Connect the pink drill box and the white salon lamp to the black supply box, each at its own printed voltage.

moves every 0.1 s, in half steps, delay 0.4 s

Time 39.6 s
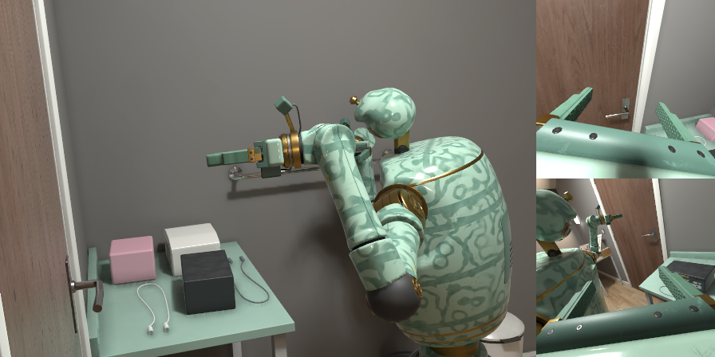C513 R551585691460507409409508540110e583653736 L474547530400507501502516599110e552605499

hold
R502496500e509496506 L502494500
R502486498e529482516 L504484499e496490501
R504472499e546466522 L506472499e496480501
R506460499502500502500e553452521 L506460499502500502500e498466500
R504452499e547442520 L504450499e498454500
R502442500e538434524 L502440498e496444499
R500448502e533440517 L502448500e498448498
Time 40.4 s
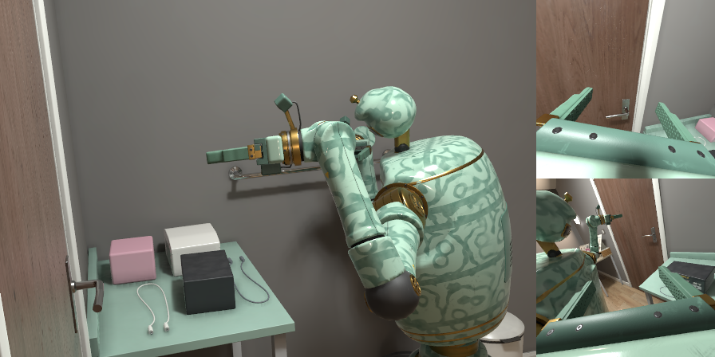C513 R551583691460507409409508540110e585651737 L474545530400507501502516599110e552604499

R502456500e531446509 L500456500e504454499
R500458500e530450504 L500458500e507456497
R500456500e529446506 L502456500e507454497
R500456500e527446506 L502456500e507454497
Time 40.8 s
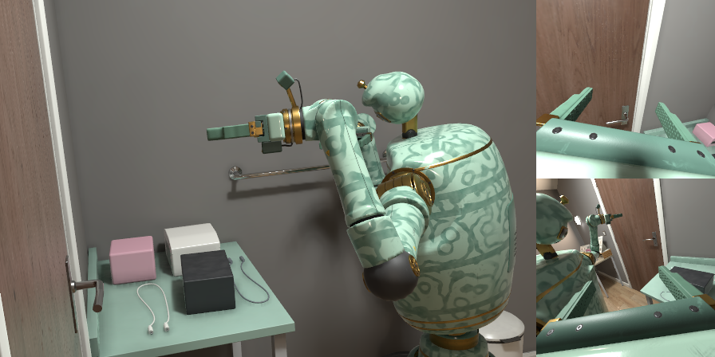C513 R551573690460507409409507540110e594639742 L475534529400506501502516599110e551595499

R500456500e527446506 L500456500e507452497
R500454500e525444507 L500454500e505450497
R502456500e523446507 L500456500e504454499
R500458502e523446507 L500456500e504454499
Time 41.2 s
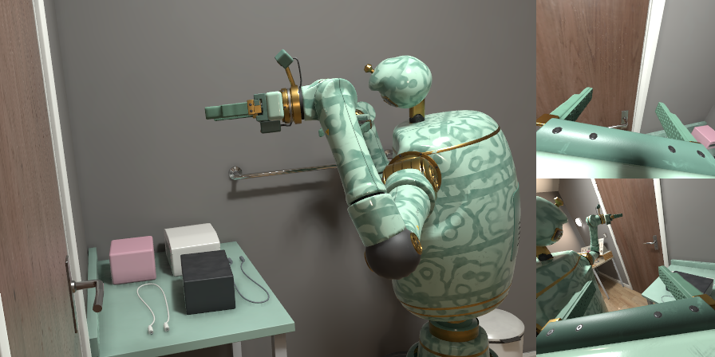C513 R551564690460507408409507540110e600628744 L475525530400506501502516599110e552585499

R500458502e523446507 L498458502e504454499
R500458500e523446507 L498458502e504454499
R500460500e525444507 L498460502e502456498
R498464502e529446506 L500466500498500498500e502462500
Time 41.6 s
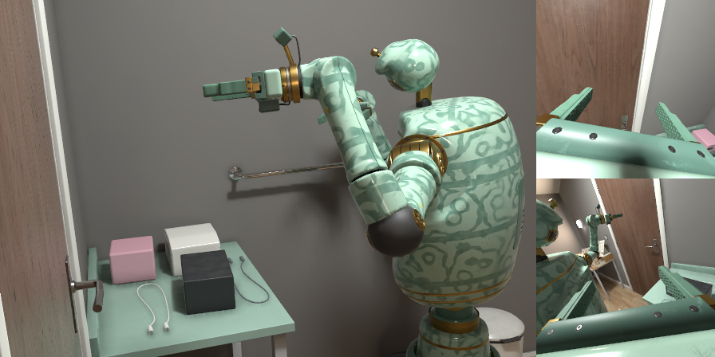C513 R551554690460507408409507540110e605616746 L475516529400506501502516599110e553575498

R498474502e530454504 L500476500e502472500
Re525470505 L498488502e500488502
hold
hold
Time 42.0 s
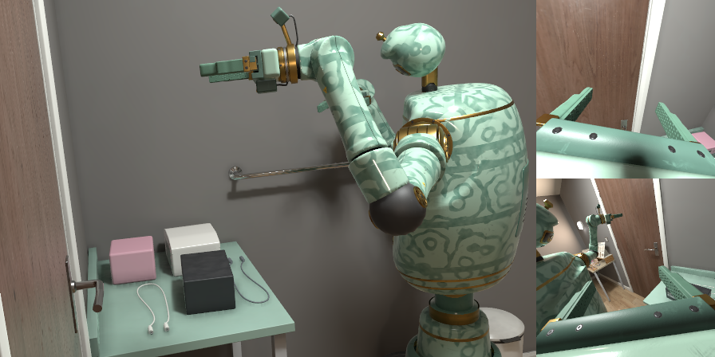C513 R551546691460507408409507540110e610604747 L474507530400506500501516599110e554566498

hold
hold
hold
L500500500500502500500
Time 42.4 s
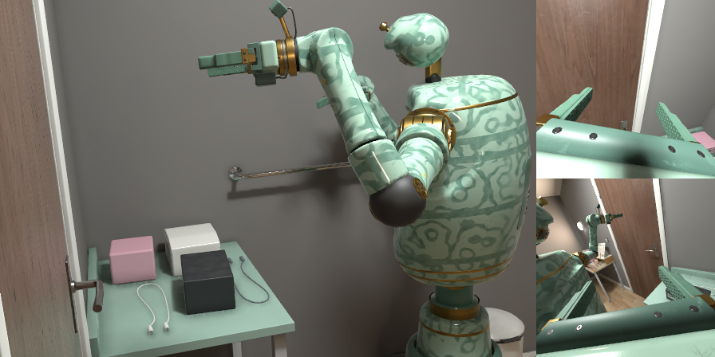C513 R551544691460507408409507540110e615598748 L474506530400507500502517599110e554562498

L497504504502504500500
L492512509504508499500
L487520516504512499500
L481528523506518499500
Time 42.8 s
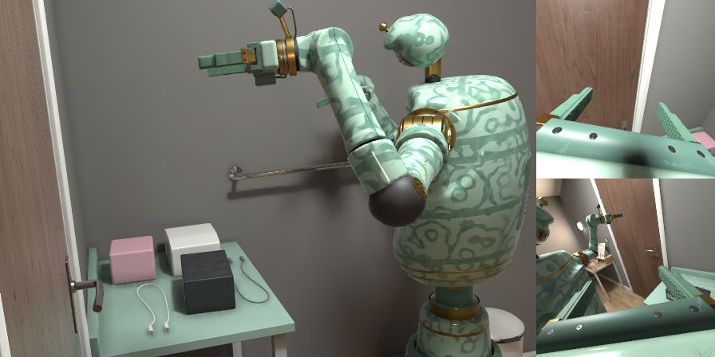C513 R551544691460507409409507540110e615598748 L474505530400507501502517599110e554562498

L477536530511522498500
L476540538516528499500
L476542546520532502500
L476544554526536503500
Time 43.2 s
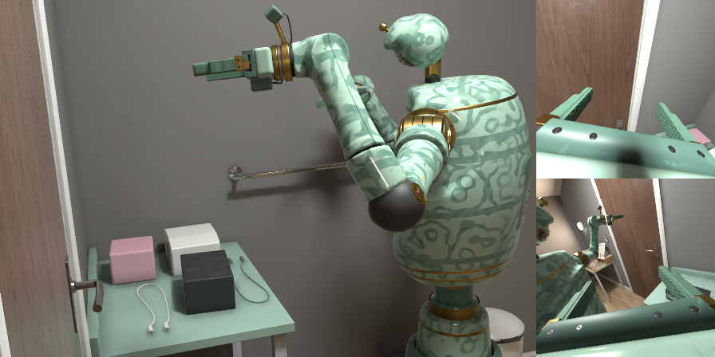C513 R551544691460507409409507540110e615598748 L472509532401508508509514599110e554564499

L479544561534540505500e495564525
L482536566541542509500e495568532
L486530568551542511500e494572540
L488522567561542511500e492576549
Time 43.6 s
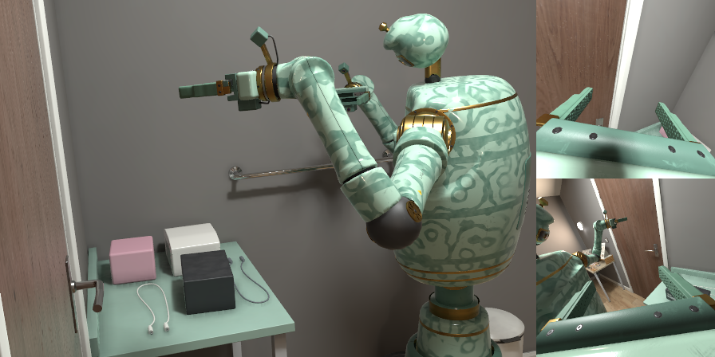C513 R551544691460507409409507540110e615598748 L467518541404506529529502596110e553573501

L489516561571540511500e490578557
L485510550580536509500e488576565
L480510539589530504500e486576575
L472516527594524499500e486572585
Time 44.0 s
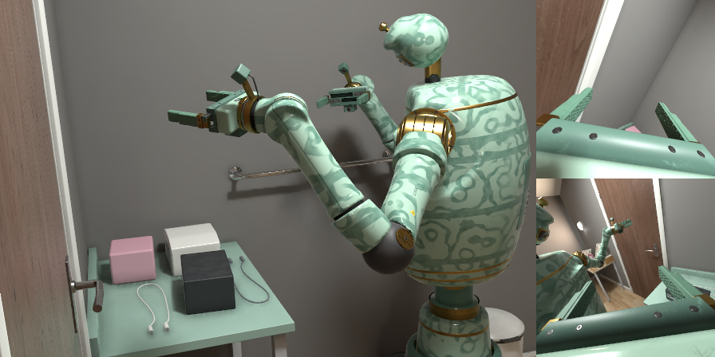C513 R551544691460507409409507540110e615598748 L463525555417487554556475579110e551587507

L461532520600520490500e488570596
L447552519603514479500e488562604
L434578531601512466500e489554610
L427606554598512453500e489544612
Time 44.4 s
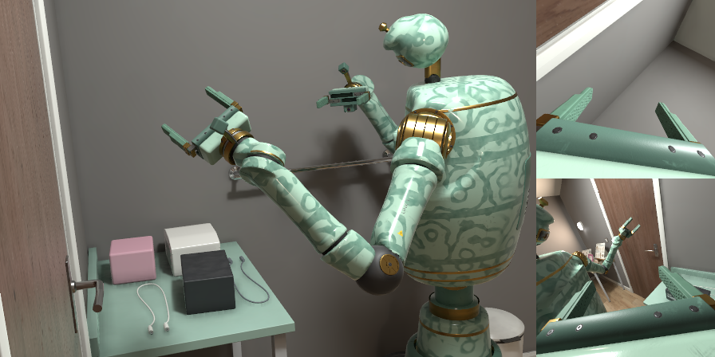C513 R551544691460507409409507540110e615598748 L459528564432450554572442537110e549602520

L425630584590514441500e491534612
L431648616582518429500
L447654646571522423500
L470656670560526417500e487500593
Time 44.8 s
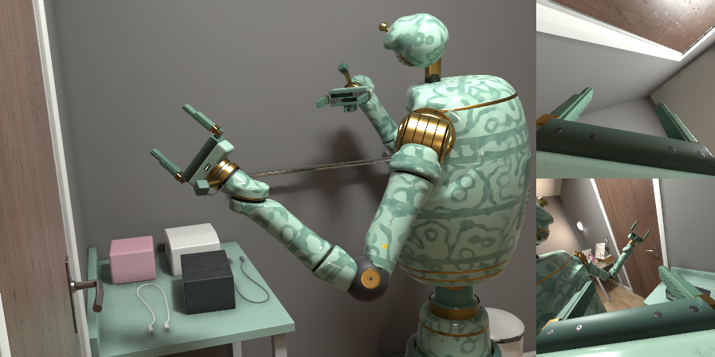C513 R551544691460507409409507540110e615598748 L447541569424437518560423479110e546615541

L494650683549528414500e482492578
L519642682537530414500e478484565
L542628670526532417500e478482557
L561614656516530422500e476478548
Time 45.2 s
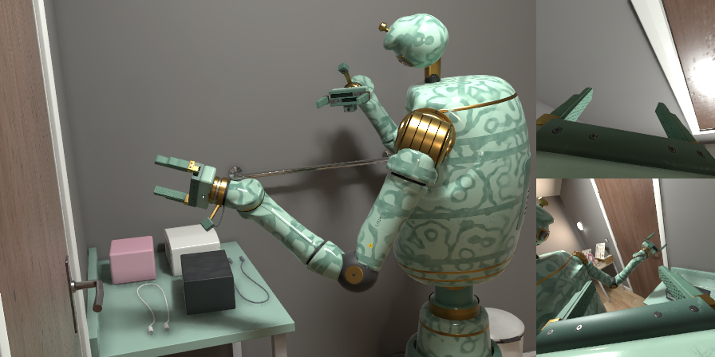C513 R551544691460507409409507540110e615598748 L435572595403477503514430430110e545620565

L577602637507528426500e475476542
L587588619500528431500e476474536
L594574597495528436500e477476534
L598562580488528442500e479476532
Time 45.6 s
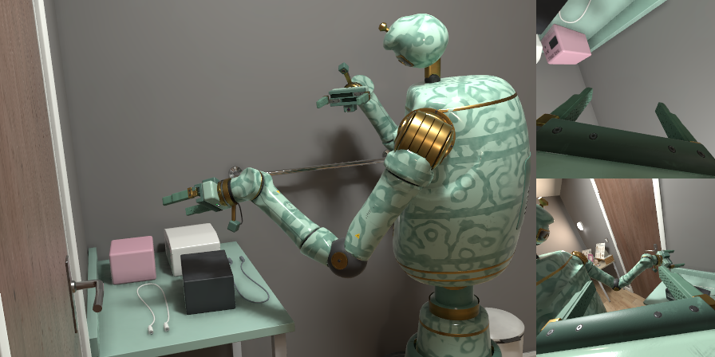C513 R551544691460507409409507540110e615598748 L440600632409533524463456418110e541618580

L595550563484526450500e482476529
L590536548482524457500e482476527
L581528533481524463500e484478525
L573522523480522469500e485480523
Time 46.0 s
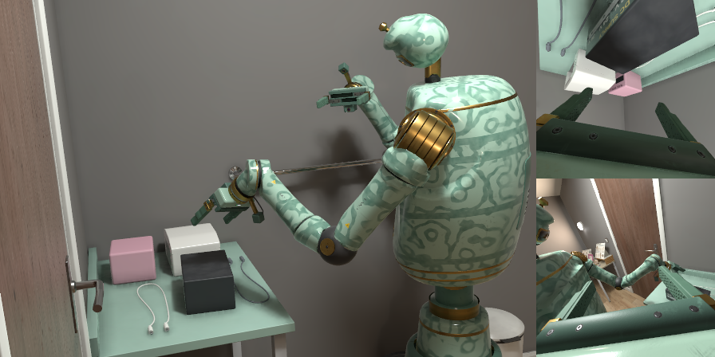C513 R551544691460507409409507540110e615598748 L459618655440570538433481428110e537613588

L562516517481520475500e488480520
L549510508484518480500e490482516
L540506504485514483500e493486515
L532504503488512487500e493488513
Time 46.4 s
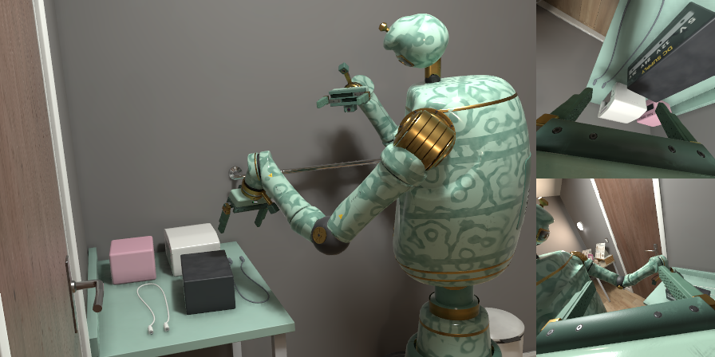C513 R551544691460507409409507540110e615598748 L477626665469588535418494444110e534609593

L524504503491510492500e494492509
L516500501493506494500
L509500498
hold
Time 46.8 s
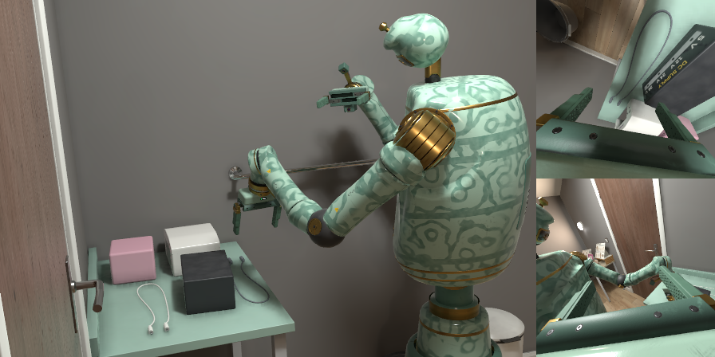C513 R551544691460507409409507540110e615598748 L487628667485595527411499454110e532605597

hold
hold
R494482499488502499500
R486462497471502500500
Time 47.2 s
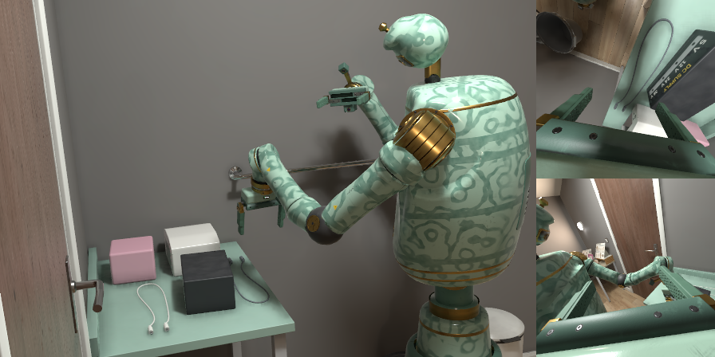C513 R551544691460507409409507540110e615598748 L490629667489597523409500458110e531604599

R478440499453502500500
R474428509438502501500
R471424520433502498500
R471426531431502496500
R469434542430502491500
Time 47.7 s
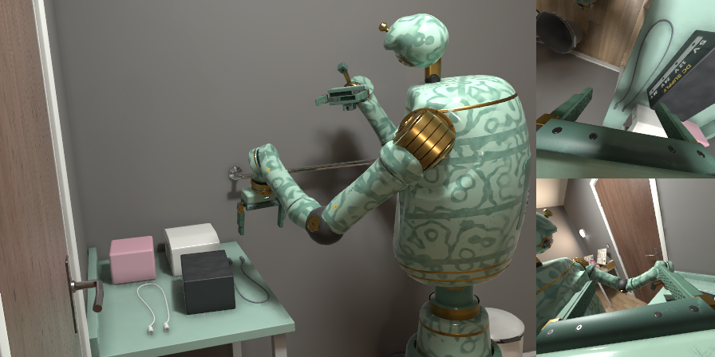C513 R549540691459498409409511540110e612600746 L490629667489597523409500458110e531604599

R467444550431502489500
R465456560431502488500
R462466566432500486500
R458478571430500483500
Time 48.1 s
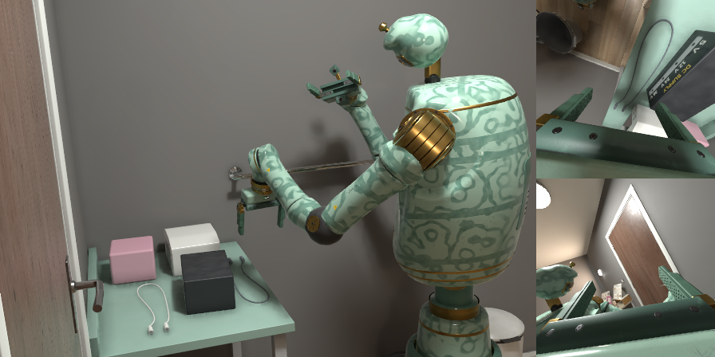C513 R543525695458459419410529532110e602609735 L490629667489597523409500458110e531604599

R456490573432500482500
R454506574433498480500
R452516572435498480500
R461520557448500483500
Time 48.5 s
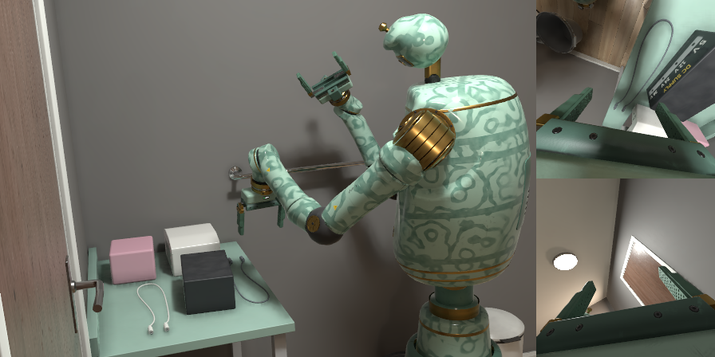C513 R536515707453430447414549513110e597615724 L490629667489597523409500458110e531604599

R473518539464500488500e570460592
R481520531470500489500e578440613 L502498500
R483524531471500490500e556446583
R467536538464498484500e527466547
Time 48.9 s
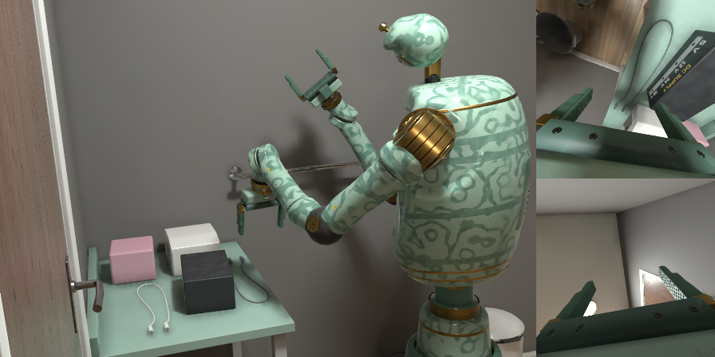C513 R526515722443420482421560485110e597618720 L490629667489597523409500458110e531604599

R456552544451496480500e511478527
R447570546442496475500e499488512
R446586542439496471500
R447596530439496469500
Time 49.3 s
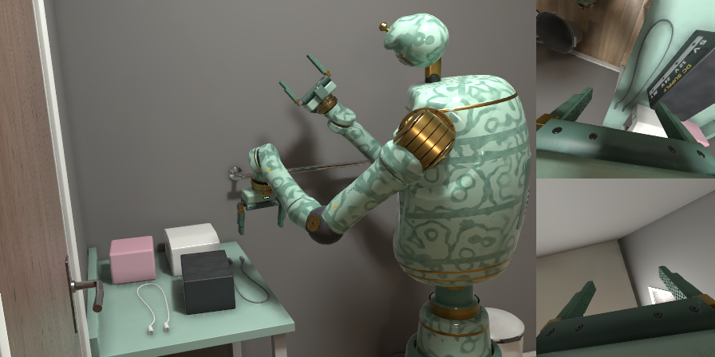C513 R521520729436423501427560469110e610609737 L490628667489597523409500458110e531604599

R449606518440496465500
R452614504440496463500
R457620491440494463500e479520473
R464624478443494461500e478520469
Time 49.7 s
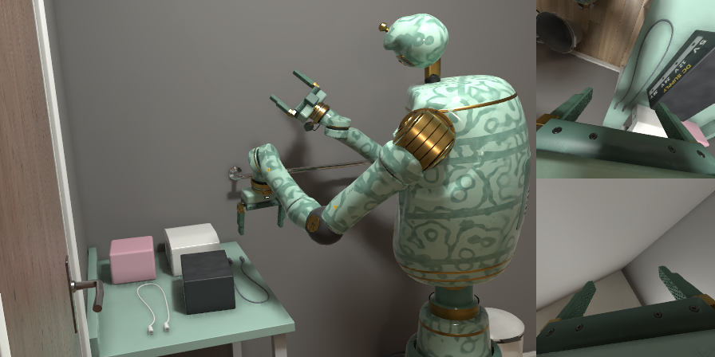C513 R511534738424440525438555444110e610607740 L490628667489597523409500458110e531604599

R471630465446494458500e477524463
R480630451448494454500e477526454
R488628438453494453500e476526450
R501624429455492452500e477526446
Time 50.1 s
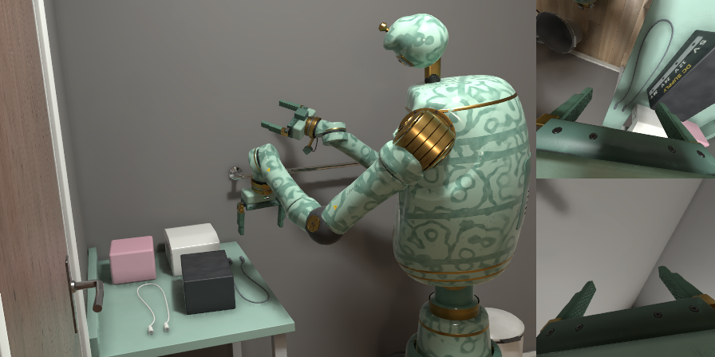C513 R500558740412476541453539421110e606611735 L490629667489597523409500458110e531604599

R510618422459492451500e477526444
R520608416466492450500e477522442
R527598412470490451500
R535588411473488451500
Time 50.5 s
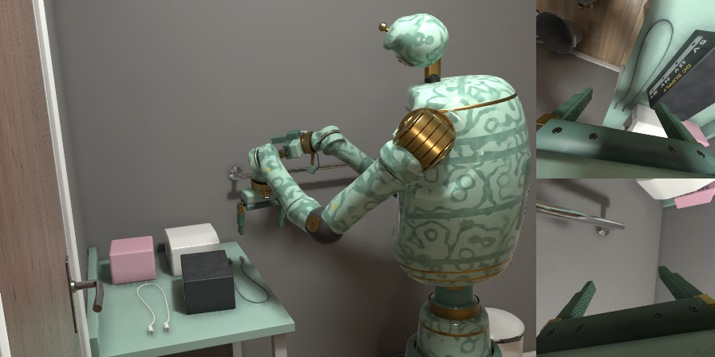C513 R496585730409519537466520408110e602616726 L490628667489597523409500458110e531604599

R542578415479488453500
R548566418485486454500
R551556423491484455500
R545542434496484462500
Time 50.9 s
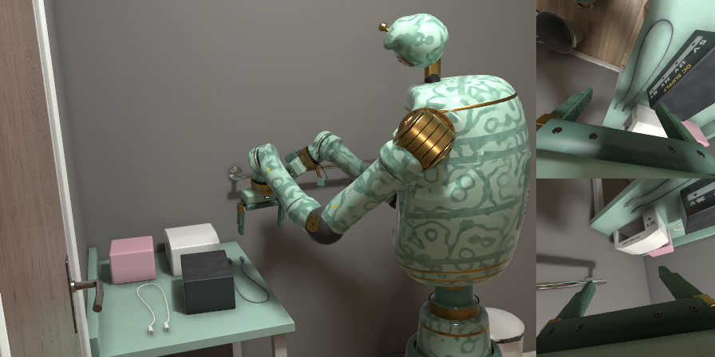C513 R499608713421557522477505403110e598621713 L490628667489597523409500458110e531604599

R535528452498488471500
R522516472500492482500
R511506488
hold
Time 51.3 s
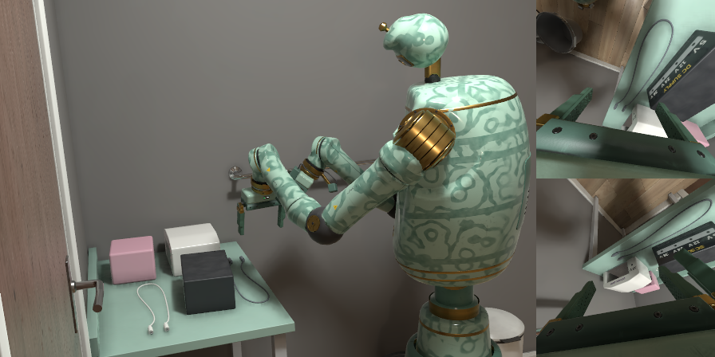C513 R509622696442581507488500401110e595624699 L490629667489597523409500458110e531604599

hold
hold
hold
B504499497
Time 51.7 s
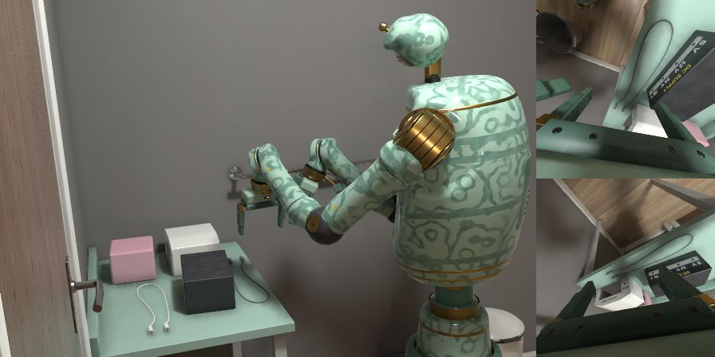C513 R514626689453588503495500400110e593625691 L490628667489597523409500458110e531604599

B508498494
B512497491
B516496488
B520495485
B523495483
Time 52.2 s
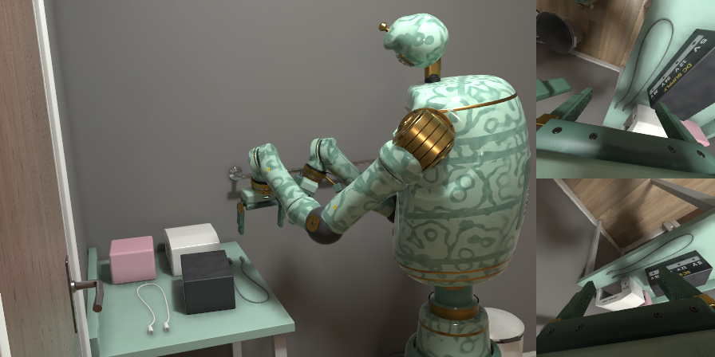C513 R514626690453588503494501400110e593625691 L490628668489597524409500458110e531604599

B525494481
B526494479
B528493479
B528493479
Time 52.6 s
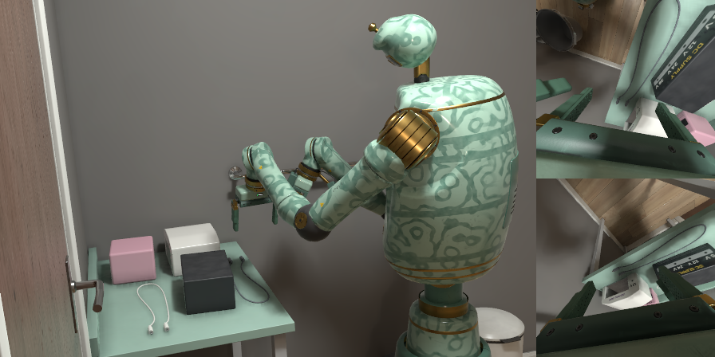C513 R510626698454588505490500400110e590625695 L485628677490597524408500461110e524604605

B528493479
B527494479
B525494481
B523494483
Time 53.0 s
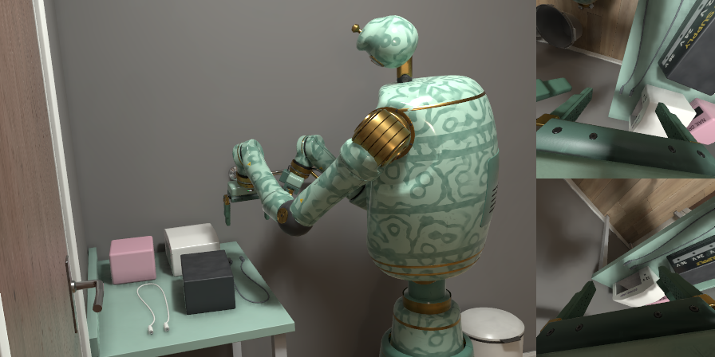C513 R505626710454588508484500401110e584625703 L479628691491597524406500467110e514604617

B520495485
B516496487
B512497490
B509498494
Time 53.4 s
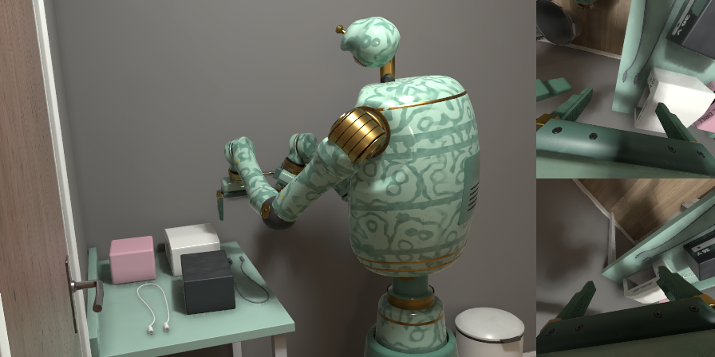C513 R500626722455589510479500402110e580625711 L473629704493597525404500473110e504604629

hold
hold
R502498498
hold
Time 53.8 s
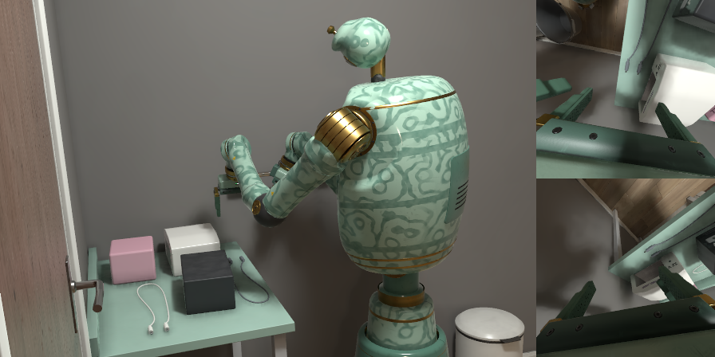C513 R498626730455588512475500403110e577625716 L471629713494597525403500476110e498604637

hold
L504528499500494500460
L509556496500488500460
L507582495500490500460
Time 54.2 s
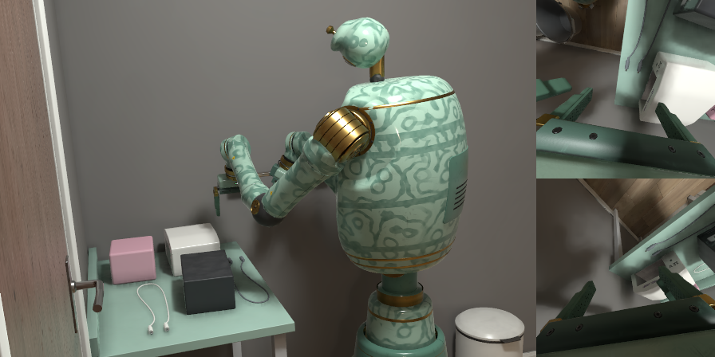C513 R498626730455588512475500403110e576625717 L470628713494597525403500476110e497604638

L502590498500496500460
L500584500500500500466
L500562500
L500534498
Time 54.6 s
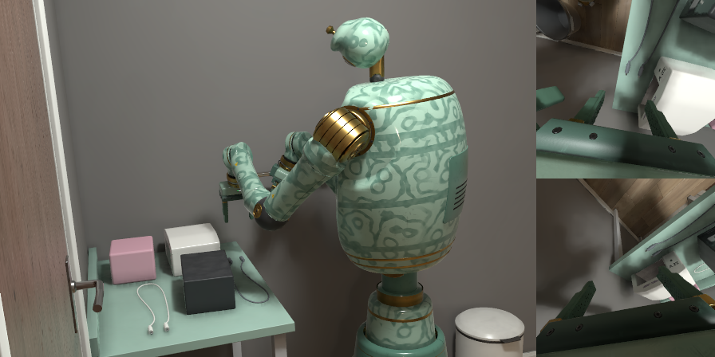C513 R498626730455588512475500403110e576625717 L472636713493597525404500471069e499606637

L500510498
L500500500
hold
L502504500502500500505
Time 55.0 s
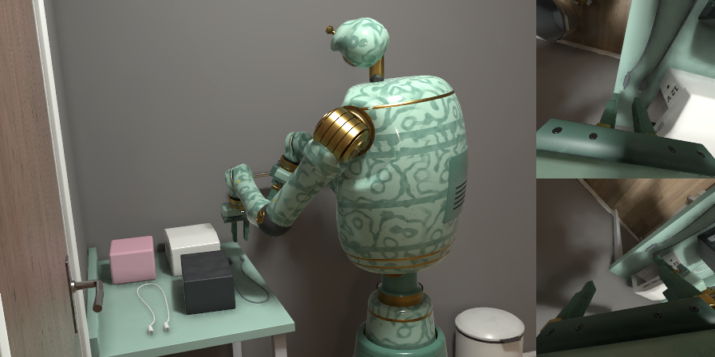C513 R498626730455588512475500403110e576625717 L472652713493597524404500471024e501610633

L502526500
L502552500
L502562500
L504556501
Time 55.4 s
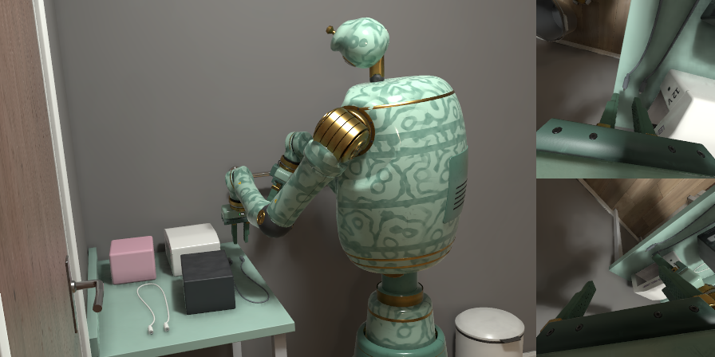C513 R498626730455588512475500403110e576625717 L472653713493597524404500471026e501610633

L502542500502500502500
L500528500
L500514498
hold
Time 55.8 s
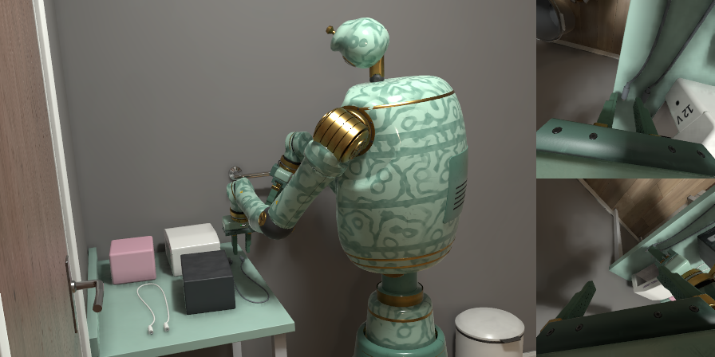C513 R498626730455588512475500403110e576625717 L472663713493597525404500471029e502611632

hold
L500500500500500500471
hold
hold
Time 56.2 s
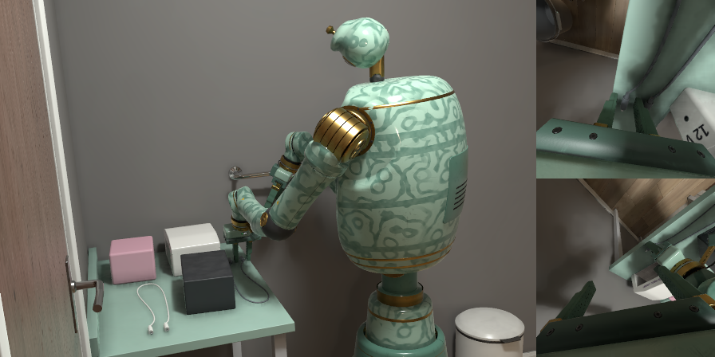C513 R498626730455588512475500403110e576625717 L472668713492596525404500471029e503612632

hold
hold
hold
L500464500500496500500
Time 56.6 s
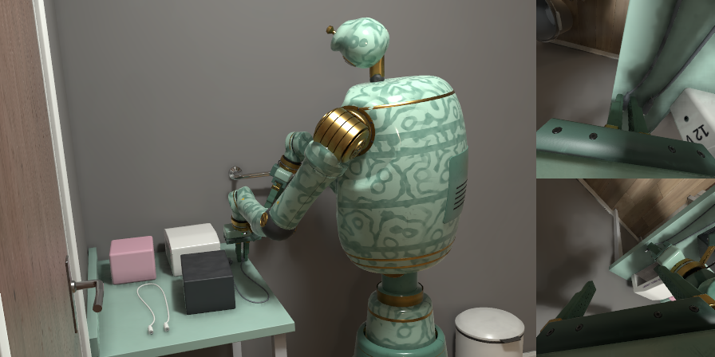C513 R498626730455588512475500403110e576625717 L472668713492596525404500471010e503612632

L500426500500488500500
L500394498498476500500
L503384496498464498500
L507392485498454498500
L517414469498446498500
L533456441496442499500
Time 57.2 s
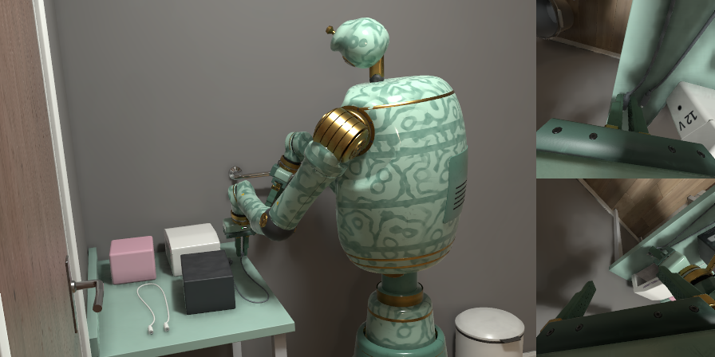C513 R498626730455588512475500403110e576625717 L472661713491596525406500467010e503612632

L546496420496440499500
L550524406496440499500e586552461
L548538400496438497500e575548442
L539544394496438497500e569542435
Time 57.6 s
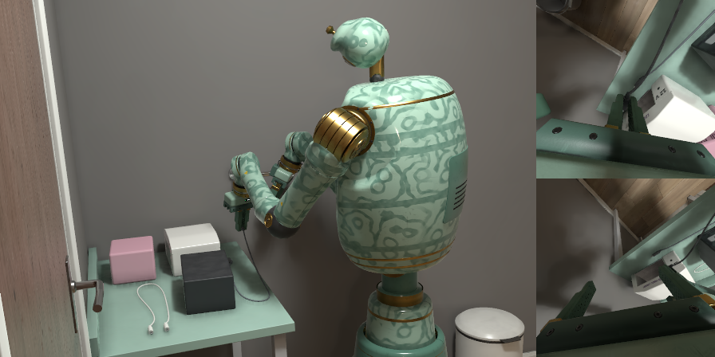C513 R498626731455588512475500403110e576625717 L473640710485596522420501440010e507613636

L527544389498440498500e562534429
L510544384498442498500e551528425
L495546380498444498500e539520422
L480546379498448500500e527514420
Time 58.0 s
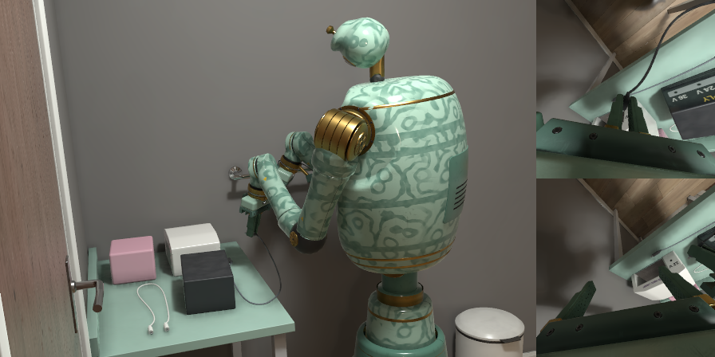C513 R498626730455588512475500403110e576625717 L483642692478597512452500412010e523623628

L473542384498454500500e515508419
L474536400498466500500
L477528424500478500500
L487514456500490500500
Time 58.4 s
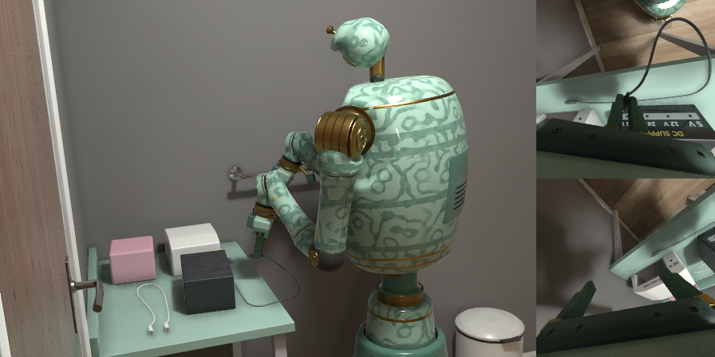C513 R498626730455588512475500403110e576625717 L486651668476597503492501400010e534629612

hold
hold
hold
hold
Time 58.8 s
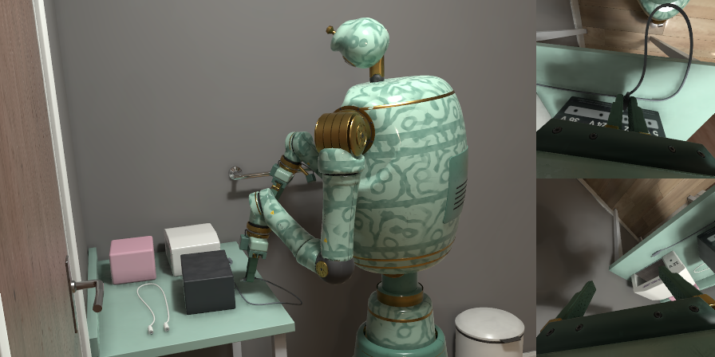C513 R498626730455588512475500403110e576625717 L480659648476597496517500401010e536630597

Le495500495
Le470494475
Le444488456
Le427480448
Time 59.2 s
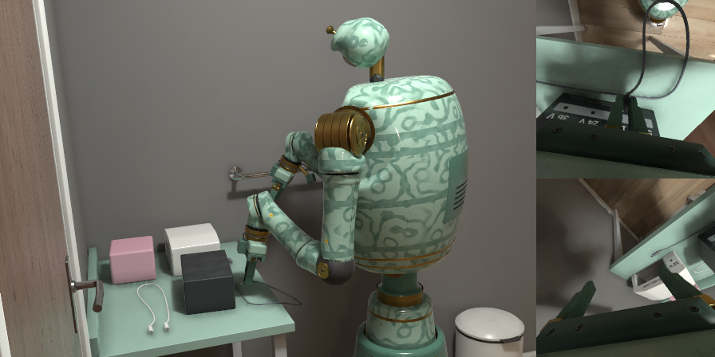C513 R498626730455588512475500403110e576625717 L480659646476597496518500402010e536629596

L500500500e419474448
Le414466451
Le413460457
L502500500501500494500e419456467
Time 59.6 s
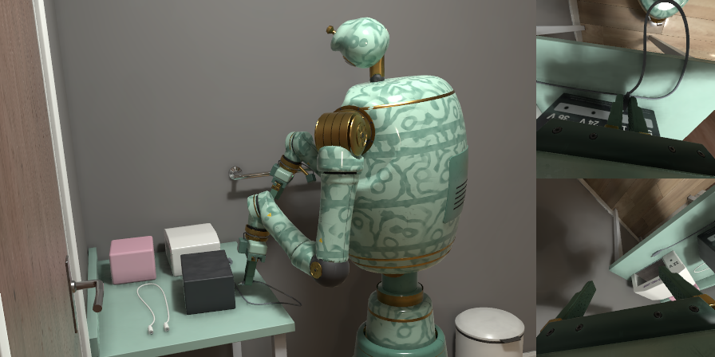C513 R498626730455588512475500403110e576625717 L480659646476597495518500402010e530628591

L500500500504500482500e443468482
L498502500506500471500
L498502502509498459500
L500500502510498453500
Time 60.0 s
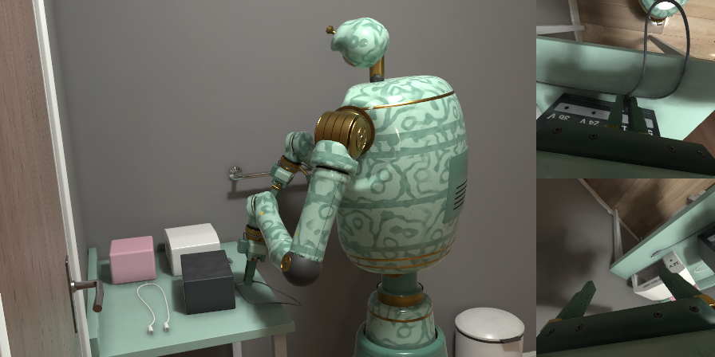C513 R498626730455588512475500403110e576625717 L480659646475597495518500402010e513622581

L500498502509500459500
L498498502507500469500
L498498502503500484500
L500498500
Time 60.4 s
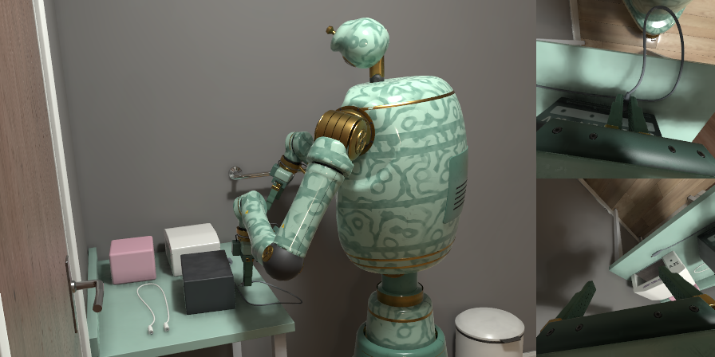C513 R498626730455588512475500403110e576625717 L479660646494600498519500402010e504617579

L502498500502500500500
hold
hold
L498500498495500515500
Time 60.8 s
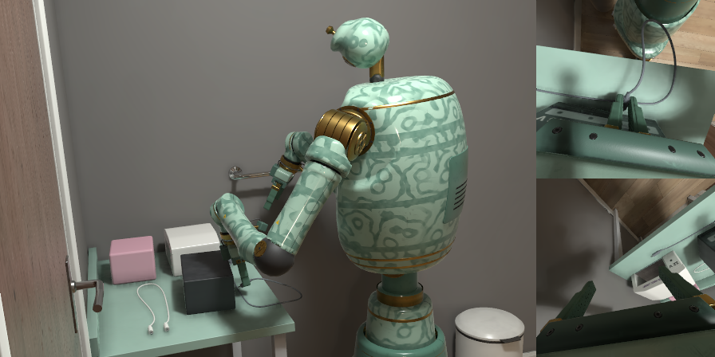C513 R498626730455588512475500403110e576625716 L479660646517598503519499402010e500615580

L496500497491500533500
L495498497490500547500
L492498498490500549500
L490496498492500539500
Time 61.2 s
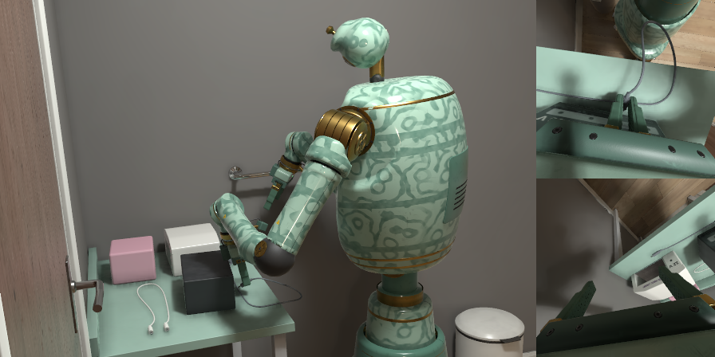C513 R498626730455588512475500403110e576625717 L479660646517598504519500402010e500615580

L486496497494500527500
L482496496
L480498496
L478500495500500502500
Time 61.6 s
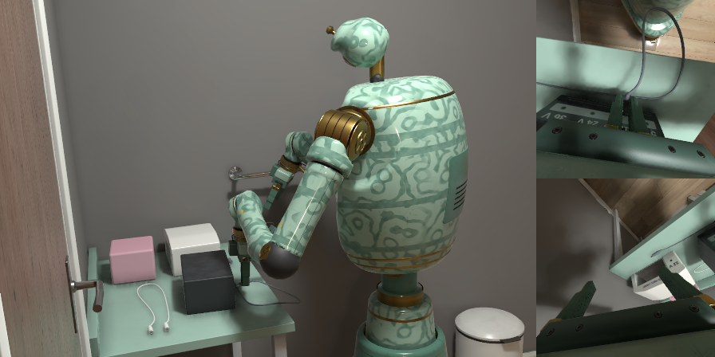C513 R498626730455588512475500403110e576625717 L478660646489599497519499402010e504617579

L477502493
L477502493498500508500
L479504494497500516500
L483504494497500516500
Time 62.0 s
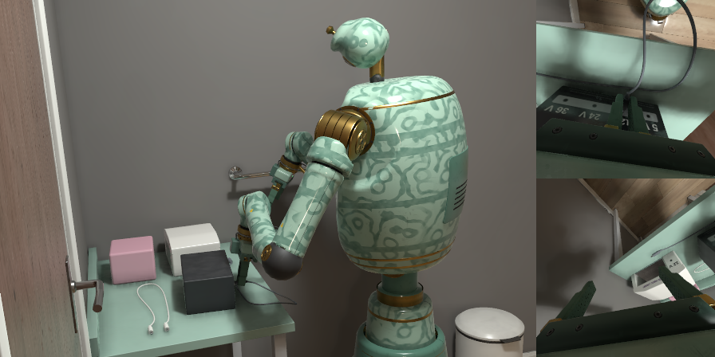C513 R498626730455588512475500403110e576625717 L475659645477597495519500402010e504617579

L483502494498500512500
L483502494500498502500
L483500494499498494500
L483500494499500494500
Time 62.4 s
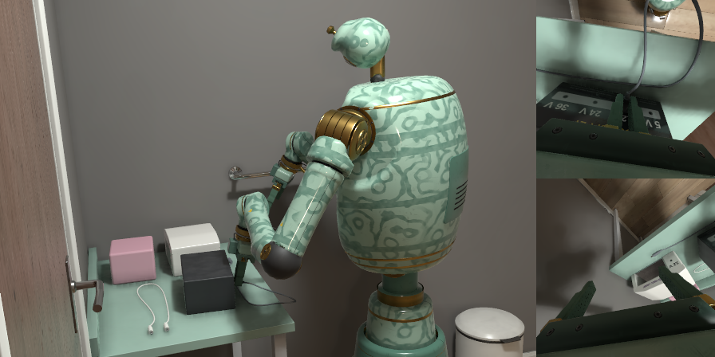C513 R498626730455588512475500403110e576625717 L473659645473596495518500402010e504617579

L483500494500500500500
hold
hold
L489502496
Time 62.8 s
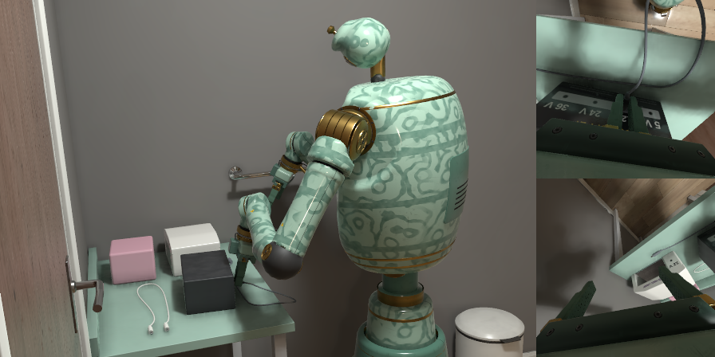C513 R498626731455588512475500403110e576625717 L473659645474596495519500402010e504617579

L493502496
L498502498
L502500498
hold
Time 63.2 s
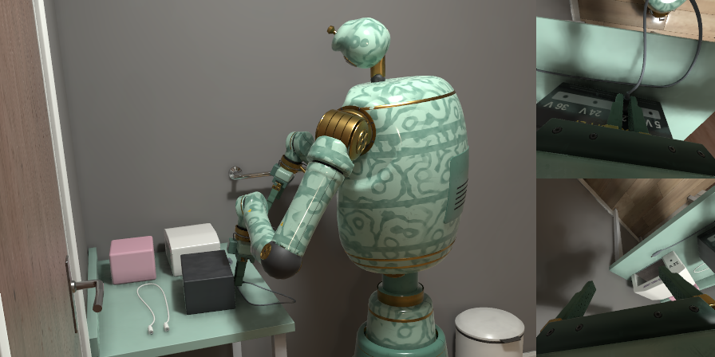C513 R498626730455588512475500403110e576625717 L473659645475597495518500402010e504616579

L502500498
hold
hold
L500500498500500500514
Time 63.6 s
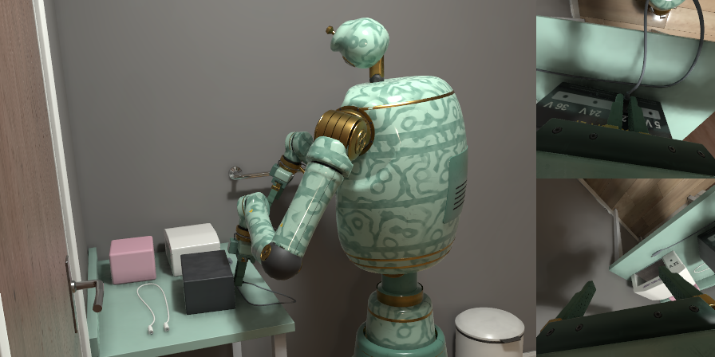C513 R498626730455588512475500403110e576625717 L473659645474596495519500402010e504617579

L500496498500500500516
L504478499
L510460502
L514452503
L516458503e503506517
L510476502
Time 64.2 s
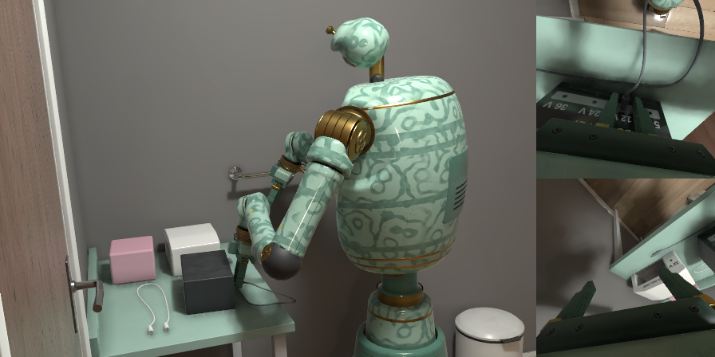C513 R498626730455588512475500403110e576625716 L473659645473596495518500402026e504617579

L504492501
hold
hold
hold
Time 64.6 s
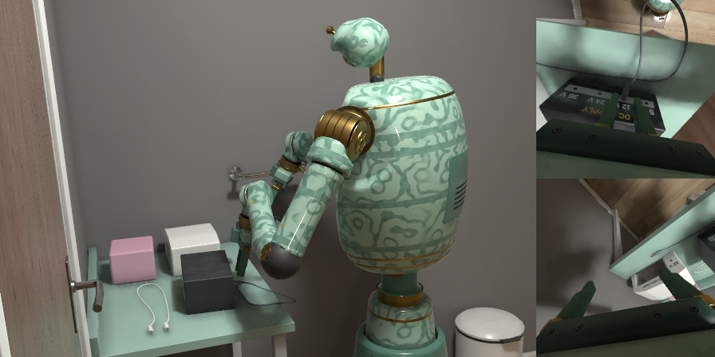C513 R498626730455588512475500403110e576625717 L475650645473596495518500402026e504617580

R495500495498500500500
R479500481494500501500e487492505
R460500465490502500500e471486512
R444500447484504497500e456478515
R430500432481506494500e441470518
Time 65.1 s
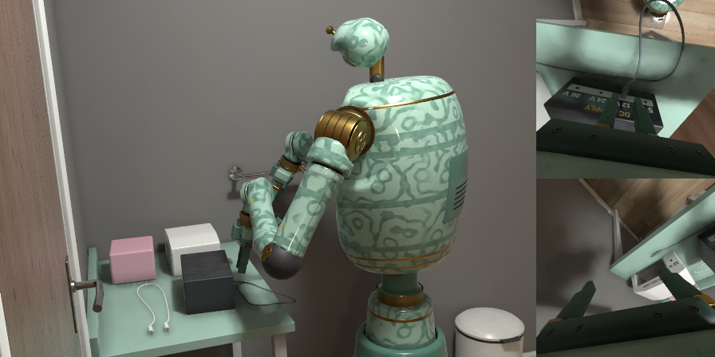C513 R498626730455588512475500403110e576625717 L475649646473596495518500402026e504618581

R427502421479508492500e432460521
R426504417480514488500e426452523
R431508422483520484500e421440524
R439510438486528479500e421430524
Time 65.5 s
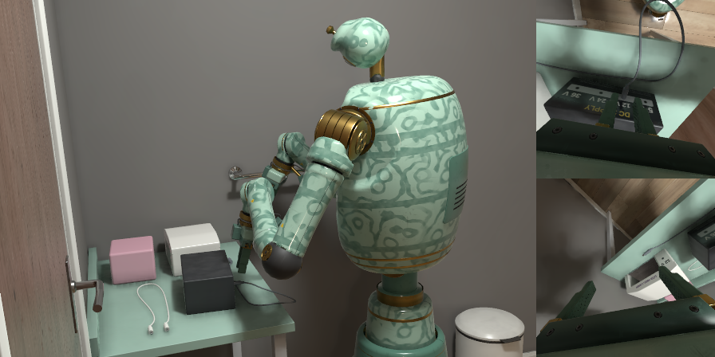C513 R490626724456590506474494404110e570622718 L476649646473596495519500402026e504617581

R447512458492538478500e422420522
R455512482498546479500e428416520
R459508510504554482500e436414515
R464500535509560486500e444412513
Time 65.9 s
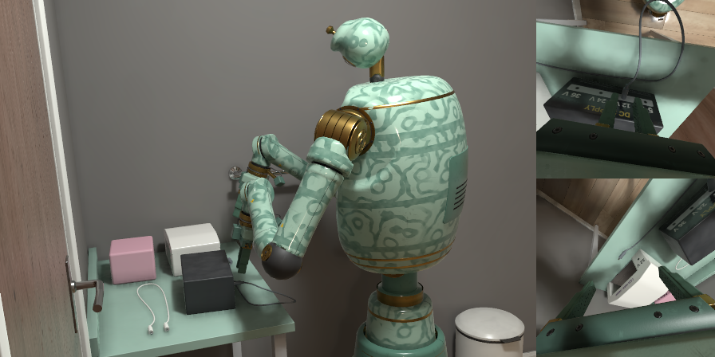C513 R475628707465594498463484408110e555612723 L475649646473596495518500402026e504618581

R468492553512562492500e453416511
R473482562511560496500e464424507
R477476563510552500500e472436504
R482476556509542504500e481450504
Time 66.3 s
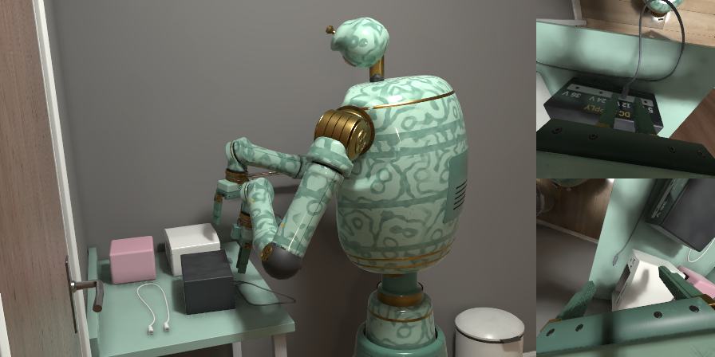C513 R465631703481598505434491425110e540595726 L475649645473596495519500402026e504617581

R487480540509532506500e489466504
R495486523505518503500
R498494510
hold
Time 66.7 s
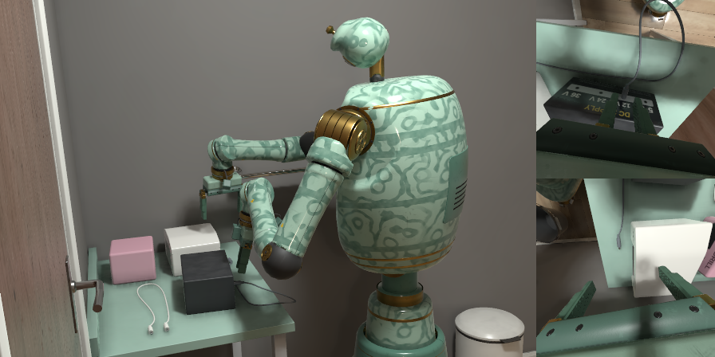C513 R459629715492598520409501459110e532579727 L475649645473596495518500402026e504618581

hold
hold
hold
R517512489500500500491 L502464500e464476498
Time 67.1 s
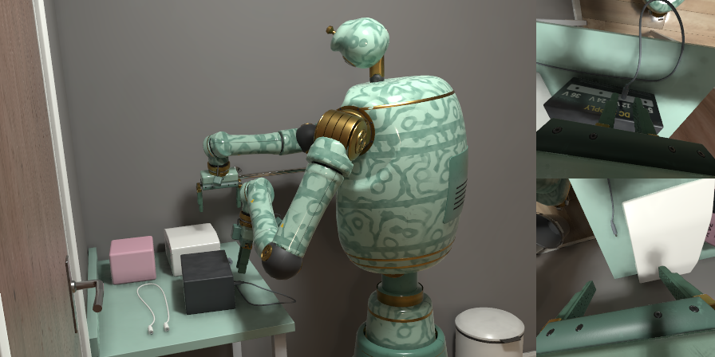C513 R457626721493597525404500473110e530574728 L475649645473596495518500402026e504618581

R533524480500502500477 L498428502500502500500e419444497
R546536475 L480414510499512504500e400422499
R551540472500500500493 L459426520497526505500e411422504
R547536473 L443450529498540510500e448448505
R537528481 L438474534501550515500e487488503
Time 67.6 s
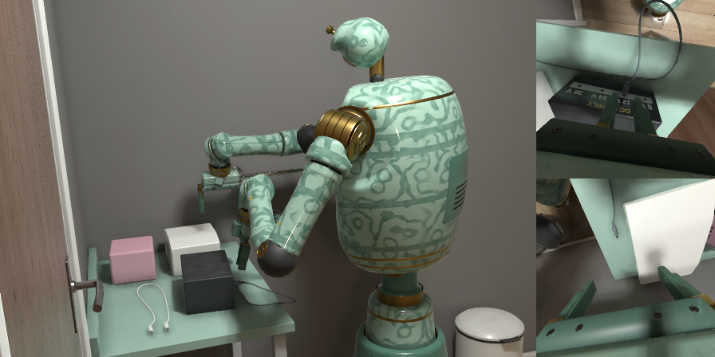C513 R459628719493597525404500473092e531575728 L476645646473596495518500402026e502616581

R521516488 L436486533505556517500e509510498
L440488534505556517500
L440488534506556518500
L439488536508556518500
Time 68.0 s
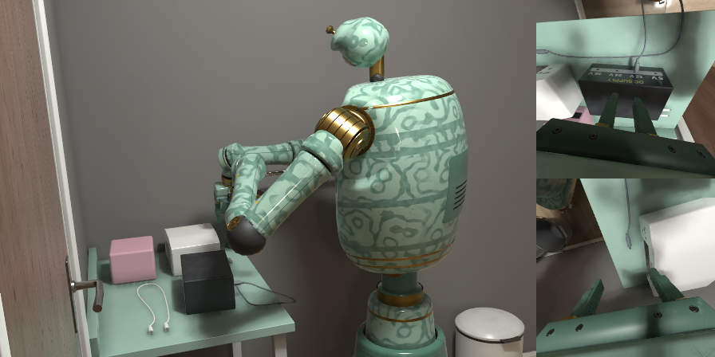C513 R469635714493596525404500473080e536583734 L466632650467594500497499400026e485602582

L442488533509548516500
L447488530508536512500
L468492518505520507500
L488496508
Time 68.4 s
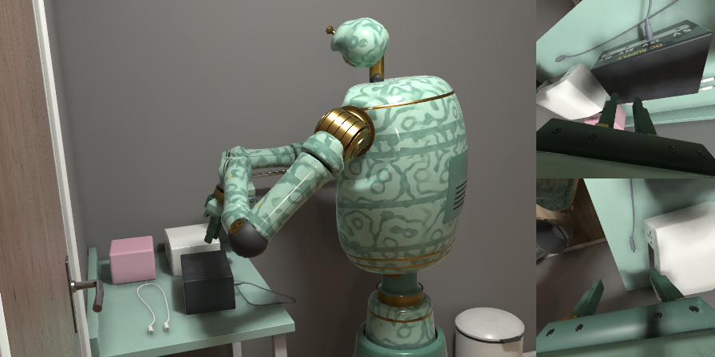C513 R470637713493597525404500473080e537586734 L454630658461590518458500409026e486603581

hold
hold
R500528498500498500494
R499556496500494500491
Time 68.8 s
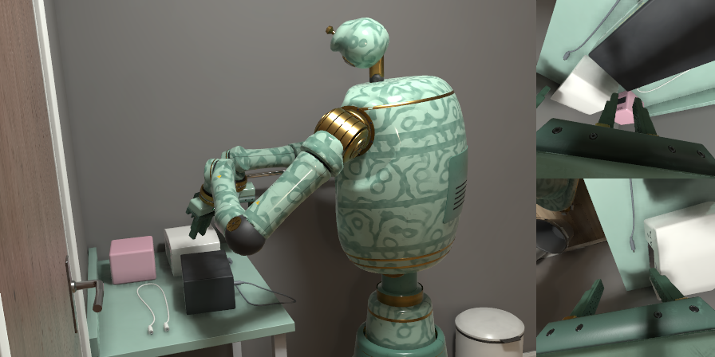C513 R470637713493597525404500473080e537585734 L445629663461587530439500421026e485601580

R499576494
R499582496500496502500
R500582498
R500578500
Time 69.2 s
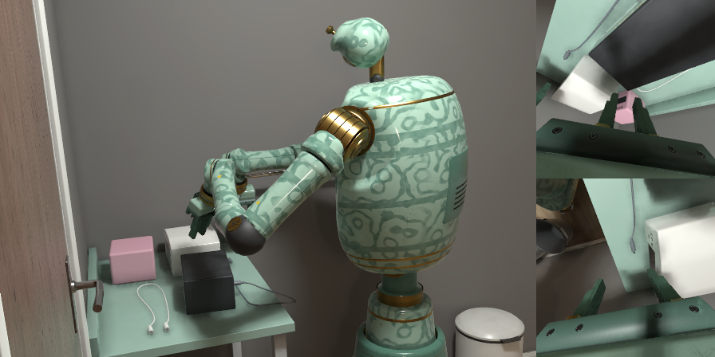C513 R470640713493597525404500472071e537586734 L445629663461587530439500421026e485601580

R502566502
R500552500
R502538500
R500524500
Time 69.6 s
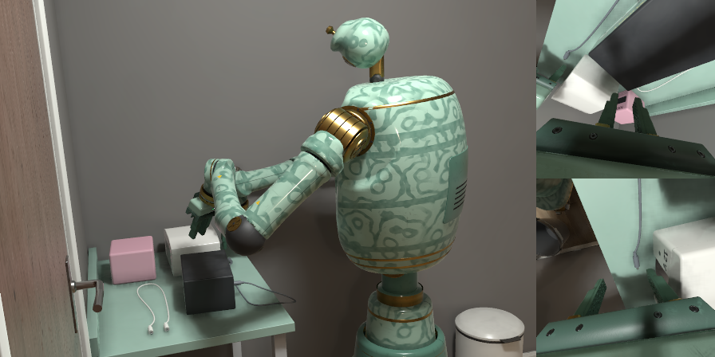C513 R470657712493597525404500470071e539592729 L445629663461587530439500420026e485602580

R500512500
hold
L500500500
R500506500500500502460
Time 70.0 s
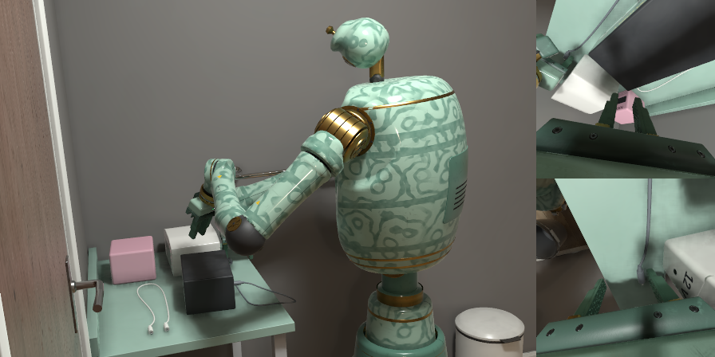C513 R470667712492597524404500471071e539595724 L445629663461587530439500420026e485602580

R500506500500500502460
R500506500500500502460
R494506501500500502468
hold
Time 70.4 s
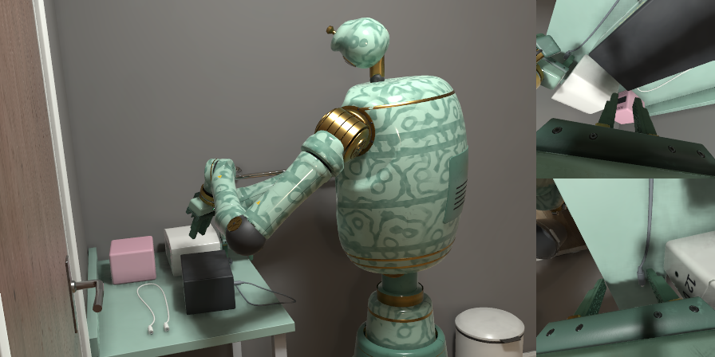C513 R470668712493597525404500470071e539595723 L445629663461587530439500420026e485601580

hold
hold
hold
R500502502500500500510
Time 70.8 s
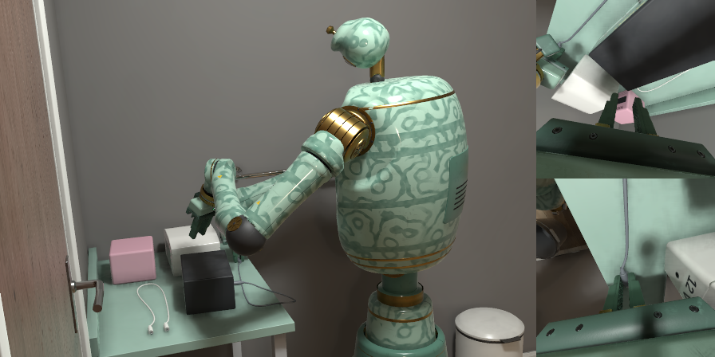C513 R470668712493597525405500470011e539595723 L445629663460587530439500420026e485602580

R500500500500500500508
R503500495
R504502489
hold
R504502493
hold
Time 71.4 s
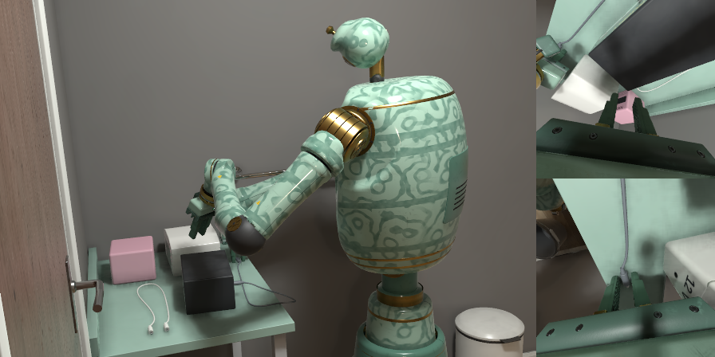C513 R470668712493597525405500470020e539595723 L445629663461587530439500420026e485602580

R503502496500500502481
hold
hold
hold
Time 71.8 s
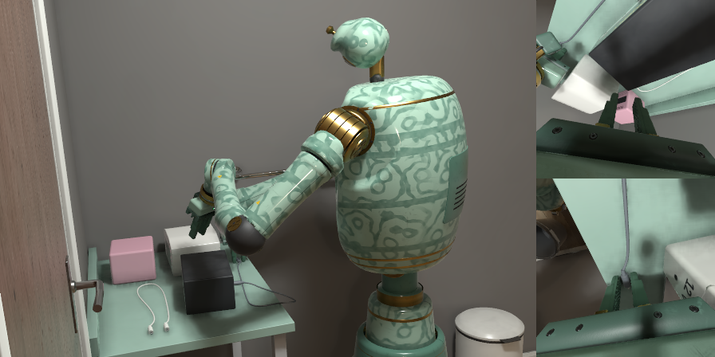C513 R470668710492597525405500470018e539596723 L445629663460587530439500420026e485601580

hold
hold
R498488500500492500500 L486504530498508498496
R498474500500480500500e501490525 L470508563496518497489
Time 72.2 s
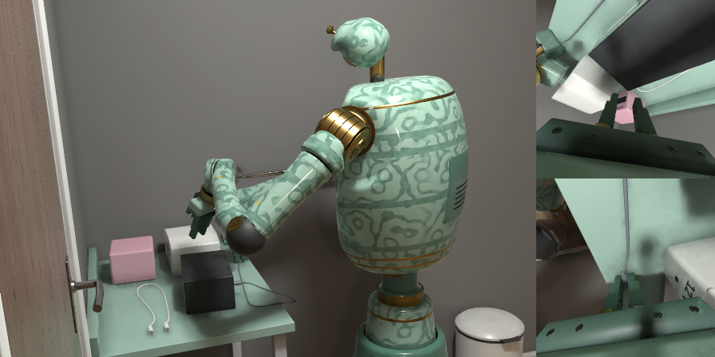C513 R471668710492596525405500470010e540596723 L445629663460587530439500420026e485601580

R495472503500464500500 L460510592495532495500
R495480503498454498500 L455512605493540494494
R493486503498448498500 L453514609493546494500
R491490504500446498500 L453514609493548494491
R493492505500446498500 L453512607493542496500
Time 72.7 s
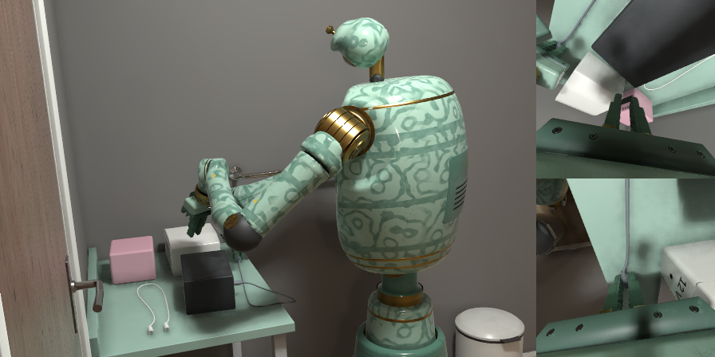C513 R470664710489596524408499461010e540595726 L441630671465588532433500426015e483601586

R493492503500446500500 L457514597492534498500
R495492505500448500500 L474526564496520499500
R495492503500448500500 L489538530500508502500
R494492501500448498500 L495536505
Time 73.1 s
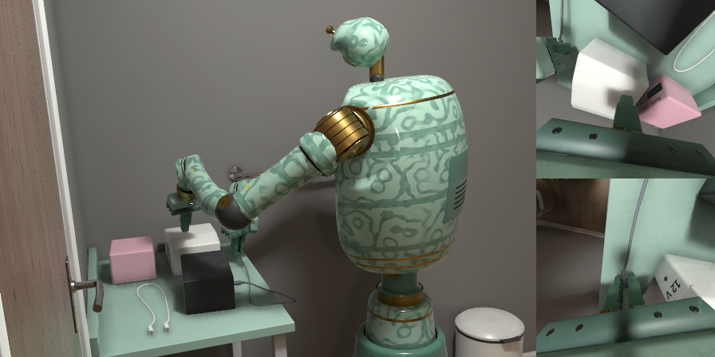C513 R469662711482597518429500429010e542594732 L431634693481592535413501451000e478596609

R494492501500446498500 L498526500
R495492505500446498500 L500514500
R495492505500446500500
R493492505500448500500
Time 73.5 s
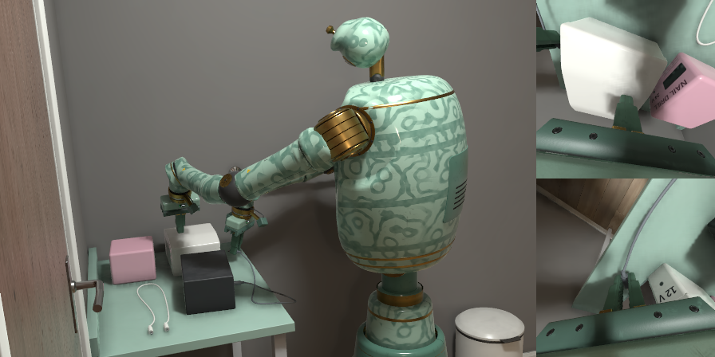C513 R467660711477597509461500408010e544593737 L426640705487593534407501463000e478587629

R493492505502450498500
R492492507502456498500
R493492505500466498500
R497496504500482500500
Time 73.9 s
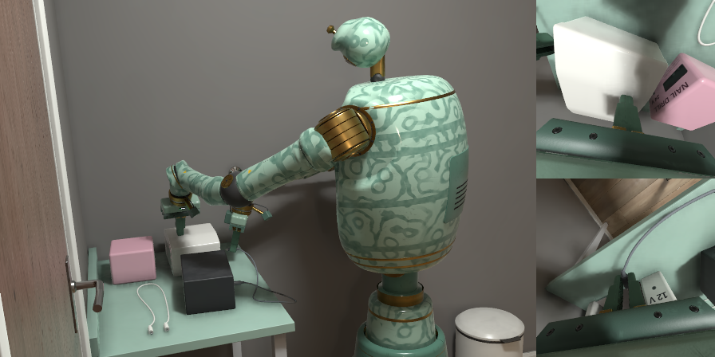C513 R466659712475597500499500400010e545592740 L426641705486593535407500463000e479588630

hold
R500500502500498500500
hold
hold
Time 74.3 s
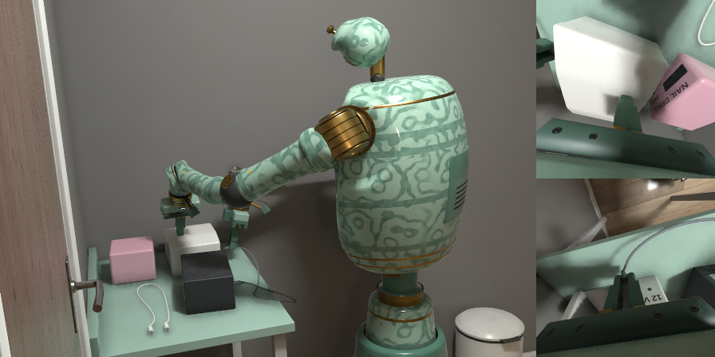C513 R465657713477597493528500404010e544591742 L426641705486593535407500463000e479588630

R501506476e493498492 L500516500
R502510451 L502520500
R497510446500500498500 L504520501
R490508461 L505520503
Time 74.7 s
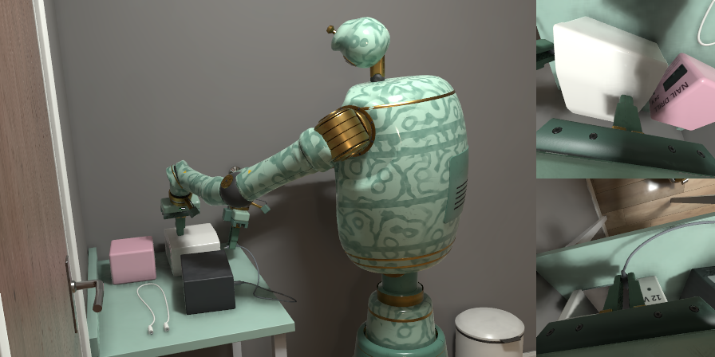C513 R465657713477597493529500404010e544590742 L426641705486593535407500463000e479588630

R485504476
R482500488
R478500495
R478500497500500502500
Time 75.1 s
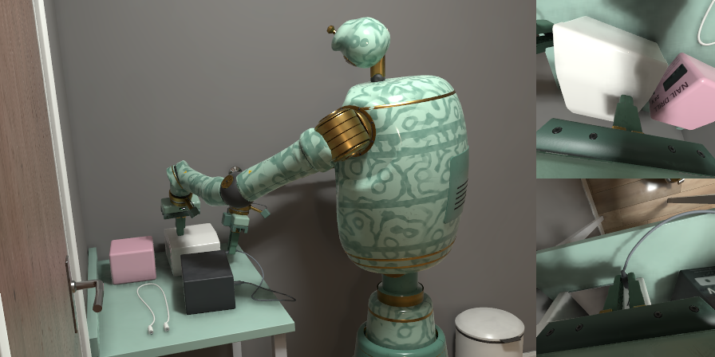C513 R465659704477597493529500404010e542591738 L426641705485592535407499463000e479588630

R481502494496500509500
R483502494495500515500
R484502497495500515500
R488500498496500509500
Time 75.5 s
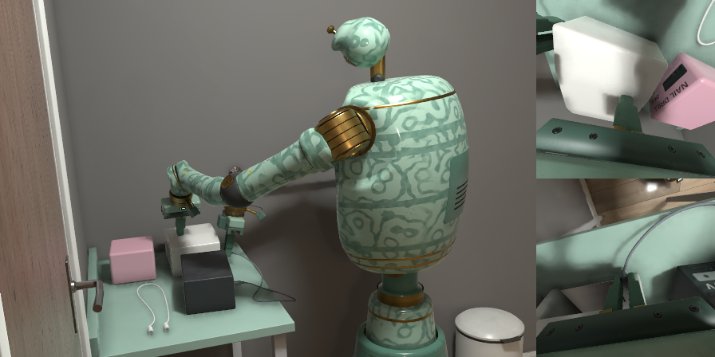C513 R462659702478597494529500404010e539590733 L426641705485592535407499462000e479588630

R488500498500500500500
R488498498502500492500
R488498498501500494500
hold
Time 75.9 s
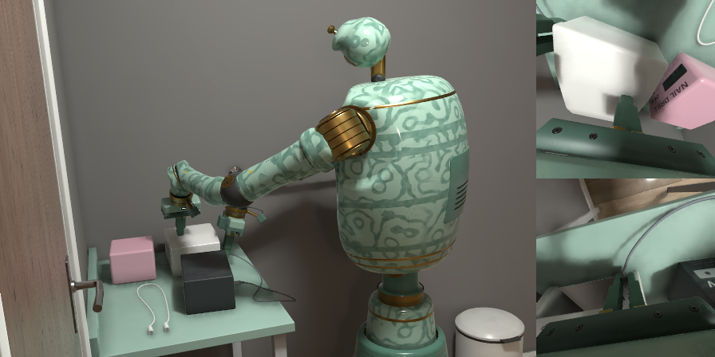C513 R460659702471595492528500404010e541591734 L426641705484592535407499462000e479588630

hold
R496500499 L504520501
R502500500 L500520500
hold
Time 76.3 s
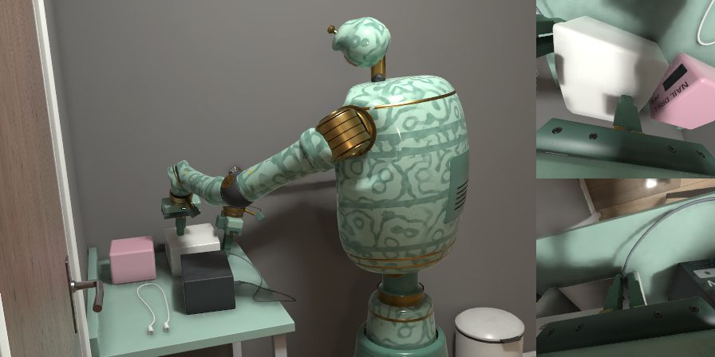C513 R460659702476597493529500404010e539590732 L426641705484592535407499462000e479588630

R502498500
hold
hold
R500498500498500500514 L500500498
R498494500500500500515 L501480494
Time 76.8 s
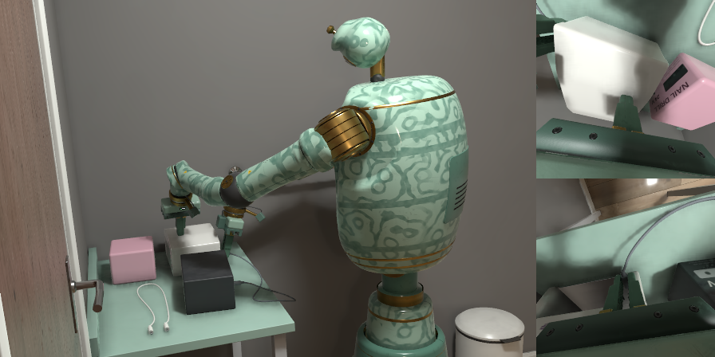C513 R460659702474596493528500404010e540591733 L426641705486592535407500463000e479588630

R500466500 L505450485
R500434498500500500500 L512430474
R502406498 L512436472
R500396498e488450530 L509452477
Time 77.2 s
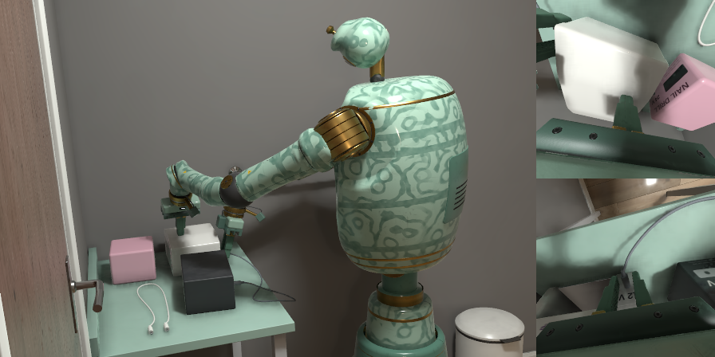C513 R460659702475596492528500404025e540591733 L426641705486593535407500463000e479588630

R500406500 L507474487
R500426500498500498503
R500458498
R500484500
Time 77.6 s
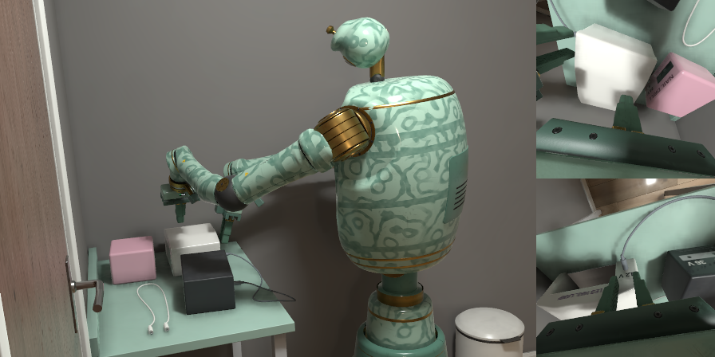C513 R460644701474596493528500404025e539586737 L428628700485593535407500462000e476588623

hold
L500498500
hold
hold
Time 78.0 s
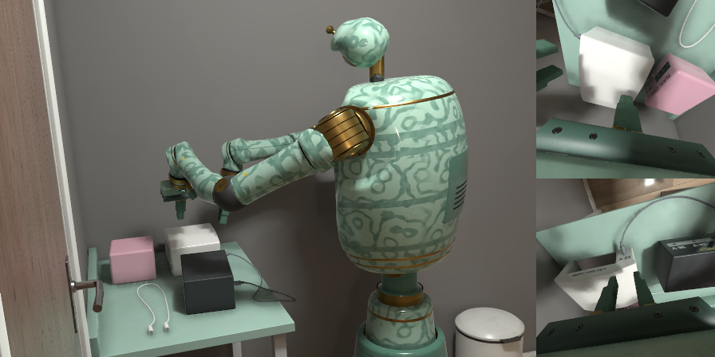C513 R460632702475596492528500404028e537579741 L428626699486593535407500462000e475588621

hold
R502494500 L502494500
R502480498e503488495 L502480500e504480503
R502462500e506474489 L500462498e507460504
R502448498e507462485 L502446498e509448506
R502446498502500500500e507460487 L502444498e509450506
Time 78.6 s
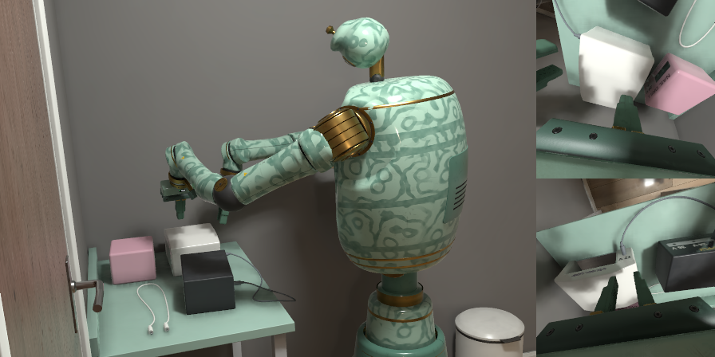C513 R460632702475597492528500404028e537578741 L428626699486593535407500463000e475588621

R500452498e505462487 L500452500e509454508
R500462500500500500500e507466487 L500462500e511458506
R502466500e507468487 L502468500e513460507
R502476500e508474483 L502476500e512462509
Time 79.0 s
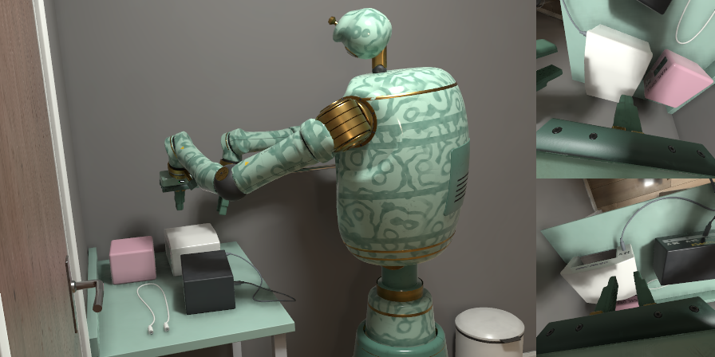C513 R460623702475596492528500404028e538573739 L428617699486593535407500463000e476581622

Re505492487 Le509482506
R500500500500500500500
hold
hold
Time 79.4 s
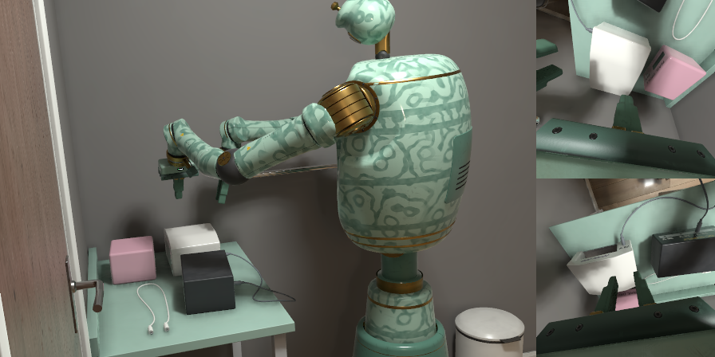C513 R460615702475596493528500404028e539566737 L428609699486593535407500463000e478571623

hold
B500500501
B500500505
B501501512
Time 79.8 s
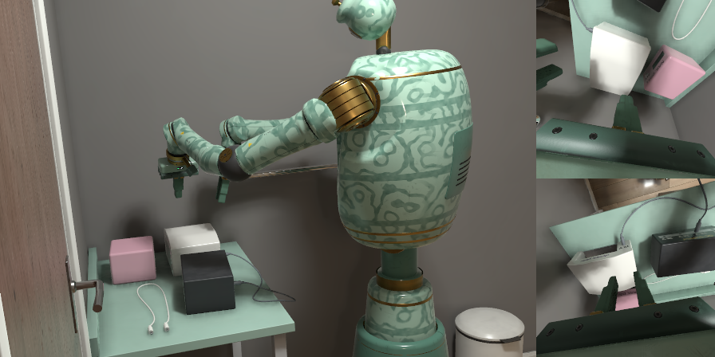C513 R460615702475597492529500404028e540565735 L428609699486593535407500463000e480569624

B501502521
B502503529
B502503537
B502504544
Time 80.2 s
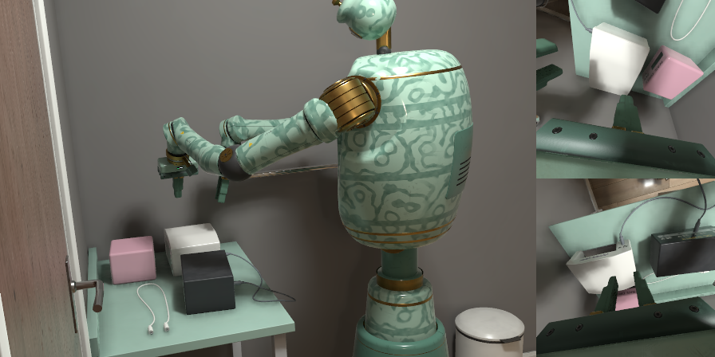C513 R460615701475596492529500404028e540565735 L428609698486593535408500462000e480569624

B503504552
B503505558
L500500498 B503506564
B504506569
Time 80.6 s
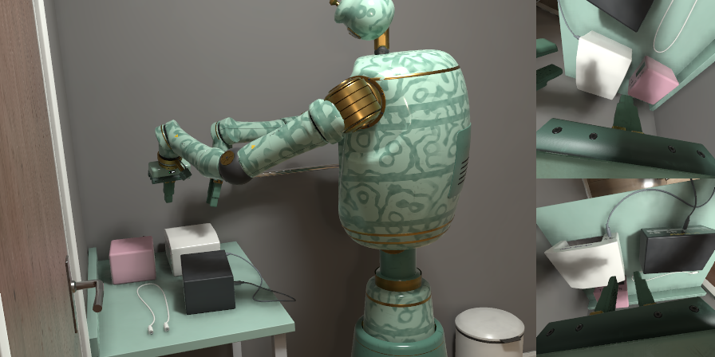C513 R454615688476596490538500408028e532565731 L422609683482593533412500453000e481569615

R502498498 B504506575
B504507578
B504507582
B504507583
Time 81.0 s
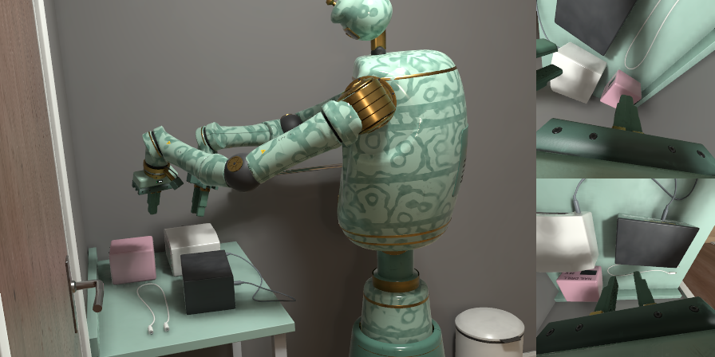C513 R446615664478596486553500415028e516565719 L416609653477593530421500439000e485569597

B504508585
B505508586
B505507587
B504507587
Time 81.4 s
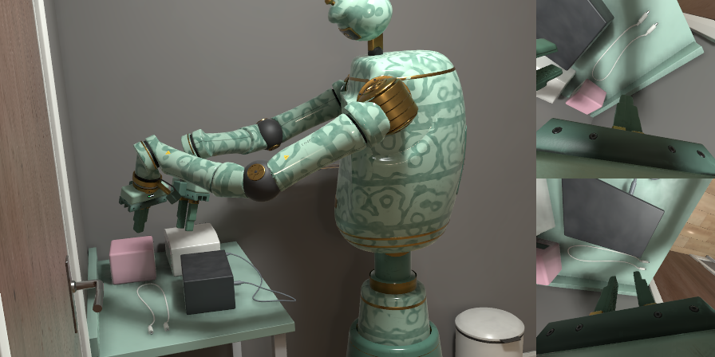C513 R443615630482597481571500430028e499565701 L416609612471593524437500422000e496569575

B504508584
B504507581
B504507579
B504507574
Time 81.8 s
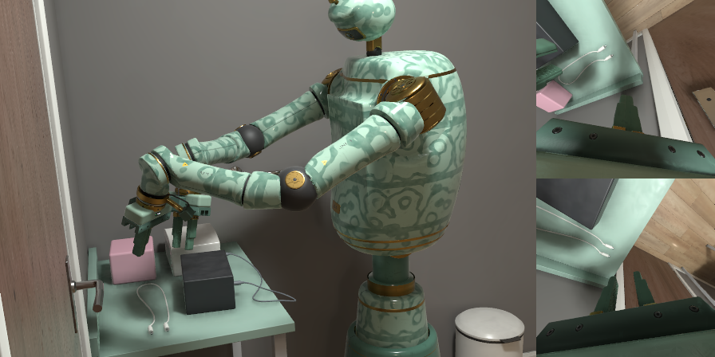C513 R448615593487597477587500450028e485565676 L427609569466593516459500409000e514569553

B504506570
B503505565
B503505559
B503505552
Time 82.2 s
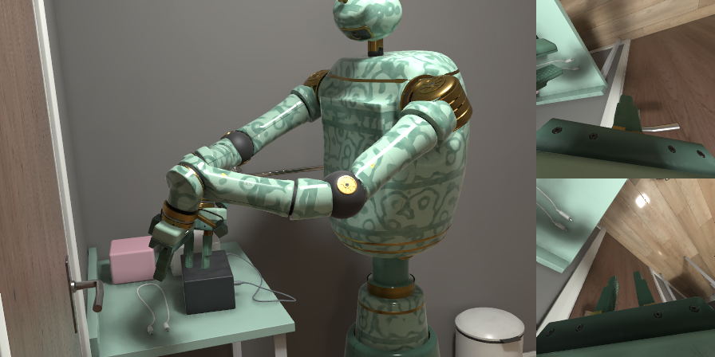C513 R462615562493597475596500472028e478565650 L446609533463593507481500402000e535569537

B502504545
B502503538
B502503531
B501502522
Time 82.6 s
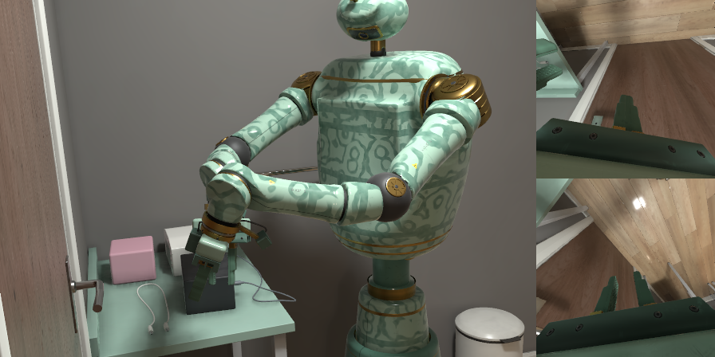C513 R477614539497596474599500490028e477565628 L467609509462593500499500400000e554569528

B501501514
hold
hold
hold
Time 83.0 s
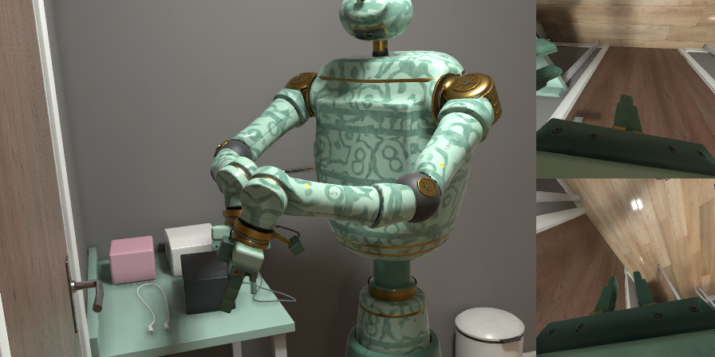C513 R488614528500596474600500500028e478565615 L481609496463593496510500400000e567569525

hold
hold
R485504532500504500500
R470508565500508500503
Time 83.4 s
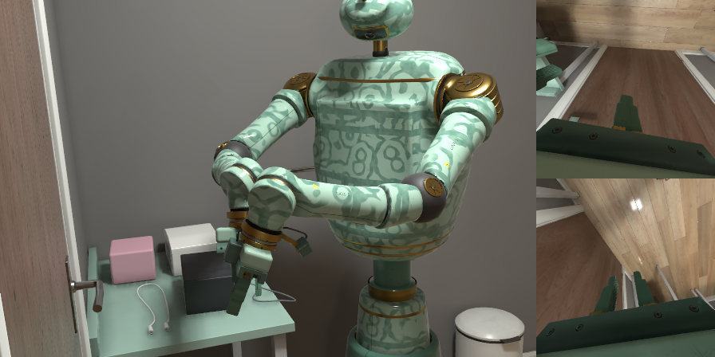C513 R489615526501596474600500502028e478565612 L483609495463593496511500401000e569569524

R456512593498514500500
R449514606498518500500
R446516611500520500500
R446516613500522498505
R446516613500524498500
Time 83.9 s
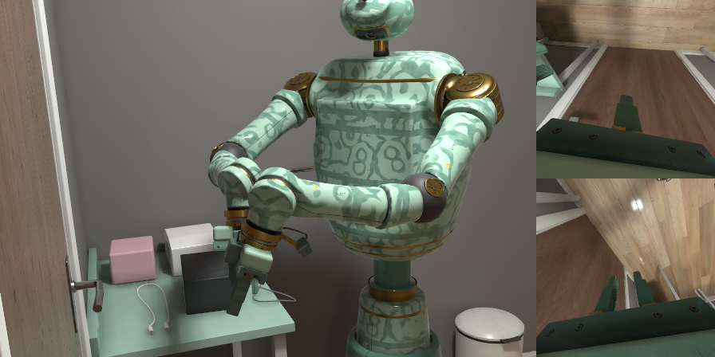C513 R486615532500596474600500499031e474567618 L483609494463593496511500401000e569569524

R446516613498526500500
R445516615498528500500
R445516615500528500504
R445516615500530500500
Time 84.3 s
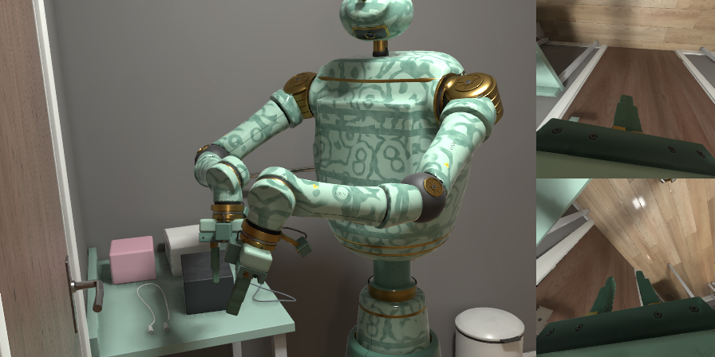C513 R475618555496596473599500485036e462571640 L483609495463593496511500401000e569569524

R445516615500530500500
R445516615500530502500
R445514615498532502505
R445514615498532502500
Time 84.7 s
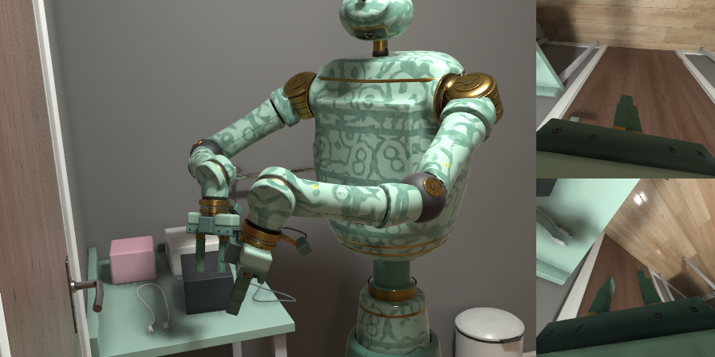C513 R464622578490596473594500466040e457571664 L483609495463593496511500401000e569569524

R444514613500530502500
R446516613500530500500
R446514613498532500504
R445514617498532502500
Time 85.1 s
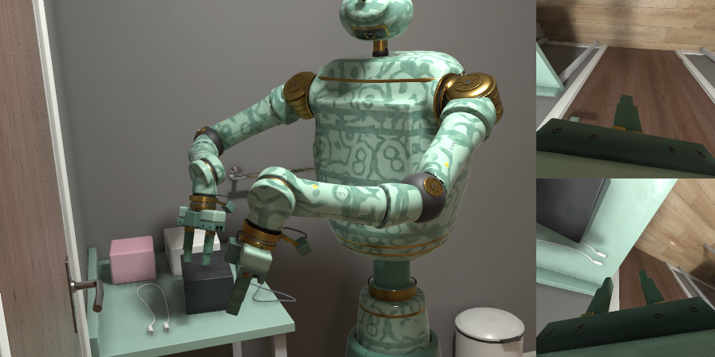C513 R453625602484595475584500446045e457565688 L483609495463593496511500401000e569569524

R445514615500530502500
R447514616500528502500
R447514616500528502505
R447514618500526502500
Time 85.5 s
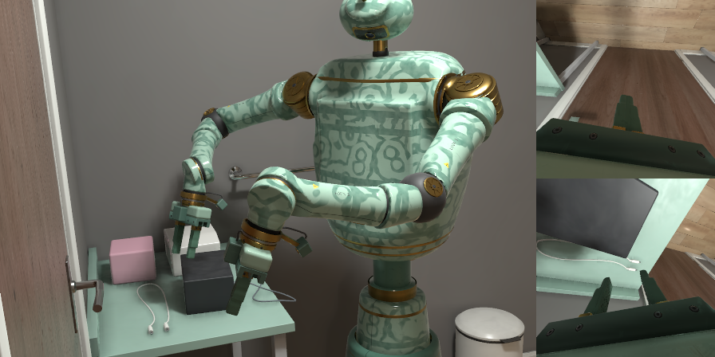C513 R441628626478595478569499428049e461553706 L483609495463593496511500401000e569569524

R447514616500526502500
R447514614500524502500
R447514614500522502504
R449514614500520502500
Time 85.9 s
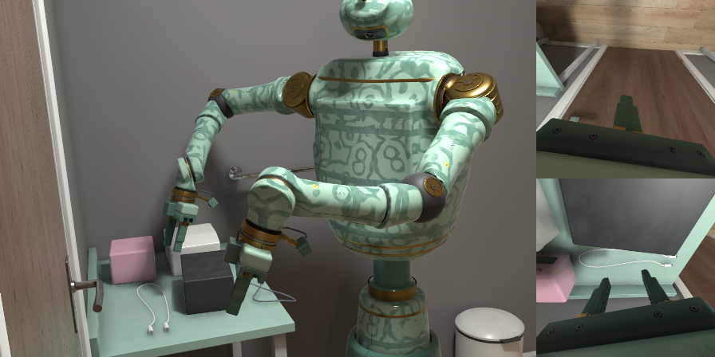C513 R430632650472595483552500415054e466540717 L483609495463593496511500401000e569569524

R450512610500518502500
R457510595502514502500
R466506573502510500500
R481504541
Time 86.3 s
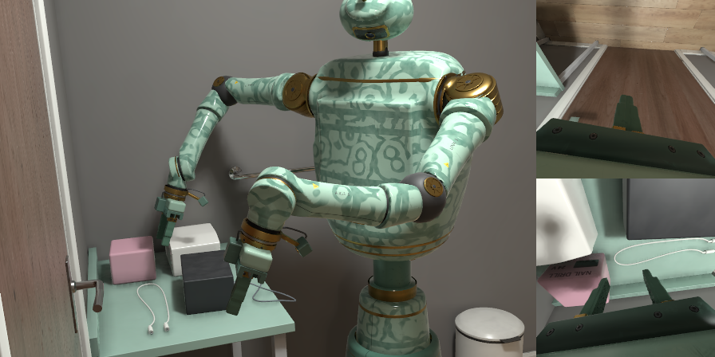C513 R419635673469594487537500407058e469532720 L483609495463593496511500401000e569569524

hold
hold
hold
hold
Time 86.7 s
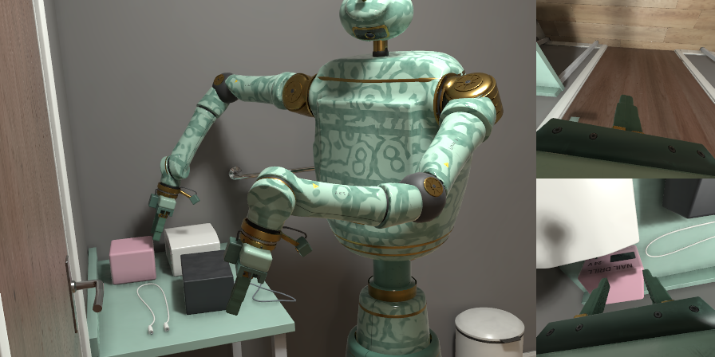C513 R410637693467594491526500404058e470531721 L483609495463593496511500401000e569569524

hold
hold
R502498498
hold
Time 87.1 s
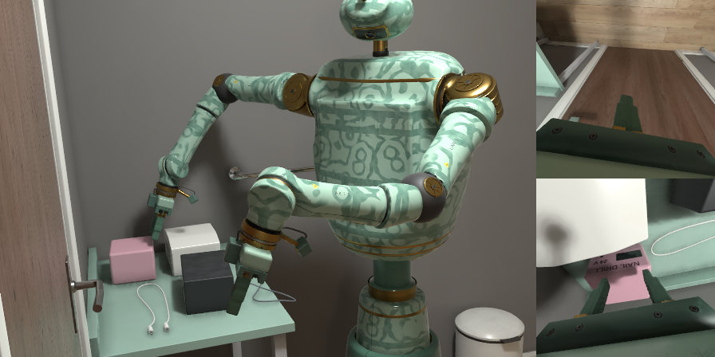C513 R409638695467594491526500403058e470531721 L483609495463593496511500401000e569569524

hold
hold
R507506516505506487514
R513512527508510473522
R515524526506510471500
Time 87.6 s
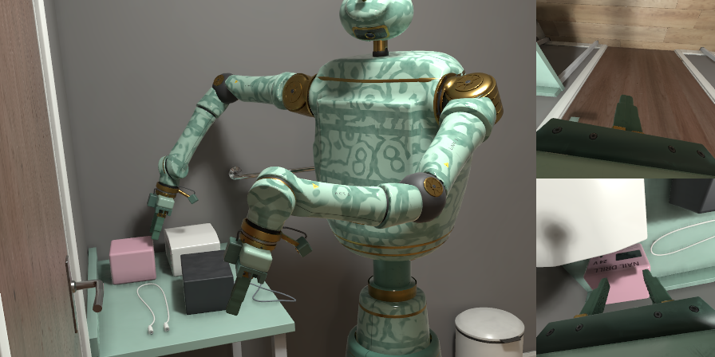C513 R409638695467594491526500403058e470531721 L483609495463593496511500401000e569569524

R513536517505506478500
R508550512502504488500
R503556505
R500560500
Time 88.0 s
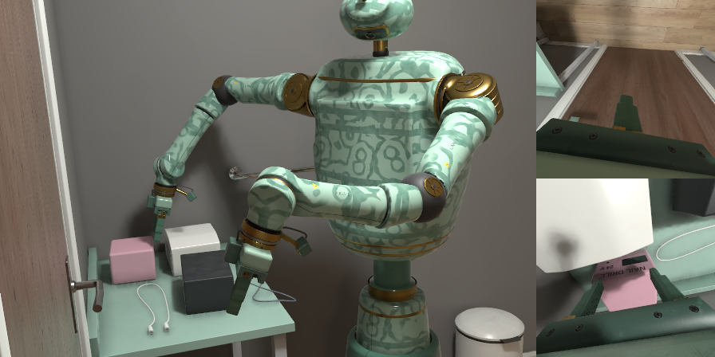C513 R411639698478598495522500402080e469533720 L483609495463593496511500401000e569569524

R498556500
R488536498502498502500
R478514497501498504500
R472502496499496506500
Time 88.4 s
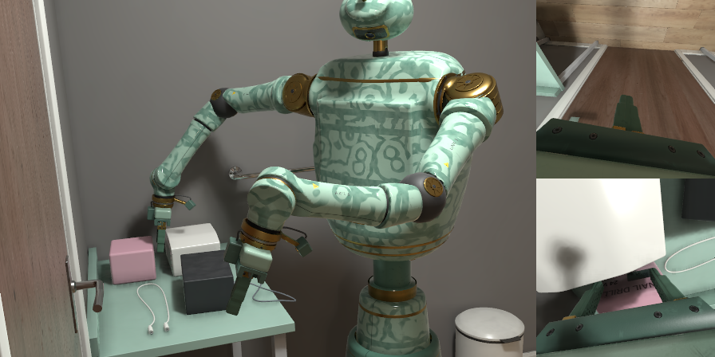C513 R412650700486599497519500402080e467542718 L483609495463593496511500401000e569569524

R471500494498494510500
R463500492497494514500
R461502492497494514500
R463502492498494512500
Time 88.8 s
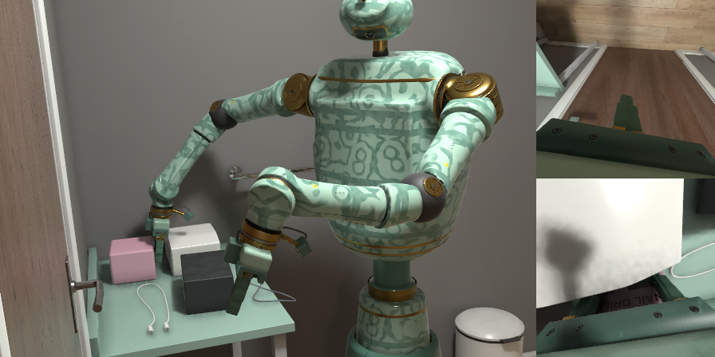C513 R410657699485599497521500402080e466550715 L483609495463593496511500401000e569569524

R469500493498494510500
R478498495498496508500
hold
hold
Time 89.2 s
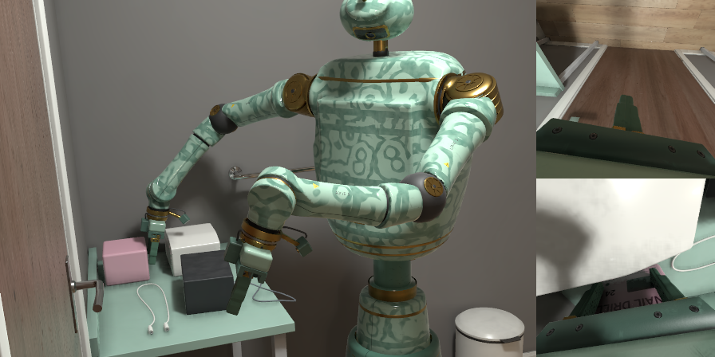C513 R404658698478597494525500403080e466553713 L483609495463593496511500401000e569569524

hold
R513480497500500502496
R528458494500500502491
R534428485
R530406465498498500494
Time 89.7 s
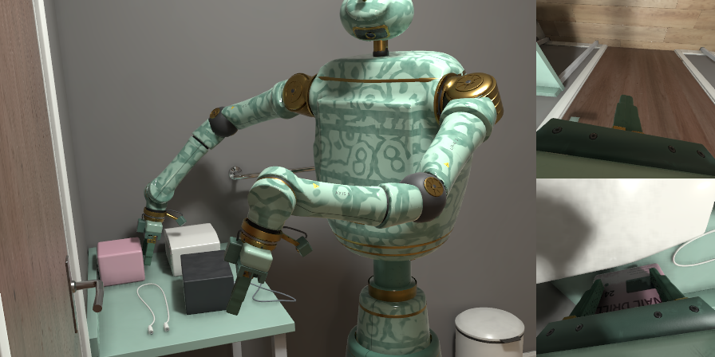C513 R401658697475597493527500404080e466555712 L483609495463593496511500401000e569569524

R524420434498488500500
R523452403498476498495
R520484384501462496500
R517506379503450496495
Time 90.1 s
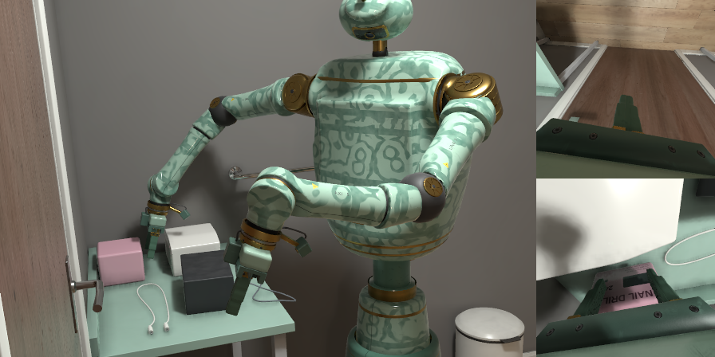C513 R405650696474596494527501404071e467545716 L483609495463593496511500401000e569569524

R516516383502444498500
R517516391502444498496e481550463
R516514397502444498500
R515512401502444498496
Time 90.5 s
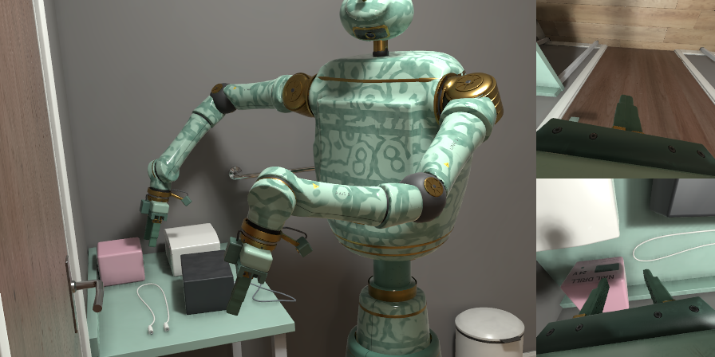C513 R409639678477597489542500409060e467539717 L483609495463593496511500401000e569569524

R516514405502444498500
R514514405502444498496
R514514405504444499500
R516514405504446501495
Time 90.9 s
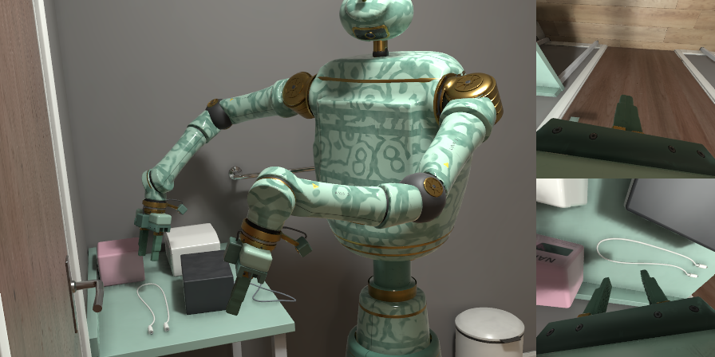C513 R412642655484597483575501434051e463550710 L483609495463593496511500401000e569569524

R517516401504444501500
R519518398504444501495
R525522391504446501500
R527524391504452501497
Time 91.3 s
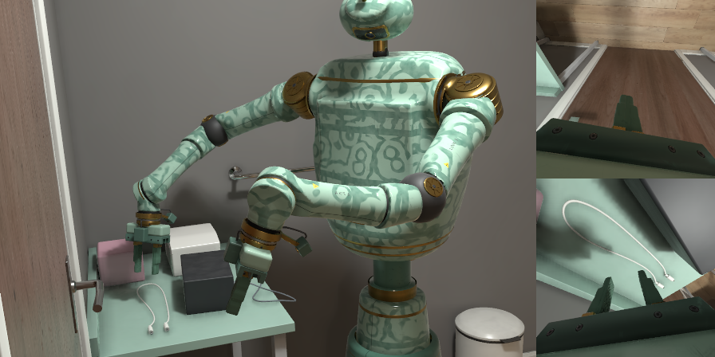C513 R415645635493598479595500469043e459561698 L483609495463593496511500401000e569569524

R526522405502462500500
R521518429502474502500
R512510462500488502500
R505502487500496500500
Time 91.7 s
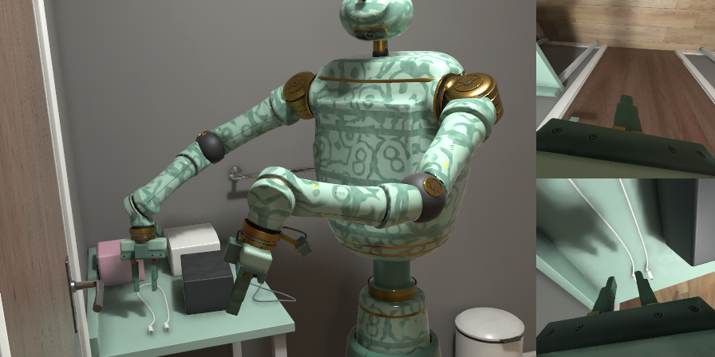C513 R419649614502598480600500510033e457570680 L483609495463593496511500401000e569569524

hold
hold
hold
hold
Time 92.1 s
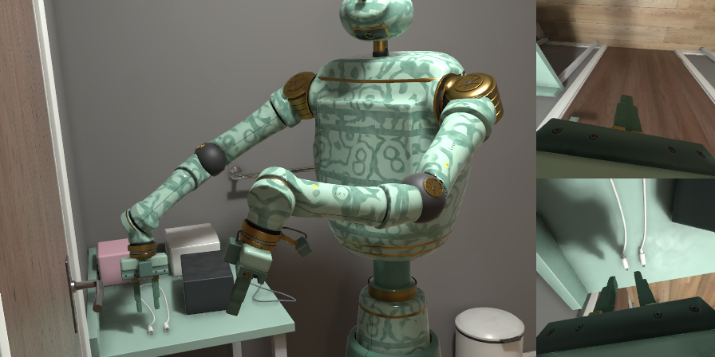C513 R423653598506598482595500530030e459574664 L483609495463593496511500401000e569569524

R502500502
hold
hold
R500498502
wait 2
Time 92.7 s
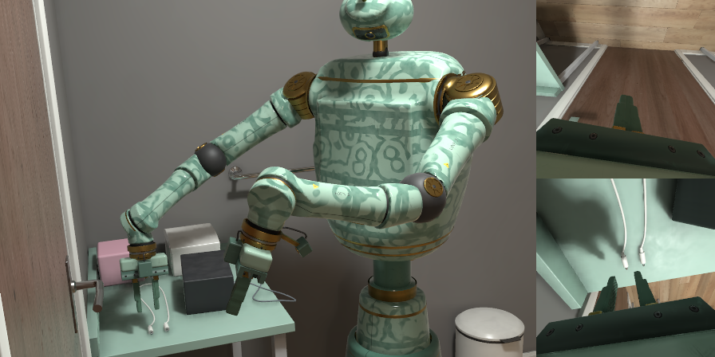C513 R423653598506598482595500530030e459574664 L483609495463593496511500401000e569569524

R501528504500498500500
R500556508500496500500
R501566506
R499556504
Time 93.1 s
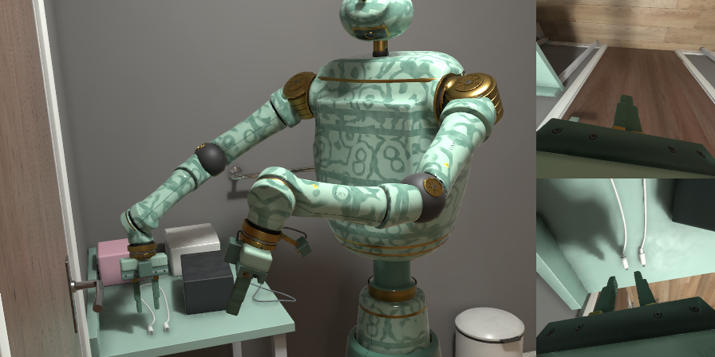C513 R423653598506598482595500530030e458574664 L483609495463593496511500401000e569569524

R500542502500500502500
R502530502
R502516500
R502510502500500500469
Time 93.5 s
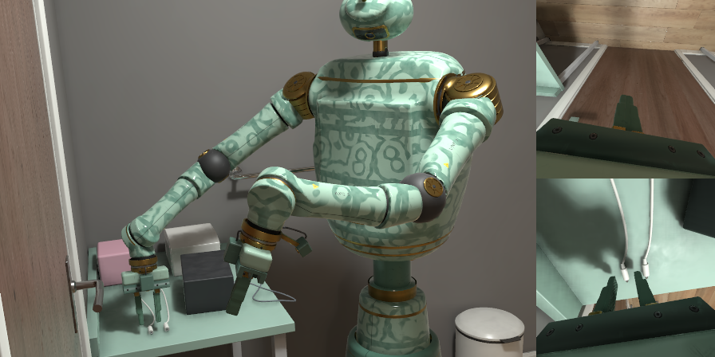C513 R423664599507598482595500532030e461578660 L483609495463593496511500401000e569569524

hold
R496510499500500502500
hold
hold
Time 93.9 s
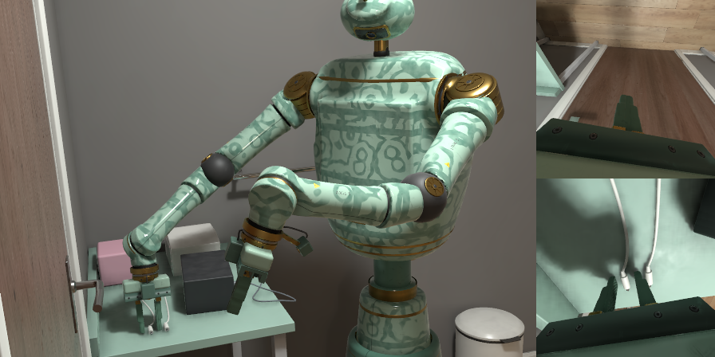C513 R423668599506598482595500532026e463580656 L483609495463593496511500401000e569569524

hold
R494478507500504502500
R490444518500510502500
R486412538498520500500e465454587
R487396554498530498500
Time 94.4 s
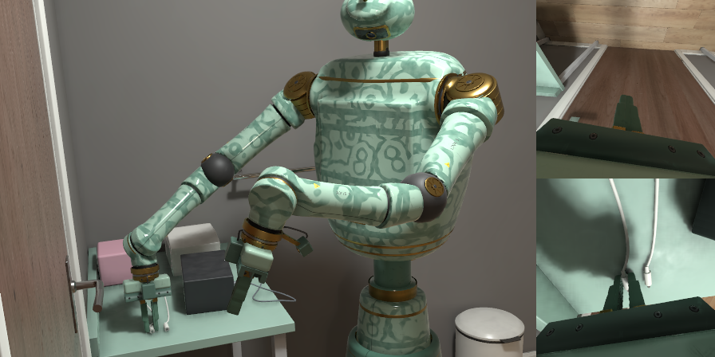C513 R423668600506598482595500532010e463580656 L483609495463593496511500401000e569569524

R484394566500540498500
R483402572500548498500
R482424584500554498500
R481444598500556498500
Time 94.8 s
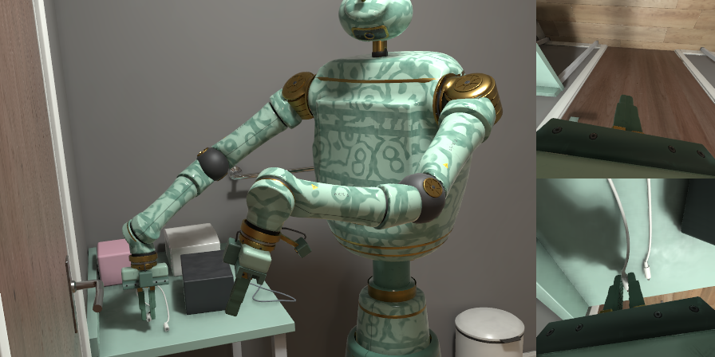C513 R421658603503598482597501525010e459576667 L483609495463593496511500401000e569569524

R483468609500556498500
R484484615500556498500
R485496618500556498500
R485498619500556498500
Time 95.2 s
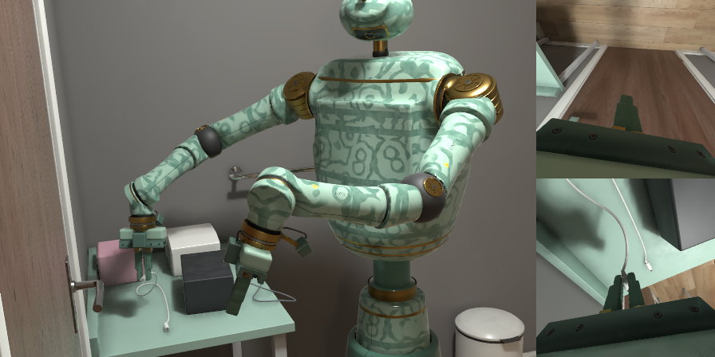C513 R418639618498598482600501492010e456563687 L483609495463593496511500401000e569569524

R485498621500556498500
R485498621500554498500
R486498626500554498500
R486498626500552498500
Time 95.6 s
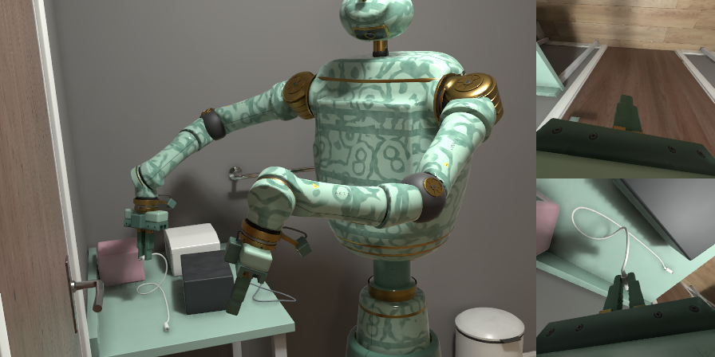C513 R414635641492599485588500453010e460554703 L483609495463593496511500401000e569569524

R486498624500548498500
R486502624500542498500
R485508619502536500500
R486516614502530500500
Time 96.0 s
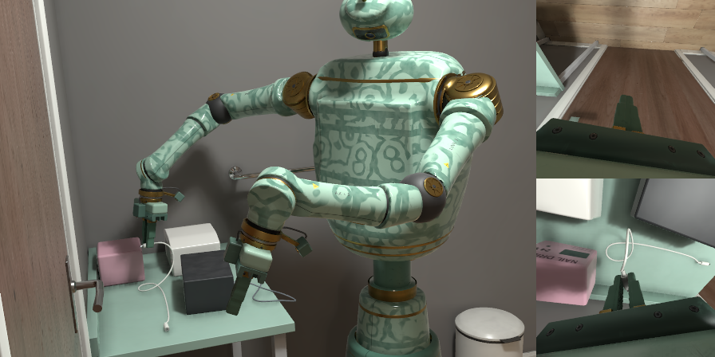C513 R411635667488599490563500422010e464544714 L483609495463593496511500401000e569569524

R486534595502518500500
R485550579502508500500
R487560563
R487562550
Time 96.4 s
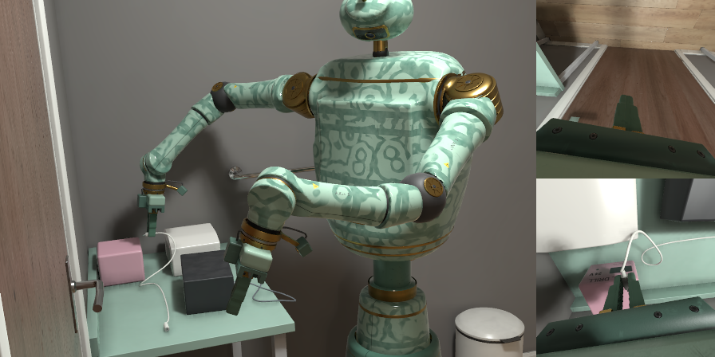C513 R408636692487599495535500406010e468537719 L483609495463593496511500401000e569569524

R489560543
R493552535
R495532522
hold
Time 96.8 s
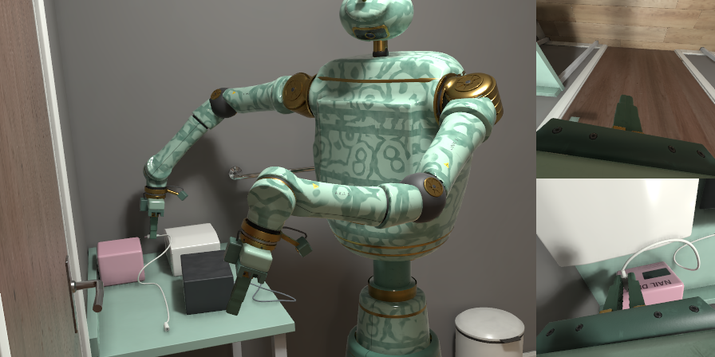C513 R405645709487599496527500404010e467543717 L483609495463593496511500401000e569569524

hold
R502500498
hold
R501502494
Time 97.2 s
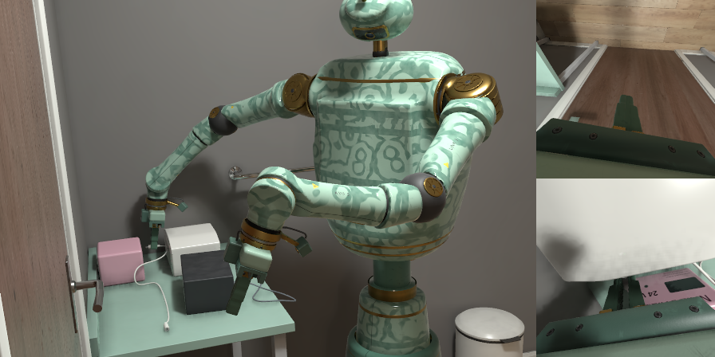C513 R403656717486599496527500404010e466555712 L483609495463593496511500401000e569569524

R505510477500500498500
R507518457500502498500
R502520453500502498500
R494514462
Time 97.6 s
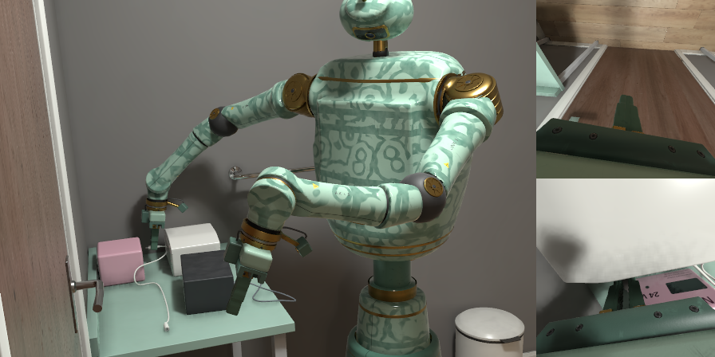C513 R403656717486599496527500404010e466555712 L483609495463593496511500401000e569569524

R488508477
R484502488
R480498496500500500500
R481498494
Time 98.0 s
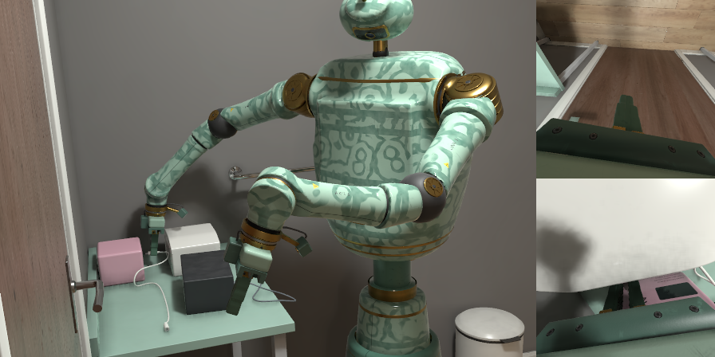C513 R404659710487599497526500403010e465557710 L483609495463593496511500401000e569569524

R481500494498500508500
R485502493495500515500
R489500494495500515500
R491500496496500509500
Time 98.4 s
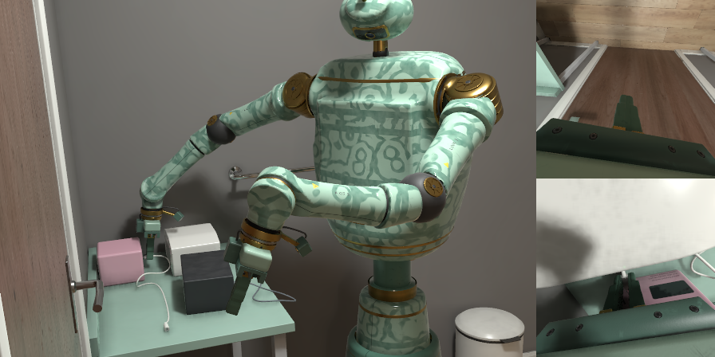C513 R401660707488599497526500403010e464560706 L483609495463593496511500401000e569569524

R491498496500500500500
R493496496502500492500
hold
R493498494498502500500
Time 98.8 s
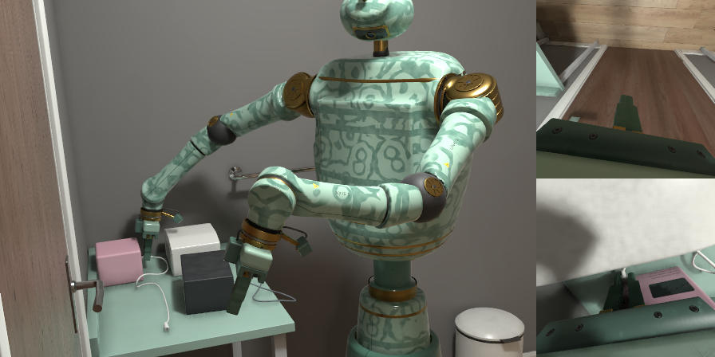C513 R399661707482598495526500403010e465561707 L483609495463593496511500401000e569569524

hold
hold
R491498496501498496500
R491496496502496490500
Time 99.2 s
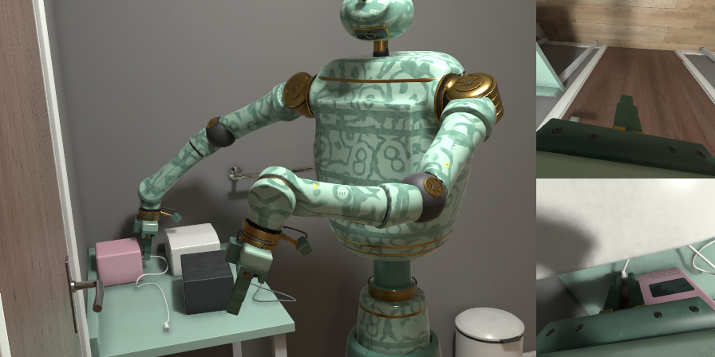C513 R399660707486599496526500404010e464562705 L483609495463593496511500401000e569569524

R489498496502498490500
R489498494501500496500
R489500494498500508500
R491502494494498517500
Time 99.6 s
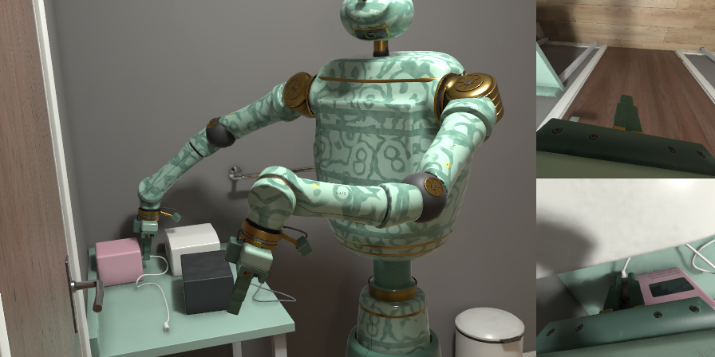C513 R399660707488599497527500404010e463563704 L483609495463593496511500401000e569569524

R493504496491500523500e510474541
R491502494492500521500
R491500494495500513500
hold
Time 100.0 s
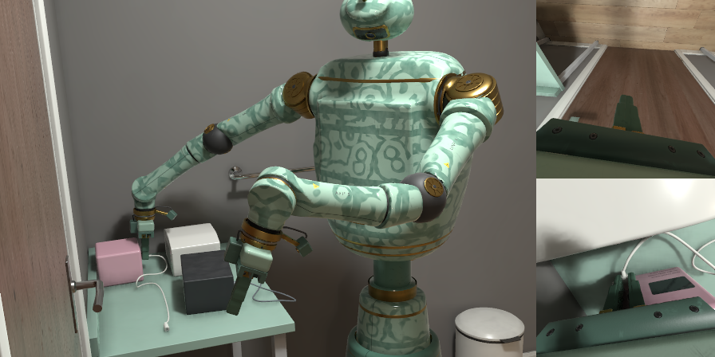C513 R398660706492600498528501404010e462565700 L483609495463593496511500401000e569569524

R493498494501502496500
R493496494503502486500
R493496494502500488500
R493498494
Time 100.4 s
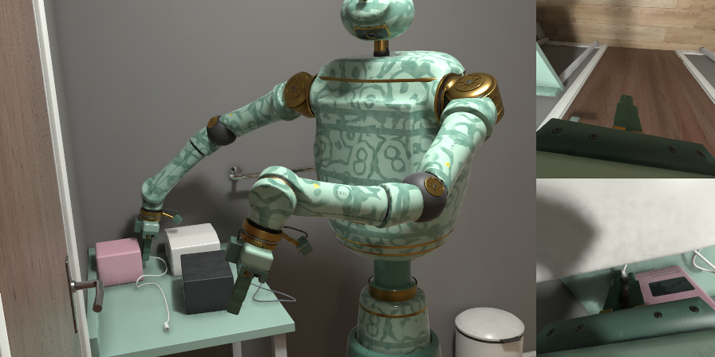C513 R398661706480598494528500404010e464561706 L483609495463593496511500401000e569569524

hold
hold
R498500498
R502500498
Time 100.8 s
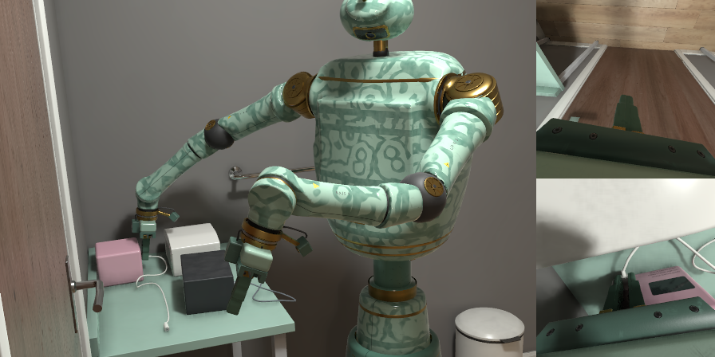C513 R398660706488599497528500404010e463563702 L483609495463593496511500401000e569569524

R504500499
hold
hold
R503498496498500500514
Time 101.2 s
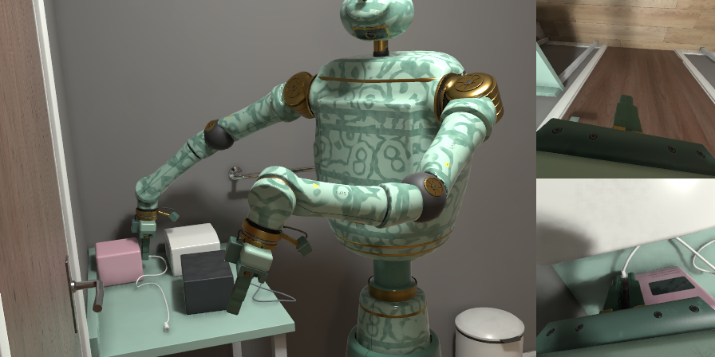C513 R398660706488599497528500404010e463563702 L483609495463593496511500401000e569569524

R501496496498500500516
R504478499
R507458504
R513450507
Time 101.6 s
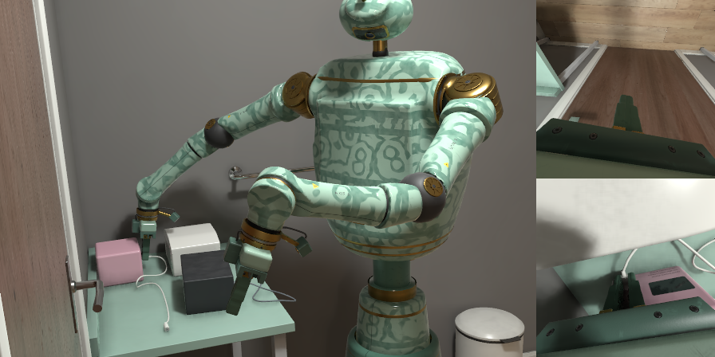C513 R398660706487599497528500404010e463562704 L483609495463593496511500401000e569569524

R515456505
R512474502
hold
hold
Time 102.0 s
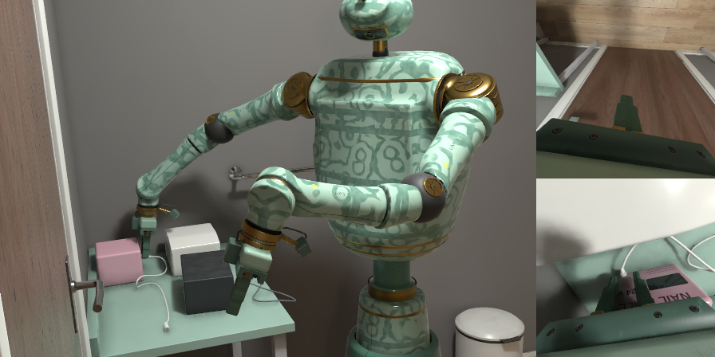C513 R398656706487599496528500404026e463557707 L483609495463593496511500401000e569569524

hold
hold
hold
R500498498
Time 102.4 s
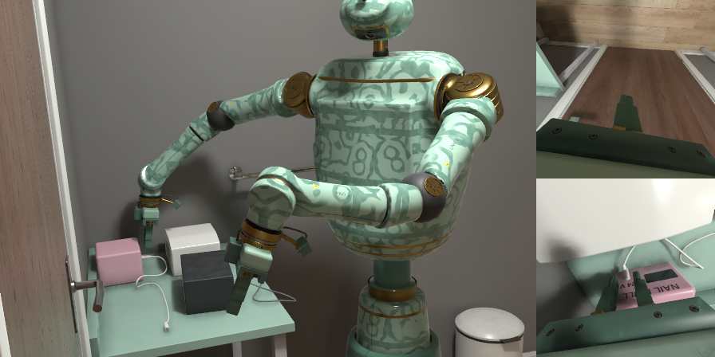C513 R401650707487599496528500404026e464551712 L483609495463593496511500401000e569569524

hold
R500498500
hold
hold
R500466500
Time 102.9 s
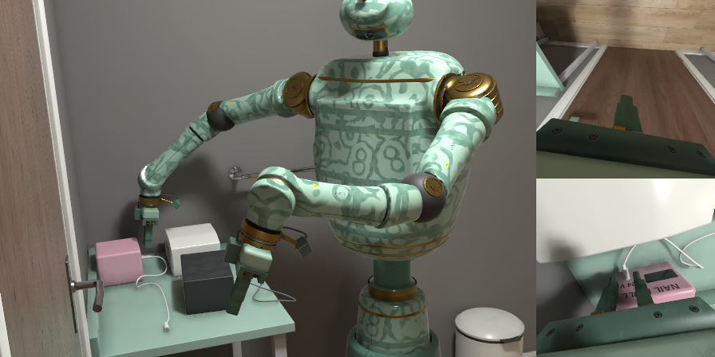C513 R401650707487599496528500404026e464551712 L483609495463593496511500401000e569569524

R501434496
R509424475500494500500
R517436448500486502500
R524470417498474502500
R530502396498462502503
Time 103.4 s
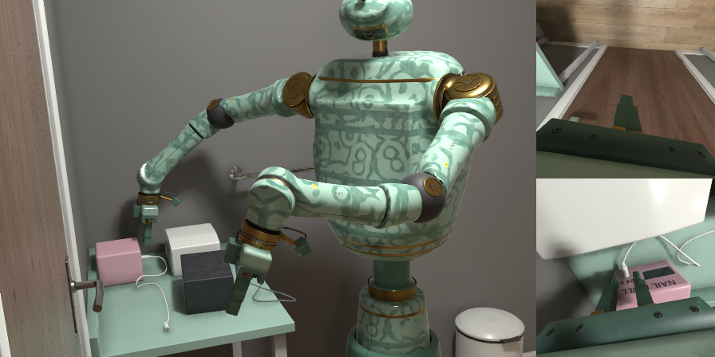C513 R400646707487599496528500404026e465549713 L483609495463593496511500401000e569569524

R533520382498454502500
R533522384497450504500
R534520387497448504500
R535520391497446504500
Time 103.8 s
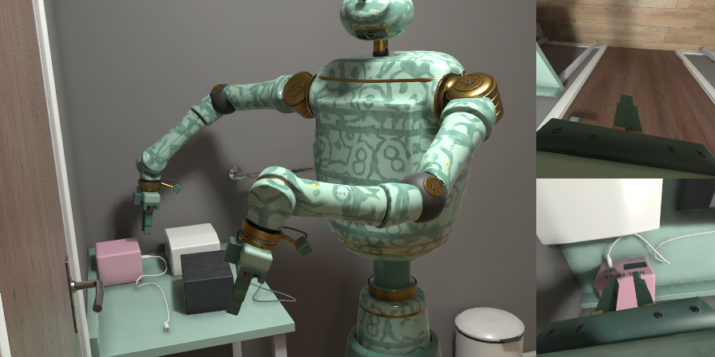C513 R404636694486599494541500409028e467539718 L483609495463593496511500401000e569569524

R534518395497446504500
R532518396495446503500
R532518398496446501500
R534520399496446501500e482534457
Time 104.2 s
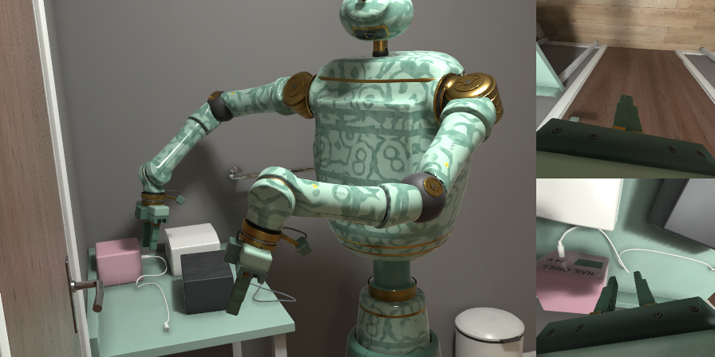C513 R411640670487598487571500429029e465544714 L483609495463593496511500401000e569569524

R534518397496446501500e482536451
R534518395496446501500
R537520391496446501500
R538520389496448501500
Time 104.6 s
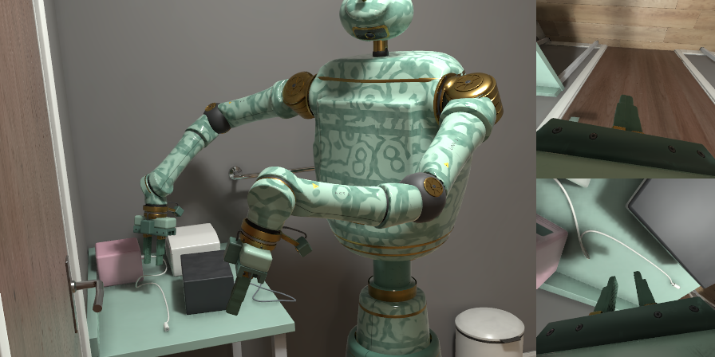C513 R418644649493598480593499463029e462552708 L483609495463593496511500401000e569569524

R538520389496454501500
R537520391498458500500
R532514409498470500500
R525510432498480500500
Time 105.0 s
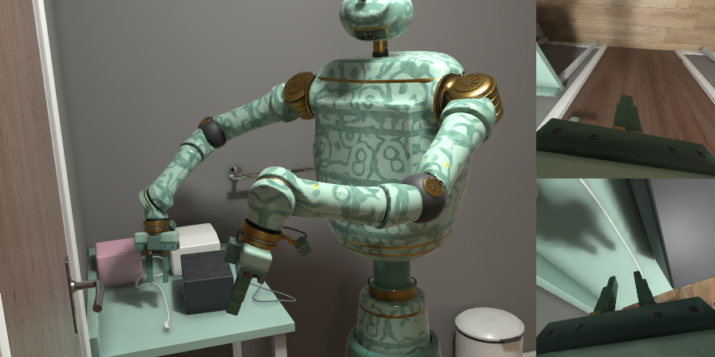C513 R425649626501597475600500501029e459560697 L483609495463593496511500401000e569569524

R514506462498490502500
hold
R500500500
hold
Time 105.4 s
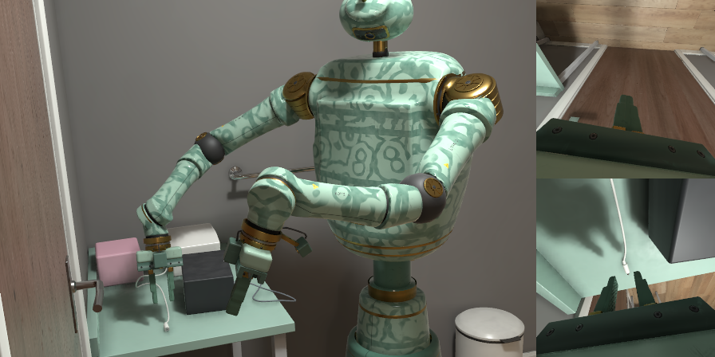C513 R432652606508596474596499528029e457569680 L483609495463593496511500401000e569569524

R500504500
R500526502
R500550502
R500560502
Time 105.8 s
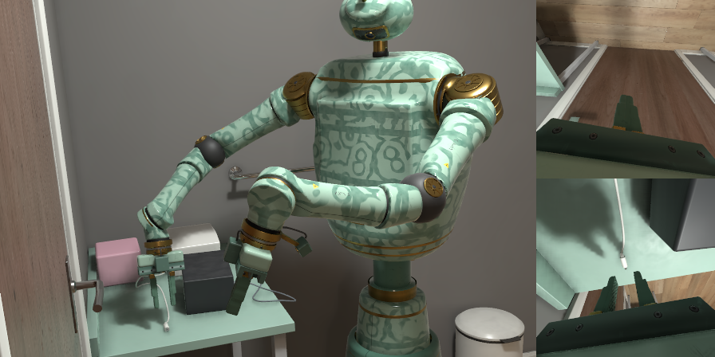C513 R433653603508596474595500531029e457571676 L483609495463593496511500401000e569569524

R500552500
R502540502502500500500
R502526502
R500514502
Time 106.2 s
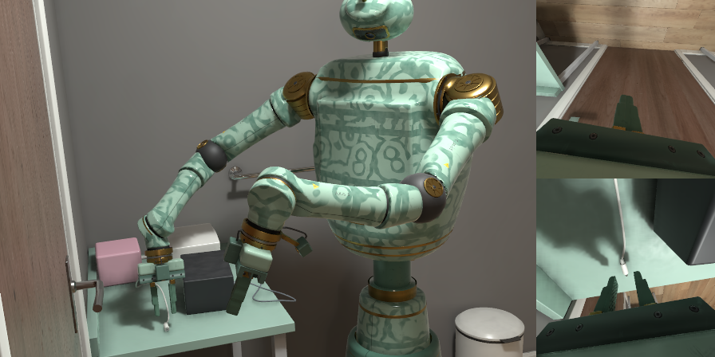C513 R433660603509596473595500531029e459574674 L483609495463593496511500401000e569569524

hold
R500504500500500502470
hold
hold
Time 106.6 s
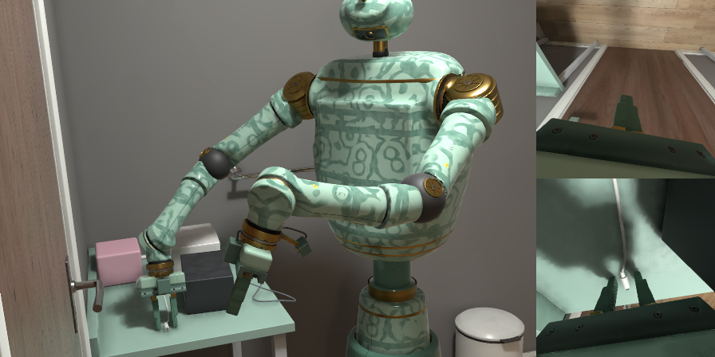C513 R433667603509596474595499531030e461578670 L483609495463593496511500401000e569569524

hold
hold
hold
R498470502500506500500
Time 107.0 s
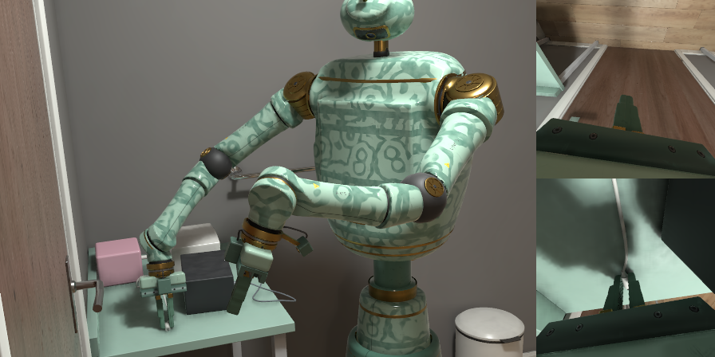C513 R433667603508596474595500530010e461578670 L483609495463593496511500401000e569569524

R497430504500512500500
R497394505502522500500
R498380510502534498500e473432550
R500380518504544499500
R504390531505552497500
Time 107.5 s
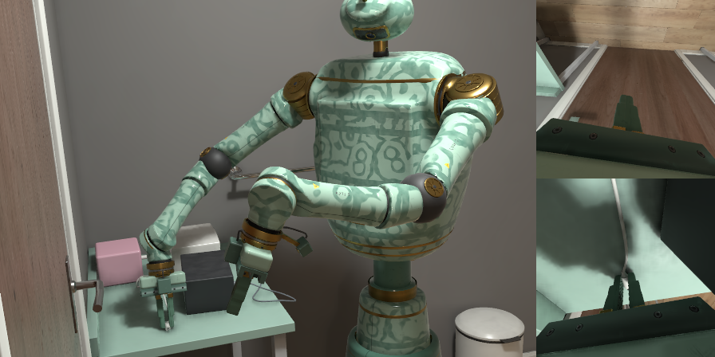C513 R433666603508596474596500529010e461577671 L483609495463593496511500401000e569570524

R513420554507556497500
R523450576507558497500
R533480597507558497500
R539498606505558495500
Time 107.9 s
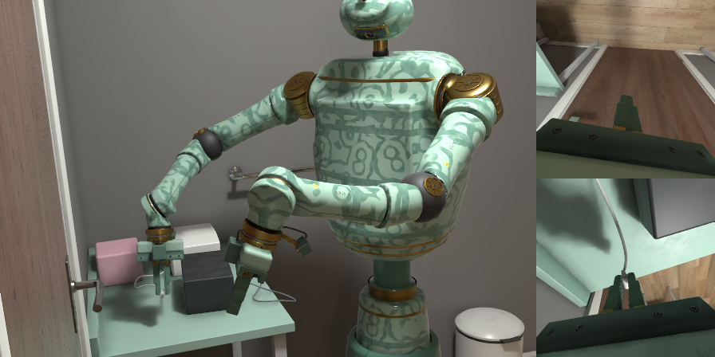C513 R432643605501597475600501507010e456565682 L483609495463593496511500401000e569569524

R542504611505558495500
R542506611505558495500
R544506611505558495500
R548508610506556493500
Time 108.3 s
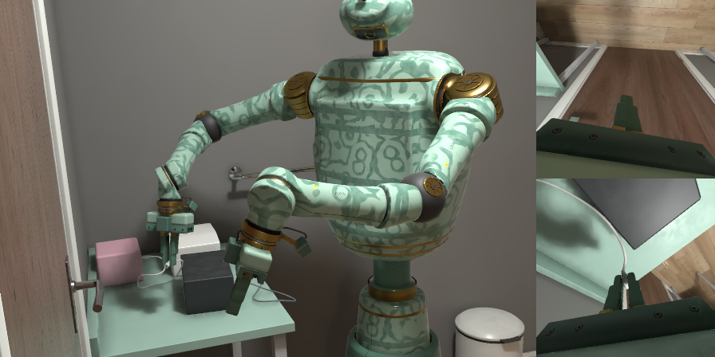C513 R436631620493598481594501466010e457555697 L483609495463593496511500401000e569569524

R560508603504556493500
R576510587504556493500
R599514566504554493500
R613520544502548492500
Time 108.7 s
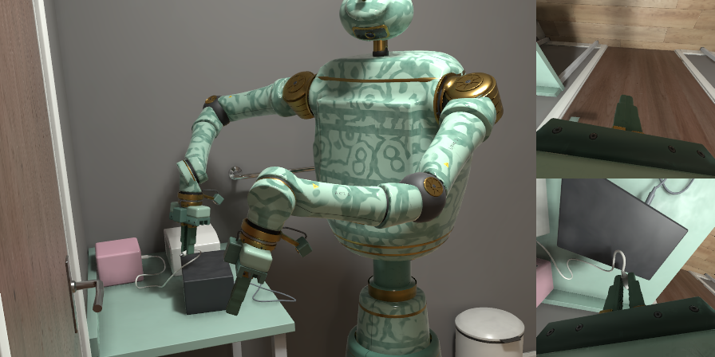C513 R445633643489599489572500431010e463545712 L483609495463593496511500401000e569569524

R612534523501538496500
R594552508500528502500
R561570492498516512500
R528582483496506520500
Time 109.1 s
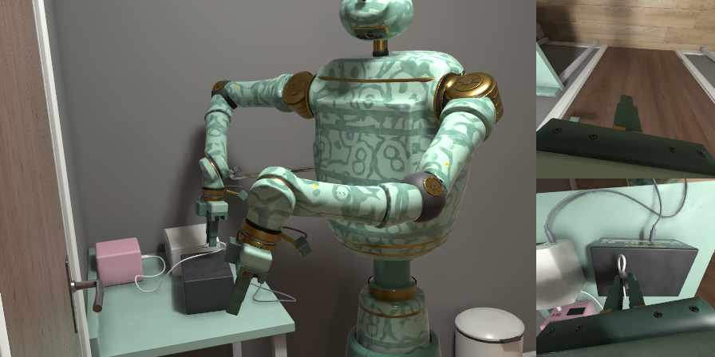C513 R460635661491600496539500408010e469536720 L483609495463593496511500401000e569569524

R510580482496500520500
R505568485497500516500e496568469
R504540491498500510500
hold
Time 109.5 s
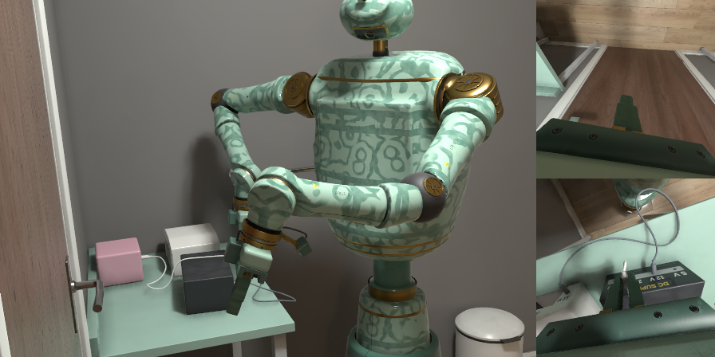C513 R479645663488599498519501402010e467545717 L483609495463593496511500401000e569569524

hold
hold
hold
hold
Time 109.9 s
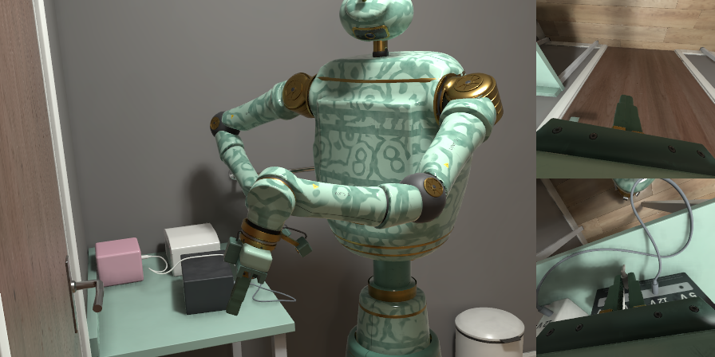C513 R480658660476597496518500402010e467559711 L483609495463593496511500401000e569569524

hold
hold
hold
hold
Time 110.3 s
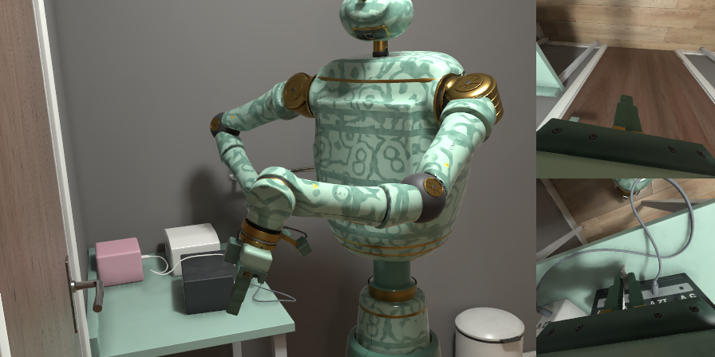C513 R480658660476597496518501402010e467559711 L483609495463593496511500401000e569569524

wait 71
R495494532
R488488565
R483484588
R480484596
R481488592
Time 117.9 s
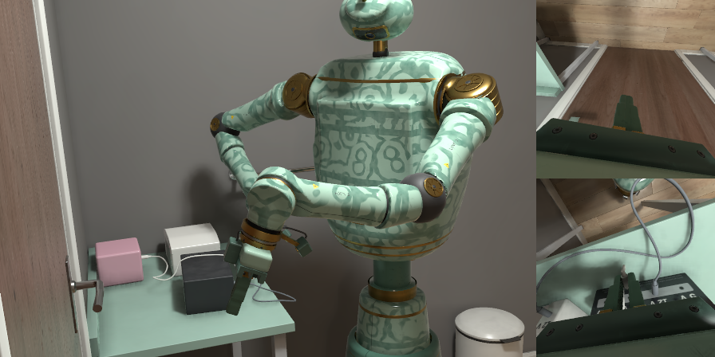C513 R480658660476597496518500402010e467559711 L483609495463593496511500401000e569569524

R481492588500500498500
R484494576
R484494566
R491498541
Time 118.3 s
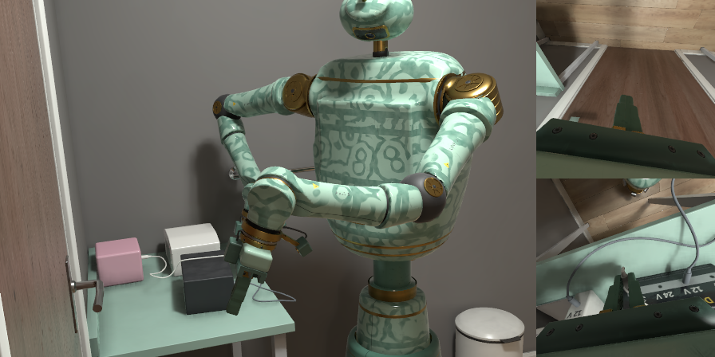C513 R476655678475597496518500402010e469547719 L483609495463593496511500401000e569569524

hold
hold
hold
hold
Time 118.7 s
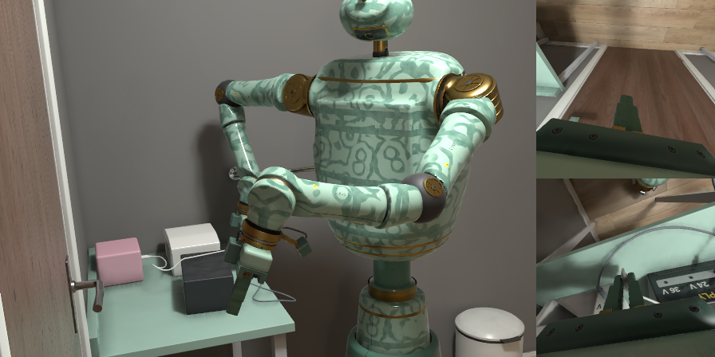C513 R473654692476597495518500402010e471536722 L483609495463593496511500401000e569569524

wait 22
R506488491501486494500
R510478482504472489500
R513472476505460485500
R514472474508454483500
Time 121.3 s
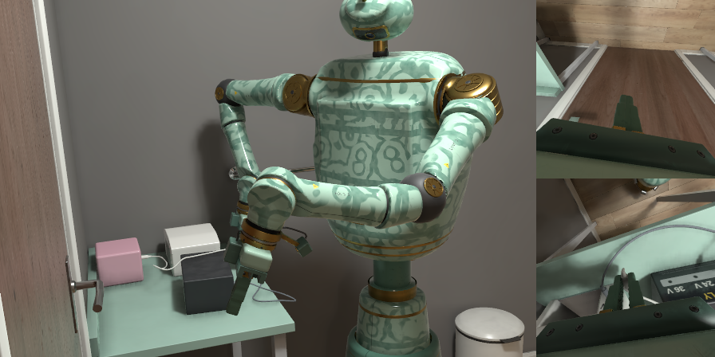C513 R473654693476597496518500402010e471535722 L483609495463593496511500401000e569569524

R515474468507450485500
R516478464506450489500
R514488464503448496500
R511504466497450504500
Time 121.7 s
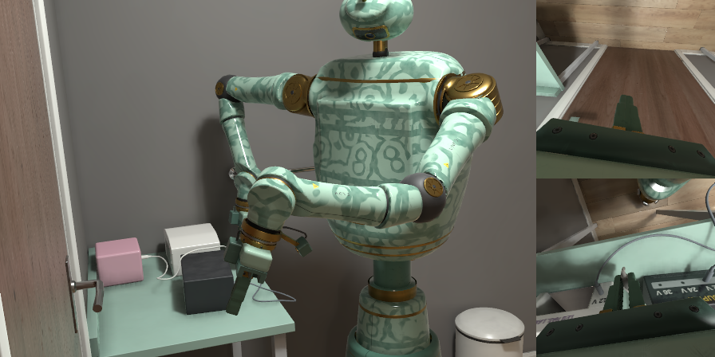C513 R474651690483598494535501406010e472532723 L483609495463593496511500401000e569569524

R515532450489470512500
R516552434482496519500
R510548435482520517500
R502530449490536508500
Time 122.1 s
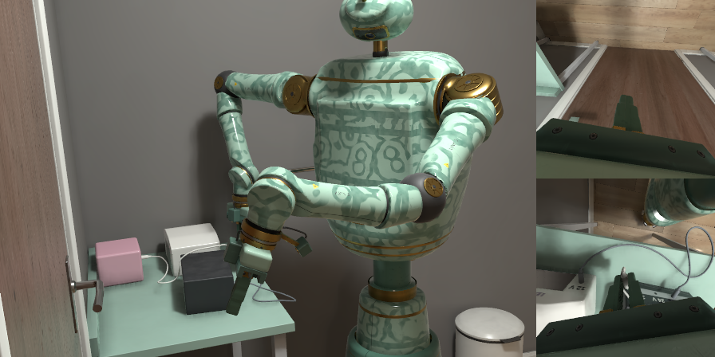C513 R477646683494600494566500425010e471529722 L483609495463593496511500401000e569569524

R496516462495546503500
R492510468498552502500
R492508472500554500500
R491506474500552500500
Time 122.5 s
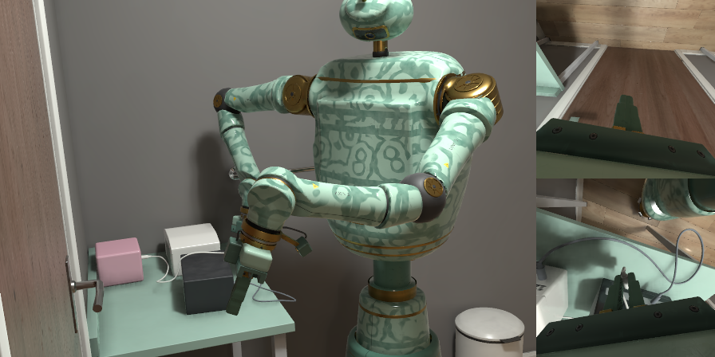C513 R480655671484597484571500430010e470544720 L483609495463593496511500401000e569569524

R493506476500544500500
R494506478500534500500e496528481
R497504485500518500500e495516485
hold
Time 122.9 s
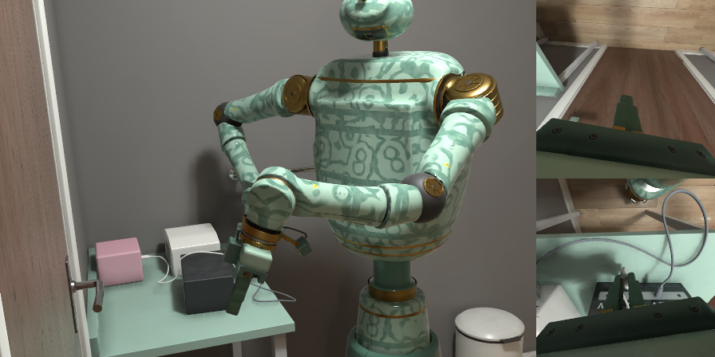C513 R478658664478597490542500409010e469553717 L483609495463593496511500401000e569569524

hold
hold
hold
R490498500500500502500
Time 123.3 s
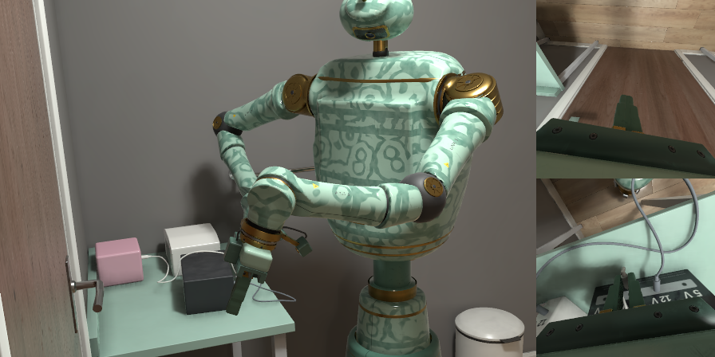C513 R477659660476597496518500402010e468559713 L483609495463593496511500401000e569569524

R480496498
R476498497
R480498496
R480498496
R476500497
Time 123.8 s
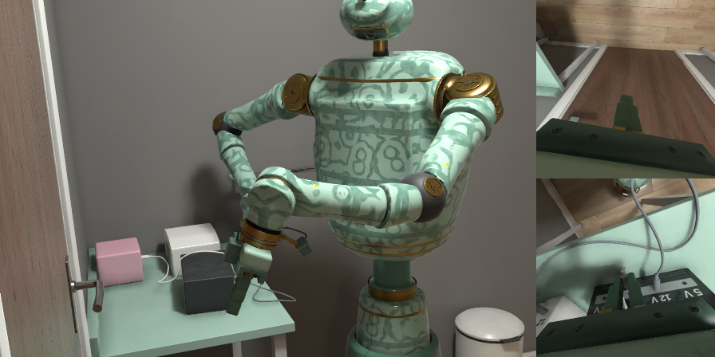C513 R476659660476597496518500402010e468559713 L483609495463593496511500401000e569569524

R478502497498500510500
R478502497496500518500
R480502498496500518500
R484502499498500512500
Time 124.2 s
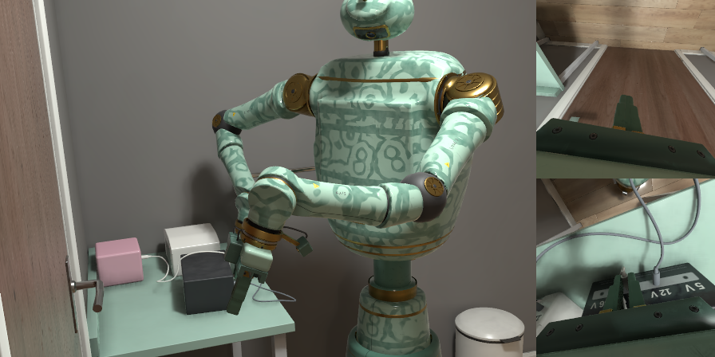C513 R473659659477597496518500402010e468558713 L483609495463593496511500401000e569569524

R484500499502500502500
R484498499503500495500
R484498499501500494500
hold
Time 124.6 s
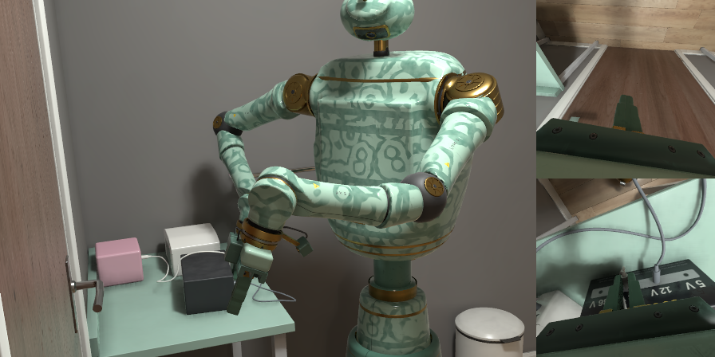C513 R472659659470595494518499402010e468559713 L483609495463593496511500401000e569569524

hold
R488500499
R492500500
R498500500
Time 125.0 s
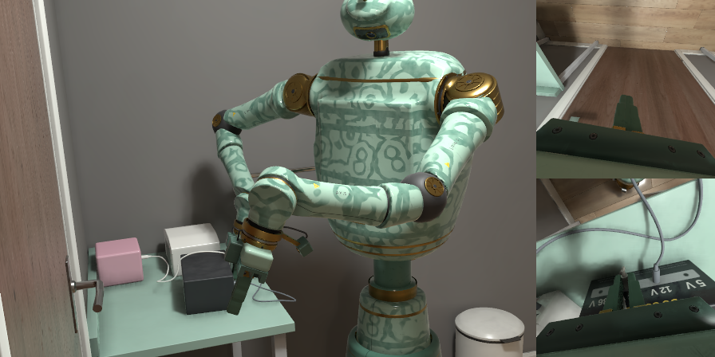C513 R472659659476597495518500402010e468558713 L483609495463593496511500401000e569569524

R502500500
R504500501
hold
hold
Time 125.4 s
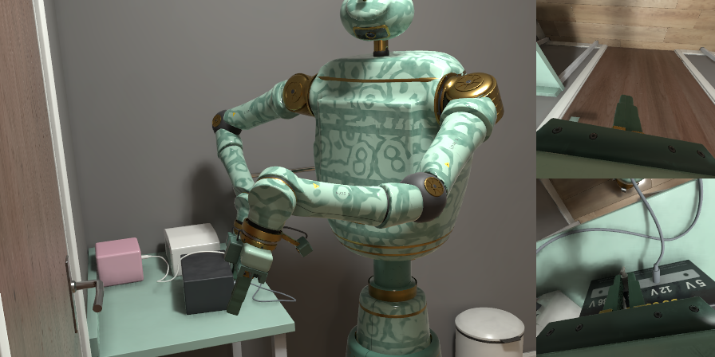C513 R472659659475597495518500402010e468558713 L483609495463593496511500401000e569569524

R502500500500500500514
R500496500500500500521
R498474500
R498446500500500500512
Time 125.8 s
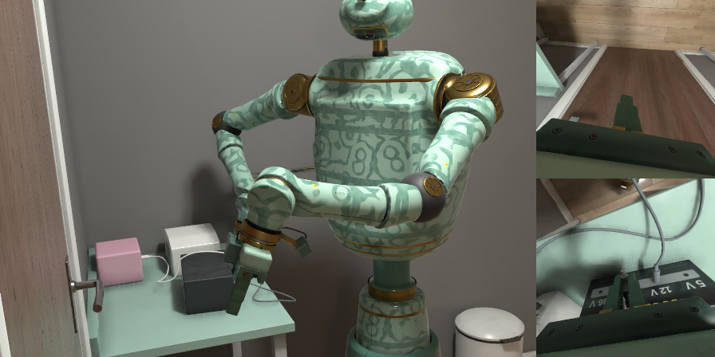C513 R472659659473596495518500402010e468558713 L483609495463593496511500401000e569569524

R500424502
R502414500500500500507
R502422500
R500440500
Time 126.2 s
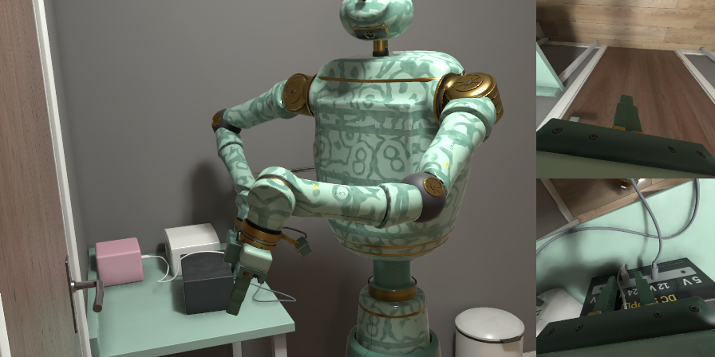C513 R472655659473596495518500402043e468557714 L483609495463593496511500401000e569569524

R500466502
hold
hold
hold
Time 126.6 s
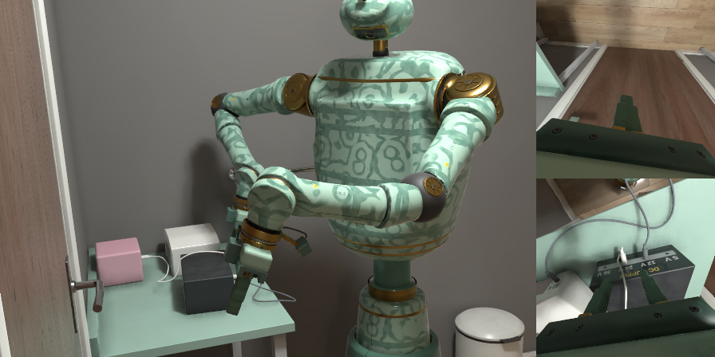C513 R472639659473596495518500402050e468545717 L483609495463593496511500401000e569569524

R500494500 L500494500
R500482500e502486502 L502480500e499484504
R500466500e504470503 L502464500e498466510
R500452500e505458505 L500448502e496452511
R500446500e505454505 L502446502e496452509
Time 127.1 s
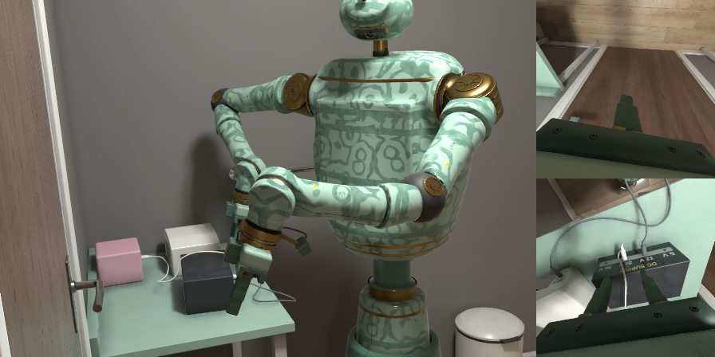C513 R472636659473596495518500402050e468542718 L483609495463593496511500401000e569569524

R502452500e505456505 L502452500e496456507
R500458500e504460503 L500460500e496458509
R500460500e504464503 L500462500e496458509
R500460500e504464503 L500460500e496458509
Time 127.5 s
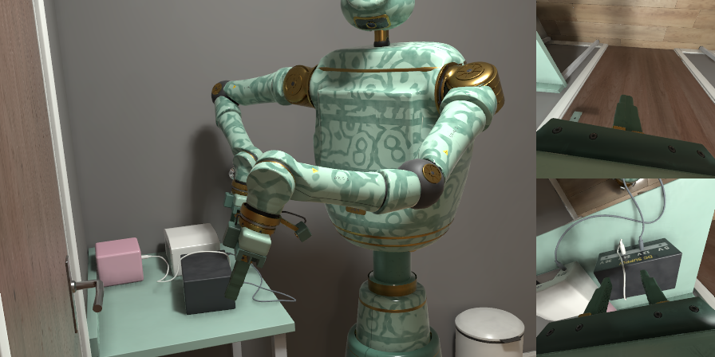C513 R472628659473596495518500402050e469536719 L483601495463593496511500401000e569563526

R502470502500502500500e504472503 L502470500e498462512
R502484500e504486501 Le498476512
hold
hold
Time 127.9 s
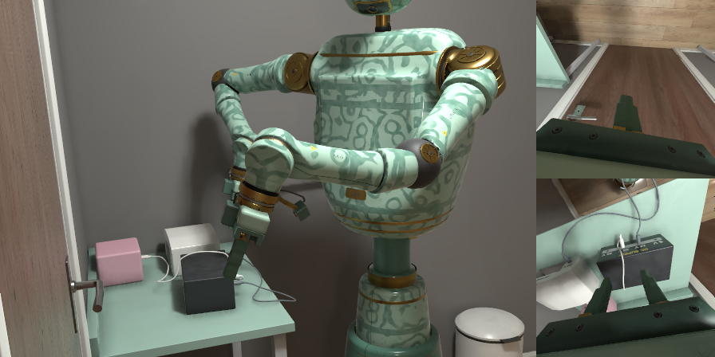C513 R472619659473596495519500402050e469528720 L483592495463593496511500401000e568554527

hold
hold
L500496500500500500540
L500496500500500500540
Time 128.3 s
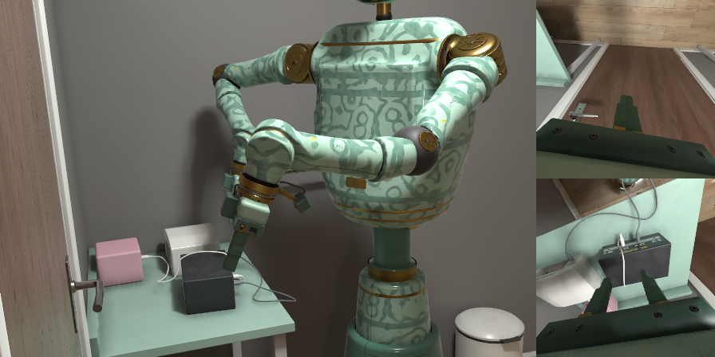C513 R472617659473596495518500402050e470524720 L483589495463593496511500401000e567548529

L500498500500500500540
L502500500500500500526
L502500500
hold
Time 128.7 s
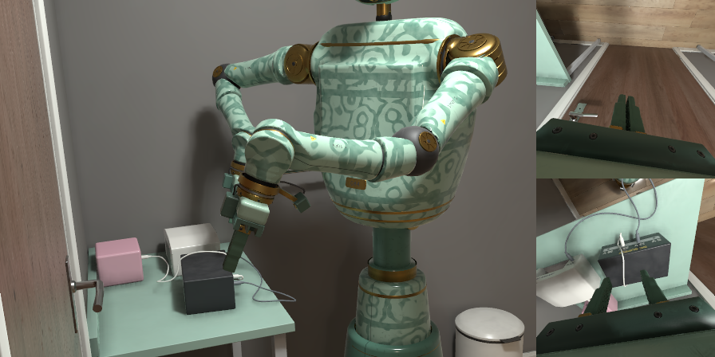C513 R472616659473596495518500402050e470524720 L483589495463593496511500401019e567548529

L500498500
R500500500
hold
hold
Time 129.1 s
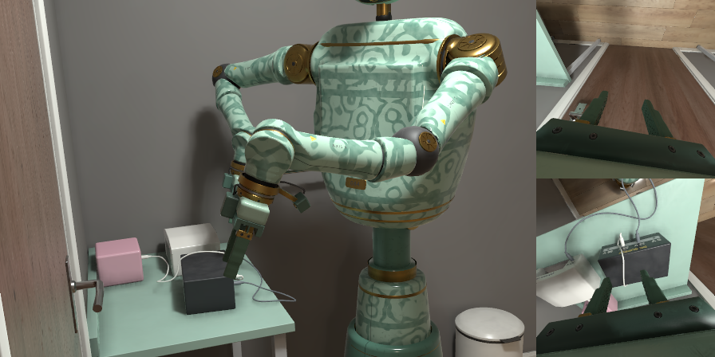C513 R472616659473596495518500402050e470524720 L483589495463593496511500401060e567548529

hold
hold
hold
L502498500
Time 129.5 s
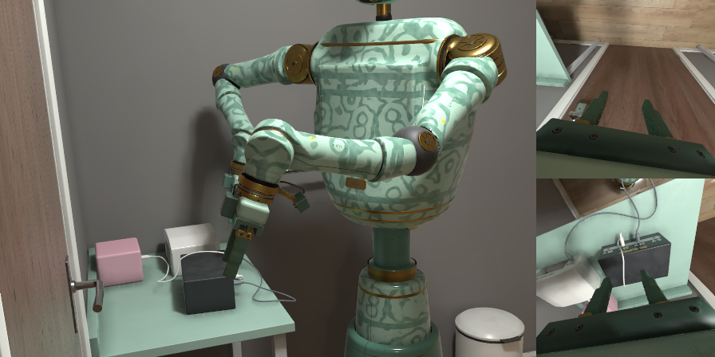C513 R472616659473596495518500402050e470524720 L483589495463593496511500401060e567548529

hold
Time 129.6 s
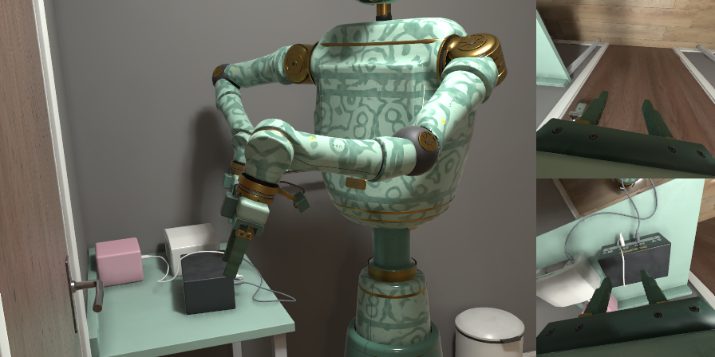C513 R472616659473596495518500402050e470524720 L483589495463593496511500401060e567548529

hold
hold
hold
hold
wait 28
done
